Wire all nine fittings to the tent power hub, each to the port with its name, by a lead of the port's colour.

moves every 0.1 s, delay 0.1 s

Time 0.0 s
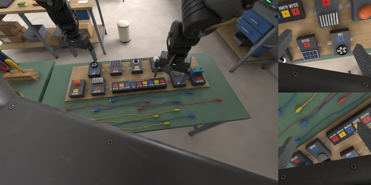C559 R532606329500600500405500530110e569496295 L427607366500600500405500530110e390505326 E517559

hold
B505500499
B517500497
B529500495
B533500495
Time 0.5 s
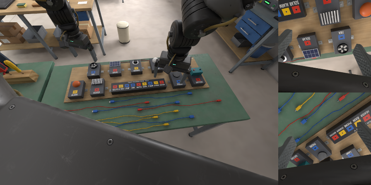C559 R532605330500600501405500530110e570496298 L427607367500600501405500530110e391506329 E517559

B525500496
hold
hold
hold
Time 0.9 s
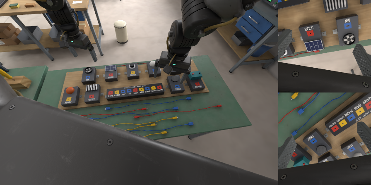C560 R531607327500600498405500530110e568495290 L426608364500600499405500530110e388505320 E517559

hold
hold
hold
hold
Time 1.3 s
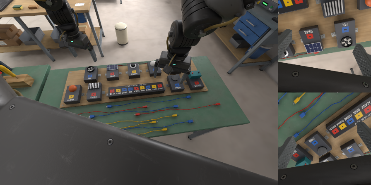C559 R532605330500600501405500530110e570496298 L427607367500600501405500530110e391506329 E517559

hold
hold
hold
hold
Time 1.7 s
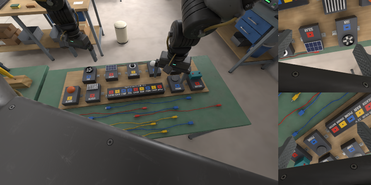C559 R532606329500600500405500530110e569496295 L427608366500600500405500530110e390505326 E517559

hold
L500501503
L496501504500501500500
L490498501500503500500
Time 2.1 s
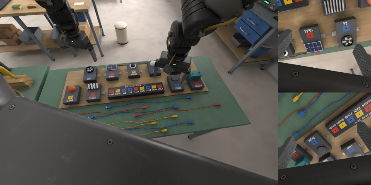C560 R532606329500600500405500530110e569496295 L426607366500600500405500531110e389505325 E517559

L484496497501504500500
L479495496502505499500e487497488
L476496496502506499500e485496485
L473496497501507499500e483497483
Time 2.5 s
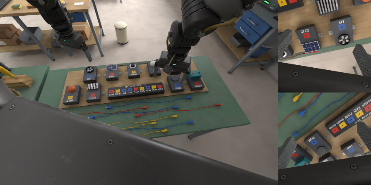C559 R532606330500600500405500530110e569496296 L418606366501600502407500537110e385504322 E517559

R501501501 L471497496501508499500e480500481
L468498494502509498500e477501478
L466500490502511498500e475503476
L466502486502512497500e473506474
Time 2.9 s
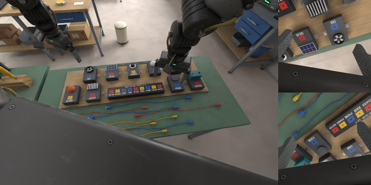C559 R532606329500600500405500530110e569496295 L405605363504600504413502549110e375505312 E517559

L467505484502513496500e473509473
L469509482502514496500
L473513481502515495500
L478516480502516494500
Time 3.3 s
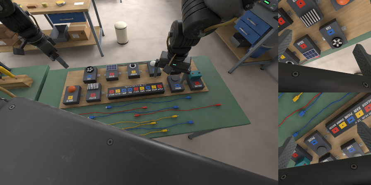C559 R532606329500600500405500530110e569496295 L393608356511599505424505565110e364510301 E517559

L483520479502517493500
L490522479502518492500e477528478
L498525480503519491500e478534480
L505528481504521490500e481540484
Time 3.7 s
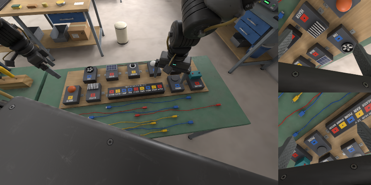C559 R532606329500600500405500530110e569496296 L388618348524597504444511582110e354522292 E517559

L512530483504523490500e485540489
L520530485505525489500e488541493
L529530487506527489500e492544500
L536528490507529488500e496545506
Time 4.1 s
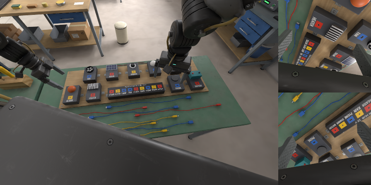C559 R532606329500600500405500530110e569496295 L395629342540592500477510597110e349539288 E517559

L541526492508530488500e499543511
L545523493510532488500e504540516
L548519494511533488500e507537519
L549515496512534488500e511530524
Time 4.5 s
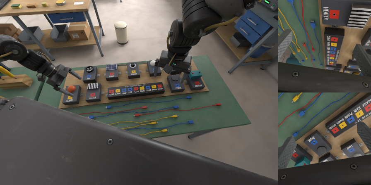C559 R532606329500600500405500530110e569496295 L413639339553585490521498598110e350555294 E517559

L549512498513535489500e516526529
L550508499515537489500e519521533
L548505499515537490500e522516535
L541502499515534492500e522511534
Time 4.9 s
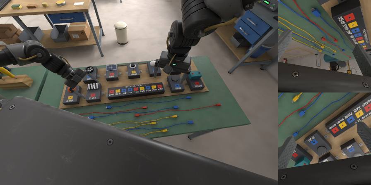C559 R532606329500600500405500530110e569496295 L434643338557579477567472569110e357564307 E517559

L537499500515534493500e523503533
L532498500514533494500e524499532
L527496502514532494500e525493533
L522495502514531495500e524490530
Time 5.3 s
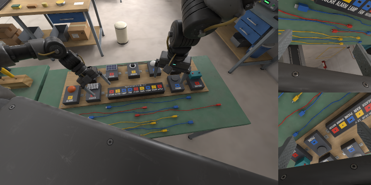C559 R532606329500600500405500530110e569495295 L447642338551580468586455526110e367564320 E517559

L518494504513530497500e524486526
L514493504512528498500e524485526
L510493505511525499500e521484520
L506493505510523499500e519481518
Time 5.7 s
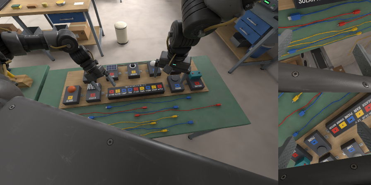C559 R532606329500600500405500530110e569496295 L451640340541584464587452489110e376558330 E517559

L504493506510522499500e518479515
L502493507508520500500e518482514
L501493507507517501500e516483512
L499493506506514501500e511483509
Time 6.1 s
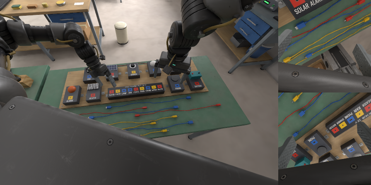C559 R532606329500600500405500530110e569496296 L452638343532588464579455459110e383551336 E517559

L499494505505512501500e509487507
L499495504504510501500e507489506
L499496503503507501500e506492504
L499497502502504501500e504494502
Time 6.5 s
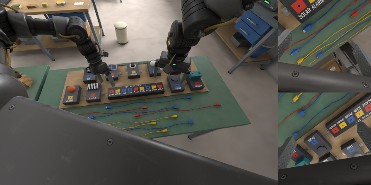C559 R532606329500600500405500530110e569496295 L452635345526590465573459445110e387546338 E517559

L499499501
L500500501500501500500
L500499500
L500500499
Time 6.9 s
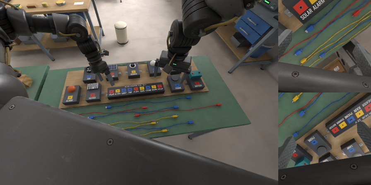C559 R532605329500600500405500530110e569495295 L452634345524591465572459444110e387545338 E517559

hold
B501500500
B503500505
B507500515
B511500527
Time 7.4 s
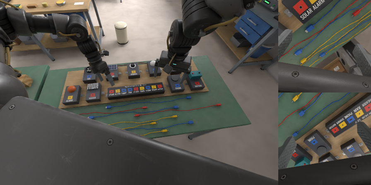C559 R532605329500600500405500530110e569495297 L452634345524591465572459444110e386545338 E517559

B515501537
R498500502 L498501501 B520501547
B524501555
B527501562
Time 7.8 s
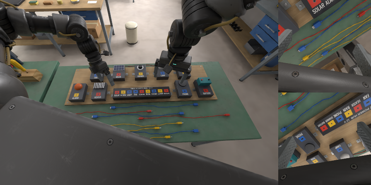C559 R532605330500600500405500530110e568495299 L451634345524591465572459444110e385545337 E517559

B529502569
R499500500 L499500500500499500500 B531502574
B532502576
R498500500 B533502578
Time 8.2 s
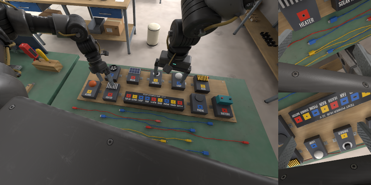C559 R531605329500600500405500530110e567495299 L451634345525591466572459444110e383545336 E517559

B534503581
B533503579
B532502574
B530502569
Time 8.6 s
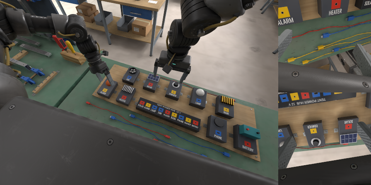C559 R532606329500600500405500530110e567495298 L451635344525591465572459445110e384545336 E517559

B527502565
B523502557
B521502548
L501499499 B517501538
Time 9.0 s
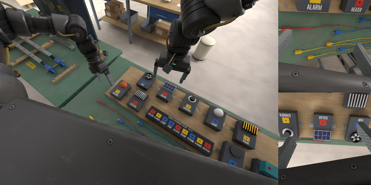C559 R532605329500600500405500530110e568495297 L451635344525590465572459445110e385545337 E517559

B512501529
R502500499 B507501518
R502499498 B503501508
R502499497 L501499498501501500500
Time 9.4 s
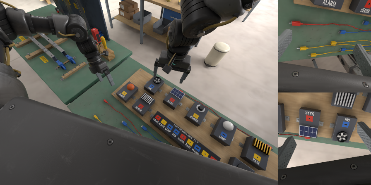C560 R532606329500600500405500530110e569495295 L452635345525590465572459445110e387545337 E517559

hold
hold
hold
L500500501
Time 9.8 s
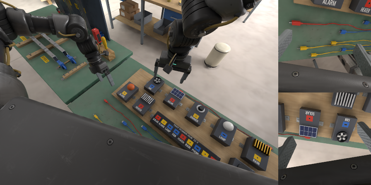C559 R532605329500600500405500530110e569495296 L452634345525591466572459444110e387545338 E517559

hold
hold
hold
R506504502500506500462 B500500500
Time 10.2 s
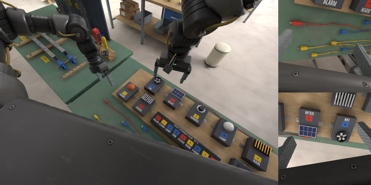C559 R532605329500600500405500530110e569495295 L452634345525591466572459444110e387545338 E517559

R513509506501513501500
R524517512502523501500
R533524517503532502500e533526511
R541530521503540502500e545539513
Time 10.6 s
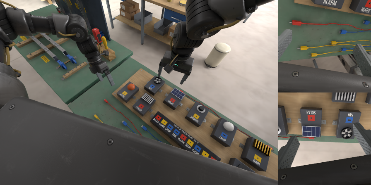C559 R539610333499600502414499551083e578502298 L452634345525591466572459444110e387545338 E517559

R546533523503545503500e552549512
R548534524503547502500e550552508
R548533522503547501500e540546504
R549530519503547501500e533536499
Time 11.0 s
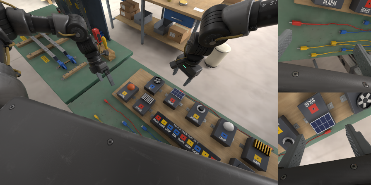C559 R559625343499600506468493595072e596521302 L452634345524591466572459444110e386545338 E517559

R551525515503547501500
R554516509503547501500
R558510503502547500500
R561504498502547500500
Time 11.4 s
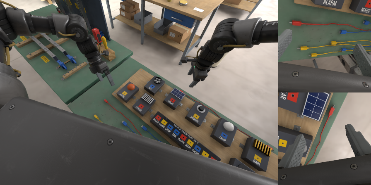C559 R578632347502600509526490596072e610530298 L452634345525591466572459444110e387545338 E517559

R562501493502547500500
R561499488502547499500
R560500483502547498500
R557500478502547497500
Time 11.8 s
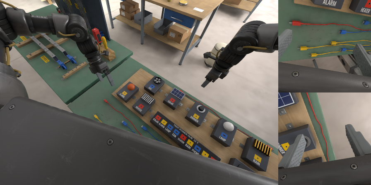C559 R602633344509599508579488560072e622534290 L452634345525591466572459444110e387545338 E517559

R557499474502547496500e524502478
R556499471502546495500e522501478
R555500469502546494500e521503478
R552503465502546493500e520507479
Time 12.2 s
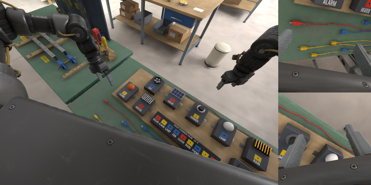C559 R626633333518598502598482499072e632535280 L452634345525591466572459444110e387545338 E517559

R549506461502546492500e518508480
R545509457503545491500e518510479
R540512454503544489500e515508481
R537514451503544488500e514511482
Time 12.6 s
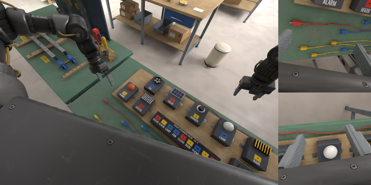C559 R645636317527596491575474440072e639539272 L452634345525591466572459444110e387545338 E517559

R536515449503544487500e513513482
R535515448503543485500e513514481
R534515450503541484500e511515483
R528513458503534486500e508515488
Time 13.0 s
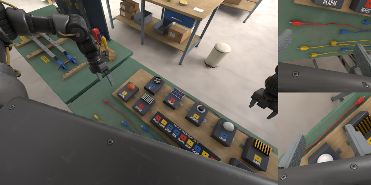C559 R660642296535591476522468408072e644544264 L452634345525591466572459444110e387545338 E517559

R522510467502526489500e506511490
R518507473502521490500e504509493
R517508474501520490500e503510495
R517508476501520490500
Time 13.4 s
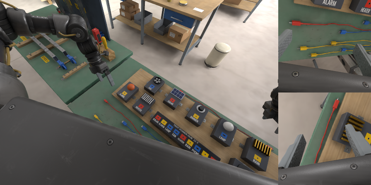C559 R669646283538586466482471406072e646549261 L452634345524591466572459444110e387545338 E517559

R517511478501518490500
R516512479501517490500
R517513479501518490500
R518517480501518490500
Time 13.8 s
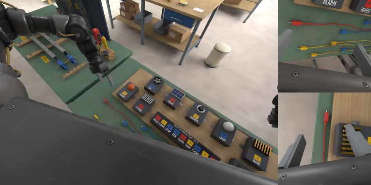C559 R675651274540581456454477414072e647555261 L452634345525591466572459444110e387545338 E517559

R518521482501516490500
R514520488501511493500
R509514494501505496500
R504507499
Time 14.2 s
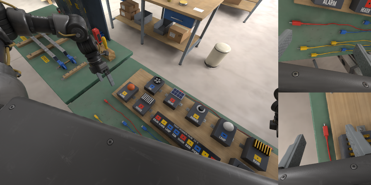C559 R682658267539577450436484425072e645562262 L452635345525591466572459444110e387545338 E517559

R501502500500500500500
hold
hold
hold
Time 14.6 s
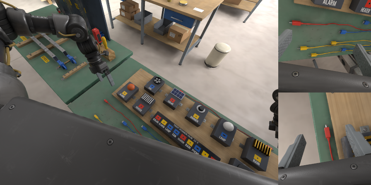C559 R683659267540577450435484425072e645563263 L452635345525591466572459444110e387545338 E517559

R499506499503500501460
R498513499507501502460
R496522498511501504460
R496528498514501505460e513508467
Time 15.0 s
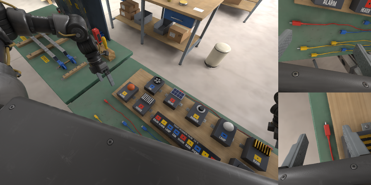C559 R682664267537582456435489425048e647563258 L452635345525591466572459444110e387545338 E517559

R495531497515501505468e513512463
R496530498515501504500e510510468
R497524499511500503500
R498519500506500502500
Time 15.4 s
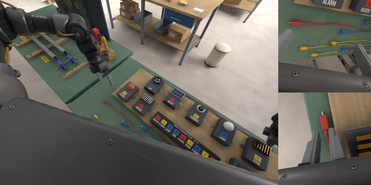C559 R680676266532591472435499424016e651568246 L452634345525591466572459444110e387545338 E517559

R499513501
R499508501
hold
R500501500
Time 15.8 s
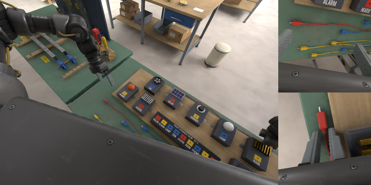C559 R680680266531591473434500424016e651570246 L452635345525591466572459444110e387545338 E517559

R500501500500500500484
hold
hold
hold
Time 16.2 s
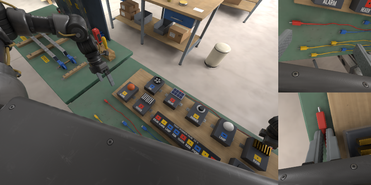C559 R680679267531591473434500424003e651570246 L452635345525591466572459444110e387545338 E517559

hold
R503504499
R505502501
R506502503500500501500
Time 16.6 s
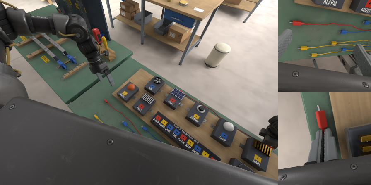C559 R681679267531591473435500424003e651570247 L452635345525591466572459444110e387545338 E517559

R505502503500500501519
R503501502
hold
hold
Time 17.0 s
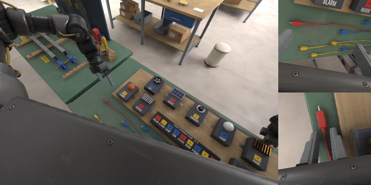C559 R682679268530591473435500424022e650570248 L452634345525591466572459444110e387545338 E517559

R500499501
R499496501
R498493502
R499494501
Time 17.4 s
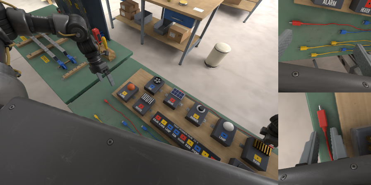C559 R681678269530591473435500424022e650569248 L452634345525591466572459444110e387545338 E517559

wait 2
R500500500
hold
R501499499498500498500
R503499496493500496500
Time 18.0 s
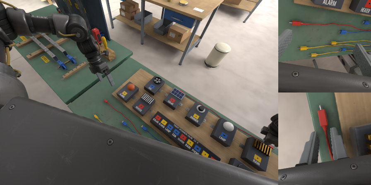C559 R681677269531591473435500424022e650569248 L452634345525591466572459444110e387545338 E517559

R507498492486500493500
R511498489479499490500
R512498490478499489500
R509501492482499491500
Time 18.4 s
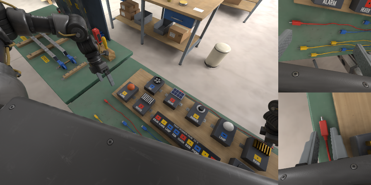C559 R686677264543575450434488426022e642577262 L452634345524591466572459444110e387545338 E517559

R506503494488500494500
R503504496
R500504499499500499478
hold
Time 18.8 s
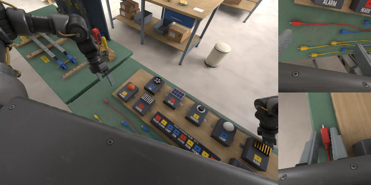C559 R687678263545570445434485427022e635584268 L452634345525591466572459444110e387545338 E517559

hold
hold
R500501500
hold
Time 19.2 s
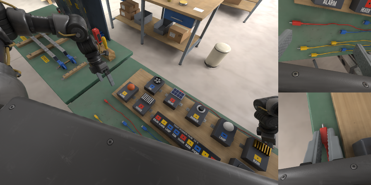C559 R687678264545570445434485426012e636584268 L452634345525591466572459444110e387545338 E517559

hold
hold
R500494500
R499486501500500501500
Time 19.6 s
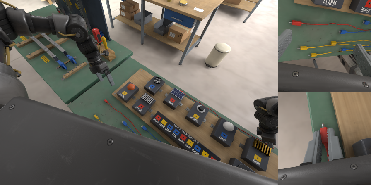C559 R687678264545570445434485426012e636583268 L452634345525591466572459444110e387545338 E517559

R495472505501499503500
R489462509502498506500
R481453516504497510500
R474450520505496513500e519451482
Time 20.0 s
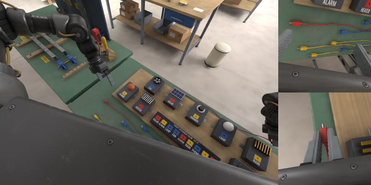C559 R682664267541575449438482424012e643569263 L452634345524591466572459444110e387545338 E517559

R466455525506495515500e512452489
R458464530507495516500e506459497
R451478534507495517500e498465508 Le500499500
R445490536506495517500e493473515
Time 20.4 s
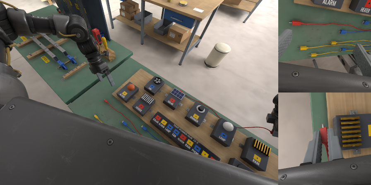C559 R667649279528587459448478418012e647552261 L452635345524591466572459444110e387545338 E517559

R440497538506494517500e492484516
R438501538507494517500e492494514
R437502539507495517500
R437502537507495517500
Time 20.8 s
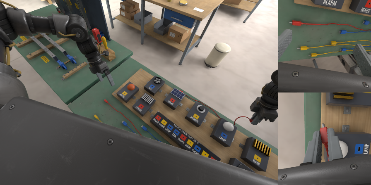C559 R643649294510595469460475412012e643548267 L452635345525591466572459444110e387545338 E517559

R436502531507495517500
R434501526507494518500
R431501516507494518500e499505503
R428501507507495517500e501510499
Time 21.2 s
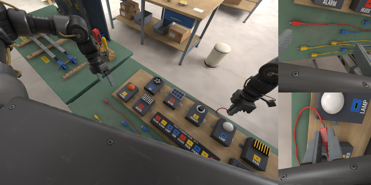C559 R617649305490597478473476407012e641550270 L452635345525591466572459444110e387545338 E517559

R426500500507495517500
R426500497507495518500
R427500496507494518500
R426500496507494518500
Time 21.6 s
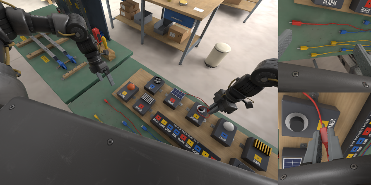C559 R587648304470594486486481403012e642555270 L452634345525591466572459444110e387545338 E517559

R426499497507495517500e494521506
R426499496507495517500e492522508
R426499496507495517500e489523511
R427500495507494518500
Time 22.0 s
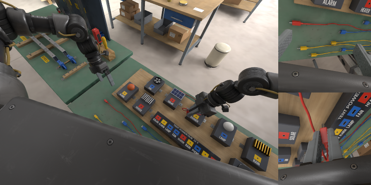C559 R555648302448585492498490401012e638564273 L452634345525591466572459444110e387545338 E517559

R432505497507494517500
R438512498507495516500
R451519500505497513500
R464524501504498510500
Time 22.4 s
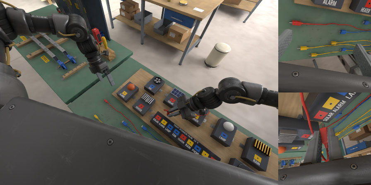C559 R534652302434575494505497400012e631578277 L452634345525591466572459444110e387545338 E517559

R478522502503498506500
R488517501501499503500
R495509501
hold
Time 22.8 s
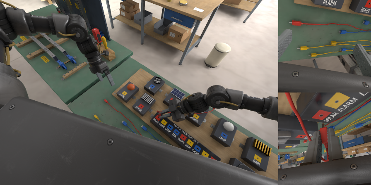C559 R528658302430571495507500400012e627585278 L452634345525591466572459444110e387545338 E517559

hold
hold
hold
R500503500e499500501
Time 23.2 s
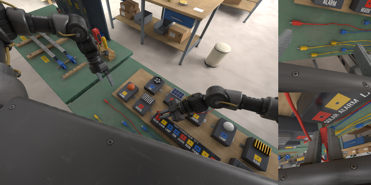C559 R528659302430571495507500400012e627585278 L452634345525591466572459444110e387545338 E517559

R500506500e499501501
R500507500e499502500
R500507500e499503499
R500508500e498504499
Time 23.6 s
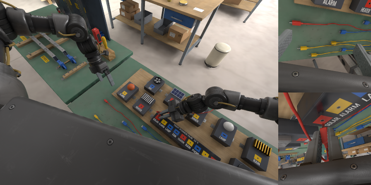C559 R528662303430571495507500400012e627586278 L452634345525591466572459444110e387545338 E517559

R500509500e498505499
Re499504499
hold
hold
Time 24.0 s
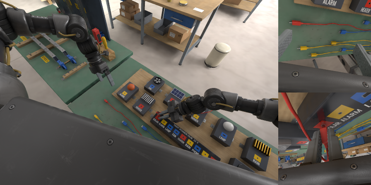C559 R528663303429570495507500400012e626588278 L452634345525591466572459444110e387545338 E517559

hold
R501507500
R500511500
R500513500
R500514500
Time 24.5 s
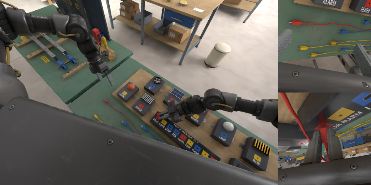C559 R528665303429570495507500400012e626589278 L452634345525591466572459444110e387545339 E517559

R500512500
R500511500
R500505500
R500499500
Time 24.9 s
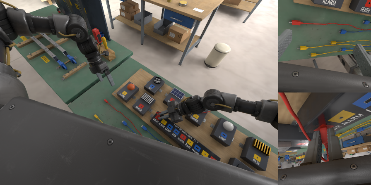C559 R528665303428569495508500400012e626589278 L452635345525591466572459444110e387545339 E517559

R500497500
hold
hold
hold
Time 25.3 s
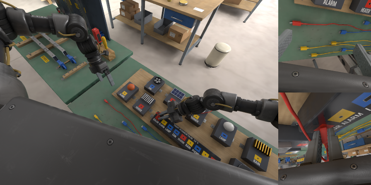C559 R527664302430571495507500400012e625588278 L452634345525591466572459444110e387545338 E517559

hold
R500497500500500501513
hold
hold
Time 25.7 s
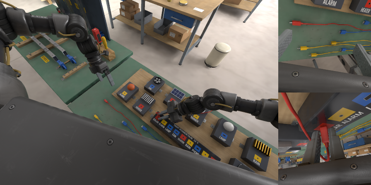C559 R527664303430571495507500400025e626588278 L452634345525591466572459444110e387545338 E517559

R501501499
R504499500
R508493500
R515483501
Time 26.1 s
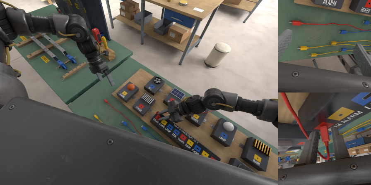C559 R530662303429571495507500400025e627587277 L452634345525591466572459444110e387545338 E517559

R522471501501500500500e519474493
R527461505504498500500
R528455509509494500500
R527456517518488500540
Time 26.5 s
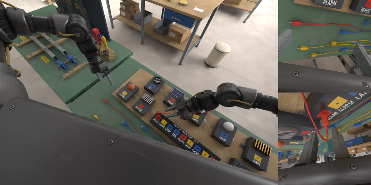C559 R539648305430571497510506401025e635575274 L452634345525591466572459444110e387545338 E517559

R526462525527482500540
R525472533534477499540
R526481539538475497529e507481495
R527490543540474496500e504484498
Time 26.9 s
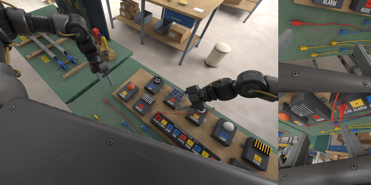C559 R549636317430571508538546419072e640565270 L452634345525591466572459444110e387545338 E517559

R529496545541473494500
R531499543540474492500
R533499541540474489500
R535500539541474487500
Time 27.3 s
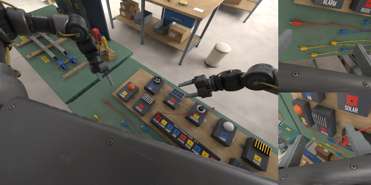C559 R562635335432570522565571474072e641561270 L452634345525591466572459444110e387545338 E517559

R535502537540474486500
R531508532539475484500
R527517528539475482500e498504503
R520528521537476480500e496509504
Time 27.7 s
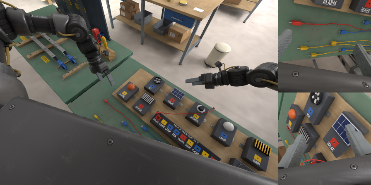C559 R575638348436568537577553536072e641561270 L452634345525591466572459444110e387545338 E517559

R514537516536477479500e494517505
R508541511531480481500
R506540507524484485500
R504532505516489490500
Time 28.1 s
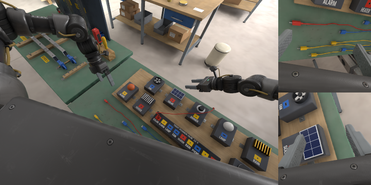C559 R579653354441565548569509572072e638569272 L452635345525591466572459444110e387545338 E517559

R503523503509495494500
R501513502
R500505500
R499501500500500500500
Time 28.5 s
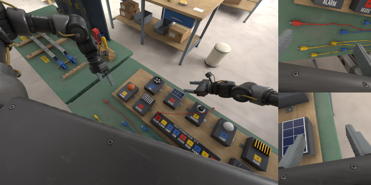C559 R580660355443564551566500575072e636574273 L452635345525591466572459444110e387545338 E517559

R500500499
hold
R500500500500500500460
R500500500500500500460
R500500500500500500460
hold
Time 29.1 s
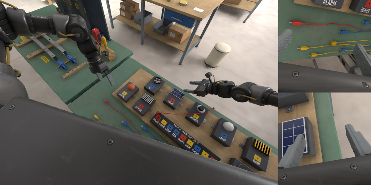C559 R580660355443564551566500575058e636574273 L452635345525591466572459444110e387545338 E517559

R500500500500500500467
hold
hold
hold
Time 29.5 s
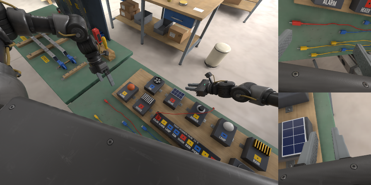C559 R580660355443564551566500575025e636574273 L452635345525591466572459444110e387545338 E517559

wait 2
R500493500500500500540
R500485500500500500540
R500475500500500500540
R500470499500500500540
R500473499500500500533
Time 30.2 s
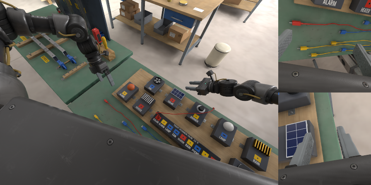C559 R580653355443564551566500575058e638568272 L452635345525591466572459444110e387545338 E517559

R500480500
R500489500
hold
hold
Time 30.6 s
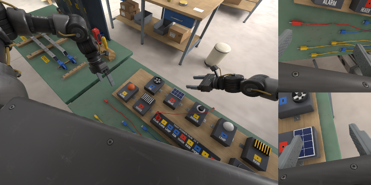C559 R580646354443564551566500575084e640565271 L452635345525591466572459444110e387545338 E517559

hold
R503495498498504501460
R508489495495510501460
R516482489490519501460
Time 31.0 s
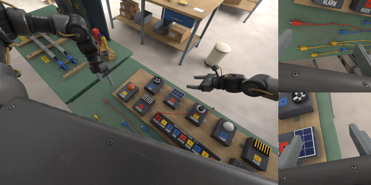C559 R582644354445565552570502571078e641563269 L452635345525591466572459444110e387545338 E517559

R523479483486526501462e514475481
R531480477483532501500e513472481
R537484472481536501500
R542492467480538501500
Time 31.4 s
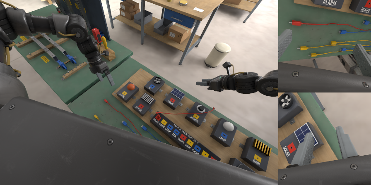C559 R593636345467577555593516534040e647553261 L452634345525591466572459444110e387545338 E517559

R544499464480539501500
R544506464480538502500
R540511466480538502500e499486501
R533520471479538501500
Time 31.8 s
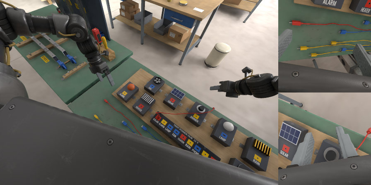C559 R610638331491590543595520477040e649547256 L452634345525591466572459444110e387545338 E517559

R526530476479538501500
R518542481479537501500
R512549486481535501500
R508547489485529501500
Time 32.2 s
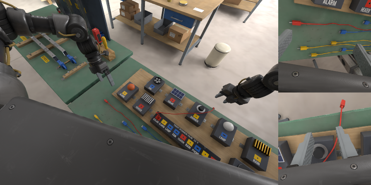C559 R618652323505598517570509429040e643552267 L452635345525591466572459444110e387545338 E517559

R506541491489522500500
R504528493493513500500
R502517496
R501508498499501500500
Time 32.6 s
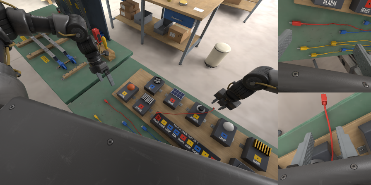C559 R620665320507600505553500415040e639560273 L452634345524591466572459444110e387545338 E517559

hold
hold
hold
R501505500500500500486
R503512500
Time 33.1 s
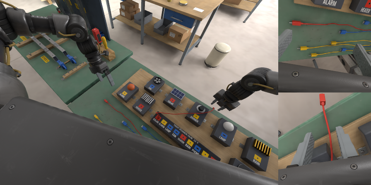C559 R620666320507600504553500415040e638561274 L452634345525591466572459444110e387545338 E517559

R504521500e496511503
R506526499e495514504
R504525499
R503521499
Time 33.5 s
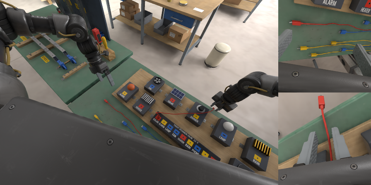C559 R622676320507600504553500415026e636566275 L452634345525591466572459444110e387545338 E517559

R501514500501500500500
R500509500
hold
R500501500
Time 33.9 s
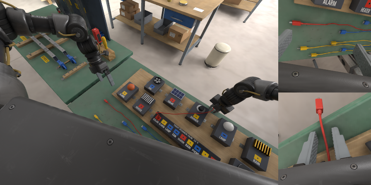C559 R622680320507600505553500415026e636569275 L452634345525591466572459444110e387545338 E517559

R500500500500500500474
hold
hold
hold
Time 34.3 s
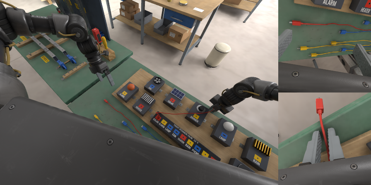C559 R622680320507600505553500415003e636569275 L452634345525591466572459444110e387545338 E517559

hold
hold
hold
hold
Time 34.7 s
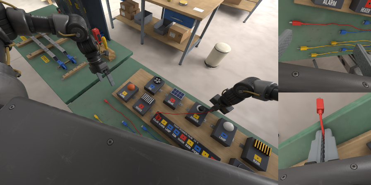C559 R622680320507600505553500415003e636569275 L452634345525591466572459444110e387545338 E517559

R501497500
R501492500
R501486501
R502480501
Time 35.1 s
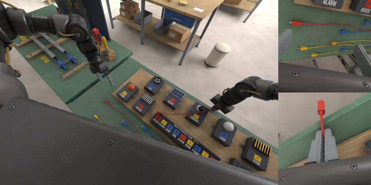C559 R623677320507600505553500415003e636567275 L452634345525591466572459444110e387545338 E517559

R502473501500500499500
R501468500501499499500
R500464498501497498500
R499462495501494498500
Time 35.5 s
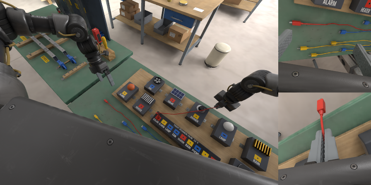C559 R623665320509599506555501416003e640559272 L452634345525591466572459444110e387545338 E517559

R494462491501489498500e509471490
R490464487502484498500
R485468481503477497500
R481473477503471497500
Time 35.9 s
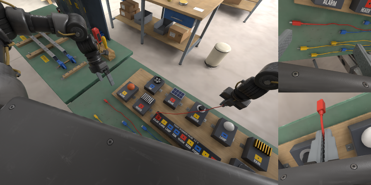C559 R620650315510599512572501430003e644548266 L452634345525591466572459444110e387544338 E517559

R477481473503465497500
R474489472504462498500
R470496473505459499500
R469501474505459500500e510505480
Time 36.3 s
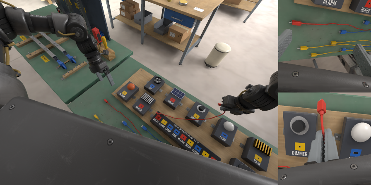C559 R607644303503597523599501483003e648546257 L452634345525591466572459444110e387545338 E517559

R469505478504461500500
R470507481504463500500
R472508485504466501500
R475507488504471501500
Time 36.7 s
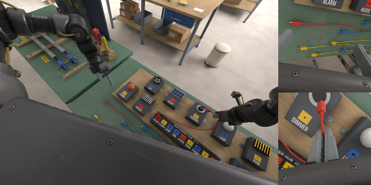C559 R597647296492596526596500527003e651551252 L452634345525591466572459444110e387545338 E517559

R482505492503479501500
R488504494502486501500
R494502497501492501500
hold
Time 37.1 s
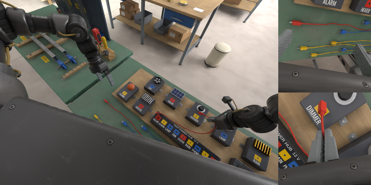C559 R591649294485595527587500549003e651554250 L452634345525591466572459444110e387545338 E517559

hold
hold
hold
hold
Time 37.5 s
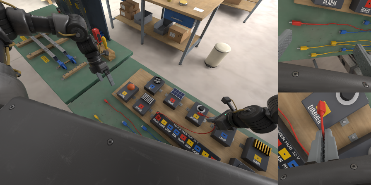C559 R591649294485595527587500549003e651554249 L452634345525591466572459444110e387545338 E517559

hold
R500504500
R500509499501500500500
R500515498502500501500
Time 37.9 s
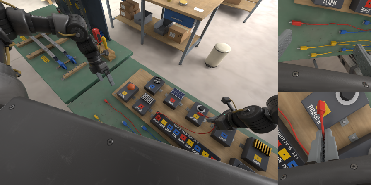C559 R591651294485595528587500549003e651555249 L452634345525591466572459444110e387545338 E517559

R501519497502500501500
R501520498502501501500
R501518498502501501500e501512494
R501515498502500501500e501510493
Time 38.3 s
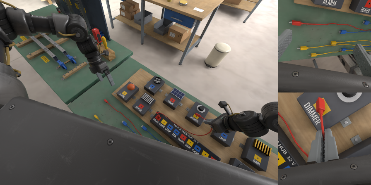C559 R591658293484594530588500548003e652561247 L452634345525591466572459444110e387545338 E517559

R501514499502500501500e501510493
R501514498502500501500e501508494
R501512498e501508494
R501509499e500508496
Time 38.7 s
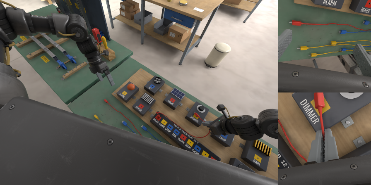C559 R592664293483593532588500548003e652565244 L452634345525591466572459444110e387545338 E517559

R500507499501500501521e500505497
Re500502498
hold
hold
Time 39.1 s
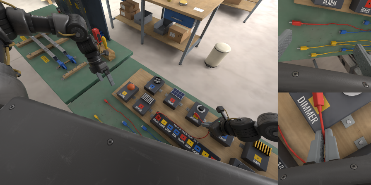C559 R592666292482593533588500548019e652566243 L452634345525591466572459444110e387545338 E517559

hold
hold
hold
hold
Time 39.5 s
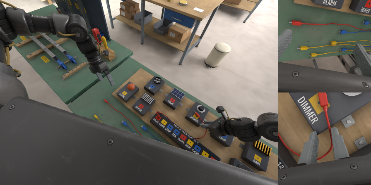C559 R592666292482593533588500548024e652566243 L452634345525591466572459444110e387545338 E517559

hold
R500496500502499501500
R499492501505499503500
R497486504511499507500
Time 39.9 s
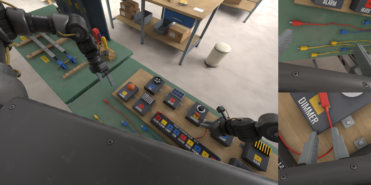C559 R592664292480591536587500549024e653566240 L452634345525591466572459444110e387545338 E517559

R494481508516499510514
R492479514521499512500
R490481518523498513500
R492485516520498511500
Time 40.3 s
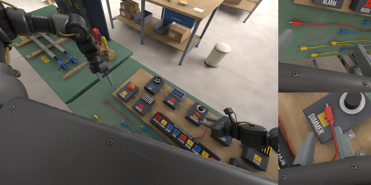C559 R589657298466575556586501551038e654569226 L452634345525591466572459444110e387545338 E517559

R495489513515499508500
R497494507508500504500
hold
hold
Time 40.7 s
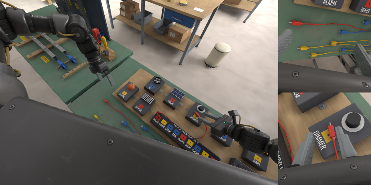C559 R587654301461565566586500551038e654571223 L452634345525591466572459444110e387545338 E517559

hold
hold
hold
R499505504500500500484
R499510509
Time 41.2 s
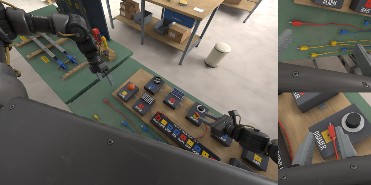C559 R587654301461564566586500551038e654572223 L452634345525591466572459444110e387545338 E517559

R498516514
R499520516
R499521513
R499518508
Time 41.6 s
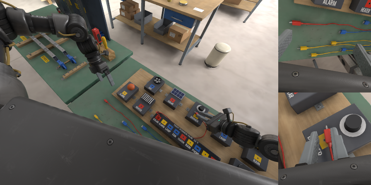C559 R587662307461564566586500551022e652577230 L452634345525591466572459444110e387545338 E517559

R500513503
R500508500
hold
R500502500500500500478
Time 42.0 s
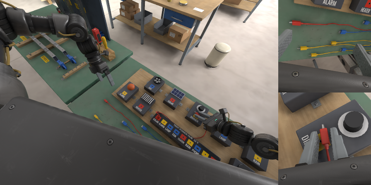C559 R587665308461564566586500551022e651579232 L452634345525591466572459444110e387545338 E517559

hold
hold
hold
hold
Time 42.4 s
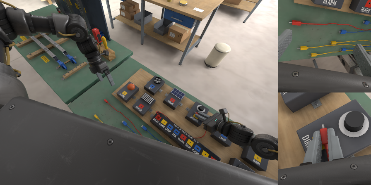C559 R587665308460564566586500551012e651579232 L452634345525591466572459444110e387545338 E517559

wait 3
R500495501e501495502
R500486501498501500500e503488501
R497471504493505502500e505479503
R493461506487509503500e506471509
R487456511480513505500e503465527
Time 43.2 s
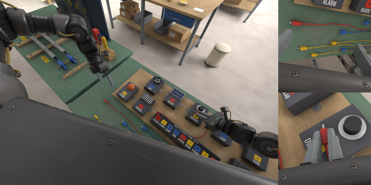C559 R586658309462567564588505547012e653572233 L452634345524591466572459444110e387545338 E517559

R485456516475516506500e496458548
R487464525472519506500
R489473536469521505500
R490485546466523505500
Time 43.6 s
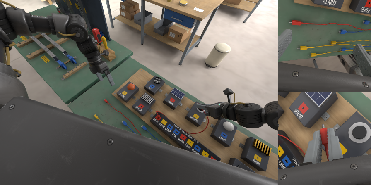C559 R580642318469585542595527516012e649556256 L452634345524591466572459444110e387545338 E517559

R490493555465524506500
R486497552465525507500
R480498540465525507500
R472500518465525507500
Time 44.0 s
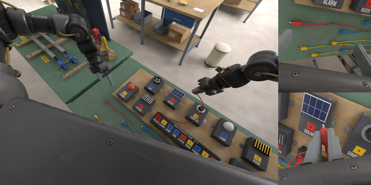C559 R576640336470594512591533475012e629549285 L452634345524591466572459444110e387545338 E517559

R464502494466524507500
R462510480467524507500
R465522477467523507500
R472532484471520507500
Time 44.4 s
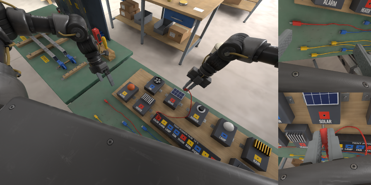C559 R562642334459589480573518434012e615557297 L452634345525591466572459444110e387545338 E517559

R480539495477516506500
R488535503486511504500
R493525504493506502500
R497513502498502500500
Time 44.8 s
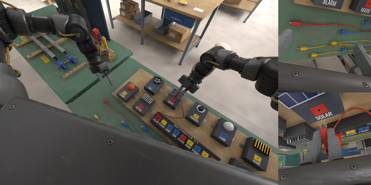C560 R554656332447577465557501418012e602570302 L452634345524591466572459444110e387545338 E517559

R500505500
hold
R501500500500500500500
hold
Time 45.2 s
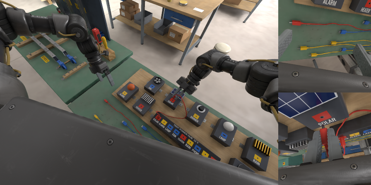C559 R554659333447577464556500417012e600571303 L452634345525591466572459444110e387545338 E517559

hold
R500504500
R500508500
R500509500
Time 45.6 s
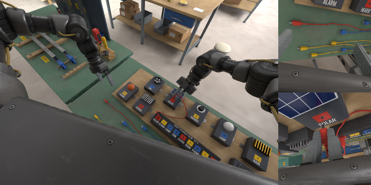C559 R554660333447577464556500417012e600572303 L452634345525591466572459444110e387545338 E517559

R500507500
R500508501
R500509500
hold
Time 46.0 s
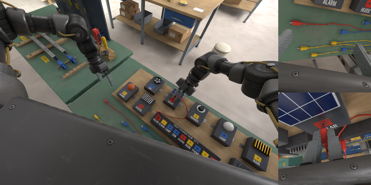C559 R554663333446576464556500417012e597574304 L452634345525591466572459444110e387545338 E517559

hold
hold
hold
R500507500
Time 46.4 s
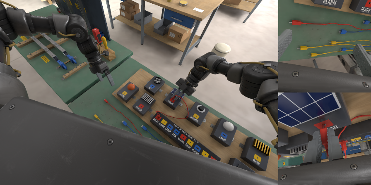C559 R554663333446576464556501417012e597574304 L452634345525591466572459444110e387545338 E517559

R501508501
R500509499
R500509498
hold
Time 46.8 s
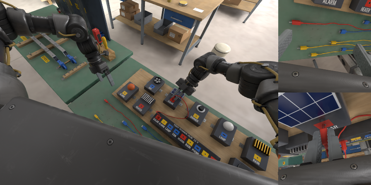C559 R554663334446576464556501417012e597574304 L452634345525591466572459444110e387545339 E517559

R500509499
hold
hold
hold
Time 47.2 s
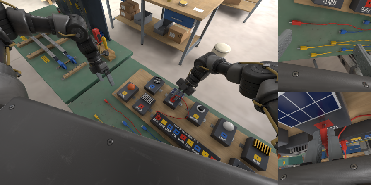C559 R554663334446576464556501417012e597574304 L452634345525591466572459444110e387545339 E517559

hold
R500502500
R500497500
R500495500
R500496499
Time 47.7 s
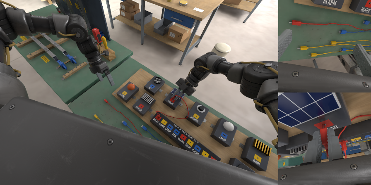C559 R554662333447577464556500417012e598573303 L452634345525591466572459444110e387545338 E517559

R499499498
R499502499
R500506500
R500509500
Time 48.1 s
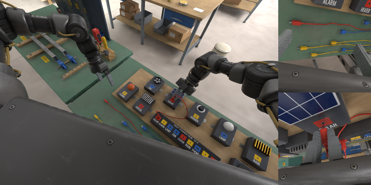C559 R554663333447577464556500417012e598574304 L452634345525591466572459444110e387545338 E517559

hold
R501505500
hold
hold
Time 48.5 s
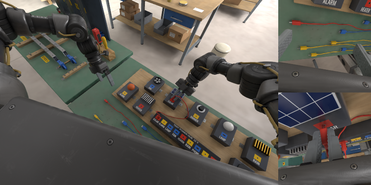C559 R554663333446576464556501417012e597575304 L452634345525591466572459444110e387545339 E517559

R501506501
R501508501
R501508500
R500508499
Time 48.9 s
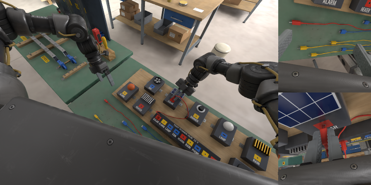C559 R554664333446576464556500417012e597575304 L452634345525591466572459444110e387545339 E517559

hold
R501504501
hold
hold
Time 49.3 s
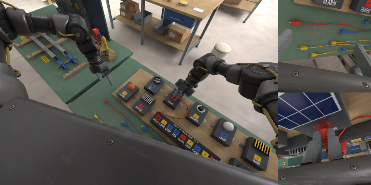C559 R554664333446576464556500417012e597575304 L452634345525591466572459444110e387545338 E517559

hold
hold
R501507501
R500510501
R500512501
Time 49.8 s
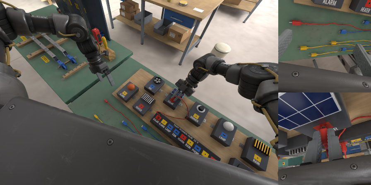C559 R554665333446576464556500417012e596576304 L452634345525591466572459444110e387545339 E517559

R500514501
R500513501
R500512501
R500506500
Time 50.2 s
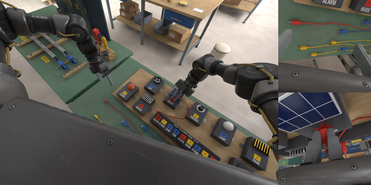C559 R554665333445575463556500417012e595576305 L452634345525591466572459443110e387545339 E517559

R500500500
R500499501
hold
hold
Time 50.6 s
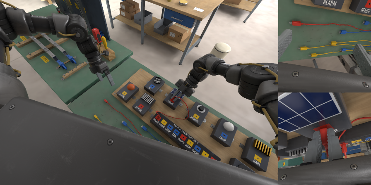C559 R553665332446576464556500417012e597576303 L452634345524591466572459444110e387545338 E517559

R500498501
hold
hold
R500498501500500500513
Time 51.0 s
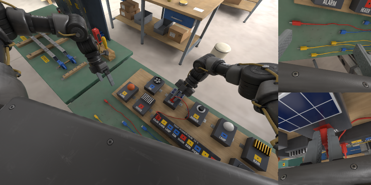C559 R553665332447576464556500417012e597576303 L452634345525591466572459444110e387545338 E517559

hold
hold
hold
R503498501
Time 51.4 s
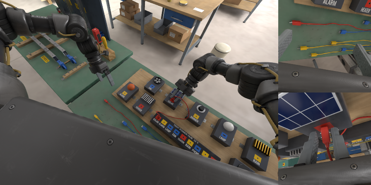C559 R554664333447576464556500417025e597575304 L452634345525591466572459444110e387545338 E517559

R506493503
R511482507
R516470510
R515459511503497501500
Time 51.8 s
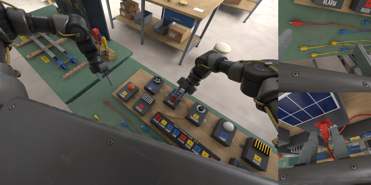C559 R558658335446576464556500417025e598570304 L452634345525591466572459444110e387545338 E517559

R509454506507492502500
R496456498513485505517e527464492
R480462490520477508500e530467487
R466473484526471510500e527478487
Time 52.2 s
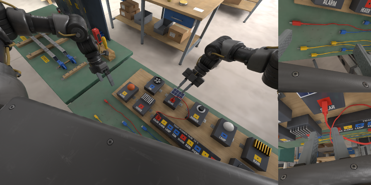C559 R557641335449579467570517431039e607556302 L452635345525591466572459444110e387545338 E517559

R455483481530468511500
R447491480533468512500
R442496479534469513500
R440499479535472513500
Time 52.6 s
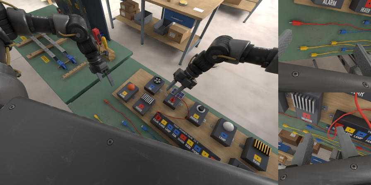C559 R537636328448583481585550482042e614554298 L452635345525591466572459444110e387545338 E517559

R437500479536474513500
R436499478536477511500
R434499477537480510500
R434499475536483509500e478528509
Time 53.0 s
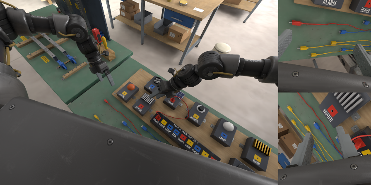C559 R511635319438578503573556539042e610562299 L452634345524591466572459444110e387545338 E517559

R437499474534487507500e471530511
R443500469532491504500e466537510
R453502463530495502500e465546504
R465510461527497499500e468558495
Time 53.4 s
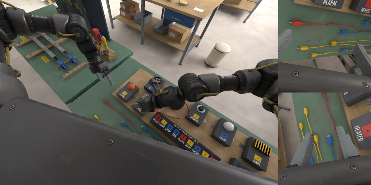C559 R488635307431567527562535570042e598575303 L452634345525591466572459444110e387545338 E517559

R476521464523499496500e476573480
R485536473518501494500e486584462
R490549482513502492500e492586448
R495556491510502492500e491572447
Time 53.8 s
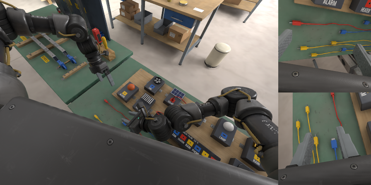C559 R480648295436563544564511576042e590606291 L452634345525591466572459444110e387545338 E517559

R496554495507502493500
R497544498505502494500
R497529500503501497500
R498517501
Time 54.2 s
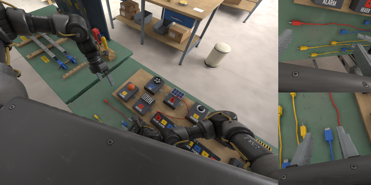C559 R479665294442565550566501575042e586621279 L452634345525591466572459444110e387545338 E517559

R500508501501500500500
hold
hold
hold
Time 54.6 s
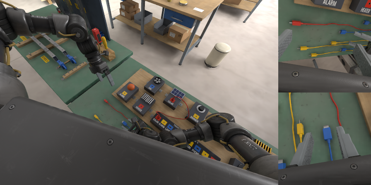C559 R478667294442564550566500576042e585621278 L452634345525591466572459444110e387545338 E517559

R498504502500500500485
R495510505
R492517507
R491520509
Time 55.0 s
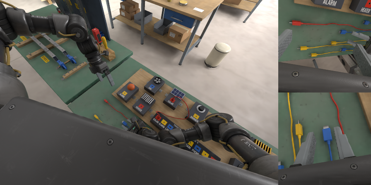C559 R476672296442564550566500575027e583622278 L452634345525591466572459444110e387545338 E517559

R493520507
R496517503
R499512500
R501508500
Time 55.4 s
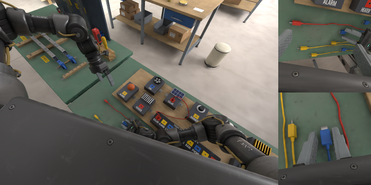C559 R475678297442564550566500576027e581624276 L452634345525591466572459444110e387545338 E517559

hold
hold
hold
R501502500500501499473
hold
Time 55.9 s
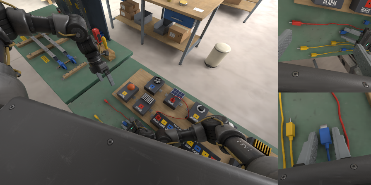C559 R475678297442564550566500575027e581624276 L452634345525591466572459444110e387545338 E517559

hold
hold
hold
hold
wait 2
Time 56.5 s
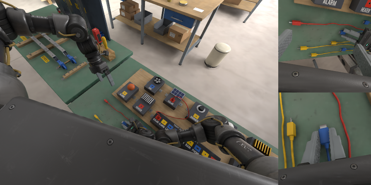C559 R474678297442564551566500575017e580624276 L452634345525591466572459444110e387545338 E517559

R502495502
R502487501499500500500
R502471498496500503500
R505459494493500506500
R507447490488501509500
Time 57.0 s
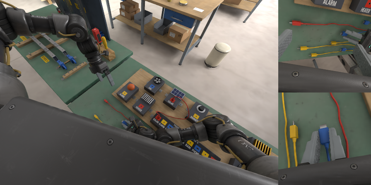C559 R475671297441564548566504575017e585621278 L452634345525591466572459444110e387545338 E517559

R509442488483501512500e524468524
R510444490480502512500e518458534
R511451493479502509500e510454536
R513462500476503507500
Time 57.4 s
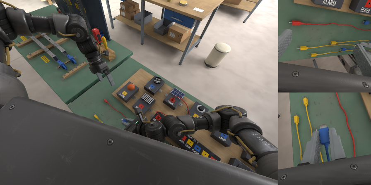C559 R479649293432564535565531569017e592607289 L452634345524591466572459444110e387545338 E517559

R518471508472504505500
R529481512468506502500
R542491512465507498500
R554499506464510496500
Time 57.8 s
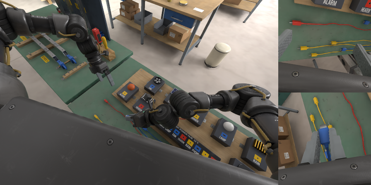C559 R488638295430570514567558547017e602586297 L452635345525591466572459444110e387545338 E517559

R563501498463512493500
R567501492462515490500
R568501489462516487500e536468485
R565504488463518484500
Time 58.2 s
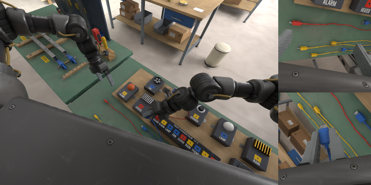C559 R513638295437577488578563502017e618574292 L452634345525591466572459444110e387545338 E517559

R561508489464519482500
R551516490465520480500
R541527491467521479500
R530535494472519481500
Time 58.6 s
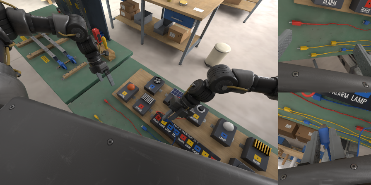C559 R535643290450579464583532455017e623570289 L452634345525591466572459444110e387545338 E517559

R520539496478515485500
R511534498486510490500
R506524499493505494500
R504513499498502497500
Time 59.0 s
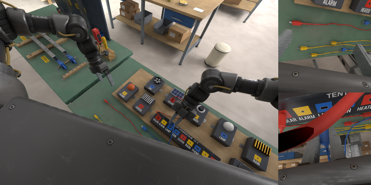C559 R543658289457576451576501435017e618577290 L452635345525591466572459444110e387545338 E517559

R502505499
hold
hold
hold
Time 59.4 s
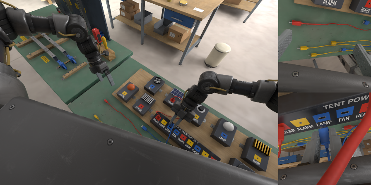C559 R544659289458577451575500434017e618578290 L452634345525591466572459444110e387545338 E517559

R500504500
R500507500
R500508500
R500507500
R500508500
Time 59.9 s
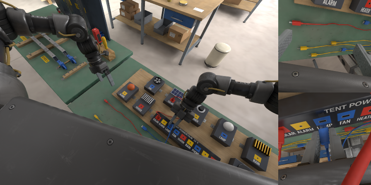C559 R544661289458576451575500434017e617579290 L452634345525591466572459444110e387545338 E517559

R500509500
hold
hold
hold
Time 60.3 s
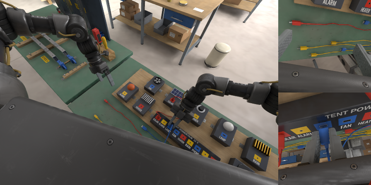C559 R544663289458576451575500434017e617580290 L452635345525591466572459444110e387545338 E517559

hold
R500508499
R500511500
R500514500
R500516500
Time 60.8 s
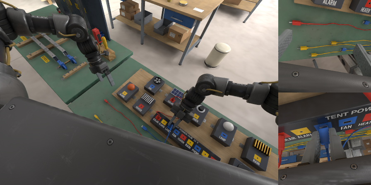C559 R544664289457576450576500435017e616581291 L452634345525591466572459444110e387545338 E517559

hold
R500511499
R500505499
R500499499e502495501
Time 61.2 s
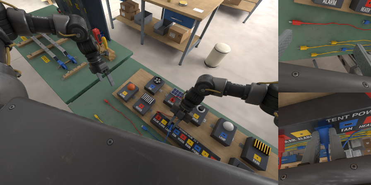C559 R544665289457576451576500435017e617582291 L452635345525591466572459444110e387545339 E517559

R500498500
hold
hold
hold
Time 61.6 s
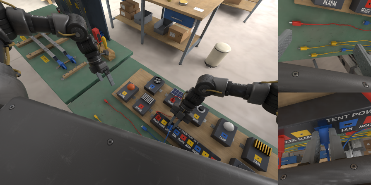C559 R544665289458577452575500434017e617580290 L452634345525591466572459444110e387545338 E517559

hold
R500498500500500500513
hold
hold
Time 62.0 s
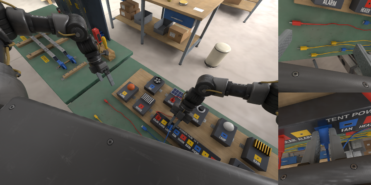C559 R544664289458577452575500434025e617580290 L452634345525591466572459444110e387545338 E517559

hold
R502497502
R505491506
R510479511
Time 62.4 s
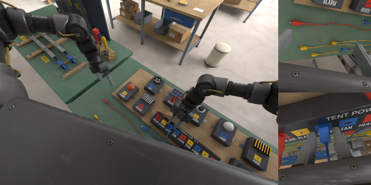C559 R544663290458577452575500434030e617578291 L452634345525591466572459444110e387545338 E517559

R515466516
R516455517
R513448515
R508451509
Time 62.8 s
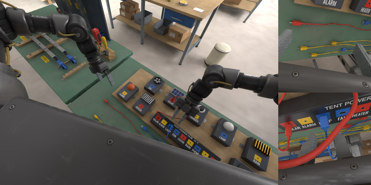C559 R550646296458577452575500434030e621567291 L452634345525591466572459444110e387545338 E517559

R504463505
R501478501
R501490500
hold
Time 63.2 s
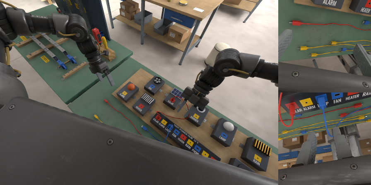C559 R551635297458577452575500434030e624560290 L452634345525591466572459444110e387545338 E517559

hold
hold
hold
B498500494
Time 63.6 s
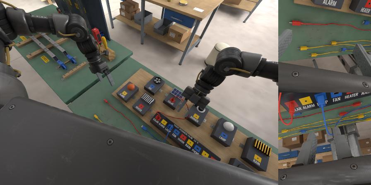C559 R551635297458577452575500434030e623560290 L452634345525591466572459444110e387545338 E517559

B494500485
B488500473
L502499498 B484501462
B480501452
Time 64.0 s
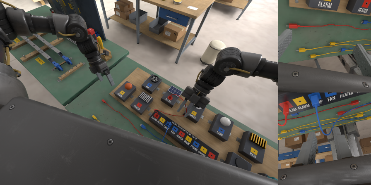C560 R551635297458577451575500434030e624560290 L452635345525591466572459444110e387545337 E517559

B476501443
R501500499 B473502436
L500499499 B471502430
B469502426
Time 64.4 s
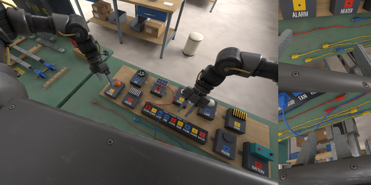C559 R552635297458577452575500434030e624560290 L452634345525591466572459444110e387545338 E517559

B467502425
L500500500 B466503420
B466503419
B467503422
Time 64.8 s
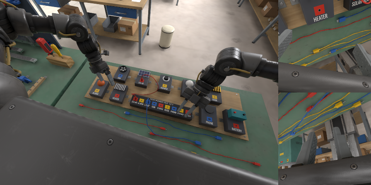C559 R552635297458577452575500434030e622560296 L452634345524591466572459444110e384545337 E517559

B468502427
B471502432
B473502436
B476502442
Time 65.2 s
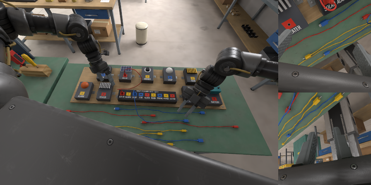C559 R552635297458577452575500434030e624560290 L452634345524591466572459444110e387545338 E517559

L499500500 B480501453
B484501463
B488501472
R498500501 B493501482
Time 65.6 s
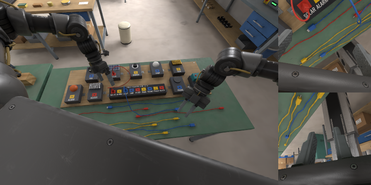C559 R551635297458577452575500434030e623560291 L452634345524591466572460444110e387545339 E517559

R498500502 L498501501
hold
hold
hold
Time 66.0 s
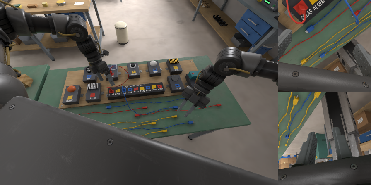C559 R551635297458577452575500434030e623560290 L452634345525591466572459444110e387545338 E517559

hold
hold
hold
R500500500 L500500500
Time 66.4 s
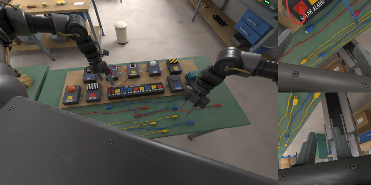C559 R551635298458577452575500434030e623560291 L452634345525591466572459444110e387545338 E517559

hold
hold
hold
R500500505502502496512 B500500500
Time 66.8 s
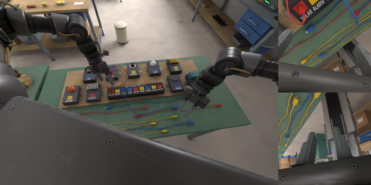C559 R551635297458577452575500434030e623560290 L452634345525591466572459444110e387545338 E517559

R500501512505504492500
R500502522508508485500
R500504530511511478500e478474519
R501506535514513473500e468469525
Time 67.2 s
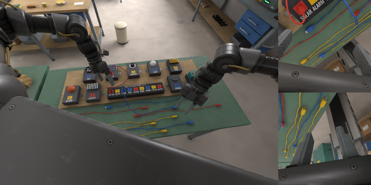C559 R551636305470588464568493427042e618554295 L452634345524591466572460444110e387545338 E517559

R502509535516514470500e457466528
R504516530517515469500e449476528
R505525523517516469500e440485528
R507531516517516468500e428498528
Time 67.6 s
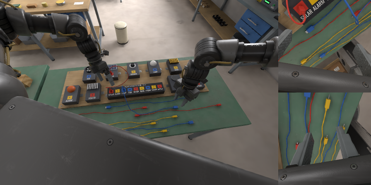C559 R553642318505599487546487412042e599544306 L452633345524591466572459444110e387544338 E517559

R507535511517516468500e417509525
R507536508517515469500e416524519
R506536507516514471500e418539510
R505532506513511476500
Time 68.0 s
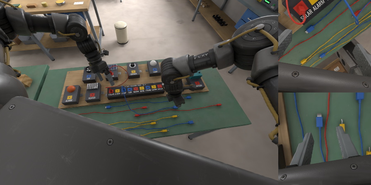C559 R556658322549587505519495402042e567552313 L452634345525591466572459444110e387545338 E517559

R504531504510508482500
R503524502506505489500
R501517501503502495500
R501508500
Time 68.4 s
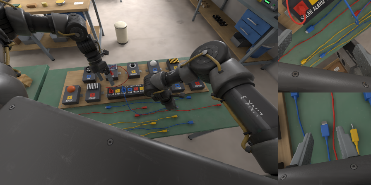C559 R557666323561579508513500401042e552565312 L452634345525591466572459444110e387545338 E517559

hold
hold
hold
R502505501500501500485
R505510501500502499500
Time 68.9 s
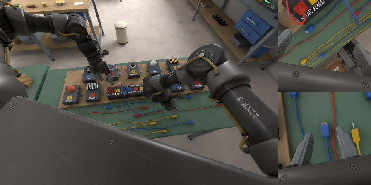C559 R557667324561579508512500401040e552567312 L452634345525591466572459444110e387545338 E517559

R509517502500502499500
R510521502500502500500
R508520502
R504517501
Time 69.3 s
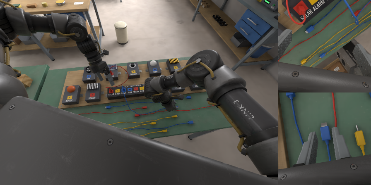C559 R560674324562579506510500400027e553573311 L452634345525591466572459444110e387545338 E517559

R502512500
R500508500500500500500
hold
hold
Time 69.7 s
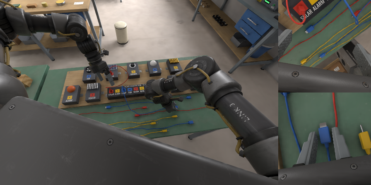C559 R561678325562578506509500400027e552576310 L452634345525591466572459444110e387545338 E517559

R500503500500500501473
hold
hold
hold
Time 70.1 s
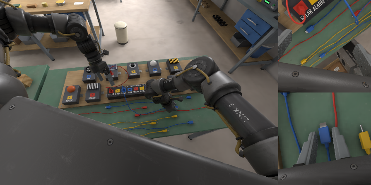C559 R561678325562578505509499400018e552576310 L452634345525591466572459444110e387545338 E517559

hold
hold
R499497501
R499489501502501502500
R498474500504504505500
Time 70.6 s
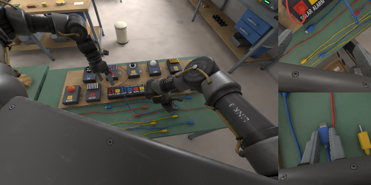C559 R561677324561579506509500400017e553574311 L452634345525591466572459444110e387545338 E517559

R497459500506507508500
R494447500510511513500e532444509
R492442501513515517500e537434505 Le500501500
R489442505515518519500e536430499
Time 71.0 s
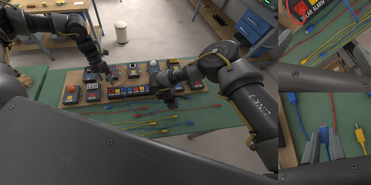C559 R558657325548587510494514401017e566553314 L452634345525591466572459444110e387545338 E517559

R487448512516519521500e536441494
R484460526517520522500e538459491
R481474540517520522500e537486492
R479487554517520522500
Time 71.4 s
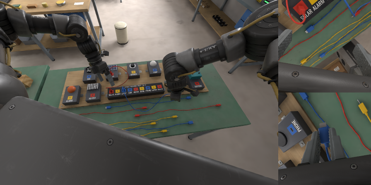C559 R553642332529594519466529411017e580537311 L452634345525591466572459444110e387546338 E517559

R477495562517519522500
R477499567518519522500
R476499567518519522500
R477499567519519522500e505525500
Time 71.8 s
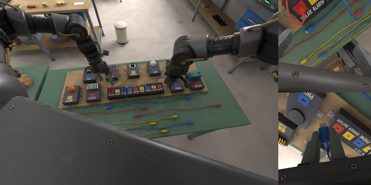C559 R543639360505592539431531435017e587544310 L452634345525591466572459444110e387545338 E517559

R478499566519518522500e499526501 Le500502500
R478502565519519522500e495532501 Le501497500
R480507560518519522500e491539501
R483519550518518521500e489548499
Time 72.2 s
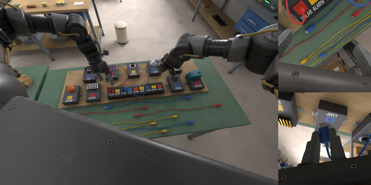C559 R535639383494581558411522460017e584556311 L452634345525591466572459444110e387545338 E517559

R488531539517517520500e489552496
R491538526514514516500
R495538516511510512500
R497530508507506507500
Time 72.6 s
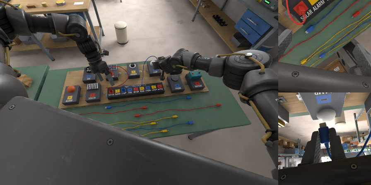C559 R531651398490565575401504483017e579576309 L452634345525591466572459444110e387545338 E517559

R497521503
R498510501
R499504499500500500500
hold
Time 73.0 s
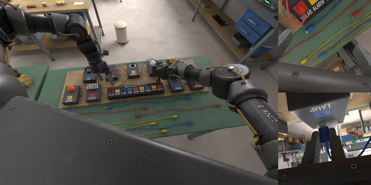C559 R530658400490562578401500487017e577581307 L452634345525591466572459444110e387545338 E517559

hold
R500500500
R500503500
R499506500
R499508500
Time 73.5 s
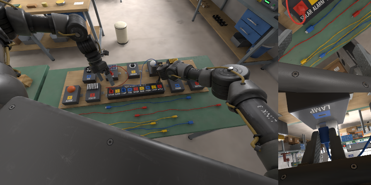C559 R530659400490562578401500487017e576582307 L452634345525591466572459444110e387545338 E517559

R499507500
R499508500
R500509499
R500508499
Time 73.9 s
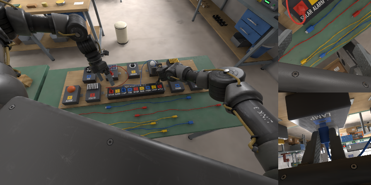C559 R529662400490562578401500487017e575585306 L452634345525591466572459444110e387545338 E517559

hold
hold
hold
R501508500
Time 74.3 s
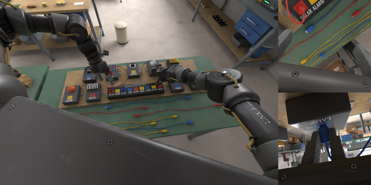C559 R529663400490561579401500487017e574585307 L452634345525591466572459444110e387545338 E517559

R501511500
R501514500e491506498
R500514500
R500513500
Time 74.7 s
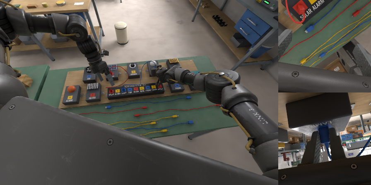C559 R529665401490560580401500488017e573587307 L452634345525591466572460443110e387545339 E517559

R500512500
R500506500
R500500500
R500499500
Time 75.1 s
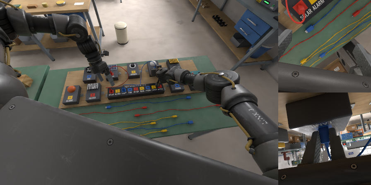C559 R529664399490561579401500488017e574586306 L452635345525591466572459444110e387545338 E517559

hold
R500499500
hold
hold
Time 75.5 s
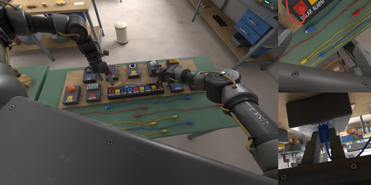C559 R529664400490562578401500487017e573586306 L452634345525591466572459444110e387545338 E517559

R500499500500500500513
hold
hold
hold
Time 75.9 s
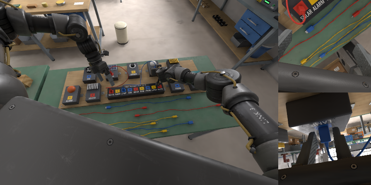C559 R529664400490562578401500487030e573586306 L452634345525591466572459444110e387545338 E517559

R501498497 L498500504500499500500
R502494492 L494500510500498500500
R503486485 L486500522500495500500
R503477477e529479502 L478501534500493500500
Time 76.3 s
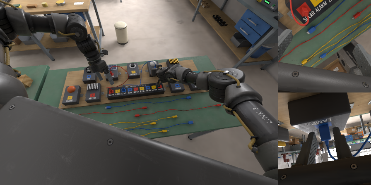C559 R530662396490562578401500487030e578584306 L449635349526591467574459446110e386545338 E517559

R505467472499498498500e534470502 L471501545500491500500
R509460470497496495500e536462501 L467501553500489500500
R514457471494491489512e530457501 L467501553500490500500
R519459469490486482500e523449502 L470501548501492501500
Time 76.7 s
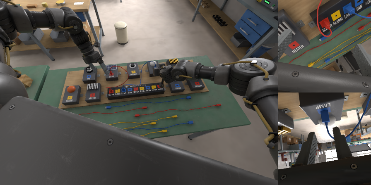C559 R533647385490565575402507481030e592569307 L437635369531590470580458457110e389545339 E517559

R524466467487482476500e516447503 L477501536501495501500
R530477463484479473500e508448502 L485500523
R535486459482477471500 L492500512501499500500
R541495457482477470500
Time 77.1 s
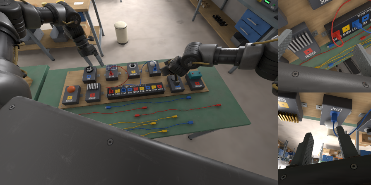C559 R546636368499583556423535447042e596549307 L429635380532591472582459460110e395545342 E517559

R546500458481477470500
R550502461481478470500e497470498
R551504465480478471500
R550508468479479471500 L500500501
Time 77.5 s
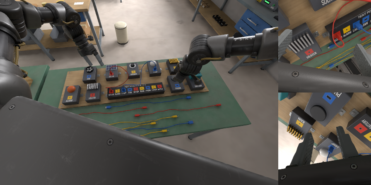C559 R563637355517591539455542421042e596538306 L429635380532591472582459460110e394545342 E517559

R544516473478480472500
R536527478477481472500
R527539484477482473500
R519548488477483473500e442546517
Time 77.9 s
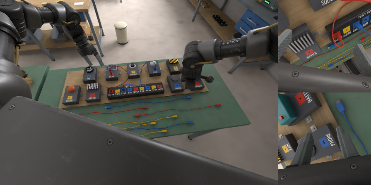C559 R578647345543588519493525403042e585543310 L429635380531591473582459460110e394545343 E517559

R512548491481486477500e445554511
R508543493485490482500e459556503
R506534494490494488500
R505524496495496494500
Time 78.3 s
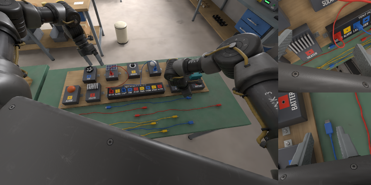C559 R583664342562578508511502401042e569563312 L430635380532591472582459460110e395545342 E517559

R503513498
R501505499
R499501499500500500500
R499500500
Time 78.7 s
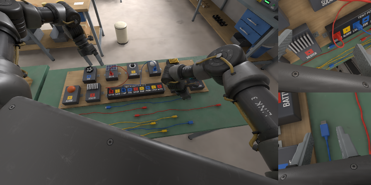C559 R583667342564577508513500401042e567567312 L429635380532591472582459460110e395545342 E517559

hold
R501501500500500500485
R503504500
R506509501e504511498
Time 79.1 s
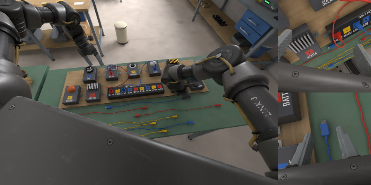C559 R583668342564577508513500401037e567567312 L429635380532591472582459460110e395545342 E517559

R510515502e509519496
R512520502e510524494
R510520502e506524494
R505517501e502519495
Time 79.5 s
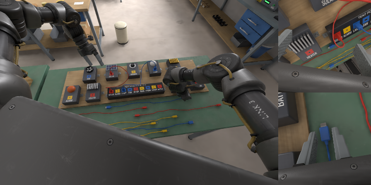C559 R587675343564577508513500401027e570576310 L429635380532591472582459460110e394545342 E517559

R502512500
R500507500
R500503500
hold
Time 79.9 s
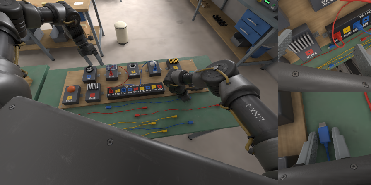C559 R588678343564577508513500401027e570579309 L429635380532591472582459460110e395545342 E517559

hold
R500500500500500500473
hold
hold
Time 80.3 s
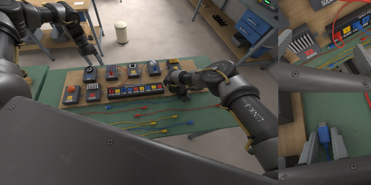C559 R588679343564577508513500401017e570579309 L429635380532591472582459460110e395545342 E517559

hold
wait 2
R500493499
R499486499501500502500
R495476500503501507500
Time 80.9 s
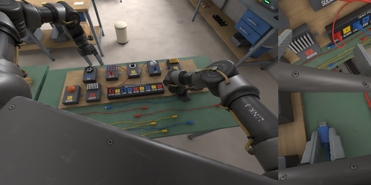C559 R588677343564577508513500401017e571577310 L429635380532591472582459460110e395545342 E517559

R491468500505502513500
R484462500507503521500
R478458499510504528500
R474456500512505532500e572456479
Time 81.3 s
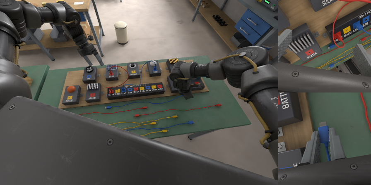C559 R583664343546588514509511401017e591560308 L429635380532591472582459460110e395545342 E517559

R472456500512505534500e570465471
R469458502513505536500e568476464
R466461505513505537500
R462470511513505536500
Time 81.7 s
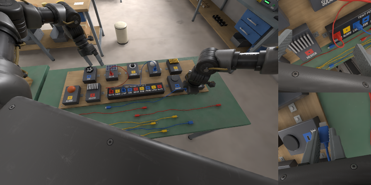C559 R571647343504596529493529405017e617550296 L429635380532591472582459460110e395545342 E517559

R458478517513505536500
R454488523514505536500
R453493528514505536500e516549478
R452496530514505536500e506556482
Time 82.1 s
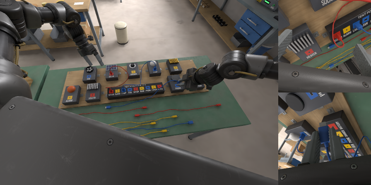C559 R554639351463581546470536412017e628563285 L429635380532591472582459460110e394545342 E517559

R453496530514505536500e496560486
R453496530513507533500e484561492
R453497531511509529500e473556500
R450499532505513522500
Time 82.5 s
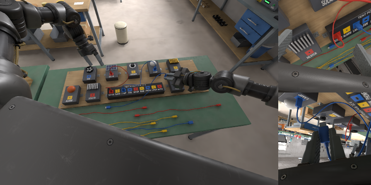C559 R534637363437548561447531421017e623585283 L429635380531591473582459460110e394545342 E517559

R448501530499516515500
R446501521494520508500
R447503506490522504500
R449502486488522502500e451519516
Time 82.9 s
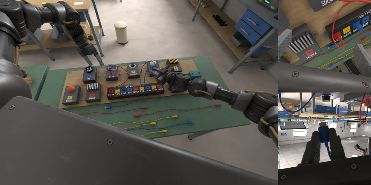C559 R514637373445538574426518436017e604598289 L429635380531591472582459460110e395545342 E517559

R450500471487522502500e451519511
R453502463487522501500e447523506
R456506461488522501500
R463520468488521501500
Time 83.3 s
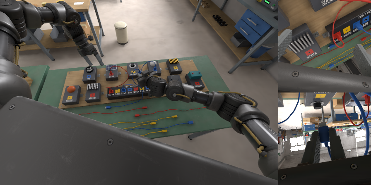C559 R493639360471553580408506462017e583607293 L429635380531591472582459460110e395545342 E517559

R470532477488520501500
R479540488490517501500
R487540495493512501500
R493533498496507501500
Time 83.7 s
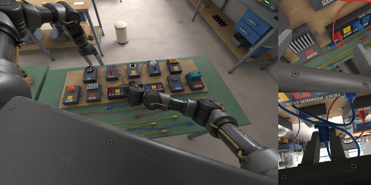C559 R484651354487562577401501483017e564614290 L429635380532591472582459460110e395545342 E517559

R497520499
R498509500500501500500
hold
hold
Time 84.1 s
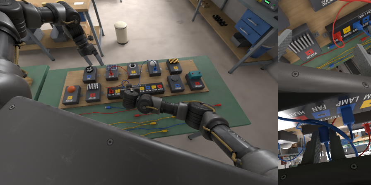C559 R482658354490564576401500488017e561615289 L429635380531591472582459460110e395545342 E517559

hold
R501504500
R500508500
R500509500
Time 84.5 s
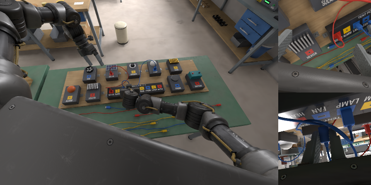C559 R482660354491564576401500488017e561615289 L429635380532591472582459460110e395545342 E517559

R500507500
R500508499
R500508499
R500507501499500500500
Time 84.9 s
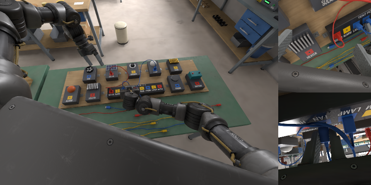C559 R482663354490564577401500488017e560615289 L429635380532591473582459460110e395545343 E517559

hold
hold
hold
R501508500
R501512500
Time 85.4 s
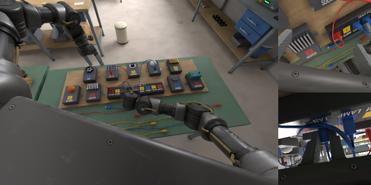C559 R482663354490564576401500488017e560616289 L429635380531591473582459460110e395545343 E517559

R501514500e498500500
R501514500
hold
R501513501497499499500
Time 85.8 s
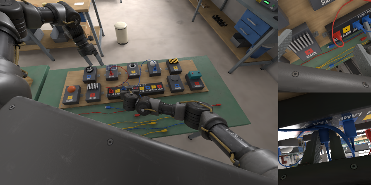C559 R481664355490562578401499488017e559614291 L429635381531591473582460460110e394545344 E517559

R501507501
R501502501
R501500501
hold
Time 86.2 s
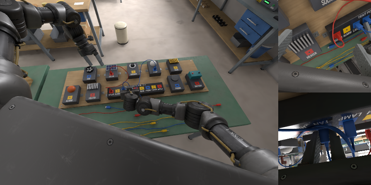C559 R482664353490564576401500487017e561615289 L429635380532591472582459460110e395545342 E517559

hold
hold
hold
R500499500
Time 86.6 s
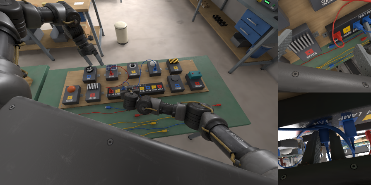C559 R482664354490564576401500487017e560615289 L429635380532591473582459460110e395545342 E517559

hold
hold
hold
R500499500500500500513
hold
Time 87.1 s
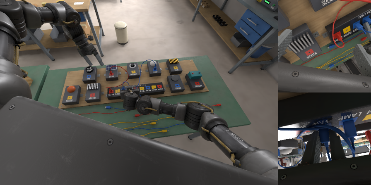C559 R482664354490565576401500487017e560615289 L429635380532591472582459460110e395545342 E517559

hold
hold
hold
R500500500
R501497497
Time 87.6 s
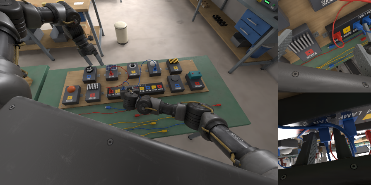C559 R482664354490565576401500487030e560615289 L429635380532591472582459460110e395545342 E517559

R502492490
R503481481
R504467473
R504455472
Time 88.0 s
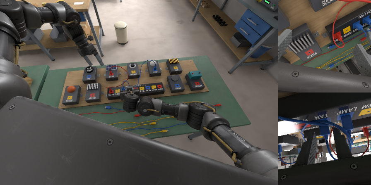C559 R483654345490565576401500487030e564615289 L429635380532591472582459460110e395545342 E517559

R503446477
R502449485
R501461493
R500476498
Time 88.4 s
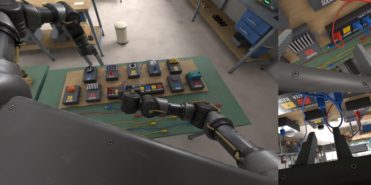C559 R484637340490565576401500487030e565615289 L429635380532591472582459460110e395545342 E517559

R500489500
hold
hold
hold
hold
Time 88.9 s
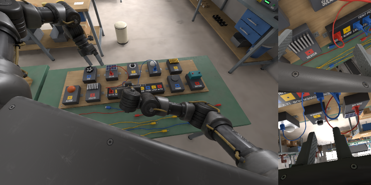C559 R483634340490565576401500487030e565615289 L429635380532591472582459460110e395545342 E517559

B500500505
B500500513
B500500523
L498500499 B500500532
R498500499 B500500540
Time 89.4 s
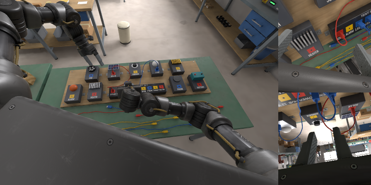C559 R483634340490565576401500487030e563614290 L429635380531591472582460460110e392545341 E517559

L498500499 B500500548
L499500499500499500500 B500500556
B500500562
B500500567
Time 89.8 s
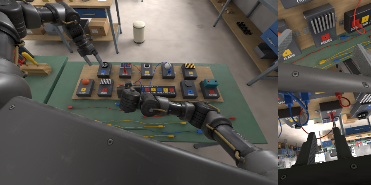C559 R483634340490565576401500487030e563614291 L429635380532591473583460461110e391545339 E517559

B500500572
B500500578
R499500499 L499499499 B500500579
B500500581
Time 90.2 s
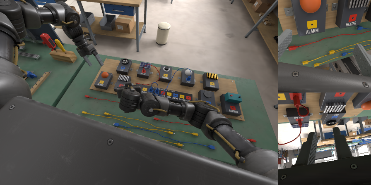C559 R483634340490565576401500487030e562614291 L429635380532591473583459461110e390545339 E517559

B500500583
B500500582
B500500580
B500500579
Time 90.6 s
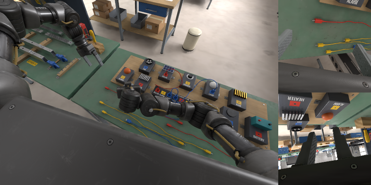C559 R483634340490565576401500487030e562614291 L429635380532591473583459461110e390545339 E517559

B500500575
B500500571
B500500566
L501500500 B500500559
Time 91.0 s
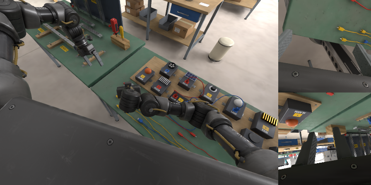C559 R483634340490565576401500487030e563614291 L429635380532591473583459461110e391545339 E517559

B500500552
L502500500 B500500544
R502499500 L502499500 B500500536
L502499500 B500500527
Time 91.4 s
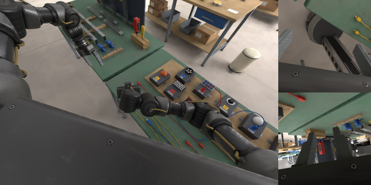C559 R483634340490565576401500487030e564614290 L429635380532591473583459461110e393545341 E517559

R502500500 B500500518
L502500500 B500500509
hold
hold
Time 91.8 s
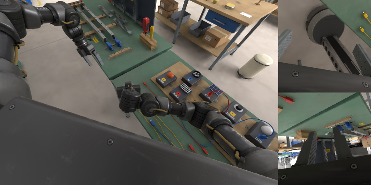C559 R483634340490565576401500487030e565614289 L429635380532591473583459461110e394545342 E517559

hold
hold
L500499500500501500500
hold
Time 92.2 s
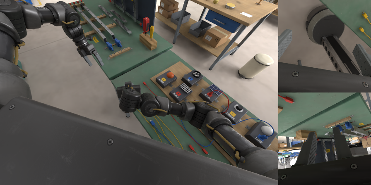C559 R483634340490565576401500487030e565614289 L429635380532591473583459461110e394545342 E517559

R501500500
hold
hold
hold
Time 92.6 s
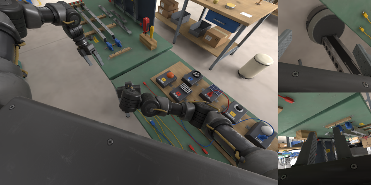C559 R484634340490565576401500487030e565614289 L429635380531591472582459460110e395545342 E517559

R506500502501496496512
R514499505503491492500
R527499510506484485500
R538499513509478479500
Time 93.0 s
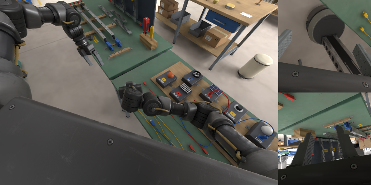C559 R487634341488563576403508479042e572615289 L430635380532591472582459460110e395545342 E517559

R546499516511472473500
R550498517512469470500
R550498512512467469500
R549498504512467469500
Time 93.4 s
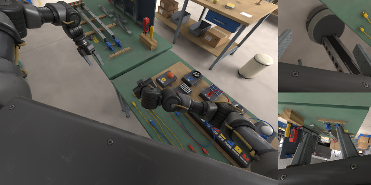C559 R505634348480557580428547449042e594609286 L429635380531591472582459460110e395545342 E517559

R547500490512467469500e565448500
R545500479512468469500e561448494
R543500470512468469500
R541501464512467469500
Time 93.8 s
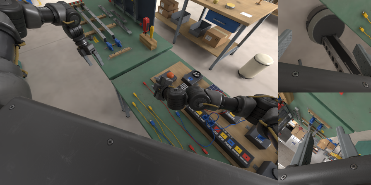C559 R524633343468555577484577439042e620591282 L429635380531591472582459460110e395545342 E517559

R541501461512467469500
R542501461512467469500
R542501462512467469500
R542503463513467468500e537473456
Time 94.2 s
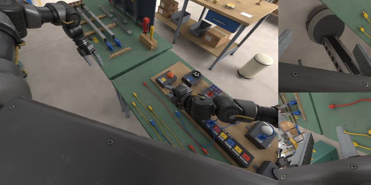C559 R541634327459558570544580459042e638581266 L429635380531591472582459460110e395545342 E517559

R539507465513467468500
R536513468512467468500
R529524475512468469500
R523536482512467469500
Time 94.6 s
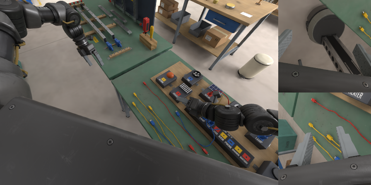C559 R557637314456566561584554502042e648574250 L429635380531591472582459460110e395545343 E517559

R516547489511468470500
R512552494511470471500e493518503
R509549497509475476500
R508542497507481482500
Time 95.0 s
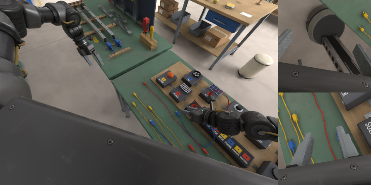C559 R563656309460574554588514546042e646581249 L429635380531591472582459460110e394545342 E517559

R505530497504489490500
R503518498502496495500
R502508499
R501503500
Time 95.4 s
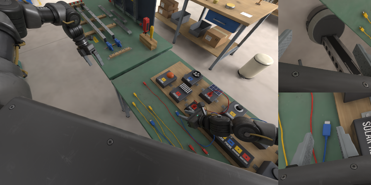C559 R565667309463577552582500558042e645585249 L429635380531591472582459460110e394545342 E517559

hold
hold
hold
R497503503503504502485
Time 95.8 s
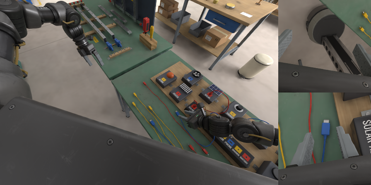C559 R565667308463577552582500558042e645585249 L429635380531591472582459460110e395545342 E517559

R495508507506509503500
R492516509509516505500
R492519511511519506500
R495520508509516504500
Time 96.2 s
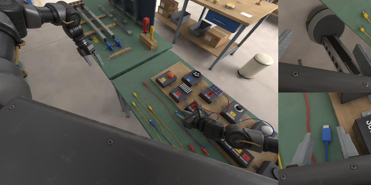C559 R562673312469568566591500542034e640598245 L429635380531591472582459460110e395545342 E517559

R499517504506509502500
R500512502503504501500
R500508501501501501473
R499504500
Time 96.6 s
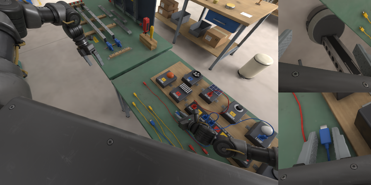C559 R562678313474564572594500534018e635606242 L429635380531591472582459460110e395545342 E517559

hold
hold
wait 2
R500496499e502496504
R500488500499499498500
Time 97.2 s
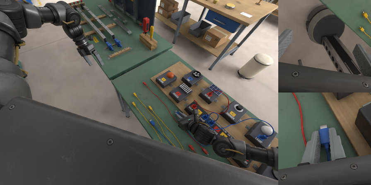C559 R562678313474564572594500534017e636606243 L429635380531591472582459460110e395545342 E517559

R499474502498496495500
R497463503497493491500
R495457505496489487500
R494455506495486483500
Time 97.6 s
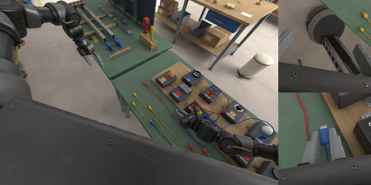C559 R561667314475568569591493540017e640596249 L429634380531591472582459460110e394545342 E517559

R494455507494484481500e499435565
R496458509493483480500
R500461511492483479500
R507466518492481476500
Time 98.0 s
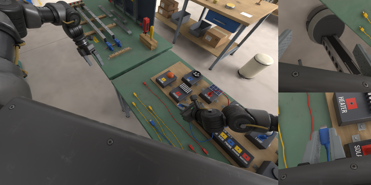C559 R558649317478578558576476561017e635569276 L429635380531591472582460460110e394545342 E517559

R515472527492480472500
R524480539491478471500
R530490547490478471500e466457528
R534497553491478471500e467472524
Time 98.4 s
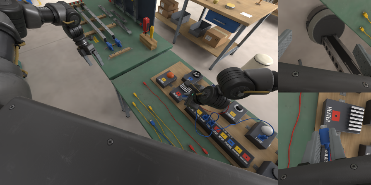C559 R565639329495589545543462582017e622545292 L430635380531591472582459460110e395545342 E517559

R534500556492478472500e464481524
R534500556491477472500
R534499556491477472500
R533501554492477472500e457505523
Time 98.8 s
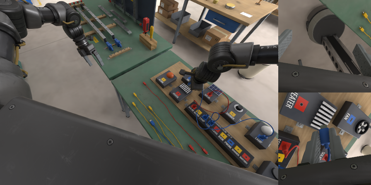C559 R579639351518592535499465594017e606540302 L429635380531591472582460460110e394545342 E517559

R531506551493477472500e457518522
R527517543492478473500
R522528536492478473500
R514536525494481478500
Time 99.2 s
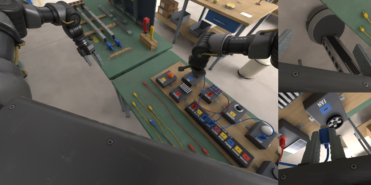C559 R591644371541585533460484590017e588549310 L429635380531591472582460460110e394545342 E517559

R508538517496485483500
R505532510498491489500
R503523505
R501512501500498498500
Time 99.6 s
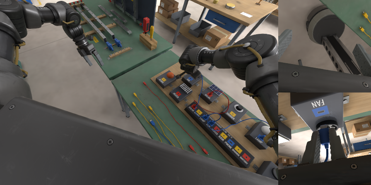C559 R594657378552577537443500582017e577562312 L429635380531591472582459460110e395545342 E517559

hold
R500502499500500500500
hold
hold
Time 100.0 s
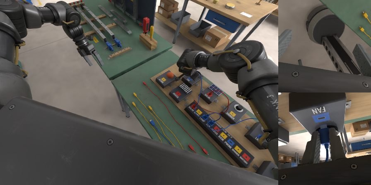C559 R594659378552577537442500582017e577563312 L429635380531591472582459460110e395545342 E517559

R500504500
R501508499
R501509499
R500507500
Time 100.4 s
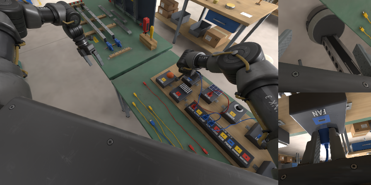C559 R594661378552577537442500582017e576565311 L429635380531591472582459460110e395545342 E517559

R500508500
R500508499
R501506500
R501506500
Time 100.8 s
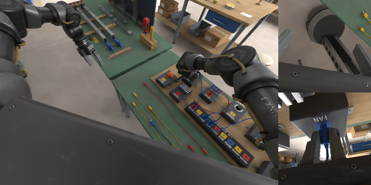C559 R595663378553576538442500582017e576568312 L430635380532591472582459460110e395545343 E517559

hold
hold
hold
R500506499
R500508499
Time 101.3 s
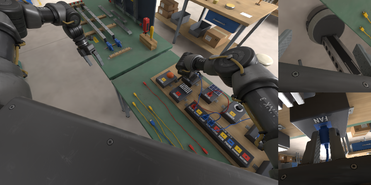C559 R595663378553576537442500582017e576568312 L430635380531591472582459460110e395545343 E517559

R501508500
R501507501
hold
hold
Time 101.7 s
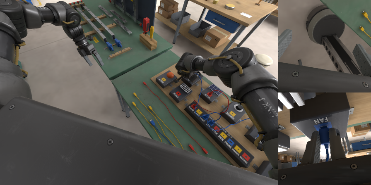C559 R595664378553576537442500582017e575568312 L430635380531591473582459460110e395545343 E517559

hold
R500509500
R500511500
R500515500
R500517500
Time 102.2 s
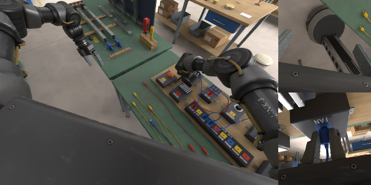C559 R595664379554575538443500582017e575570312 L430635381532591473582459460110e395545344 E517559

R500517500
R500512500
R500506500
R500500500
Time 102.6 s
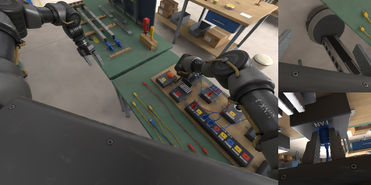C559 R595665378554575538442500582017e575570312 L430635380532591473582459460110e395545343 E517559

R500499500
R500498500
hold
hold
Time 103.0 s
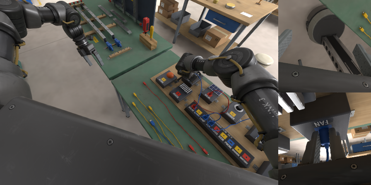C559 R594665377552577537442500582017e575569311 L429635380531591472582459460110e395545342 E517559

R500498500500500500513
hold
hold
hold
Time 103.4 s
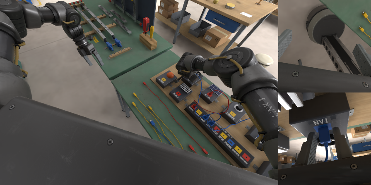C559 R594664378552577537442500582030e575568311 L429635380531591472582459460110e395545342 E517559

R498498498
R495493496e506494500
R489482492e508482501
R483469488
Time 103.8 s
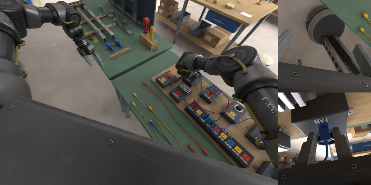C559 R592661376552577537442500582030e577565311 L429635380531591472582459460110e395545342 E517559

R476458487502502503500
R469452488503504508500
R460455490505507516508
R449463493508511525500
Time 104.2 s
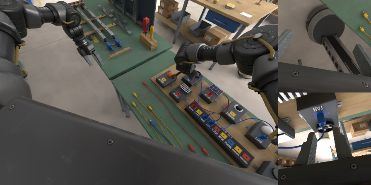C559 R577642371543582538449487585030e581549312 L430635380531591472582459460110e395545342 E517559

R440475494510516532500
R432486495510519536500
R428494496509520538500
R425498498508522539500
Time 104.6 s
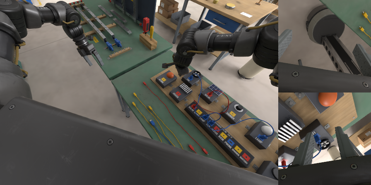C559 R554636369515589543480460590038e588546310 L429635380531591472582459460110e395545342 E517559

R427501500506523539500
R430504502504524539500
R437512503503525539500
R448523504502525540500
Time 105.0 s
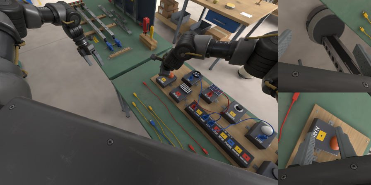C559 R526638370484585549532457584038e590558309 L429635380531591472582459460110e395545342 E517559

R462537504500525540500
R475549503499525538500
R484554501499522534500
R490551500499518527500
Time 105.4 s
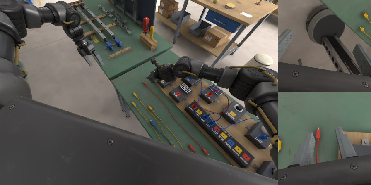C559 R513655371461572558573486567038e594586301 L429635380531591472582459460110e394545342 E517559

R493540500500512518500
R495527500501506510500
R497515500501502504500
R499507500
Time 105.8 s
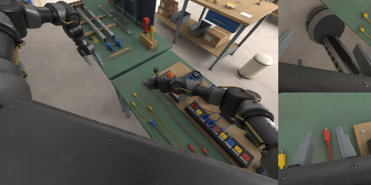C559 R512666372456564563582499558038e592599295 L429635380531591472582459460110e395545342 E517559

hold
hold
hold
R499505502500501501484
R497510504
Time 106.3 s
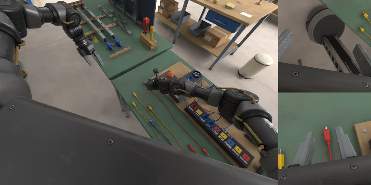C559 R511667372456564563582500558038e591600295 L429635380531591472582459460110e395545342 E517559

R494517507
R493520508
R495520506
R498516504
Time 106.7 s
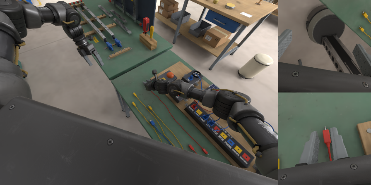C559 R509675375456564563582500557022e585603294 L429635380531591472582459460110e395545342 E517559

R500512501
R500507500
hold
R500501500
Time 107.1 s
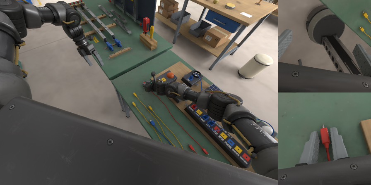C559 R509678375456564563582500557022e582605294 L429635380531591472582459460110e395545342 E517559

hold
R500500500500501500478
hold
hold
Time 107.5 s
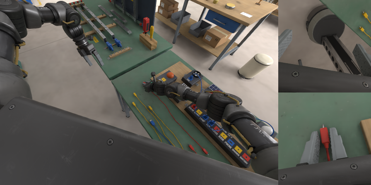C559 R509678375456564563582500557012e582605294 L429635380531591472582459460110e395545342 E517559

hold
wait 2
R500494499500499499500
R501485498500498498500
R503471496499496495500
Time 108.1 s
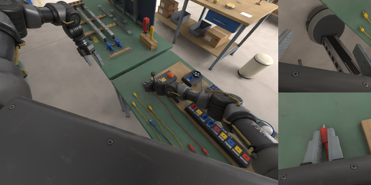C559 R509676375457564563582499557012e584604294 L429635380531591472582459460110e395545342 E517559

R505459493499492490500
R508448489499486483500
R511442486499481477500
R515442488498479473500
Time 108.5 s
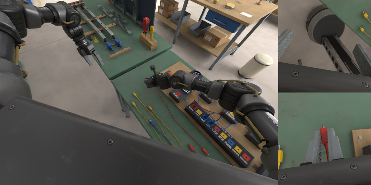C559 R511657371461573555569484570012e591586302 L429635380531591472582459460110e394545342 E517559

R519447493498478471500
R525461508498478471500
R532474522498477471500
R538487528498477470500
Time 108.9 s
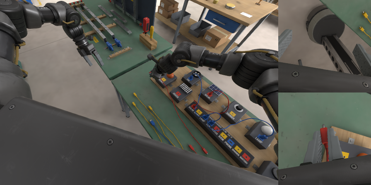C559 R522641373477587544533464587012e586562310 L429635380531591472582459460110e395545343 E517559

R541495524498477471500
R542499504499478471500
R543499481499478471500
R542499460499478471500
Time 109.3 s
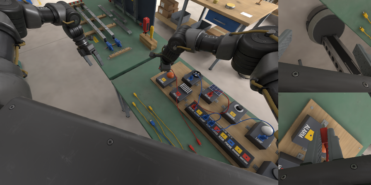C559 R541639373504592539483462591012e580550311 L430635380531591472582459460110e395545342 E517559

R543499449499477472500e511473497
R541503445498478472500e507479497
R540507448498478471500e499487499
R534518457498479472500
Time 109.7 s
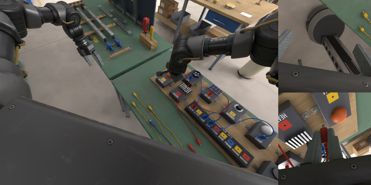C559 R555640355524588542448476582012e583542311 L429635380531591472582459460110e394545343 E517559

R528529467499479473500
R521538479499483478500
R514539488499487484500
R509530494500493491500
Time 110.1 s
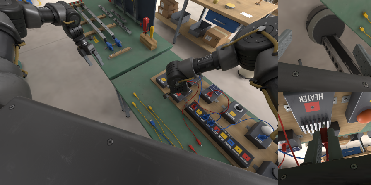C559 R564653346539578548425497566012e576552313 L429635380531591472582459460110e395545342 E517559

R505520496500497496500
R502509498
R500503499
R500500500500500500500
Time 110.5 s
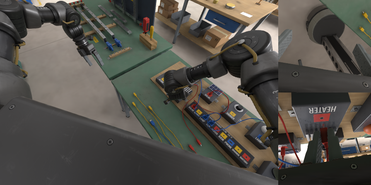C559 R566659345541577549423500564012e574557313 L429635380531591472582459460110e395545342 E517559

hold
hold
R500503499
R501507499
R501508499
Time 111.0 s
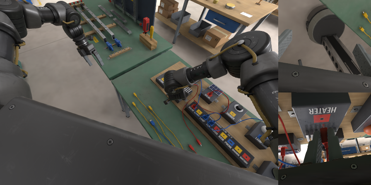C559 R566660345541577549423500564012e574558313 L429635380531591472582459460110e395545342 E517559

R500507500e504509499
R500508500e505512498
R500509500e507513498
R500506500e503510498
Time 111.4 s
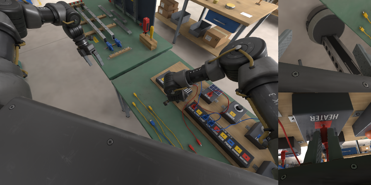C559 R566663345541576549423500564012e576562312 L429635380531591472582459460110e395545342 E517559

hold
hold
R500508500
R500512500
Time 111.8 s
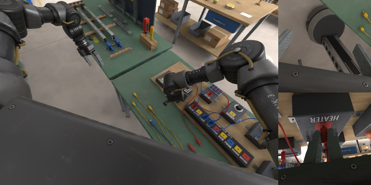C559 R566664345542576550423500564012e576563312 L430635380531591472582459460110e395545343 E517559

R500514500
R500515500
hold
R500512500
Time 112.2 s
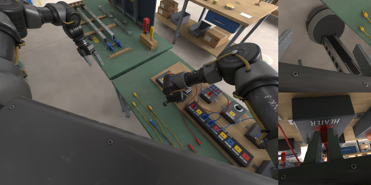C559 R566665346542575551423500564012e575565313 L430635381532591473582459460110e395545344 E517559

R500506500
R500500500
R500499500
hold
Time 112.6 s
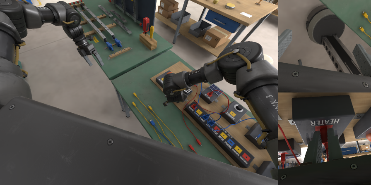C559 R566664345541577549423500564012e576564311 L429635380531591472582459460110e394545342 E517559

hold
hold
hold
R500499499500500500513
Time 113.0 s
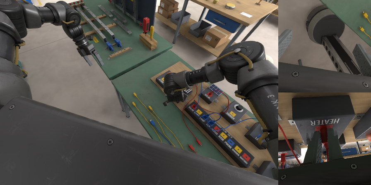C559 R566665345541577549423500564012e576564312 L429635380531591472582459460110e395545342 E517559

hold
hold
hold
R498497498
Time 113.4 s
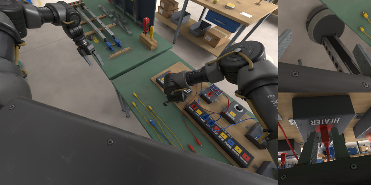C559 R566664345541577549423500564025e576564312 L429635380531591472582459460110e395545342 E517559

R495491494
R490479489
R485466483e483471505
R484455482e471451505 Le499500500
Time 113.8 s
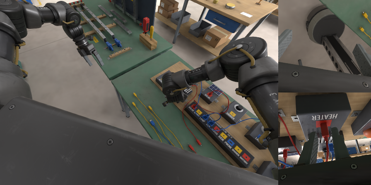C559 R562657341541577549423500564025e573558313 L429635380531591472582459460110e394545342 E517559

R488447484e469441502
R493450489e480446498
R497463494e485456495
R500478498e488468495
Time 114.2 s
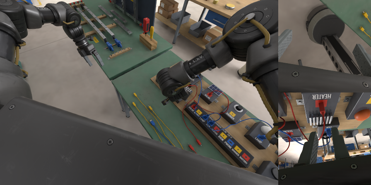C559 R559637336541577549423500564025e564536313 L430635380531591472582459460110e395545343 E517559

R501490500e494485497
hold
hold
hold
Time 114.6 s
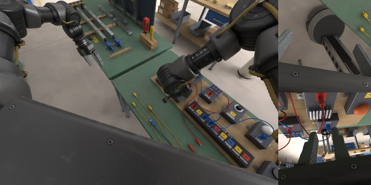C559 R558635336541577549423500564025e562532312 L429635380531591472582459460110e395545342 E517559

B500500498
B500500493
B500500485
B500500477
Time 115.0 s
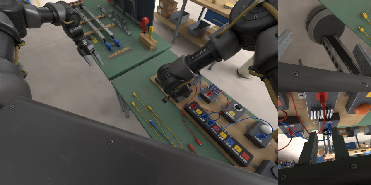C559 R559635336541577549423500564025e563532312 L430635380532591472582459460110e395545342 E517559

R502501499 L502500500 B500500469
L503499500 B500500461
B500500454
B500500448
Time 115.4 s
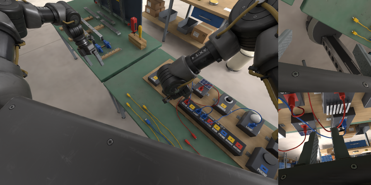C559 R559635336541577549423500564025e563532312 L430635380532591472582459460110e395545342 E517559

L501500500 B500500443
B500500436
L501500500 B500500432
R502500499 B500500426
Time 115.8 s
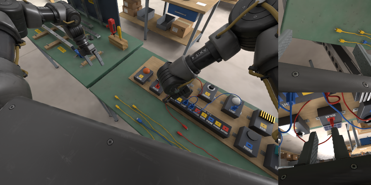C559 R559635336541577549423500564025e563532312 L430635380532591472582459460110e395545342 E517559

B500500424
B500500420
L501499499 B500500419
B500500417
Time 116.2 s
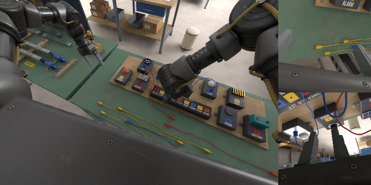C559 R559635336541577549423500564025e563532312 L430635380531591472582459460110e395545342 E517559

B500500416
B500500416
B500500416
B500500417
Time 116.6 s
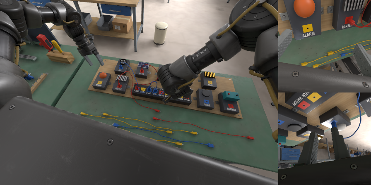C559 R559635336541577549423500564025e563532312 L430635380531591472582459460110e395545342 E517559

B500500421
B500500424
B500500428
B500500432
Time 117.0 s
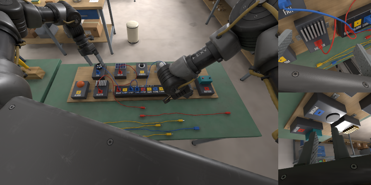C559 R559635336541577549423500564025e561532313 L430635380531591472582459460110e392545340 E517559

B500500438
R499499500 B500500442
B500500448
L499500499 B500500455
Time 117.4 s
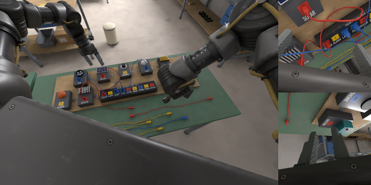C559 R559635336541577549423500564025e561532313 L430635380531591472582460460110e393545341 E517559

B500500463
L498500500 B500500470
R499500500 B500500478
B500500486
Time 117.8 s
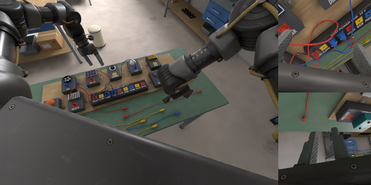C559 R558635336541577549423500564025e562532312 L430635380531591472582460460110e394545342 E517559

R498500500 L498500499 B500500493
hold
hold
hold
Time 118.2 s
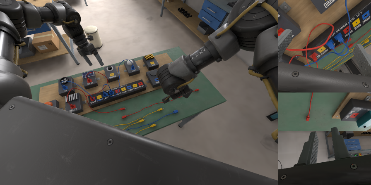C559 R558635336541577549423500564025e563532312 L429635380531591472582459460110e395545342 E517559

R501500500
hold
hold
hold
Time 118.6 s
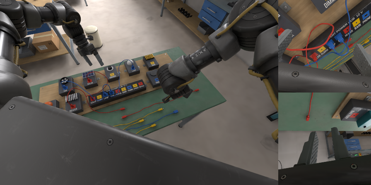C559 R558635336541577549423500564025e562532312 L429635380531591472582459460110e395545342 E517559

L504500493502504498460
L509501485504509497460
L517502474508516494460
L525502464511521491500
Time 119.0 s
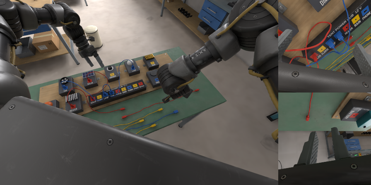C559 R558635336541577549423500564025e562532312 L433635375532591474575459448095e389544339 E517559

L532502455514525488460
L535501450516526486460
L537500447517523484472
L538499447517519482500
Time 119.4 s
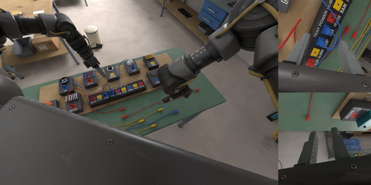C559 R558635336541577549423500564025e562532312 L446636356540590481545463419038e376547330 E517559

L537499447517515482500e472513475
L534499447517511482500e475513474
L530502447517507483500
L523506451517503484500
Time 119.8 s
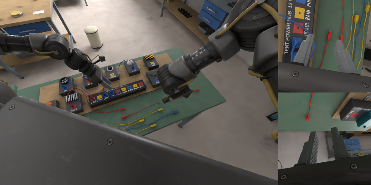C559 R558635336541577549423500564025e562533312 L460636335558581494522476405038e366553320 E517559

L516517460516498486500
L510530469514495488500
L506544481512492491500
L504554490511490493500
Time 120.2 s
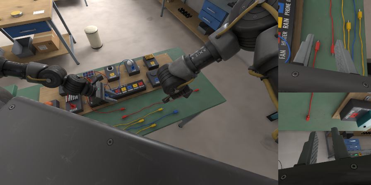C559 R558635336541577549423500564025e563532312 L466646322571570512525492403038e362566313 E517559

L502553495509490496500
L501547495507492498500
L501532495504495499500
L501521496
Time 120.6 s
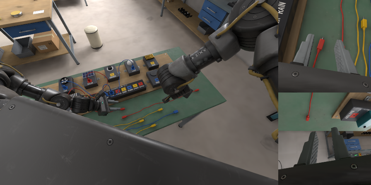C559 R558635336541577549423500564025e562532312 L466664320571565527535500406038e367582313 E517559

L501510498
hold
hold
hold
L502505501500502500484
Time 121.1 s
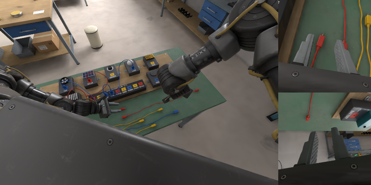C559 R558635336541577549423500564025e562532312 L467667319571565527535500407038e368584313 E517559

L505510503500506500500
L509517506500510500500
L511520507500511500500
L508520505500509500500
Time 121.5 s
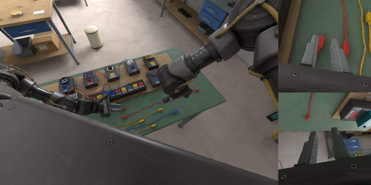C559 R558635336541577549423500564025e562533312 L469672321574564520527500404022e372586317 E517559

L504517502500505500500
L502512500
L501507500
L500503500
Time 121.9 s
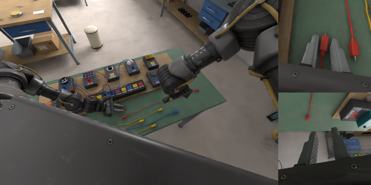C559 R558635336541577549423500564025e562532312 L471678322575564516520500402022e375589318 E517559

L500501500
L500501500500500500478
hold
hold
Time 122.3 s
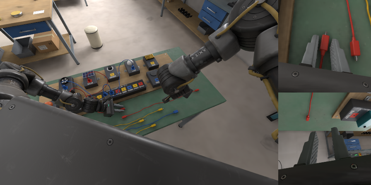C559 R558635336541577549423500564025e562533312 L471678322575564516520500402021e375589318 E517559

hold
hold
hold
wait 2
L500495500
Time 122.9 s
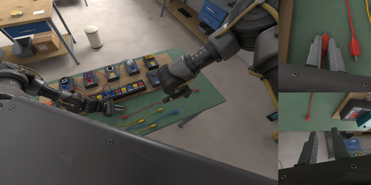C559 R558635336541577549423500564025e562533312 L471678322575564516520500402012e375589318 E517559

L500486500498499501500
L500473501494495503500
L499463500488490506500
L500456499482484510500
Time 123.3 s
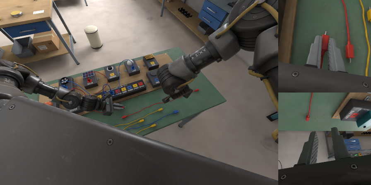C559 R558635336541577549423500564025e563532312 L471669322571568515527493404012e372582318 E517559

L500455499477481513500
L500456500475479514500
L498459501475479514500e524454535
L497462503474478514500e533447538
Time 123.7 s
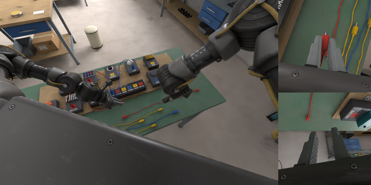C559 R558635336541577549423500564025e562533312 L470651322555583508555471422012e375567328 E517559

L494467511472476516500e535446535
Re501500500 L491473520469474518500e534450527
L488483532468473519500
L486492541467472519500
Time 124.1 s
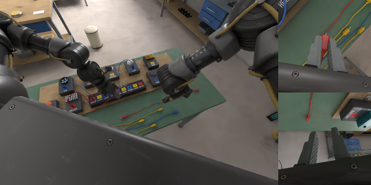C559 R558635336541577549423500564025e562532312 L467640329536593487584462461012e387547339 E517559

L486501544467472519500
L488508541468473518500
L491519533469473517500
L494529524472475516500
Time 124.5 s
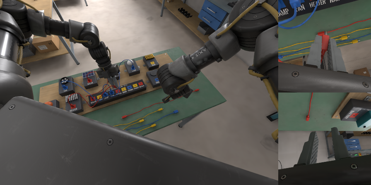C559 R558635336541577549423500564025e563532312 L462643345523587457597479511012e402548345 E517559

L496535516477480513500
L498535511483485509500
L499527506491491505500
L499517504496496503500
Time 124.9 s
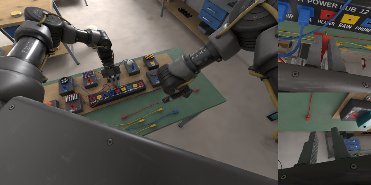C559 R558635336541577549423500564025e562532312 L461656350523577440594499535012e416561350 E517559

L499508502
hold
hold
hold
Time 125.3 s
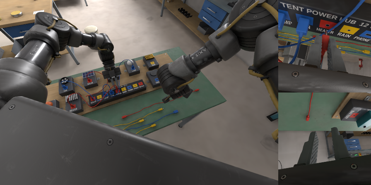C559 R558635336541577549423500564025e562532312 L461658351523577440593500536012e418562350 E517559

hold
L499503500
L498506500
L503508500
L510506501
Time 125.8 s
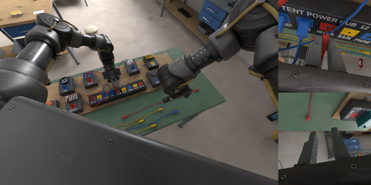C559 R558635336541577549423500564025e563532312 L461660351523576440593500536012e419564350 E517559

L514503502
L512501502
L503500501
L494499499
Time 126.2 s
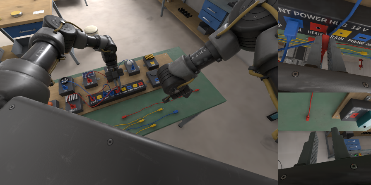C559 R558635336541577549423500564025e562532312 L465661352523577440593500536012e422565351 E517559

L489499498
L489499498
L493499499
hold
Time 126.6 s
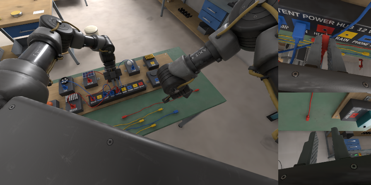C559 R558635336541577549423500564025e563532312 L461661351523577440593500536012e420564350 E517559

hold
hold
hold
hold
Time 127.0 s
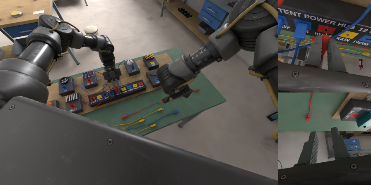C559 R558635336541577549423500564025e562532312 L461661351523577440593500536012e419564350 E517559

L500502500
L500505500
L500508499
hold
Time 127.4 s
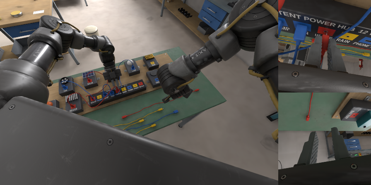C559 R558635336541577549423500564025e563532312 L461662351523576440593500536012e420565350 E517559

L500505499501500500500
L500504500
hold
hold
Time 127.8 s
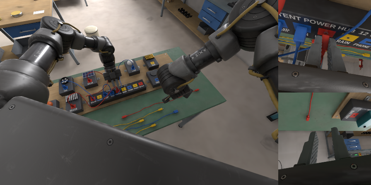C559 R558635336541577549423500564025e563533312 L461663351523576440593500536012e420566350 E517559

L500507500
L500511500
L500514500
L500516500
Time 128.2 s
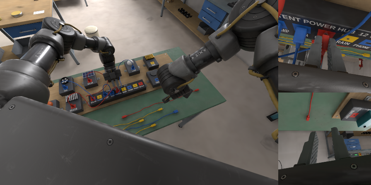C559 R558635336541577549423500564025e562533313 L461664352523576440593500536012e421567351 E517559

hold
hold
L500506500
L500500500
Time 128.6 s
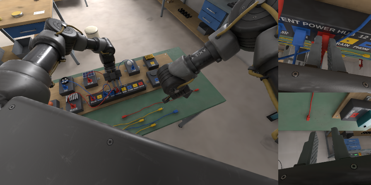C559 R558635336541577549423500564025e562533313 L461664352523576440593500536012e421567351 E517559

L500498500
hold
hold
hold
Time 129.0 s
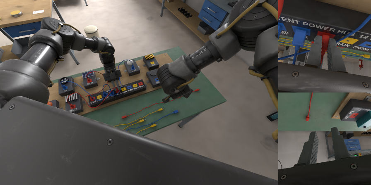C559 R558635336541577549423500564025e563532312 L461664351523577440593500536012e420566350 E517559

hold
hold
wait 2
R500500499500500500513 L500497500500500500513
hold
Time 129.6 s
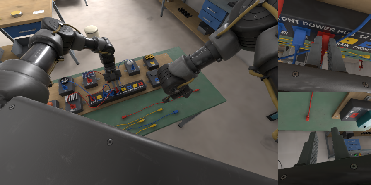C559 R558635336541577549423500564025e563532312 L461664351523577440593500536012e420566350 E517559

hold
L500498500
hold
hold
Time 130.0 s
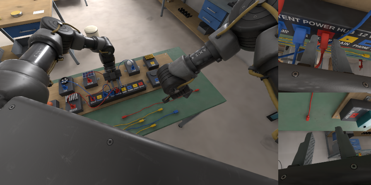C559 R558635336541577549423500564038e562532312 L461663351523577440593500536025e420566350 E517559

R496501499499501501500 L499498502
R489501495496502504500 L497492506
R477501488492504508500 L495482512
R464501481488506513500 L493471517
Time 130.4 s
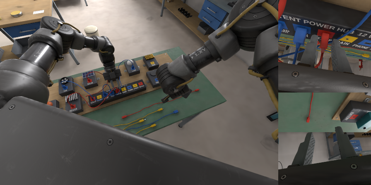C559 R555635334539580545425500566038e563532311 L460661352523577440593500536025e420564350 E517559

R451503476484508517500 L493461520500499500500
R442503473481509520500 L493453519500498500500
R436503471480509522500 L494453517501494501500
R433502472479509523500 L496459515502487503500
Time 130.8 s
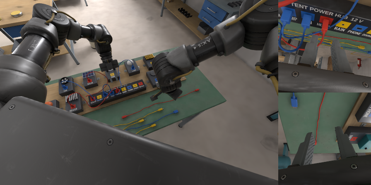C559 R535636325522595522433498574038e566532312 L457645360524577441592500538025e418552351 E517559

R432501474479509524500 L497472514502478504500
R431500476480509525500 L498485516503469505500
R431501480481509525500 L497495518503463505500
R433503485482508525500 L497499519503461503500
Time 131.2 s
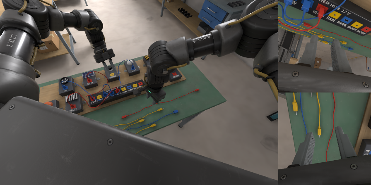C559 R508637315490599494443500582038e569542313 L456635367537581455574503567025e401550346 E517559

R440511489483508526500 L497499520503460501500
R452523491485509526500 L497499520502462499500
R464537493487510526500 L495498521501466498500
R475549495488510526500 L494498521501474498500
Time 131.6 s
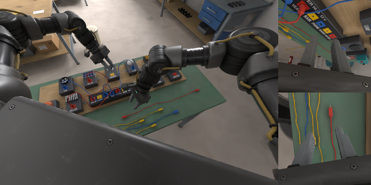C559 R485643310456586476453501588038e574565312 L455635375553583483529501596025e384557336 E517559

R485552497491509522500 L493498518501483498500
R490549498493507517500 L494499514500491499500
R493538498496505511500 L495499509
R495526497498502506500
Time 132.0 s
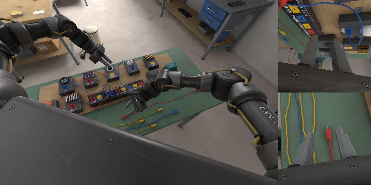C559 R478662309431567472463500593038e578589304 L452634382557582495508500600025e380558334 E517559

R497513498
R499505499500501501500
hold
R501500500500500500500
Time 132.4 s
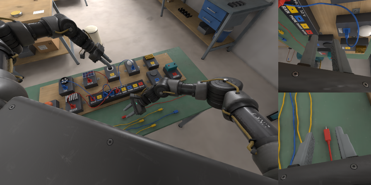C559 R477667309428564473464500593038e578593303 L452634382557582495508500600025e381558334 E517559

R500500500
hold
R499501500500500500484
R497504499
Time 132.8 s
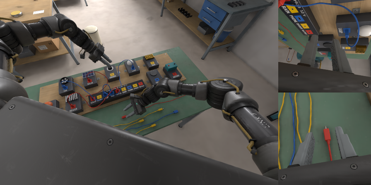C559 R477667309429564472464500593037e577593303 L452634382557582495508500600025e381558334 E517559

R495509497
R492516496
R490521495
R492520497
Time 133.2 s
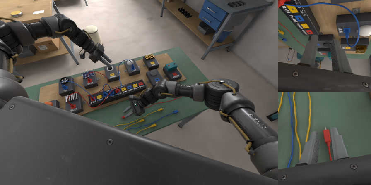C559 R474673308429564472464500593022e573596301 L452634382557582495508500600025e381558334 E517559

R495517498
R499512500
R500508499500501500500
hold
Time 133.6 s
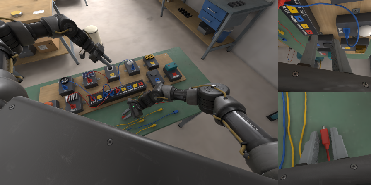C559 R473678307428564472464500593022e570599300 L452634382557582495508500600025e381558334 E517559

hold
R501501500500500499478
hold
hold
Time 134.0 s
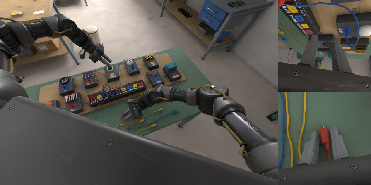C559 R473678307428564473464500593016e570599300 L452634382557582495508500600025e381558334 E517559

hold
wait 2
R500495500
R501488500499502499500
R502476501495507498500
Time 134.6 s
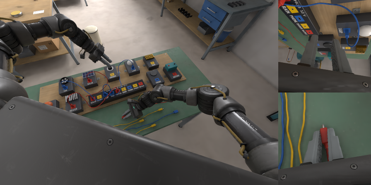C559 R473677307429565473465500594012e571598300 L452634382557582495508500600025e381558334 E517559

R504469502491513495500
R506464503485521492500
R507462504480529490500
R508462505476534489500
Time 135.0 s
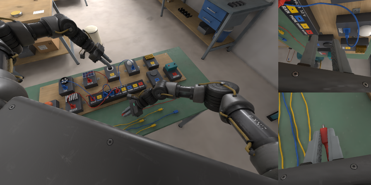C559 R475665308429567479487517598012e580595301 L452634382557582495508500600025e381558334 E517559

R509463506475537489500e517488502
R510463506474538489500e514487503
R509465506474539491500e510488503
R508468508475540493500
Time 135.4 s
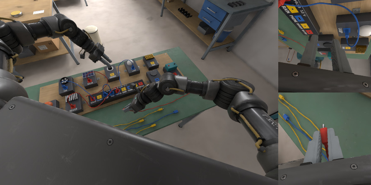C559 R479649311432572491539547579012e586590302 L452634382557582495508500600025e381558334 E517559

R507471512476540494500
R505479519476540495500
R502486527476541497500
R502493534477542498500
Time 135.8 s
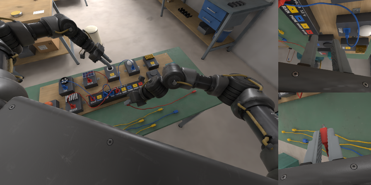C559 R481639317436577503574561527012e585587304 L452634382557582495508500600025e381558334 E517559

R504498537478542500500
R509500538479543501500
R513501537480543503500
R516500536481543505500
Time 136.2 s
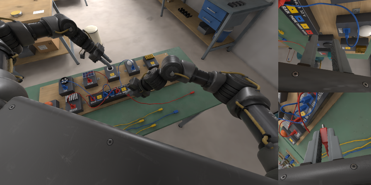C559 R484638332441579516571560463012e583588304 L452634382557582495508500600025e381558334 E517559

R518501536481543506500
R518500536482543508500
R518500535483542509500
R519501534484542511500
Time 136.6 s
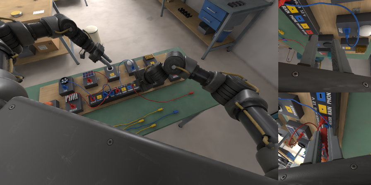C559 R491638346447580529528548417012e583591302 L452634382557582495508500600025e381558334 E517559

R518503533485543512500
R516509528485543514500
R513516523486542515500
R511526517487541516500
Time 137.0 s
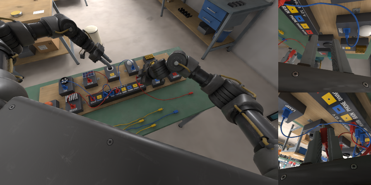C559 R497641359454579541467527410012e582598299 L452634382557582495508500600025e381558334 E517559

R508531513489538516500
R506532509492531513500e494528481
R505530508494523510500e495521485
R503523506497514506500
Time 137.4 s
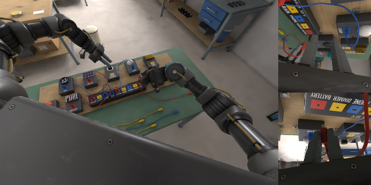C559 R501653364461577550425505434012e579609292 L452634382557582495508500600025e381558334 E517559

R502516503
R501507502500502500500
hold
hold
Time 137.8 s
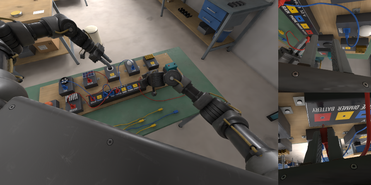C559 R501659366463577552419500441012e579611290 L452634382557582495508500600025e381558334 E517559

hold
R499503499
R499506500500499501500
R499508500
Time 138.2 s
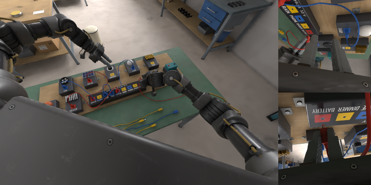C559 R501660366462576552419500441012e578612290 L452634382557582495508500600025e381558334 E517559

R500507500
R500508499
R500508500
R500506500
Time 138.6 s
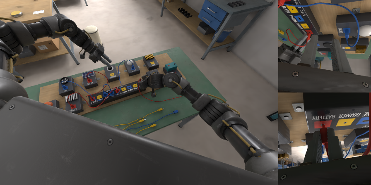C559 R501663366462576552419500441012e578613289 L452634382557582495508500600025e381558334 E517559

hold
hold
hold
hold
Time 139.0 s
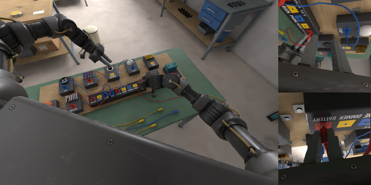C559 R501663366462576552419500441012e578613289 L452634382557582495508500600025e381558334 E517559

R500507500
R500511500
R500514500
R500516500
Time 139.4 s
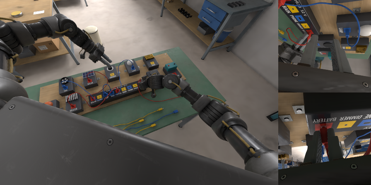C559 R501665367461575553419500441012e578614289 L452634383557582495508500600025e381558334 E517559

hold
hold
R500506499
R500500499
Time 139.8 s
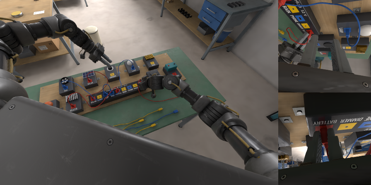C559 R501665366461575553419500441012e578614289 L452634383557582495508500600025e381558334 E517559

R499498499
hold
hold
R500498499500500500500
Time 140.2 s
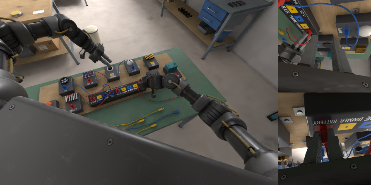C559 R501664366462576552419500441012e578613289 L452634382557582495508500600025e381558334 E517559

hold
hold
R500498499500500500513
hold
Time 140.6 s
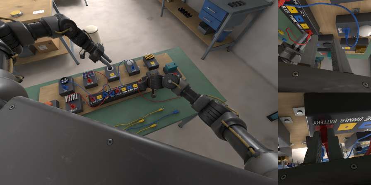C559 R501664366462577552419500441012e578613289 L452634382557582495508500600025e381558333 E517559

hold
R500499499
hold
hold
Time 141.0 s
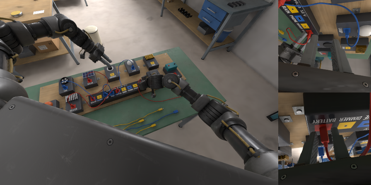C559 R501664366462577552419500441025e578613289 L452634382557582495508500600025e381558334 E517559

R502498498
R504492494
R508482489
R512470484e518496499
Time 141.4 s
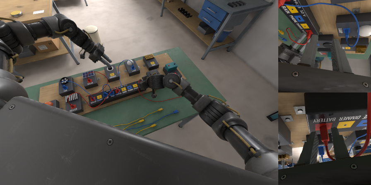C559 R503661363462577552419500441025e580613288 L452634382557582495508500600025e381558334 E517559

R518460483501499498500e520489504
R525453484501497493500e517480512
R535455490501495486540e514467521
R546461497502492478540e518447530
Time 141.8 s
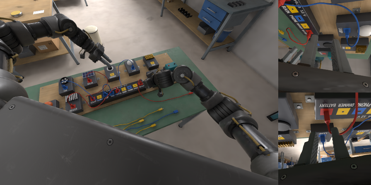C559 R514642357470580552423512437034e587606292 L452634382557582495508500600025e381558334 E517559

R557473503502490471540e524430533
R566484506501488467530e525421529
R572493507499487465500e522421522
R575497506497486465500e516425515
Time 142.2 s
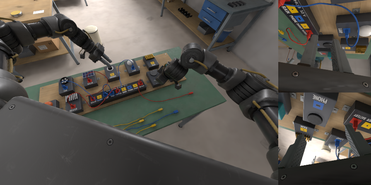C559 R537636359495586551443539428072e597577303 L452634382557582495508500600025e381558334 E517559

R576499503494486465500e509431511
R576499501492485466500e501435507
R575499500490485466500e493442507
R573498498488486467500e486449505
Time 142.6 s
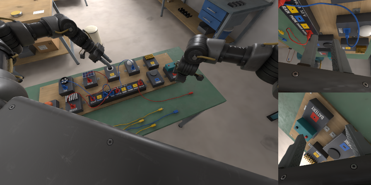C559 R567636360526586545482550415072e599551306 L452634382557582495508500600025e381558334 E517559

R570502497486486468500e484469505
R566508496483486469500
R555521495482486470500
R543535496481487471500
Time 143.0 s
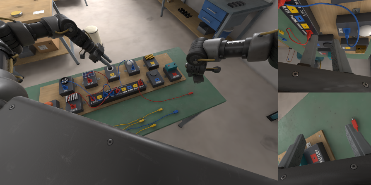C559 R594639359554577535518530406072e593546308 L452634382557582495508500600025e381558334 E517559

R529543497482489475500
R517545498485491480500
R509539498490494487500
R504528498495497493500
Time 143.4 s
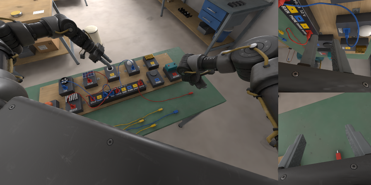C559 R603655358570566528535502406072e581563311 L452634382557582495508500600025e381558333 E517559

R502516498
hold
hold
R499501500
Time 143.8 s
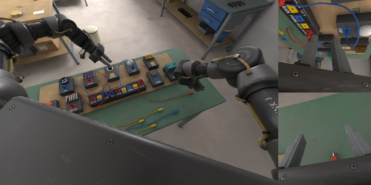C559 R604659358571564528536500407072e579567311 L452634382557582495508500600025e381558334 E517559

hold
R498501499500500500468
R489504494500501500500
R478508489500503500500
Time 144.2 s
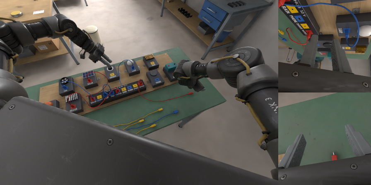C559 R602660357572564527536500407058e578568311 L452634382557582495508500600025e381558334 E517559

R472510486500504500500
R473509487500504500500
R483506492
hold
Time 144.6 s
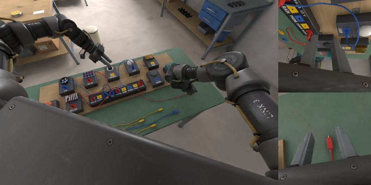C559 R593663352573564524531500405040e571573311 L452634382557582495508500600025e381558334 E517559

R501500499
hold
hold
R500504500500500500482
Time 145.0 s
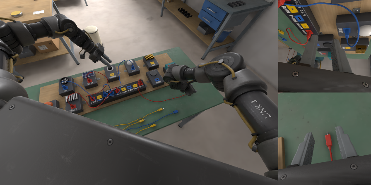C559 R592664352573565524531500405040e570573311 L452634382557582495508500600025e381558334 E517559

R501510501
R503517501500501500500
R505522501
R505523501501501500500e498525493
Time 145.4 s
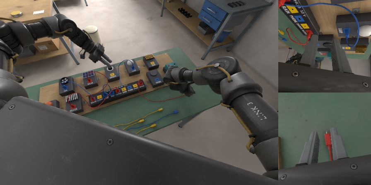C559 R594670353573564523530500405022e569578309 L452634382557582495508500600025e381558334 E517559

R504521500e501526492
R502517500500501500500e500521492
R501514500e498516494
R500510500e500511495
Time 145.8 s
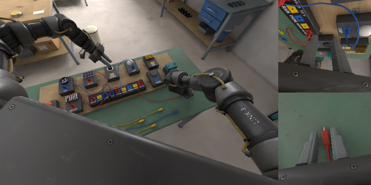C559 R595677353573564522529500404022e568587306 L452634382557582495508500600025e381558334 E517559

R500506499
hold
hold
R500501500500500500478
hold
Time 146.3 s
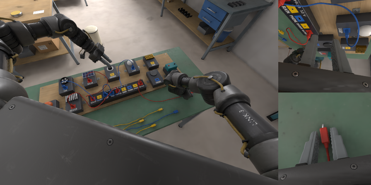C559 R595678353573564522529500404022e568589306 L452634382557582495508500600025e381558334 E517559

hold
hold
hold
hold
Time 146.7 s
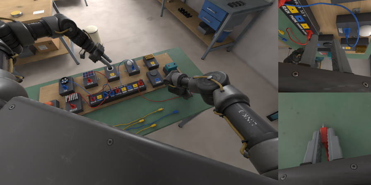C559 R595678353573564522529500404012e568589306 L452634382557582495508500600025e381558334 E517559

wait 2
R501494500
R500485500501501502500
R500470500503504506500
R498457499505508511500
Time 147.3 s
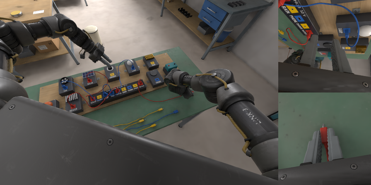C559 R594670352571567522526504403012e573583307 L452634382557582495508500600025e381558334 E517559

R497444499508513517500e540437510
R495439500511517522500e538424507
R493440505512520525500e537422500
R490448514512521528500e534435493
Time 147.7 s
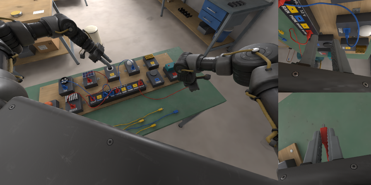C559 R592648354552583519499523403012e589557310 L452634382557582495508500600025e381558334 E517559

R488464531512521529500
R488479547513521529500
R487491562514521529500
R486497569514521528500
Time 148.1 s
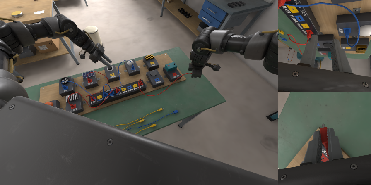C559 R587640370527594522465531412012e596549307 L452635382557582495508500600025e381558334 E517559

R483500563514521528500
R479500549515521528500
R475502524515521528500
R472505503515521528500
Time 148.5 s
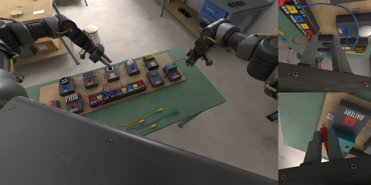C560 R580641389499593536430526433012e596558307 L452635382558582495508500600025e382558333 E517559

R472515490514520528500
R474526487513519527500
R480536494511516522500
R486538503508512516500
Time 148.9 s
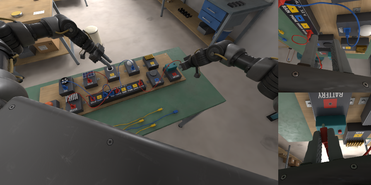C559 R569649387480581555410507458012e611574297 L451634382557582495508500600025e380558334 E517559

R492531506505507510500
R495521505503503505500
R498510502
hold
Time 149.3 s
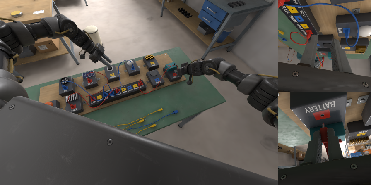C559 R567659388477576560407500464012e609584294 L452635382557582495508500600025e381558334 E517559

hold
hold
hold
R500503500
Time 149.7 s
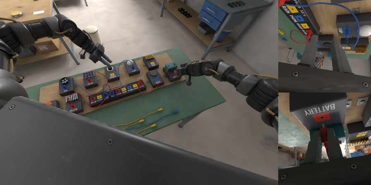C559 R567659388477576560407500464012e609584294 L452635382557582495508500600025e381558334 E517559

R500506500500501500500
R500508500
R500507500e498501502
R500508500
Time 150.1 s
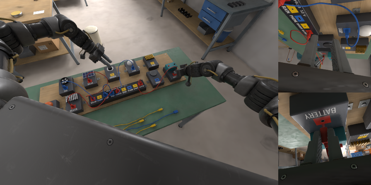C559 R567661389477576560407500464012e608585294 L452634382557582495508500600025e381558334 E517559

R500509499 L500500500
hold
R500504499499500500500
hold
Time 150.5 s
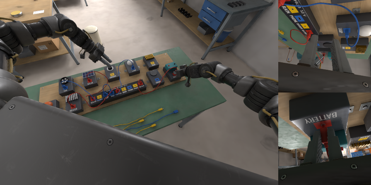C559 R567662389477576561407500464012e608585295 L452634382557582495508500600025e381558334 E517559

hold
R500508499
R500512499
R500515499
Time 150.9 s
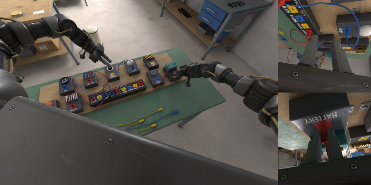C559 R567663389477576561407500465012e608586295 L452634383557582495508500600025e381558334 E517559

R500516500
R500516500
R500513500
R500505500
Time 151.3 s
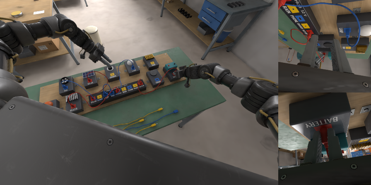C559 R567664389477576561407500465012e607587295 L452634383557582495508500600025e381558335 E517559

R500499500
R500498500
hold
hold
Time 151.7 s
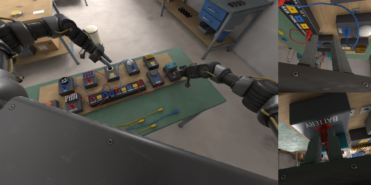C559 R567664388477577560407500464012e607586294 L452634382557582495508500600025e381558333 E517559

R500498500500500500513 L500499499501500500517
hold
hold
hold
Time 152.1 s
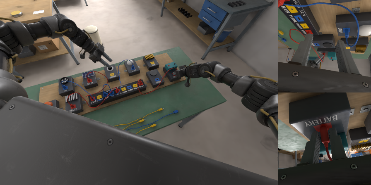C559 R567664389477577560407500464025e607586295 L452634382557582496508499600042e381558333 E517559

R501499498 L501500499
R502495495 L508501497503504500500
R504488491 L517501493508509501500
R506476485 L531501488515517502500e507498506
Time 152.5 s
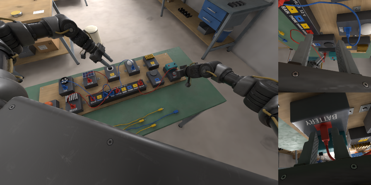C559 R568661387477577560407500464025e610585293 L455634381557582496514495599042e381558334 E517559

R508465479 L545501483521525502500e513496509
R509454478501498499500 L556502478525530503500
R509450479501495498500e529466489 L562502475528533503500
R510456480501489494500e524465491 L563502474529534502500
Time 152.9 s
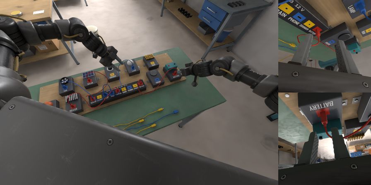C559 R571642378476577560408503460025e622575288 L479635372553585504555462574042e389557339 E517559

R512466479501481489500 L562501472529534502500
R515480475501471484500 L561500469528533501500
R518491470502464481500 L560499467527532501500e541503517
R521498466503459479500 L560500464527531501500e546505516
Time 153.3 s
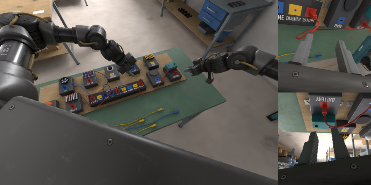C559 R577635369472580553429520432025e631563283 L501635361555583511578445529042e404559346 E517559

R522500465503458480500 L559499462527530501500e548505515
R522500464503457481500 L557499460526528500500e550508512
R520500463503457483500 L555499458526527500500e555509509
R519500462503456484500 L553499455526526500500e558510506
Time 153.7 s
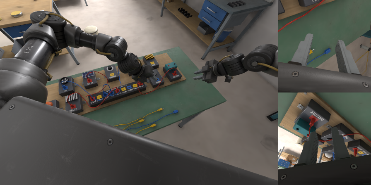C559 R585635354467586539486536408025e637555276 L524635345560578518580445475042e425561351 E517559

R519501461502456486500 L551499453525525500500e561511501
R520501460503456488500 L549500452525523501500e564510499
R519501458503455491500 L546504453524522501500e563513493
R518500456503454494500 L539515460524521502500e553521489
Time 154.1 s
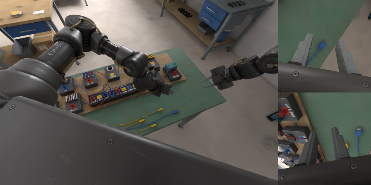C559 R593635338464591521548537421025e641548271 L544636326566572523564462433042e451566351 E517559

R517499456503454496500 L531528469523520502500e537531486
R516499456504455498500 L521543479522518502500e522539485
R514499456504458500500 L514554488520516502500e514540485
R513499458503465502500 L509555494516513502500e511536485
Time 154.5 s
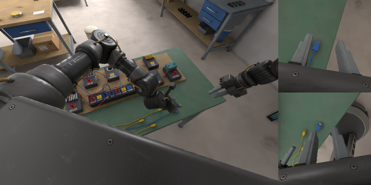C559 R600635320460592502586538466025e644542265 L554651316570566527545488411042e463579345 E517559

R512499464502474502500 L507547497512510501500e504537485
R510499473501485502500 L504534498507506501500e497532487
R506499483500493501500 L501521499503502500500e495523491
R502499492e503503495 L500510501e497512495
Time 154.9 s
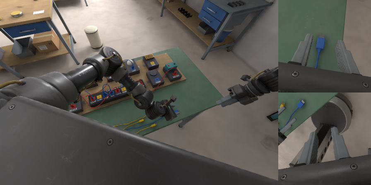C559 R603635308458590494590541489025e646540259 L556666315571564528536500407042e463592340 E517559

hold
L499500501500500500500
hold
L500500500
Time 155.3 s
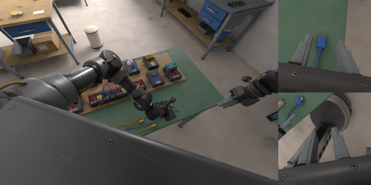C559 R604635308458591493591541489025e647541259 L556667315571564528536500407042e463592339 E517559

L502502501500500500485
L504507502
L506513503
L509519504
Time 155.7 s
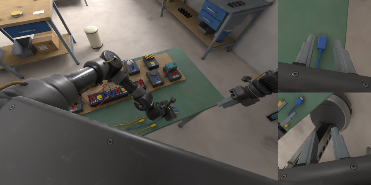C559 R604635308458591493591541489025e647541259 L558670316571564528536500407027e464594338 E517559

L509520505e499519489
L505519503e495521489
L501514501
L500509501
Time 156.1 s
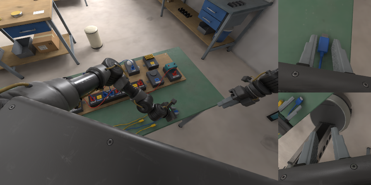C559 R604635308458591493591541489025e647541259 L560677317571564528536500407027e464601334 E517559

L500505500
hold
L500501500500500500473
hold
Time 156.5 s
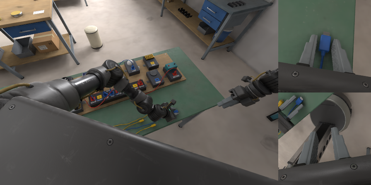C559 R604635308458591493591541489025e647541259 L560678317572564528536500407023e464601334 E517559

hold
hold
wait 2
L499495501
L499486500501501501500
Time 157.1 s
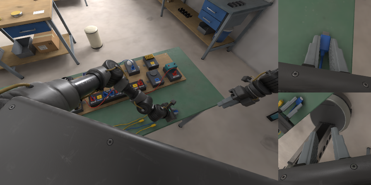C559 R604635308458591493591541489025e647541259 L560678317571564528536500407017e464601334 E517559

L496471498502505504500
L492460496504509508500
L487449494507515513500
L483443492510519516500e513440521
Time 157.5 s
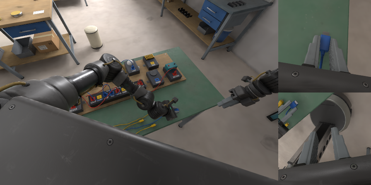C559 R604635308458591493591541489025e647541259 L558666316569568524528506404017e463589341 E517559

L478443496512522519500e521427518
L473448501513523522500
L465461511514522524500
L456473521514522524500
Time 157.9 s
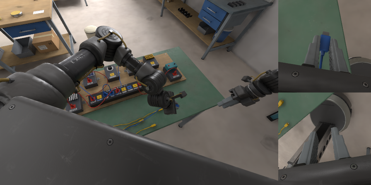C559 R604635308458591493591541489025e647541259 L549644315556581518494526404017e470560347 E517559

L447487529514521525500
L440496535514521525500
L436500537514520525500
L435501536513519526500e486472502
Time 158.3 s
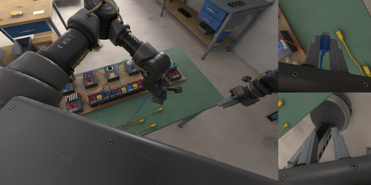C559 R604635308458591493591541489025e647541259 L525639328530593523452536420017e465544349 E517559

L436500538514518527500e494475499
L438500540514518527500e497480498
L441503541515517527500e502488498
L444507541515515527500e510498497
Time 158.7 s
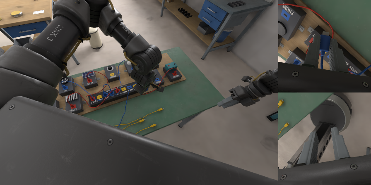C559 R604635308458591493591541489025e647541259 L500640344503593537423526442017e462536349 E517559

L452518536515514527500
L462528529514513526500
L473536520512511522500
L483537512509508516500
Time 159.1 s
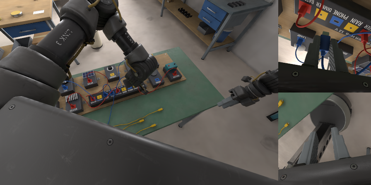C559 R604635308458591493591541489025e647541259 L485648356483583553409509459017e472546346 E517559

L490530506506504509500
L494520502503502504500
L496510501
hold
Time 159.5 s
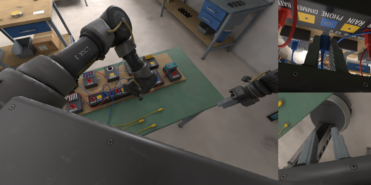C559 R604635308458591493591541489025e647541259 L481658358477576560407500464017e476557344 E517559

hold
hold
L500503499
L500506499500500501500
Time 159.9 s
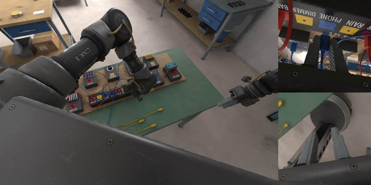C559 R604635308458591493591541489025e647541259 L481659358477577560407501464017e476557344 E517559

L500508499
L500507500
L500508500
L500509500
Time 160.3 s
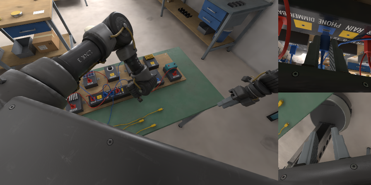C559 R604635308458591493591541489025e647541259 L481662358477576560407500464017e477560344 E517559

L500507499
hold
hold
hold
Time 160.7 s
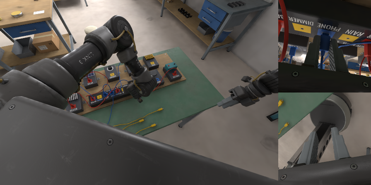C559 R604635308458591493591541489025e647541259 L481663359476575561407500464017e477561344 E517559

L500507500
L500511500
L500514500
L500515500498500499500
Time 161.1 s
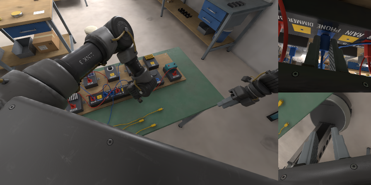C559 R604635308458591493591541489025e647541260 L481665359476575562407500464017e478563344 E517559

L500513500
L500512500
L500506500
L500500499
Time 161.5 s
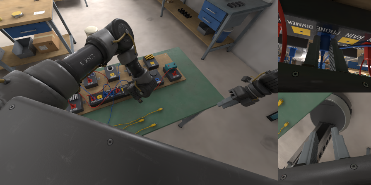C559 R604635308458591493591541489025e647542260 L481665359476575562407500464017e478563344 E517559

L500499499
L500498499
hold
hold
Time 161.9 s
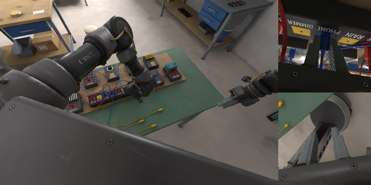C559 R604635308458591493591541489025e647541258 L481664358477577560407500464017e476562343 E517559

hold
L500498499500500500513
hold
hold
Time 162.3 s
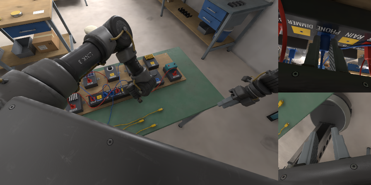C559 R604635308458591493591541489025e647541258 L481664358477577560407500464024e476562344 E517559

hold
hold
hold
L501497498
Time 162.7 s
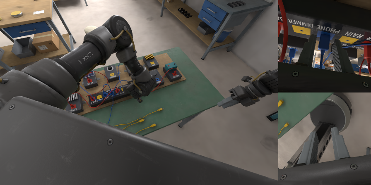C559 R604635308458591493591541489025e647541259 L481664358477577560407500464030e476561344 E517559

L503491493
L506479486e519480492
L508466479e528466488
Re500499500 L509455477e529455485
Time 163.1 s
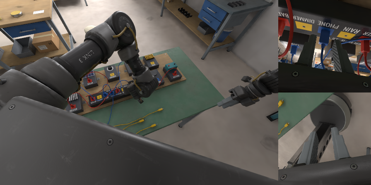C559 R604635308458591493591541489025e647541259 L483656353477577560407500464030e483554341 E517559

L507448481e525445482
L504451488e516446484
L501463494
L500478498
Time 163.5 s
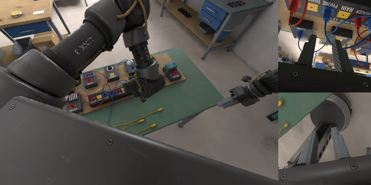C559 R604635308458591493591541489025e647541259 L485637347477577560407500464030e489534336 E517559

L499490500
L500498500
hold
hold
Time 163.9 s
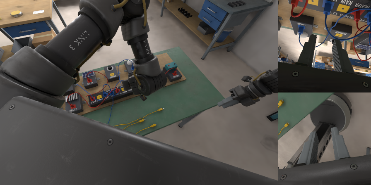C559 R604634308458591493591541489025e647541259 L485635347477577560407500464030e489532335 E517559

hold
B500500506
B500500518
B500500531
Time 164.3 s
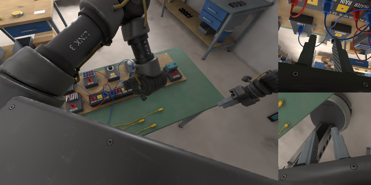C559 R604635308458590493590541489025e647541259 L485635347477576560407500464030e489532336 E517559

R498500502 L498500501 B500500543
B500500553
L497500501 B500500563
R498500500 B500500569
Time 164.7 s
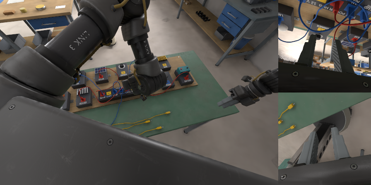C559 R604635308458590493590541489025e647541259 L485635347477577560407500464030e489532335 E517559

R498500500 B500500573
R499499500500499500500 B500500577
B500500577
B500500576
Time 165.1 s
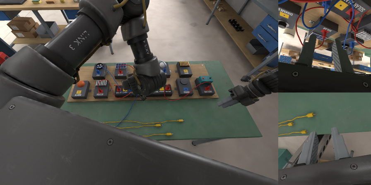C559 R603635308458590493591541490025e646541259 L485635347477577560407500464030e488532335 E517559

B500500571
B500500565
R500500499 B500500557
B500500548
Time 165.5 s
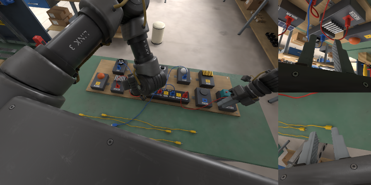C559 R604634308458591492591541490025e647541259 L485635347477577560407500464030e489532335 E517559

L501500499 B500500536
R501500499 B500500523
R501500498 B500500511
R502500497500501500500 L502499499
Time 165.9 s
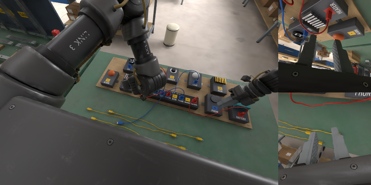C559 R604635308458591492591541490025e647541259 L485635347477577560407500464030e489532335 E517559

hold
hold
hold
hold
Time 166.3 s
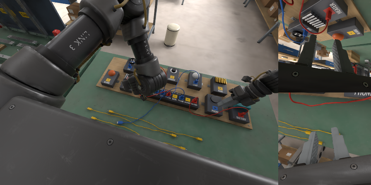C559 R604635308458591493591541489025e647541259 L485635347477577560407500464030e489532335 E517559

R492500501501497500517 L500501502497497497500
R482501501503494500500 L501501504494494492500
R467501502506489500500 L501502508490488486500
R454501503509485499500 L500503511486484481500
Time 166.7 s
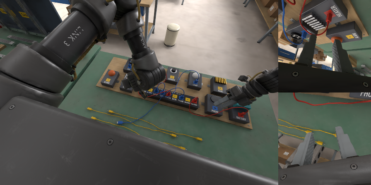C559 R597635308459591493591541498042e645541262 L485635349480583552410506456030e478529341 E517559

R443501504511481499500 L502503514481480476500e406498532
R436502504512480500500 L503502516479478473500e395510527
R433502502512479501500 L503501517479476472500
R434501500512479502500e477503534 L505500516479476471500
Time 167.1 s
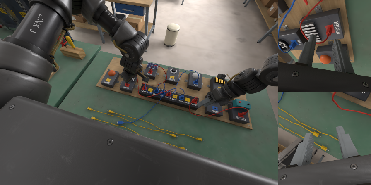C559 R573636309461592497588538529042e640543272 L487636354500597524433518428030e442531350 E517559

R435500498513480503500e474503534 L507498516479476471500
R435500496513481504500 L508498517478476471500
R435499495513482504500 L507497518479477472500
R434499494513483505500 L506497520480478474500
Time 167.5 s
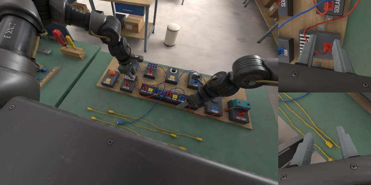C559 R546636308457590502574534558042e628545287 L490635362534594501467513406030e413541349 E517559

R434499493512484506500 L505497522484482478500
R434499491512485506500e461515531 L504497522488487483500
R435499490513486506500e458515530 L503498518493492490500
R436499488513487507500e457517526 L502499513497496495500
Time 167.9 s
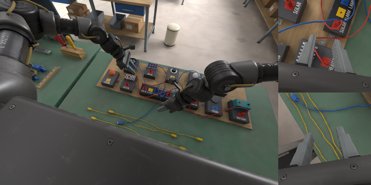C559 R519636305449586507556526578042e612551299 L492635370556583494488501401030e403550346 E517559

R436499487512489507500 L502499506
R436498486512490507500
R437501486512491507500
R440506487512492507500
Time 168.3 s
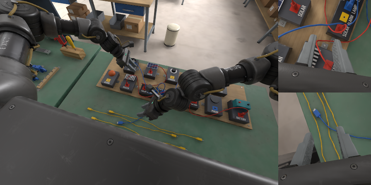C559 R493636300440579513542517589042e592561308 L492634372557582494489500401030e403551346 E517559

R451518490512494507500e470546503
R463530492511495507500e484560491
R476544496510496507500e500570479 L501500500
R485553498509496507500
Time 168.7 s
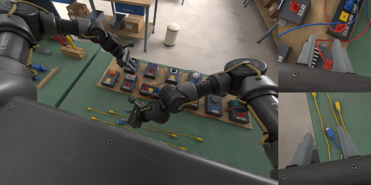C559 R476646296432570519533506594042e584583306 L492634372557582494489500401030e403550346 E517559

R492554500508497505500
R495546500506498504500
R497533500
R498520500
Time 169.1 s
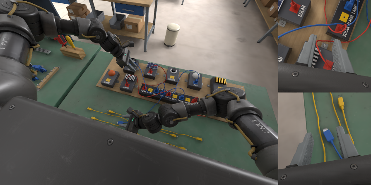C559 R473664296427565523530500595042e585603295 L492634372557582494489500401030e403551346 E517559

R500510500
R501504500
hold
hold
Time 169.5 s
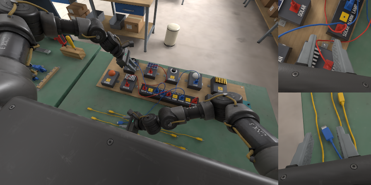C559 R472667296427565523530500595042e585604294 L492634372557582494489500401030e403551346 E517559

hold
R497504501501495500485
R493509502501489500500
R490516504500483500500
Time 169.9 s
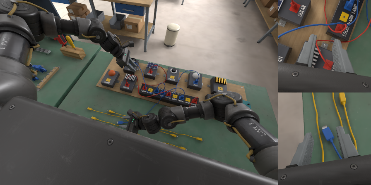C559 R471669297426564518523500597032e583604295 L492634372557582494489500401030e403551346 E517559

R489520505500480500500
R492520503500484500500
R496517501500491500500
R499512500
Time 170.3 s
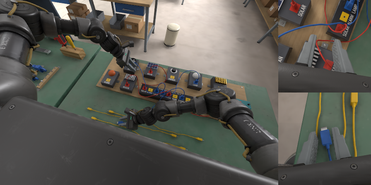C559 R468676298423564502502500600027e578602297 L492634372557582494489500401030e403551346 E517559

R500507500500499500473
R500504499
R500504500
hold
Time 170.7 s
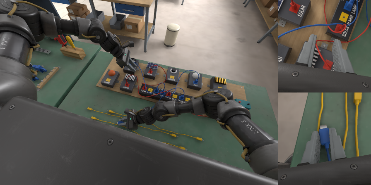C559 R467678298423564501501500600017e576603297 L492634372557582494489501401030e403551347 E517559

L499501501499500500500
hold
L500500500
hold
hold
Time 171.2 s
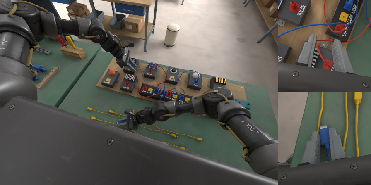C559 R468678298423564500501500600017e577603297 L492634372557582494489500401030e403551347 E517559

hold
R501497501500501499500
R502488501499503499500
R505473500495508499500e511485507
R510460499490515499500e518481508
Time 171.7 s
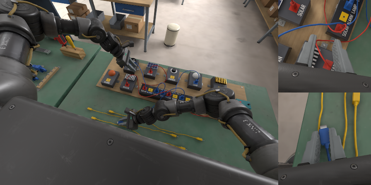C559 R469673298424564503506503600017e579600298 L492634372557582494489500401030e403551346 E517559

R517450496483524499500e524479506
R521444495477532499500e526478505
R526443497474537500500e522470508
R529447500473539500500e518471508
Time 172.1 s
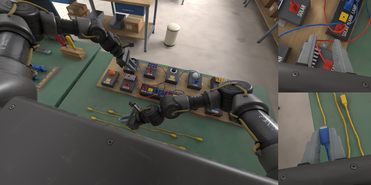C559 R477651296428568514544530584017e588591301 L492634372557582494489500401030e403551346 E517559

R534458509473540502500e519473504
R538470519474541503500e521472503
R545484531475542504500e527472499
R551493539475543505500e533474494
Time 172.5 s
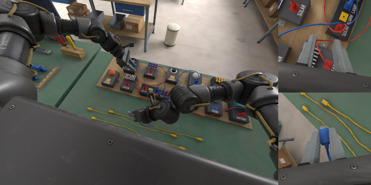C559 R492638303437573527577555533017e598580302 L492634372557582494489500401030e403551346 E517559

R555500540477543506500e537480489
R557500537478543508500e537483484
R560501531480544509500e539487480
R564500526481545510500e539488476
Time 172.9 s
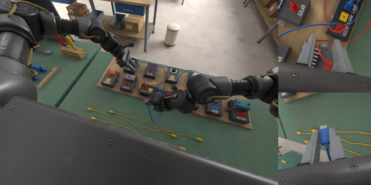C559 R515638318449577538570563467017e613572295 L492634372557582494489500401030e403551346 E517559

R567501519483545511500e539489472
R567501514485545512500e539489470
R569501510486545513500
R569500508487545513500
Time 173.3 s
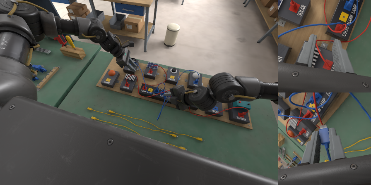C559 R542638324464579549523558422017e629568283 L492634372557582494489500401030e403551346 E517559

R569500505489545514500
R570500502491546515500
R570500498493546516500e531493456
R569500494495545516500e527491456
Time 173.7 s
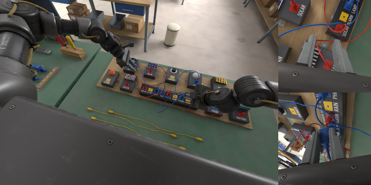C559 R571638325480581556460545421017e643565266 L492634372557582494489500401030e403551346 E517559

R568500490497545517500
R566500487499544517500
R555501487500537514500
R540503490501528510500
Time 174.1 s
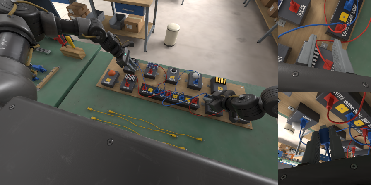C559 R596638321497580561414529458017e651564247 L492634372557582494489500401030e403551346 E517559

R532504493501523509500
R529505494501522509500
R526509495502521508500
R522514496503521508500e502505489
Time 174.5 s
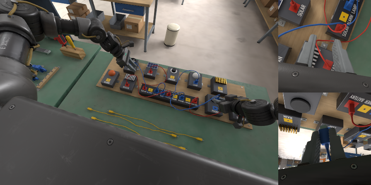C559 R608640318507579561402518488017e653565238 L492634372557582494489500401030e403551346 E517559

R521518496503521508500
R519520497503521508500
R517528499504520508500
R514535500504519508500
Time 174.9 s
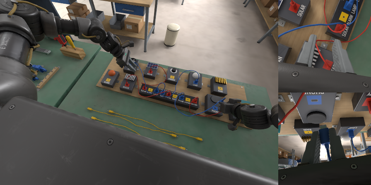C559 R616649317516577562402506518017e653569236 L492634372557582494489500401030e403551346 E517559

R511531499503513506500
R506520499502507503500
R502508500
R500502500
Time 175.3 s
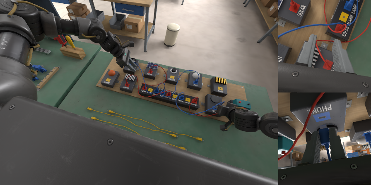C559 R619659317520576562405500531017e652575235 L492634372557582494489500401030e403551346 E517559

hold
hold
R500500500
hold
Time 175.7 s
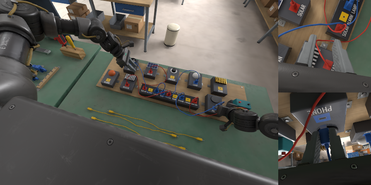C559 R619658317520576562405500530017e652575235 L492634372557582494489500401030e403551346 E517559

hold
R499503500
R499506500
R500508500
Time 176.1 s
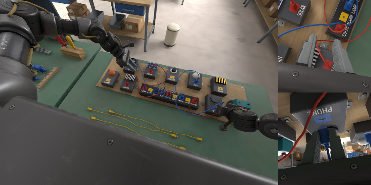C559 R619660317520576562405500530017e652576235 L492634372557582494489500401030e403551346 E517559

R500507500
R500508500
R499509500
R499507500
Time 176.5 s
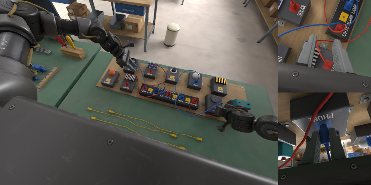C559 R619663317520576562405500530017e651578235 L492634372557582494489500401030e403551346 E517559

R500505500499500500500
hold
hold
hold
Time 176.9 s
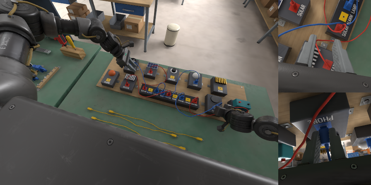C559 R619663318520576562405500531017e651578235 L492634372557582494489500401030e403551347 E517559

hold
R500508500
R500511500e499502504
R500514500
R500516500
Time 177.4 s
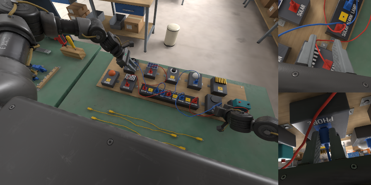C559 R620664318520576562405500531017e651579237 L492634372557582494489500401030e403551347 E517559

hold
R500512500
R500506500
R500500500
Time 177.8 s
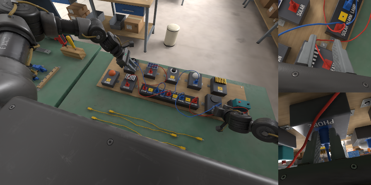C559 R620664318521575563405500531017e651579237 L492634372557582494489500401030e404551347 E517559

R500499500
hold
hold
hold
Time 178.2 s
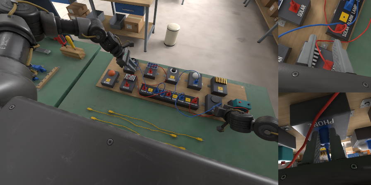C559 R619664317519577561405500530017e651578236 L492634372557582494489500401030e403550346 E517559

hold
R500499500500500500513
hold
hold
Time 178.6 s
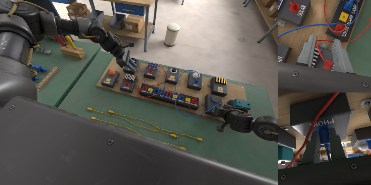C559 R619664317520577561405500530030e651578236 L492634372557582494489500401030e403550346 E517559

hold
R499497498 L494500502500498500500
R498492494 L484500506500494500500
R496482488 L470500511500491500500
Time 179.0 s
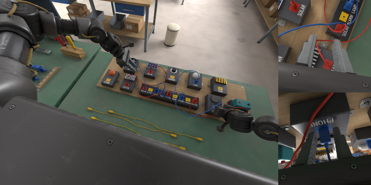C559 R619663317520577561405500530030e651577235 L490634372557582495491500400030e400551345 E517559

R493470481 L457500516500488500500
R488459479499497499500 L456500515500490500500e471496485
R481453481498491496500 L467500511500494500500e480496489
R472455490497483492508 L482499507
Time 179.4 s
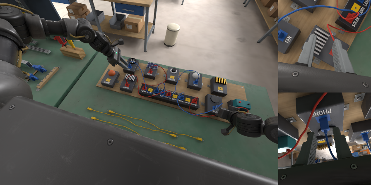C559 R616650310519577561404501528030e654569230 L475634378558582503505500400030e390550340 E517559

R462462500496474488500e498477535
R453473511495466484500
R445483520495461481500
R440492525495459480500 L499501500
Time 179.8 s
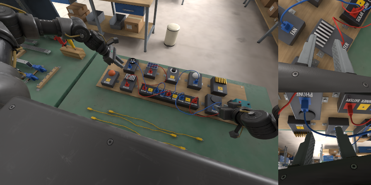C559 R599636310508577563402519489038e651562248 L472634379558582503506500400030e389550340 E517559

R436497528497457479500
R436500527499457480500e466502560
R435500523501457481500e465501553
R435499518502458481500e463504550
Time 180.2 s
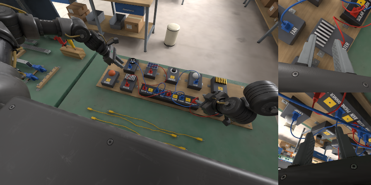C559 R571635322492579560441545433038e638562274 L472634379557582503506499400030e389550339 E517559

R432500513504457482500e460505544
R431500510506458483500e460507539
R430500508507457483500
R431499504509457483500
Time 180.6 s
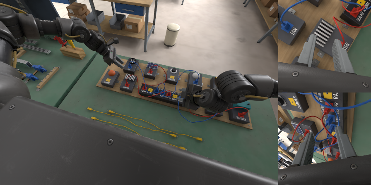C559 R547635327478579557493557418038e621565291 L472634379557582503506499400030e389550339 E517559

R431499501511457483500
R430499498512458484500
R430499496513458485500e455507524
R431499494515458486500e456507519
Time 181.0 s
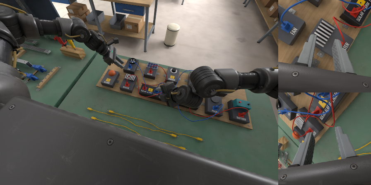C559 R518635327464578551551562441038e602568303 L472634379557582503506500400030e389550340 E517559

R432499491516459487500e457507517
R432499487518459488500e455508514
R433499484520460489500
R434500483521460489500
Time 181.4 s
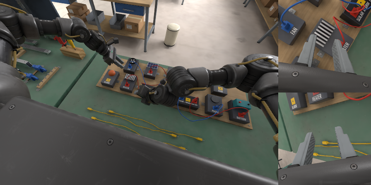C559 R487635322449574543583556503038e584571309 L472634379557582503506499400030e389550339 E517559

R437502483522460490500
R443510484523460491500e464510502
R454522488524462492500e473514499
R468531492522466494500e482518496
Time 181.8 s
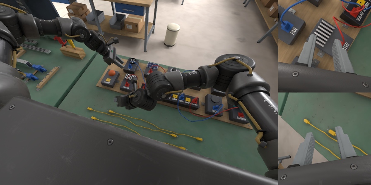C559 R466637317438570535574537556038e568575310 L472634379558582503506500400030e389550339 E517559

R483532496518474496500e493519495
R492531498514480498500e497517495
R495531500513483498500
R494533500512483498500e497522492
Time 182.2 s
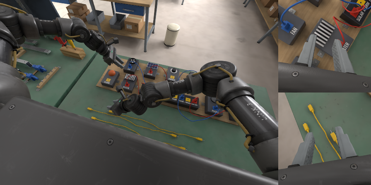C559 R458650315431566528550516585038e565582309 L472634379557582503506500400030e389550339 E517559

R493538499513483498500e498533487
R494536499510486498500e499536485
R497527500506492499500e500528487
R499514500e501515492
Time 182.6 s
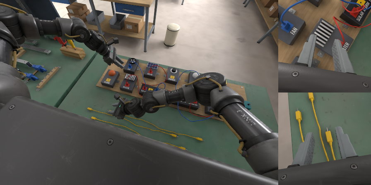C559 R455664315427565523532501595038e564594303 L472634379558582503506499400030e389550339 E517559

R500506500501499500500e501507496
Re501502499
hold
hold
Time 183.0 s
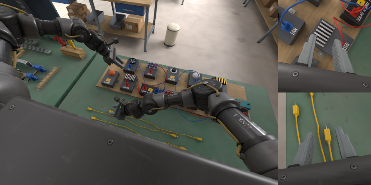C559 R455667315427564523530500595038e564596302 L472634379558582503506499400030e389550339 E517559

R498504501500500500484
R495510502
R491516502e490515491
R490520504e489522487
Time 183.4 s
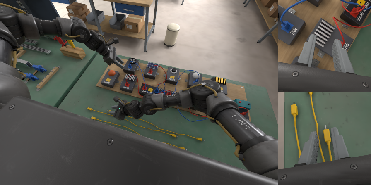C559 R453670316427564523530500595022e561599301 L472634379558582503506500400030e389550339 E517559

R492520503
R496517501
R499512500
R500508500
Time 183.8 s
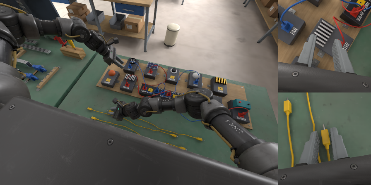C559 R450677317427564523530500595022e558604297 L472634379558582503506499400030e389550339 E517559

R501504500
hold
hold
R501503500500500499478
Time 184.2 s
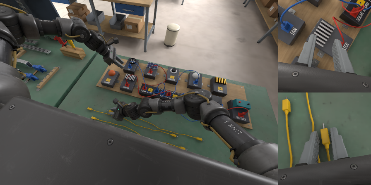C559 R450678317426564523530500595022e558605297 L472634379558582503506500400030e389550340 E517559

hold
hold
hold
hold
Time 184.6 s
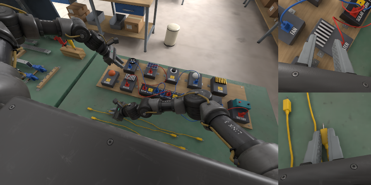C559 R450677317426564523530501595012e558605297 L472634379558582503506500400030e389550340 E517559

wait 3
R502496501500501499500
R503488501499502499500
R505473499496504500500
R510460497493507501500
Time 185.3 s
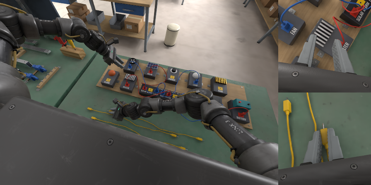C559 R451672316427565523533503594012e561602298 L472634379558582503506499400030e389550339 E517559

R516449495488511502500
R521443494484515503500
R523442496482518504500
R522444501481519504500
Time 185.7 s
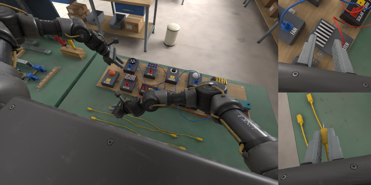C559 R458654315429566524547519586012e571594303 L472634379558582503506500400030e389550340 E517559

R517451513480520504500
R513462525479520503500
R516475532479520503500e507476508
R524485533479520503500e515483504
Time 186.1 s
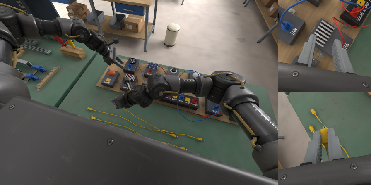C559 R465636321432570524566543562012e575583307 L472634379558582503506500400030e389550340 E517559

R539494524480520504500e529493497
R553499513481519503500
R561502504484514501500
R562503500487507497500
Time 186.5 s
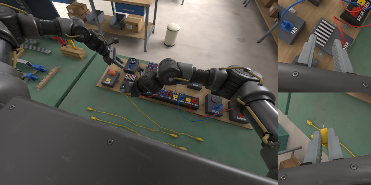C559 R482633329436573523576558528012e591581304 L472634379558582503506499400030e389550339 E517559

R558504497493495491500
R553505497499483486500
R550505497504472481500
R549505497506466479500
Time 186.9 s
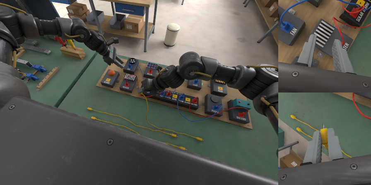C559 R505635329445583511580550533012e601571303 L472634379558582503506500400030e389550340 E517559

R550505498508463477500
R550505498508462477500
R550504499508462477500
R551503499508462477500
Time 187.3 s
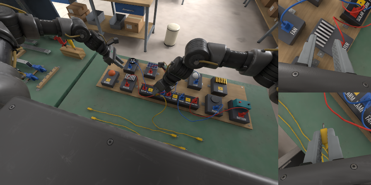C559 R525637328470595498564521574012e600556306 L472634379558582503506500400030e389550339 E517559

R550503500508463478500e487462505
R551502501508463478500e485459504
R551502502509463477500e489465502
R550502503509463478500
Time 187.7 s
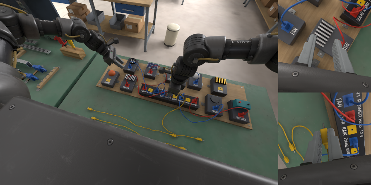C559 R548639328505600504514495599012e595541307 L472634379557582503506499400030e389550339 E517559

R550501503508463478500
R549501504508464477500
R544506504508464477500
R538511505508464478500
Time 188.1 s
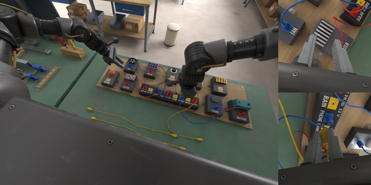C559 R568639330528593524461488591012e594537307 L472634379558582503506500400030e389549339 E517559

R529521505508465479500
R522528505508467480500
R515532505506472483500
R510531504505480488500e498537501
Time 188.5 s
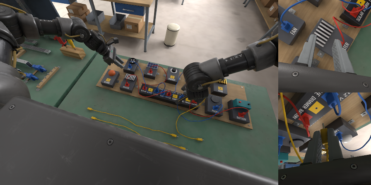C559 R577649332535580548423496563012e592548309 L472634379558582503506500400030e389549339 E517559

R507525502503488493500e504529499
R505516500
R503508500500499499500
hold
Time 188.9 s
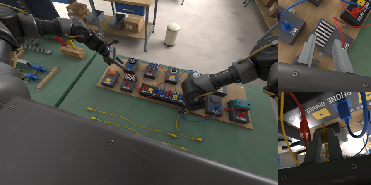C559 R579657332535577554416500554012e593556308 L472634379557582503506500400030e389550339 E517559

hold
hold
hold
hold
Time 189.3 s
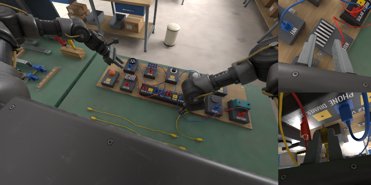C559 R580657333535577554416501554012e593556308 L472634379558582503506499400030e389550339 E517559

R500503499
R499507499
R499508500
R500507500
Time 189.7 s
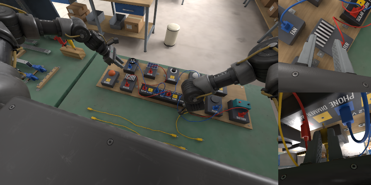C559 R579659332535577554416501554012e593558308 L472634379558582503506500400030e389550340 E517559

R500508500e506510498
R501510500e508512497
R501507500e507510497
Re504505498
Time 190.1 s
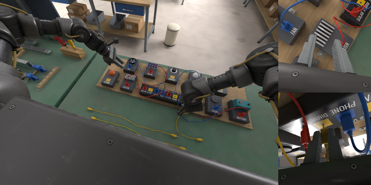C559 R579662333535577554416500554012e595562307 L472634379558582503506500400030e389550340 E517559

hold
R500503500500500501500
hold
R501502500
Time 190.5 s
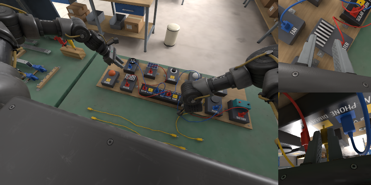C559 R579662333535576554416500554012e595563307 L472634379558582503506500400030e389550340 E517559

hold
hold
R500506500
R500511500e501510498
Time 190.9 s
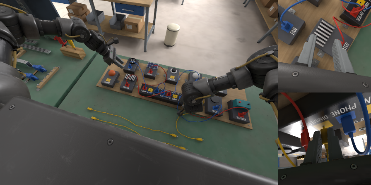C559 R579663333535577554416499554012e596563307 L472634379558582503506500400030e389550340 E517559

R500514499e506515496
R500515499e508516494
R500514500e507512495
Re505506497
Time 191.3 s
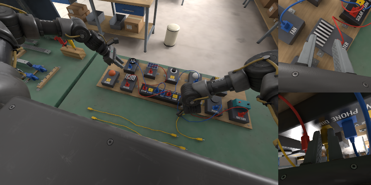C559 R580665333536575556416500554012e597567306 L472634380558582503506500400030e390550340 E517559

R500507500
R500500499
R500498499
hold
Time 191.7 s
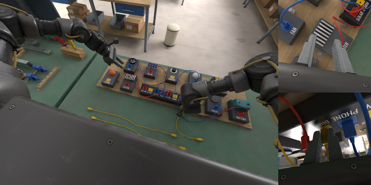C559 R579664332535576554416500554012e597566305 L472634379557582503506499400030e389550339 E517559

R500498499
hold
hold
R500498499500500499513 L500500500500500500508
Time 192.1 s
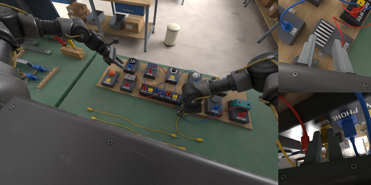C559 R579665332534577554416499554012e598566305 L472634379558582503506499400030e389550339 E517559

hold
hold
hold
hold
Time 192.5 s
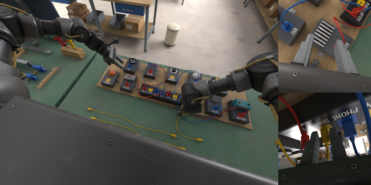C559 R579664332535577554416500554025e597566305 L472634379558582503506499400038e389550340 E517559

hold
R499499499
R497493496
R493485491e488489507
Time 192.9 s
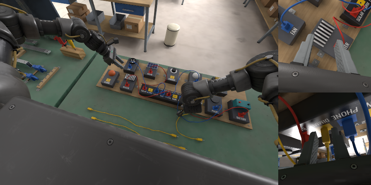C559 R579664332535577554416500554025e596566306 L472634379557582503506499400038e389550339 E517559

R490473485e472473514
R488463481500500501500e457454517 L502500498
R490453482500501501500e458445513 L509501496501501500500
R496451486499504503500 L520501491501502501500
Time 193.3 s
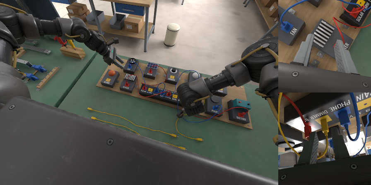C559 R575651326534577554416499554025e583550311 L473634379557582503506499400038e390550340 E517559

R505457491499510508500 L536501485501504501500
R516469496499516515500 L551500479502505501500
R526484499498523522500 L560502474502506502500
R530494502497527527500 L563502471502507502500e545501519
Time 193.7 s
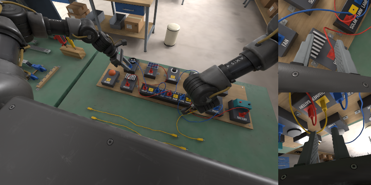C559 R578635323531582548426488567025e600533304 L489634372557582501500502400038e402550345 E517559

R531499503497530530500e597508441 L562501468502507501500e547500517
R531500503498531531500e587518435 L560501464502507499500e547502515
R531501503498532531500 L557501460501506499500
R530500504498531531500 L554500457501506499500
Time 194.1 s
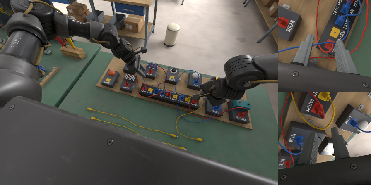C559 R590636324512593535470470590025e633539280 L513636359556583498490504401038e420552351 E517559

R530499505498532531500 L553499455501506498500
R531499505498532531500 L552500452500506497500
R531498505498531530500 L550500450500505497500
R531498506498531530500 L548499449500505497500e550506498
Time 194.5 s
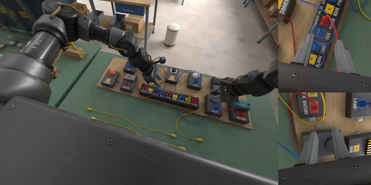C559 R602636326487594533525471592025e648545257 L534636340558581494482505402038e440556353 E517559

R530497506498530529500 L546499447500505497500
R530498506498527526500 L544499446499505496500
R530497506499521521500 L543499444498504495500
R526498505499514514500 L540499444498504495500
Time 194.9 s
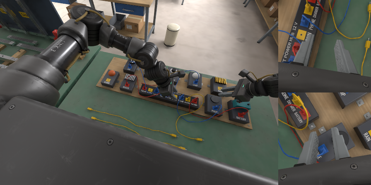C559 R614635328466585539567492574025e653552244 L553636319561579489476506403038e459560350 E517559

R519498504500508508500 L539499441498503495500
R511500502 L537499442498503495500e547512481
R505500501500501501500 L537500442498502495500
L534507447497502495500
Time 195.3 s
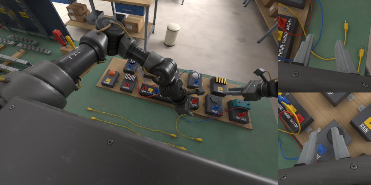C559 R622634330461582543574500567025e653553242 L569635295565574484472505404038e479565342 E517559

L529519454497502495500
L522532467497501495500
L515547479496501495500
L510555488496500495500
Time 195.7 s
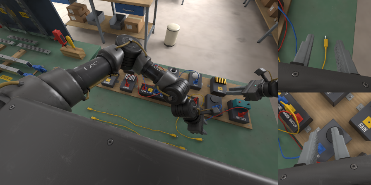C559 R622634330461582543574500567025e653553242 L580644278569569480470502405038e487581333 E517559

L506555492497500496500
L504544495498500497500
L502530498
L501518499500500499500
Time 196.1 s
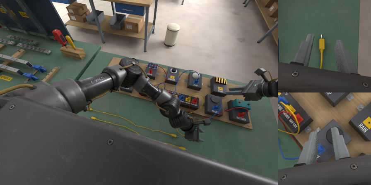C559 R622634330461582543574500567025e653553242 L583665275573565477470500405038e485596326 E517559

L500508500
hold
hold
hold
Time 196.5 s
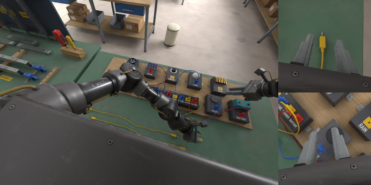C559 R622634330461582543574500567025e654553242 L584667274573564477470500405038e485598325 E517559

hold
L502504499500497500484
L505509498500494500500
L509516497500490500500
L511519497500489500500
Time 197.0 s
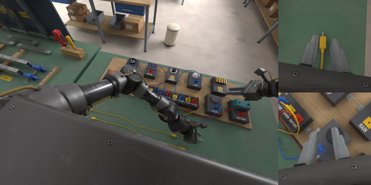C559 R622634330461582543574500567025e654553242 L586670274574564483477500403022e486601322 E517559

L508520497500491500500e499526479
L504517499500495500500e496522484
L501513500
L500507500500499499500
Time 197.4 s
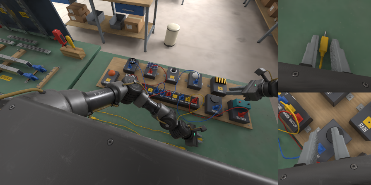C559 R622634330461582543574500567025e654553242 L588678273576565489486500401022e486609315 E517559

L499504500
hold
hold
L499501500500500501478
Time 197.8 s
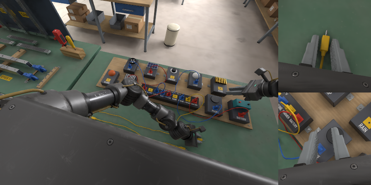C559 R622634330461582543574500567025e654553242 L588678273576564489486500401022e486610315 E517559

hold
hold
hold
hold
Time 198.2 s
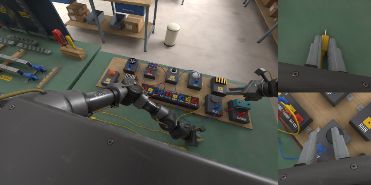C559 R622634330461582543574500567025e654553242 L588678273576564490487500401012e486610315 E517559

hold
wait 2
L499495499
L499486499499499500500
L497471502494494500500
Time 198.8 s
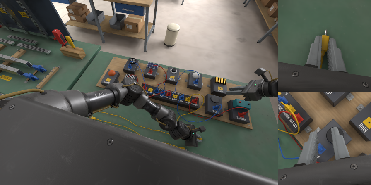C559 R622634330461582543574500567025e653553242 L588677273576564489486500401012e485609316 E517559

L493458503488489500500
L487446505481482499500
L484440507475475498500
L482441511471471499500
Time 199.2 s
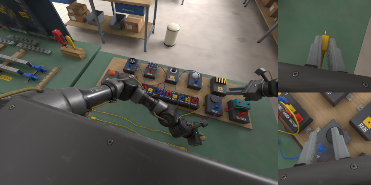C559 R622634330461582543574500567025e653553242 L584659275578562492505480402012e477608322 E517559

L482444517469469499500
L484458529469469499500
L486471542468468498500
L488486555467468498500
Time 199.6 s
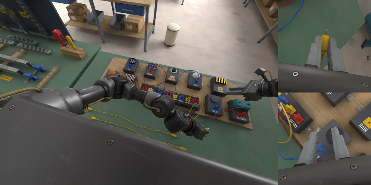C559 R622634330461582543574500567025e653553242 L577638286581559501546438436012e467613324 E517559

L489495563468469499500
L489499568468469499500
L490500568469468499500
L490501569469468499500
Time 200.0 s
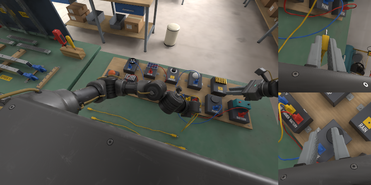C559 R622634330461582543574500567025e654553242 L572636313579560510561421493012e458615325 E517559

L490501568469469499500
L489501568468469499500
L489501567468468499500
L489501567469468499500
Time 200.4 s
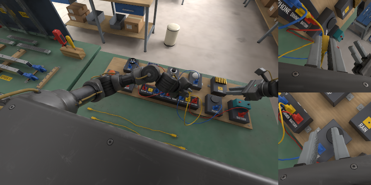C559 R622634330461582543574500567025e654553242 L569637337575564515552428546012e456614327 E517559

L489501566469469499500
L489503565469469499500
L489507561469469499500
L490518552470469499500
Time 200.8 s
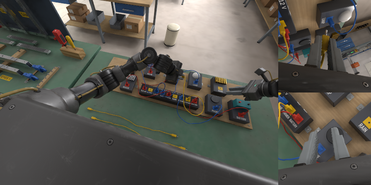C559 R622634330461582543574500567025e654553242 L564638364569571517521458588012e462607331 E517559

L492529542472471499500
L494537528477476500500
L495538518483482500500
L496531510490489500500
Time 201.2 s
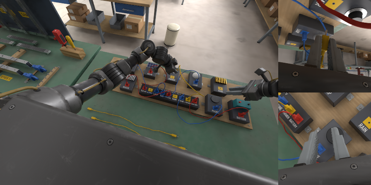C559 R622634330461582543574500567025e654553242 L562650379564576514485494599012e469603331 E517559

L498519506
L499509503
L499503500500500500500
hold
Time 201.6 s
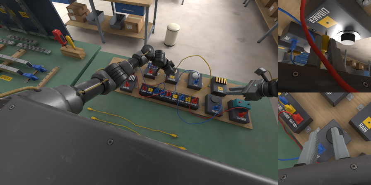C559 R622634330461582543574500567025e654553242 L561657381563577514479500598012e470603330 E517559

hold
hold
hold
L500500500
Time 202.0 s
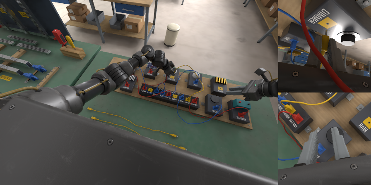C559 R622634330461582543574500567025e653553242 L561657381563577513479500598012e470603330 E517559

L500503501
L500506501
L500507500
L500507500
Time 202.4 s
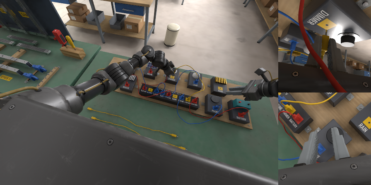C559 R622634330461582543574500567025e653553242 L561659382563577513479500598012e470603330 E517559

L500508499
L500509500
L500507500
hold
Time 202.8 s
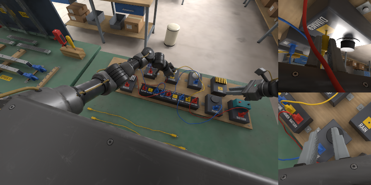C559 R622634330461582543574500567025e654553242 L561662382563576513479500598012e471603330 E517559

hold
hold
L500509500
L500515500
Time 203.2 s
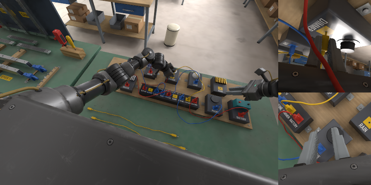C559 R622634330461582543574500567025e654553242 L561662382563576513479500598012e471603330 E517559

L500517501
L500517501
L500516501
L500512501
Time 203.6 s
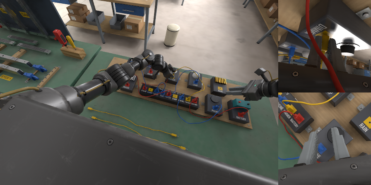C559 R622634330461582543574500567025e654553243 L561664382564575514479500598012e473603331 E517559

L500506501
L500500500
L500499500
hold
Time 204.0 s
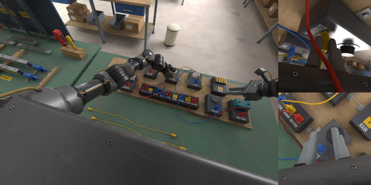C559 R622634330461582543574500567025e653553242 L561664381563577513479500598012e471603329 E517559

hold
R499499499
hold
L500498500500500500513
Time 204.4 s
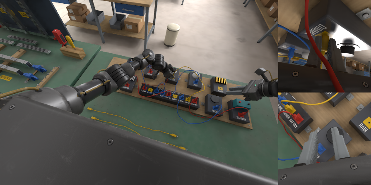C559 R622634330461582543574500567025e654553242 L561664381563577514479500598012e472603329 E517559

hold
hold
hold
L499501500
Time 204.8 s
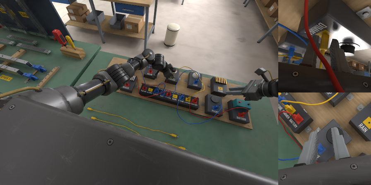C559 R622634330461582543574500567025e654553242 L561663381563577514479500598025e472603330 E517559

hold
L497498500
L493492498
L487482497
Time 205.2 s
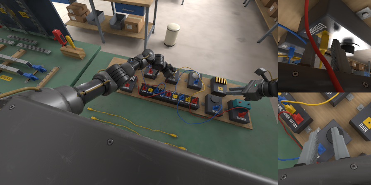C559 R622634330461582543574500567025e653553242 L560663381563577514479500598025e470604329 E517559

L481470495
L481462493503503501500
L488461487507507502500
L503467480514514503513
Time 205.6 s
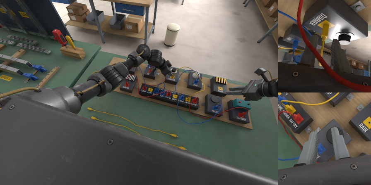C559 R622634330461582543574500567025e654553242 L553649378562577515482495598025e462607331 E517559

L518477471522521505500
L529487462528527507500
L532494455531531508500
L529497450533534508500
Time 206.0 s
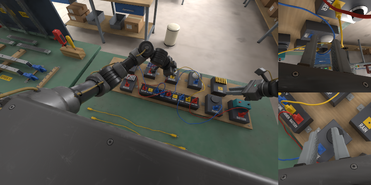C559 R622634330461582543574500567025e653553242 L561643367562576520512466593025e463608330 E517559

L524499446533535508500
L518499442533536507500
L514499440532536507500
L509499438531536507500
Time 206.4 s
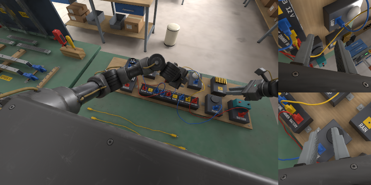C559 R622634330461582543574500567025e653553242 L570642344565572524555434551038e463609329 E517559

L505499436530536507500
L500500435530537506500
L495500435530538505500
L489500435529538505500
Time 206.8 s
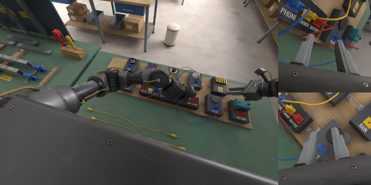C559 R622634330461582543574500567025e653553242 L572642318570569520572431487038e464607330 E517559

L483499436528538504500e502489508
L479499435528539502500e501489507
L477500435527539501500
L477504437526539500500
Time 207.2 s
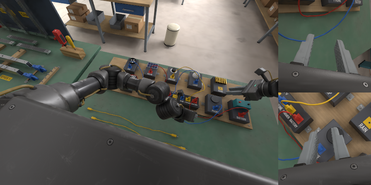C559 R622634330461582543574500567025e653553242 L563642288575566507546456423038e465603332 E517559

L480510442524538499500
L484521450523538498500
L490534462520535497500
L494543473518532496500
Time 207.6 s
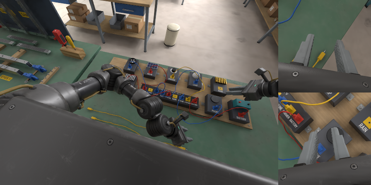C559 R622634330461582543574500567025e653553242 L557648270575565491504482402038e463607330 E517559

L497545483514525496500
L499539489509517497500
L500528494504509498500
L501515497502504499500
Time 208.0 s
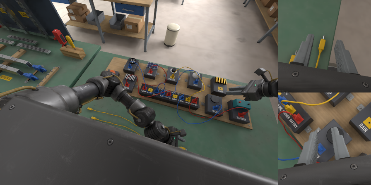C559 R622634330461582543574500567025e654553242 L556664262574564478473499404038e460613326 E517559

hold
L500501500
hold
L500500500
L500500500500500500484
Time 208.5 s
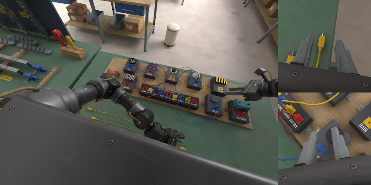C559 R622634330461582543574500567025e654553242 L556667262573564478471500404038e460614325 E517559

L503504499
L505509499
L509515498
L510520498500501500500
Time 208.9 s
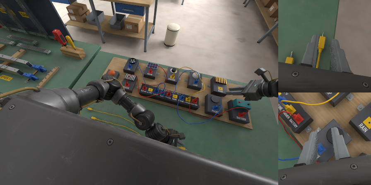C559 R622634330461582543574500567025e654553242 L558670262573564478471500404022e461615323 E517559

L508520498
L504517499
L502512500
L500509500
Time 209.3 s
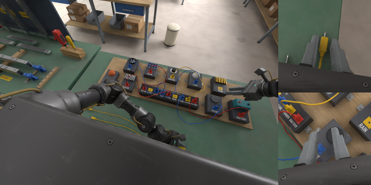C559 R622634330461582543574500567025e653553242 L560677261573564477470500405022e462618320 E517559

hold
hold
L499501500500500501500
L499501500500500501478
hold
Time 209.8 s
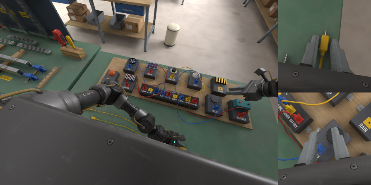C559 R622634330461582543574500567025e653553242 L561678261573564477470500405022e462618320 E517559

hold
hold
hold
hold
L499495501
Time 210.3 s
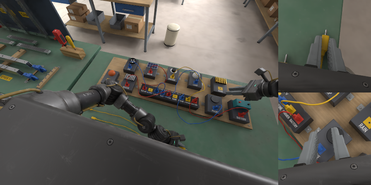C559 R622634330461582543574500567025e654553242 L560678261573564477470500405012e462618320 E517559

L498486501501501501500
L496471502504503502500
L491459502507506504500e517467524
L485448504511510506500e529448531
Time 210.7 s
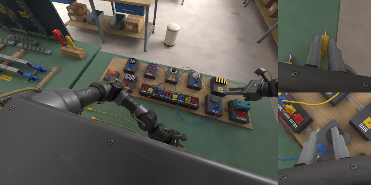C559 R622634330461582543574500567025e654553242 L559668262570567477466504406012e465612326 E517559

L480442507515513508500
L480442512519515510500
L483449519521516511500
L490461532521516512500
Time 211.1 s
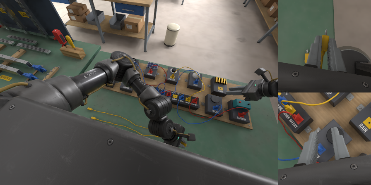C559 R622634330461582543574500567025e653553242 L550643268556581483444522420012e483581336 E517559

L499475544521515512500
L509487557521515511500
L515496565520516511500
L519500570520516511500
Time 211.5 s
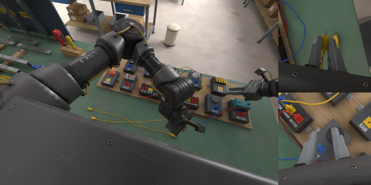C559 R622634330461582543574500567025e654553242 L555639291540592498425531442012e489557337 E517559

L519501570520516511500e510471495
L512500566520516510500e511472493
Re500497501 L501499561520516510500e506476495
L482500556521516510500
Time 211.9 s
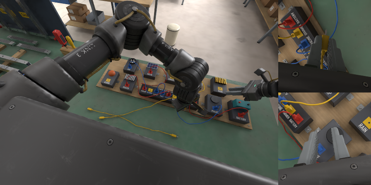C559 R622634330461582543574500567025e653552242 L558639314529595513411532466012e492547335 E517559

L465499551521516510500
L450499545520516510500
L443499542520516510500
L441501539520515511500
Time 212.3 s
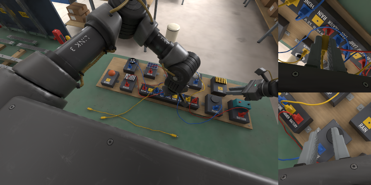C559 R622634330461582543574500567025e654552242 L541639333522591534403525496012e486540338 E517559

L443504538520515511500
L454514534519515510500
L464525530518515510500e489529509
L476535523515512508500e495541507
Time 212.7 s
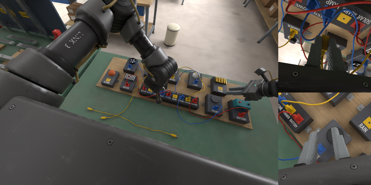C559 R622634330461582543574500567025e654552242 L522644348519582554403508522012e480543343 E517559

L487538517512508506500e501542502
L494530510507505503500e502529499
L498519504
L499509502501501500500
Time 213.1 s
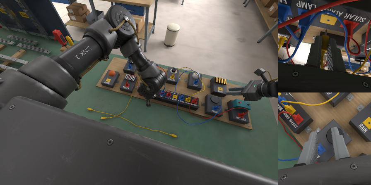C559 R622634330461582543574500567025e653552242 L518656353520577561405500530012e479555343 E517559

hold
hold
L500500499
hold
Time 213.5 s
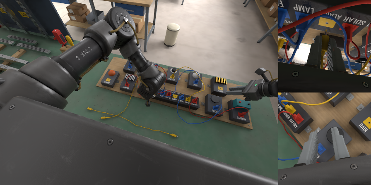C559 R622634330461582543574500567025e654551242 L518657353520577561405500531012e479556343 E517559

L500502499
L500505499
L500507499500499500500
L500507500
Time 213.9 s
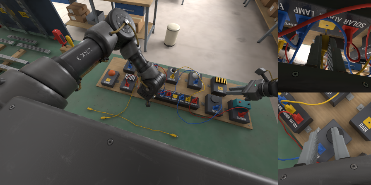C559 R622634330461582543574500567025e653551242 L518659352519577561405500530012e480557343 E517559

L500507500
L500509500
L500508500
L500505499
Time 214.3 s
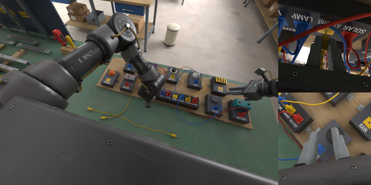C559 R622634330461582543574500567025e654551242 L518662353519576562405500530012e480560342 E517559

L500502499
hold
hold
L500506499
L500512499
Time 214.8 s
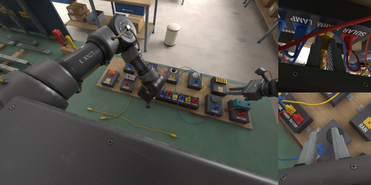C559 R622634330461582543574500567025e654552242 L518663353519576562405500530012e480561342 E517559

L500514499
L500514500
hold
hold
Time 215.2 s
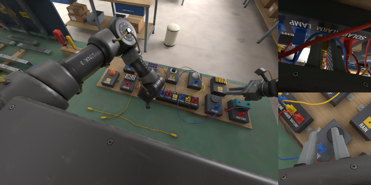C559 R622634330461582543574500567025e654552243 L519664354520575563405500530012e481563343 E517559

L500506499
L500500499
L500499499
L500498499
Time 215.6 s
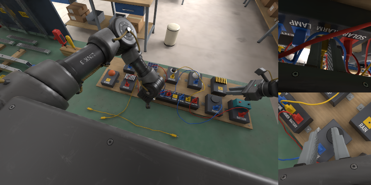C560 R622634329461582543574500567025e653551242 L518664352519576562405500530012e480561342 E517559

hold
hold
hold
hold
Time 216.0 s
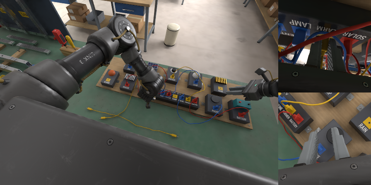C559 R622634329461582543574500567025e653551242 L518664352519577561405500530012e480561342 E517559

hold
hold
L500498499500500500513
hold
hold
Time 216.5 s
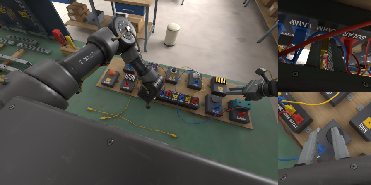C559 R622634330461582543574500567025e653551242 L518663353519577561405500530025e480561342 E517559

hold
L499497498
L497491493e499497502
L495479486e500493501
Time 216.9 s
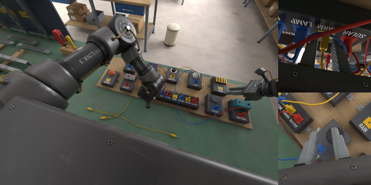C559 R622634330461582543574500567025e653552242 L517661350519577561405500530025e480561342 E517559

L493466479e509482498
L494455477e522464491
L495448480500500500500e529442483
L496452488e523443483
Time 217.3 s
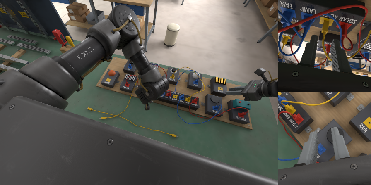C559 R622635330461582543574500567025e654552242 L516646343520577561405501530025e487548339 E517559

L497464494
L499478498
L498490500
hold
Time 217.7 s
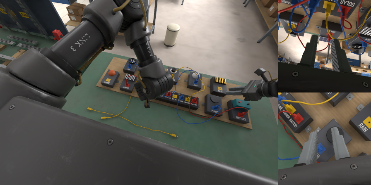C559 R622634330461582543574500567025e653552242 L515635342519577561405500530025e489536336 E517559

L500500500
hold
hold
hold
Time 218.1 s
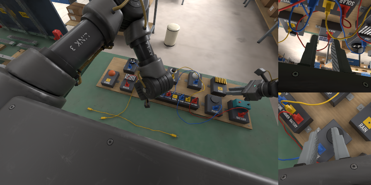C559 R622634330461582543574500567025e653552242 L515635342519577561405500530025e489536336 E517559

B500500503
B500500512
B500500525
R499500501 B500500538
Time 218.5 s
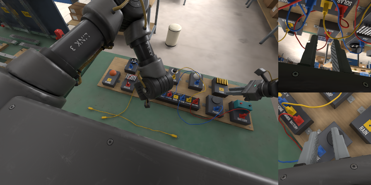C559 R622634330461582543574500567025e653552240 L515635342519577561405500530025e490536337 E517559

R498500502 L497500501 B500500549
R497499502 B500500559
L498500501 B500500568
R498499501 B500500573
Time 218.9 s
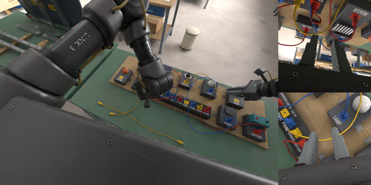C559 R622634330461582543574500567025e653552242 L514635342519577561405500530025e488535336 E517559

L499500500 B500500576
B500500576
B500500576
B500500571
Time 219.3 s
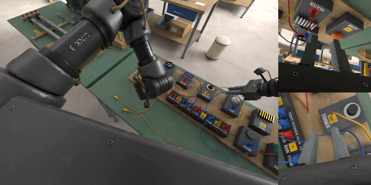C559 R621634330461582543574500567025e653552243 L514635342519577561405500530025e488536336 E517559

B500500565
B500500558
B500500548
R501500499 B500500537
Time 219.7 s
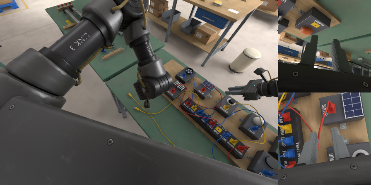C559 R622634330461582543574500567025e654552242 L514635342519577561405500530025e489536336 E517559

R501500498 L501500499 B500500524
B500500510
R502500497 L502500499
L502499499
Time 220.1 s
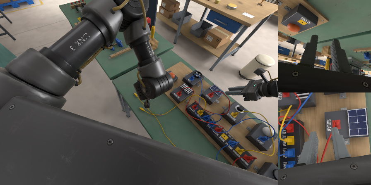C559 R622634330461582543574500567025e653552242 L515635342519577561405500530025e489536336 E517559

hold
hold
hold
R491500501500499500513 L495500503497496497500
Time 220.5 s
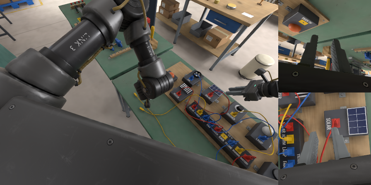C559 R622634329461582543574500567025e654552242 L515635342519577561405500530025e489536336 E517559

R482500501501498499500 L491499506493491495500
R468501502501497498500 L484498513487483490500
R454501503502495498500 L477497518482476486500
R442501503502494498500 L471496523478470482500
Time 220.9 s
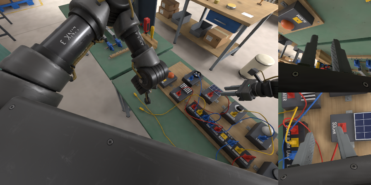C559 R607635330461582542571497571038e652553246 L507634347517585550402518502025e471534345 E517559

R435501503503493498500 L468496524476466481500
R434501502503493499500e489503530 L469495525474465480500
R435501500503494500500e487503532 L471494524474466480500
R436500497503495500500 L472493524475466480500
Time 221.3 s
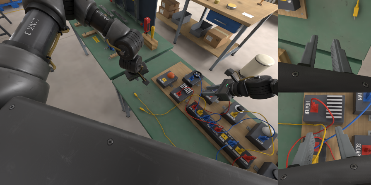C559 R585636331459581542565494576038e649554257 L497633356521593529418533454025e433535351 E517559

R435500495503495501500 L471493524475465480500
R435499494503495502500 L472493525474465479500
R434499493503495503500e476511536 L472493526475465479500
R435499491503496503500e474509537 L472492526476467481500e447515481
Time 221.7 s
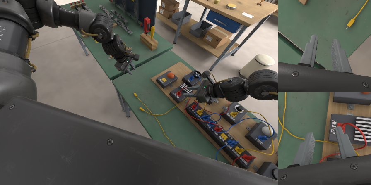C559 R558635329454578542559492580038e641558271 L486630366539592510462526411025e403542346 E517559

R436499489502496504500 L473492526477469482500e456515481
R437499487502497504500 L475492525481474485500e466511484
R437499486502498505500 L477493522486480489500e475510486
R438502485502498505500 L483494517492488493500e486506491
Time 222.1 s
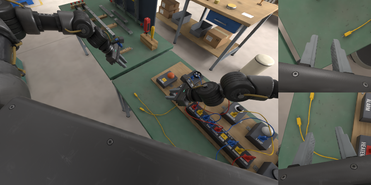C559 R532635324448574543557492582038e628564285 L475627376555583504501504400025e389547339 E517559

R443508486502498506500 L489498511496495497500e494504496
R452516489502499506500 L495497507
R463532490501500506500 L499501501500500500500
R476544494500500507500
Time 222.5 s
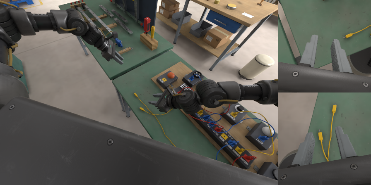C559 R512642319442569543556495583038e616578292 L472626379557582503506500400025e387547338 E517559

R485553497500500507500
R491553499500501505500
R494545499500501504500e492537481
R496531500
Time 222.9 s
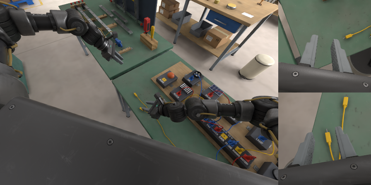C559 R506661319437565543557500582038e612599283 L472626379557582504506500400025e387547338 E517559

R498520500
R499508500
R500503499
hold
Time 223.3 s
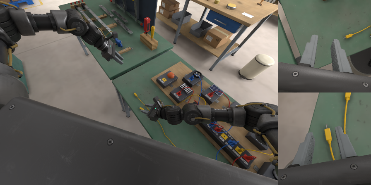C559 R505667318437565543557500582038e611602282 L472626379557582504506500400025e387547338 E517559

hold
hold
R498504502500500500484
R495510504
R493517506
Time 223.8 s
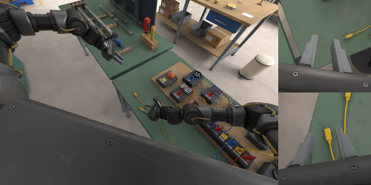C559 R504669319437564543557500582027e610603282 L472626379557582504506500400025e387547338 E517559

R492521507501499500500
R494520506
R496517503
R499512501
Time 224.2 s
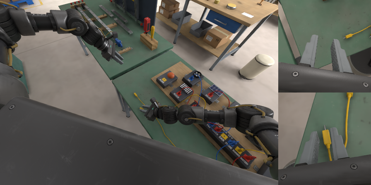C559 R502675322436564543556500583022e605608281 L472626379557582504506500400025e387547338 E517559

R500508500
hold
hold
hold
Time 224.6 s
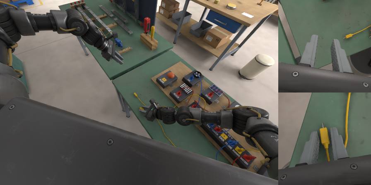C559 R502678322436564543556499583022e604609281 L472626379557582504506500400025e387547338 E517559

R500501499499500500478
hold
R500501499500500500500
hold
hold
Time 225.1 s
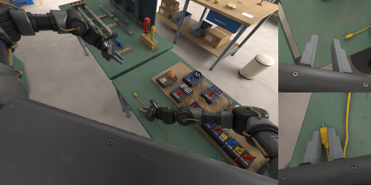C559 R502678322436564543556500583012e604609281 L472626379557582504506500400025e387547338 E517559

hold
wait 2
R500494501
R500485501498501501500
R499469502494506504500
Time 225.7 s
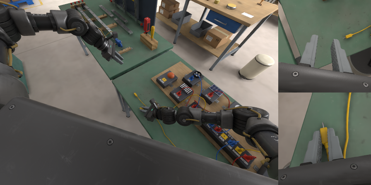C559 R502677322436564543556500583012e605608281 L472626379557582504506500400025e387547338 E517559

R499457502488511506500
R497446503480518510500e507472517
R497439506474523514500e504465522
R499440510470528516500e502462524
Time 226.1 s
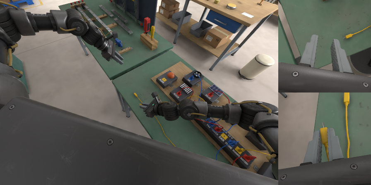C559 R501656323437566541571528564012e608598287 L472626379557582504506500400025e387547338 E517559

R505447514467530517500e502462521
R516460522466532517500e507466514
R526474531466533516500
R535488539466533515500
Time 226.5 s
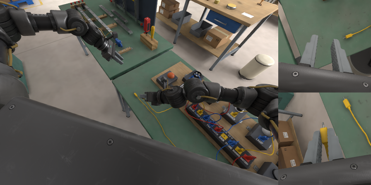C559 R505639330438569538578561517012e611584293 L472626379558582503506500400025e387547338 E517559

R540496544467533515500
R541500547468534515500
R539501547468535514500
R539501546468536514500
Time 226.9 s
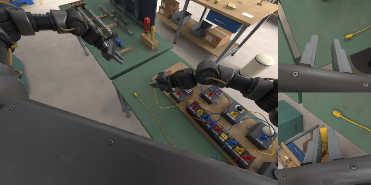C559 R520638348440573533556568453012e614581292 L472625379557582504506500400025e387547338 E517559

R538500544469536513500
R537504541469536513500
R535508538469536513500
R529520531471535513500
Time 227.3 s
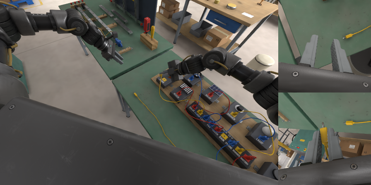C559 R536639365442575530509542410012e611580295 L472625379557582504506500400025e387547338 E517559

R522529524473533512500
R515537516478528510500
R510536511484521507500
R506529506491512503500
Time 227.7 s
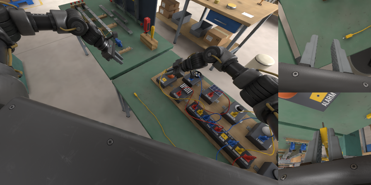C559 R544652374441576528462504408012e602586297 L472626379557582504506500400025e387547338 E517559

R504518504496506501500
R502508502
R501503500500500500500
hold
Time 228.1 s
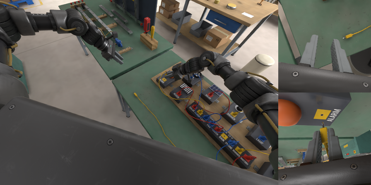C559 R545657376442577528457501410012e599587298 L472625379557582504506500400025e387547338 E517559

hold
hold
R500503500
R500507499499500500500
R499508499
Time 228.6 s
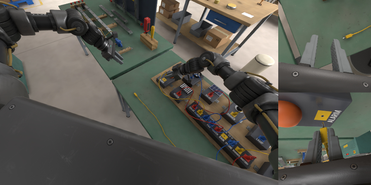C559 R546659376442577527457500409012e598588298 L472625379557582504506500400025e387547338 E517559

R499507499
R500508500
R500510500
R500507500
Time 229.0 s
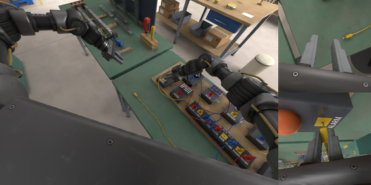C559 R545662376442577527458500409012e596589299 L472625379557582504506500400025e387547338 E517559

hold
hold
hold
R500507500
R500512500
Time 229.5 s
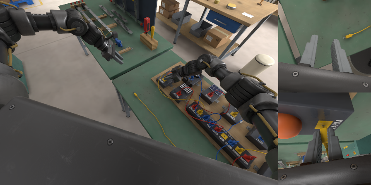C559 R545663376442577527458500409012e595589299 L472625379557582504506500400025e387547338 E517559

R500514500
R500515500
R500513500 L500501502
R500512500
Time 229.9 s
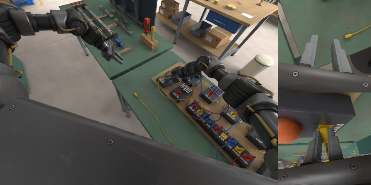C559 R546665377441576528458500409012e594590301 L472625380558582504506501400025e387547340 E517559

R500506500
R500500500
R500499500
R500498500
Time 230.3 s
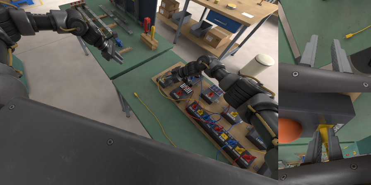C559 R545664375442577527458499409012e595590298 L472626379557582503506500400025e387547338 E517559

hold
hold
hold
R500498500501500501513
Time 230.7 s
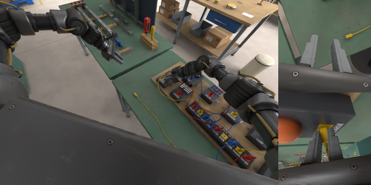C559 R545664375442577527458500409012e595590299 L472625379557582503506500400025e387547338 E517559

hold
R500499499500500500500
hold
R502498499 L498500500498498501500
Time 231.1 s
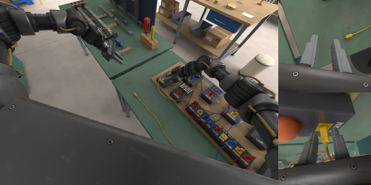C559 R545664375442577527458500409025e595590299 L472625379557582504506500400025e387547338 E517559

R506493497 L496501500494494503500
R512483495 L491501501488487506500
R518471492e531487490 L487501500482480509500
R518461489502498499500 L482500500477473512500
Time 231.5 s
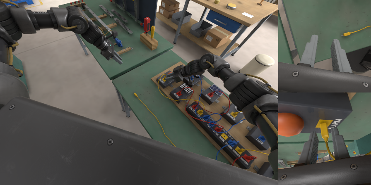C559 R550657374442577527457500410025e603587296 L469626380551586500523486404025e389546339 E517559

R512456488505494496500 L479501500473469514500
R500457489511488492513 L476501501471467515500
R486463491517481488500 L475501501471468515500
R473472495522475484500 L475500501474472513500
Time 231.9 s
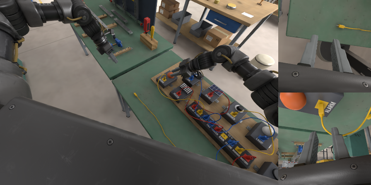C559 R550641369446578530473517405030e613580293 L459626380537592484565462434025e397543344 E517559

R465481501526471481500 L476499501479477510500
R458489504527469480500 L478500501486485507500
R455495503527469480500 L483500501493492504500
R452498498527469480500 L489500501
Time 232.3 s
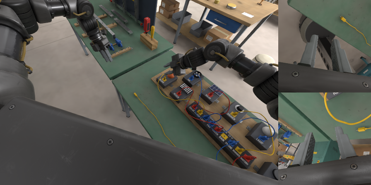C559 R532635370454579539527555421038e608575298 L451626380532590472583459462025e403543346 E517559

R451499489527469479500
R451499481528468478500
R452499474527469478500e481493511
R455501468526469478500e482494510
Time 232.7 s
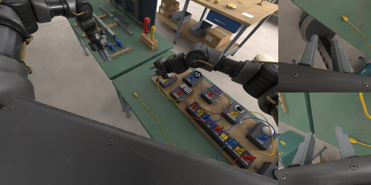C559 R515635363458576549568562461038e600573303 L450626381532590472583459462025e402543346 E517559

R458502464526469478500e480494510
R464511465526469478500
R471523471526470477500
R479538479524472477500
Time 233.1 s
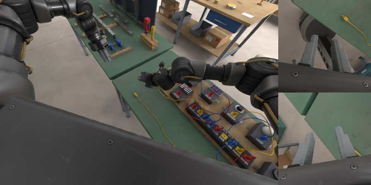C559 R500639350458570558590541516038e592573306 L450626381532590472582459461025e403543346 E517559

R485551487523473477500e480521500
R490554494520477480500e479520500
R492550496515482485500
R494538498510488490500
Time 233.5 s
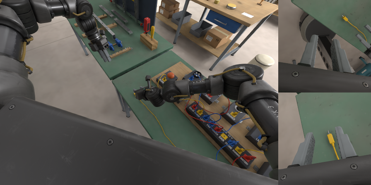C559 R494659346458565563586507551038e583582306 L450626380532591472583459461025e402543346 E517559

R496525499505494495500e491517495
R499514499502498498500e497513495
Re501507497
R501501500
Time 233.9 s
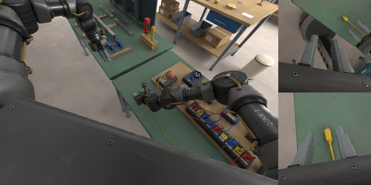C559 R493667346457564563583500556038e581587305 L450626381532590472583459461025e402543346 E517559

hold
hold
R498504502500499500484
R497509505
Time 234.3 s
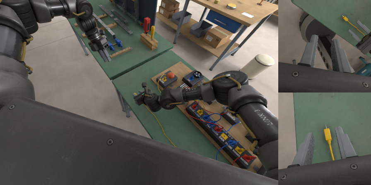C559 R493668347457564563583500556027e580587305 L450626381532590472582459461025e402543346 E517559

R495517508500498500500e494515494
R494521510500497500500e494522491
R496520508e494519492
R498516504e494512495
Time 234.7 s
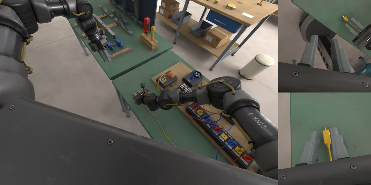C559 R491675350455565562581500559022e578594302 L450626380532590472583459461025e402543346 E517559

R499512501e496508496
R499508500
hold
R501501500
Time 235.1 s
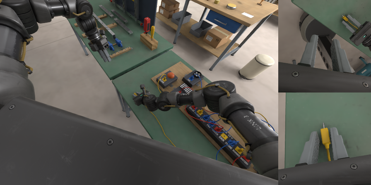C559 R491678350455564562581500559022e576596301 L450626381532590472583459461025e402543346 E517559

hold
R501500500500500500478
hold
hold
hold
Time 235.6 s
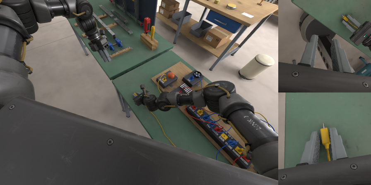C559 R491678350455564562581500559012e576596301 L450626381532590472582459461025e402543346 E517559

hold
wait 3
R500494499
R501485498
R503471495497501500500
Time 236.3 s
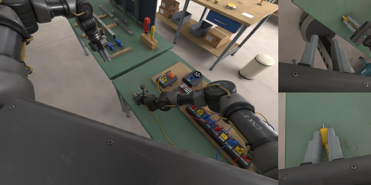C559 R491676350455564562581500559012e577595301 L450626380532590472582459461025e402543346 E517559

R506460491494502500500
R510450485491504501500
R514444480488505501500e522460510
R518442478485506501500e519454511
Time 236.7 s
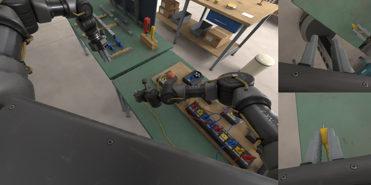C559 R495657344457571556584508554012e586583305 L450626380532590472582459461025e402543346 E517559

R523447480484506500500e515453509
R534460486483508500500e521456504
R545473493483509500500
R556486500482510501500
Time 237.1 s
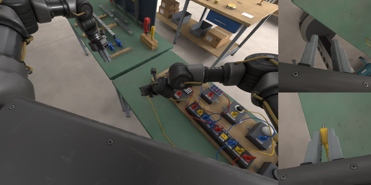C559 R508640339462581544589519542012e596566306 L450626381532590472582459461025e403543346 E517559

R564495505482511501500
R569500507482512502500
R570501505482513502500
R568502498482514502500
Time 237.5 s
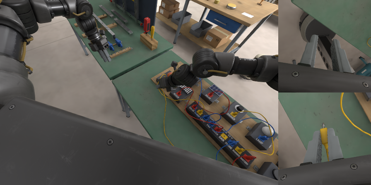C559 R534639341465589528593529521012e613560298 L450626380532590472583459461025e402543346 E517559

R565501490482515502500
R564501481482515502500e534489474
R563500474482516502500
R562500469482517502500
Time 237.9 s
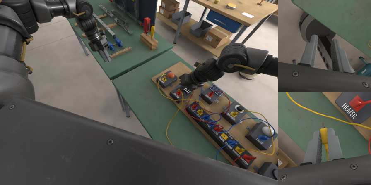C559 R561639334467593513594534493012e628556286 L450626380532590472582459461025e402543346 E517559

R561500467482517503500
R558500464482518503500
R556500460481518503500
R552500456482518503500
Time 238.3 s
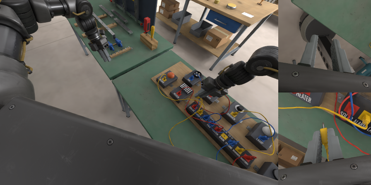C559 R584639319464593498586533461012e640555271 L450626381532590472583459461025e402543346 E517559

R549500453482519503500e523495460
R544500449482520504500
R540499445481521504500
R535502442481521505500
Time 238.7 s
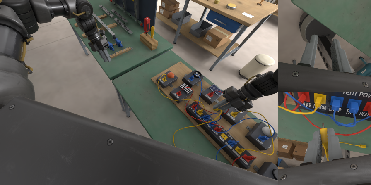C559 R603639299456589486569523432012e650555254 L450626380532590472582459461025e402543346 E517559

R531505444482521505500
R526516454483520505500
R522526464483519505500
R517536477486516505500
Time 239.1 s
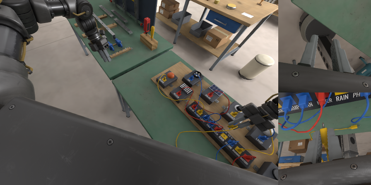C559 R614645280445581479545508411012e654559240 L450626381532591472583459461025e402543346 E517559

R513537488490512503500
R508530494494507501500
R504519497497503500500
R501509498
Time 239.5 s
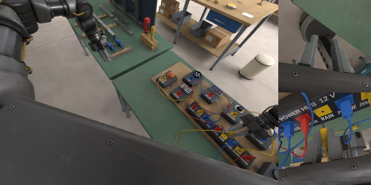C559 R618657276440576478534500406012e652565242 L450626380532591472583459461025e402543345 E517559

hold
R500500500
hold
hold
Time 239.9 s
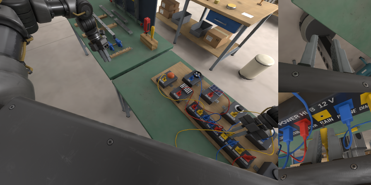C559 R618658276440577478534500406012e652566242 L450626381532591472583459461025e402543346 E517559

hold
R500503500
R500506500
R500508500
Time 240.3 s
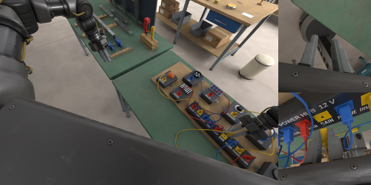C559 R618659276440577478534500406012e652567243 L450626381532590472583459461025e402543346 E517559

R500507500
R500508500
R500509500
R500507500
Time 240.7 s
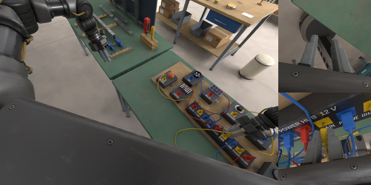C559 R618662276439576478534499406012e651568244 L450626381532591472582459461025e402543346 E517559

R500504500501500500500
hold
hold
hold
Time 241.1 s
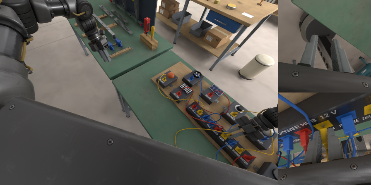C559 R618663276439576478534500406012e651569244 L450626381532590472583459461025e402543346 E517559

R500506501
R500512501
R500514501
R500514501
R500512500
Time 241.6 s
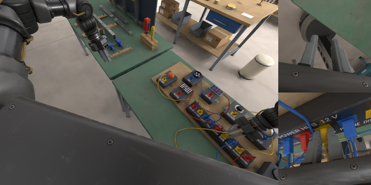C559 R619665277439576478534500406012e651570246 L450626381532590472582459461025e403543346 E517559

R500511500
R500505500
R500499500
R500498500
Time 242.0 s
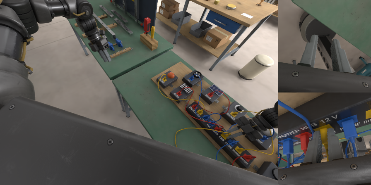C559 R618665276439576478534500406012e651570245 L450626381532590472582459461025e403543346 E517559

hold
hold
R500498501
hold
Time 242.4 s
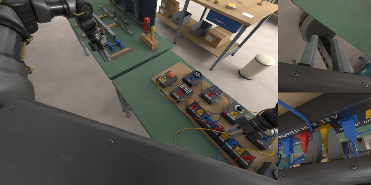C559 R618665276440577478534500406012e651570244 L450626381532591472583459461025e402543346 E517559

hold
R500498501500500500513
hold
hold
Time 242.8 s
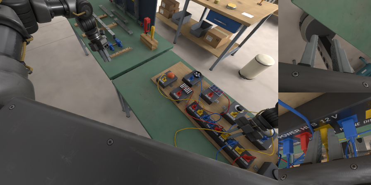C559 R618665276440577478534500406012e651570244 L450626381532591472583459461025e402543346 E517559

hold
hold
hold
R502497500
R506492502
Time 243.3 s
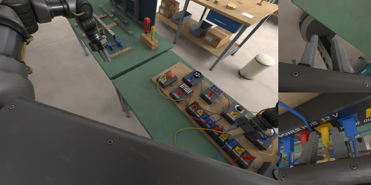C559 R618664276440577478534500406025e651569244 L450626381532590472583459461025e402543346 E517559

R512482504e502486502
R518470506
R518460505498501498500e504472501
R512455501495502494500e503464497
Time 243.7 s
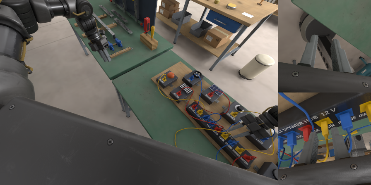C559 R623655278440577478534500406025e652562244 L450626380532591472583459461025e402543346 E517559

R499457493490504487540e505463494
R484465485484506480540e502467498
R472475479480508474540e498471509
R464487475478509470538e491479527
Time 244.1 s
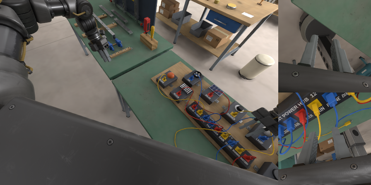C559 R621639275455584469525478406042e653548244 L450626381532591472583459461025e402543346 E517559

R458497474477509469500e481483550
R455502473476510468500e470491568
R455502472477511468500e462502573
R453501468480512468500e455507572
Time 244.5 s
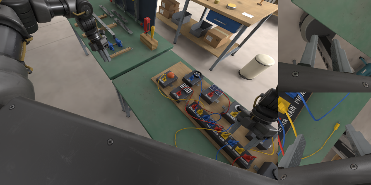C559 R605638264487583445495445417072e643544268 L450626381532591472583459461025e402543346 E517559

R453498465487513468500e454509563
R452495461494514467500
R454497460500515466500
R456503463505515466500
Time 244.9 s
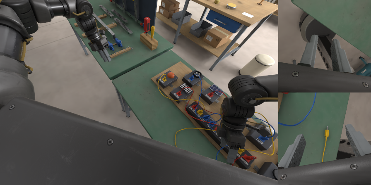C559 R584637248515573434449448431072e623550291 L450626381532591472583459461025e402543346 E517559

R463516469507514466500
R471532477508514467500e421555536
R479542484507512470500e427551524
R487544490506510477500e443543511
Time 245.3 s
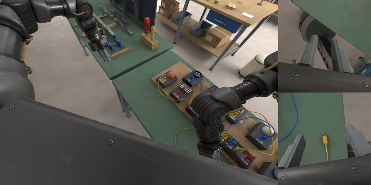C559 R573645238535569436424481438072e593569306 L450626380532590472583459461025e402543345 E517559

R493538494505506485500
R497526496503503493500
R498515498501502497500
hold
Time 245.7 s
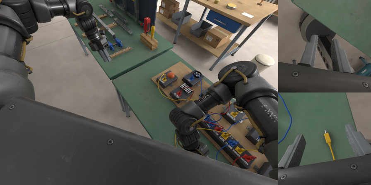C559 R570658236543564437417500444072e583580307 L450626381532591472583459461025e402543346 E517559

R500501500500500500500
hold
hold
R502505499500501500460
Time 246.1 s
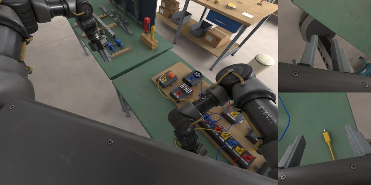C559 R570659236543564436417500444072e583580306 L450626380532590472582459461025e402543346 E517559

R503511497500501500460
R506520494500502500460
R507526493500503501463
R508529492501504500500
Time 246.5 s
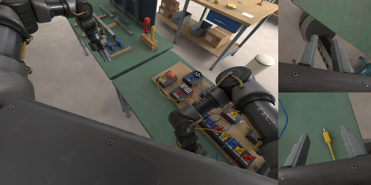C559 R572665234542564435416500446041e586586304 L450626380532590472582459461025e402543346 E517559

R507528493501503500500
R505523495
R502518498500501500500
R500513499
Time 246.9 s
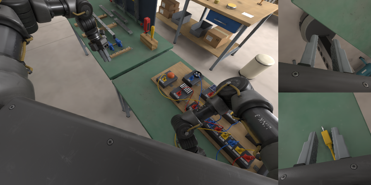C559 R574675232539564434414500449026e588593300 L450626381532591472583459461025e402543346 E517559

R500508500
R500504500
hold
hold
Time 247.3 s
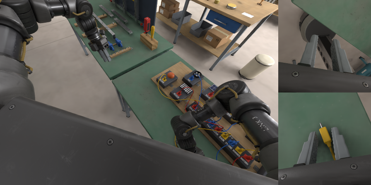C559 R574678232539564434414500449026e588594299 L450626381532590472582459461025e402543346 E517559

R500501500501500501474
hold
hold
R499501499500500500500
hold
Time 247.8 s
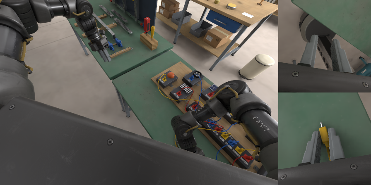C559 R574678232539565434414500449012e588594299 L450626380532590472583459461025e402543346 E517559

hold
hold
hold
R500494499
R500486498500502502500e508488503
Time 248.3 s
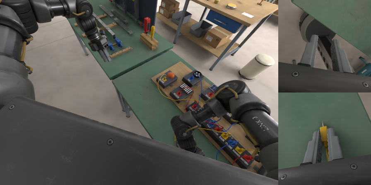C559 R574677232539564434414500449012e588594299 L450626380532590472583459461025e402543346 E517559

R502472494499506504500
R503459490498511507500e551473491
R505447484498518512500e578461477
R508442481498523515500e594450460
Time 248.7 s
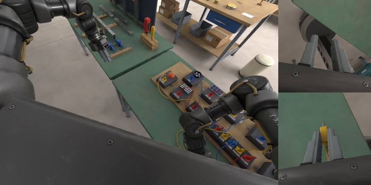C559 R575662228523567429408491462012e607583296 L450626380532590472582459461025e403543345 E517559

R509442483498526517500e599440441
R510446490500528518500e594439419
R514457504503528518500
R520471518506527517500e565461386
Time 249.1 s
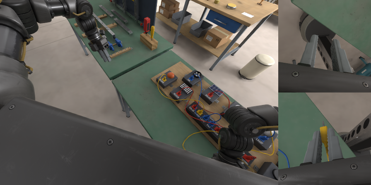C559 R579641225480568429405468497012e643559267 L450626380532590472583459461025e402543346 E517559

R533485528510526514500e546481381
R547495531513526511500
R557501527515525508500
R563501522517523506500
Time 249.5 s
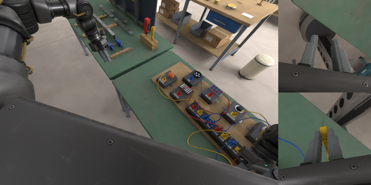C559 R596638236446571455416451522012e656553222 L450626381532590472583459461025e402543346 E517559

R567502517519521502500
R569502513521520498500
R570502509522518495500
R571502506522516492500
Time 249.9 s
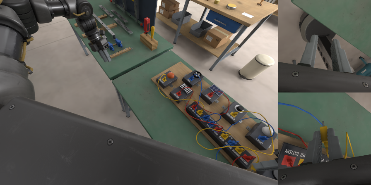C559 R623639242439579492423443529012e653554194 L450627381532590472582459461025e402543346 E517559

R574503501523514488500
R574502497523512484500
R574501493522510481500
R575501491521509479500
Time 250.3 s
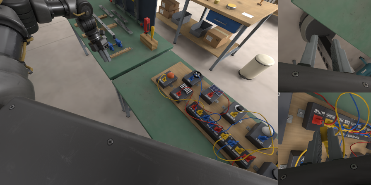C559 R652639242456585528418449525012e646557177 L450627381532590472582459461025e402543346 E517559

R574503491520506476500
R573506491520505473500
R565516492518503471500
R555526493515501471500
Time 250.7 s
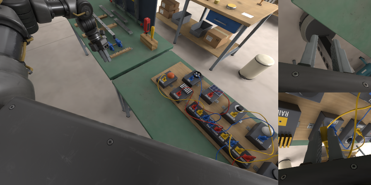C559 R680642238488584553406474520012e641559167 L450627380532590472582459461025e402543346 E517559

R539534496511500475500
R526536498508500480500e493529495
R515529500504500488500e496526500
R508519499502500494500
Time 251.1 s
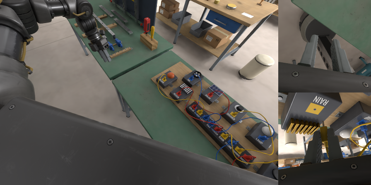C559 R692656238510577563402498518012e638568165 L450626381532591472583459461025e402543346 E517559

R504509499
R501504499500500499500
hold
hold
hold
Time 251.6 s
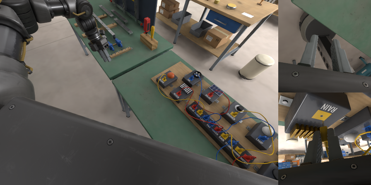C559 R693657238511576564402500518012e638570166 L450626381532590472583459461025e402543346 E517559

R500503500
R500506500
R500507501
R501507500
R501508499e497511501
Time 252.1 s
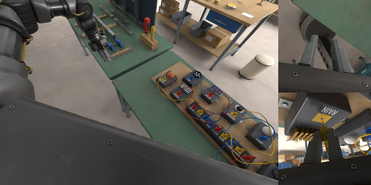C559 R693660238511577563402500518012e638571167 L450626381532591472583459461025e402543346 E517559

R500510500e495519501
R499507500e495515500
hold
hold
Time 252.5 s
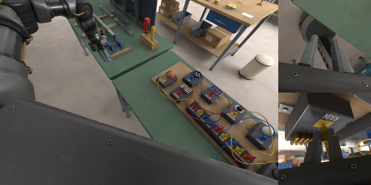C559 R693663238511576564402500518012e637577167 L450626381532590472582459461025e402543346 E517559

hold
hold
R501507499499500500500e496514502
R500513499e493528504
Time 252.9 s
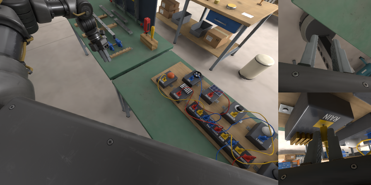C559 R693663238511576564402500518012e637578167 L450626381532590472582459461025e402543346 E517559

R500515500e492528505
R500515500e496519505
R500515500e499510505
R500514499e500506503
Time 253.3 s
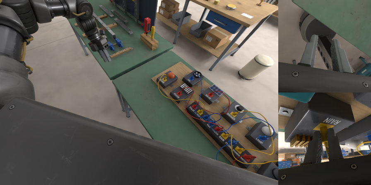C559 R694664238512575565402501518012e636585169 L450626381532590472582459461025e404543346 E517559

R500508499
R500502500
R500500500
R500500500499500501500
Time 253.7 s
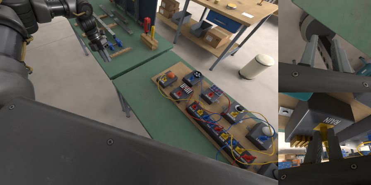C559 R693664238512576563402500518012e634585167 L450626380532591472583459461025e402543346 E517559

hold
hold
hold
hold
R500499500
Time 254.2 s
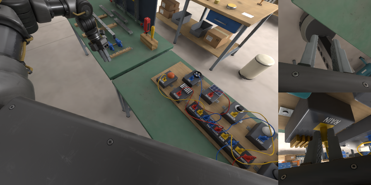C559 R693664238511577563402500518012e634584167 L450626381532591472583459461025e402543346 E517559

hold
hold
R500499500500500500513
hold
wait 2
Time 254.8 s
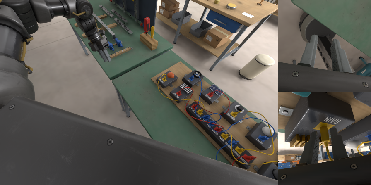C559 R693664238511577563402500518025e634584167 L450626381532591472583459461025e402543346 E517559

R499497498
R498492494
R497483487
R496472480
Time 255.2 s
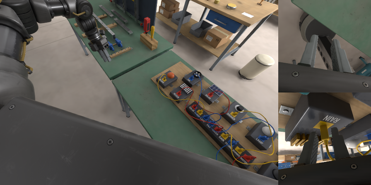C559 R692661236511577563402500518025e633582164 L450626380532591472583459461025e402543346 E517559

R496459478
R496449480
R497445486500500500535
R498445492e495479487
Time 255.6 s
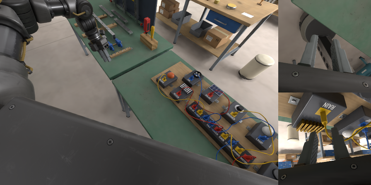C559 R691644228512577563402500518025e629573156 L450626381532590472582459461025e402543346 E517559

R500453497
R500467499
R500481500
hold
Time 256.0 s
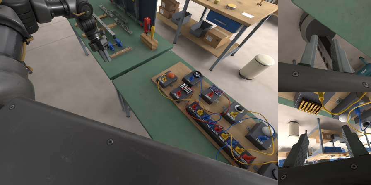C559 R691628226512577563402500518060e628567153 L450626380532590472582459461025e402543346 E517559

R500498500
R500500500
hold
E498500
E483498
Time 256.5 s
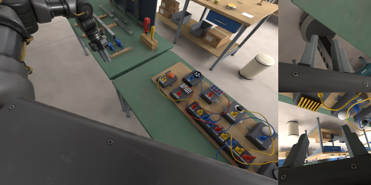C559 R691627227511577563402500518060e628567153 L450626380532591472583459461025e402543346 E517559

E455493
E420488
E389484
E370482
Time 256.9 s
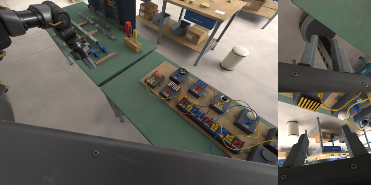C557 R686627278494577564400500490060e645568191 L412627361538591482590459485025e375544315 E502557

E366481
E378483
E404486
E440492
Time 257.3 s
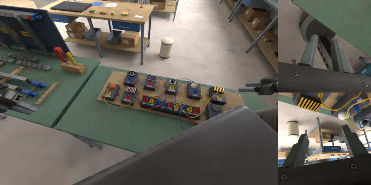C553 R636629367462577552419500441060e646569271 L358628298542591504585459533025e351545240 E471553

hold
hold
hold
hold
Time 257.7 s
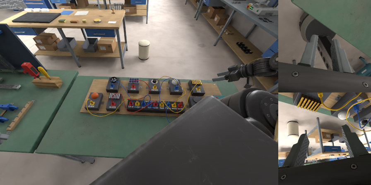C552 R622629380457577548426500433060e641569286 L352629284542590508581459542025e351546225 E465552

hold
hold
hold
hold
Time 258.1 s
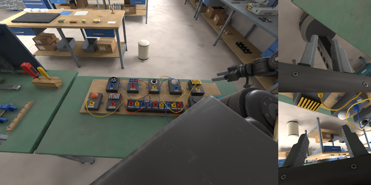C552 R621629380457577548426500433060e641569286 L352629283542591508581459542025e351546225 E465552

hold
hold
hold
hold
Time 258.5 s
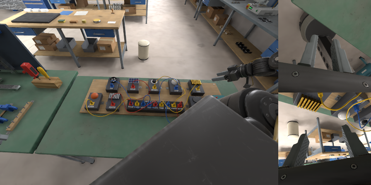C552 R621629380457577548426500433060e641569286 L352629283542591508581459542025e351546224 E465552

done
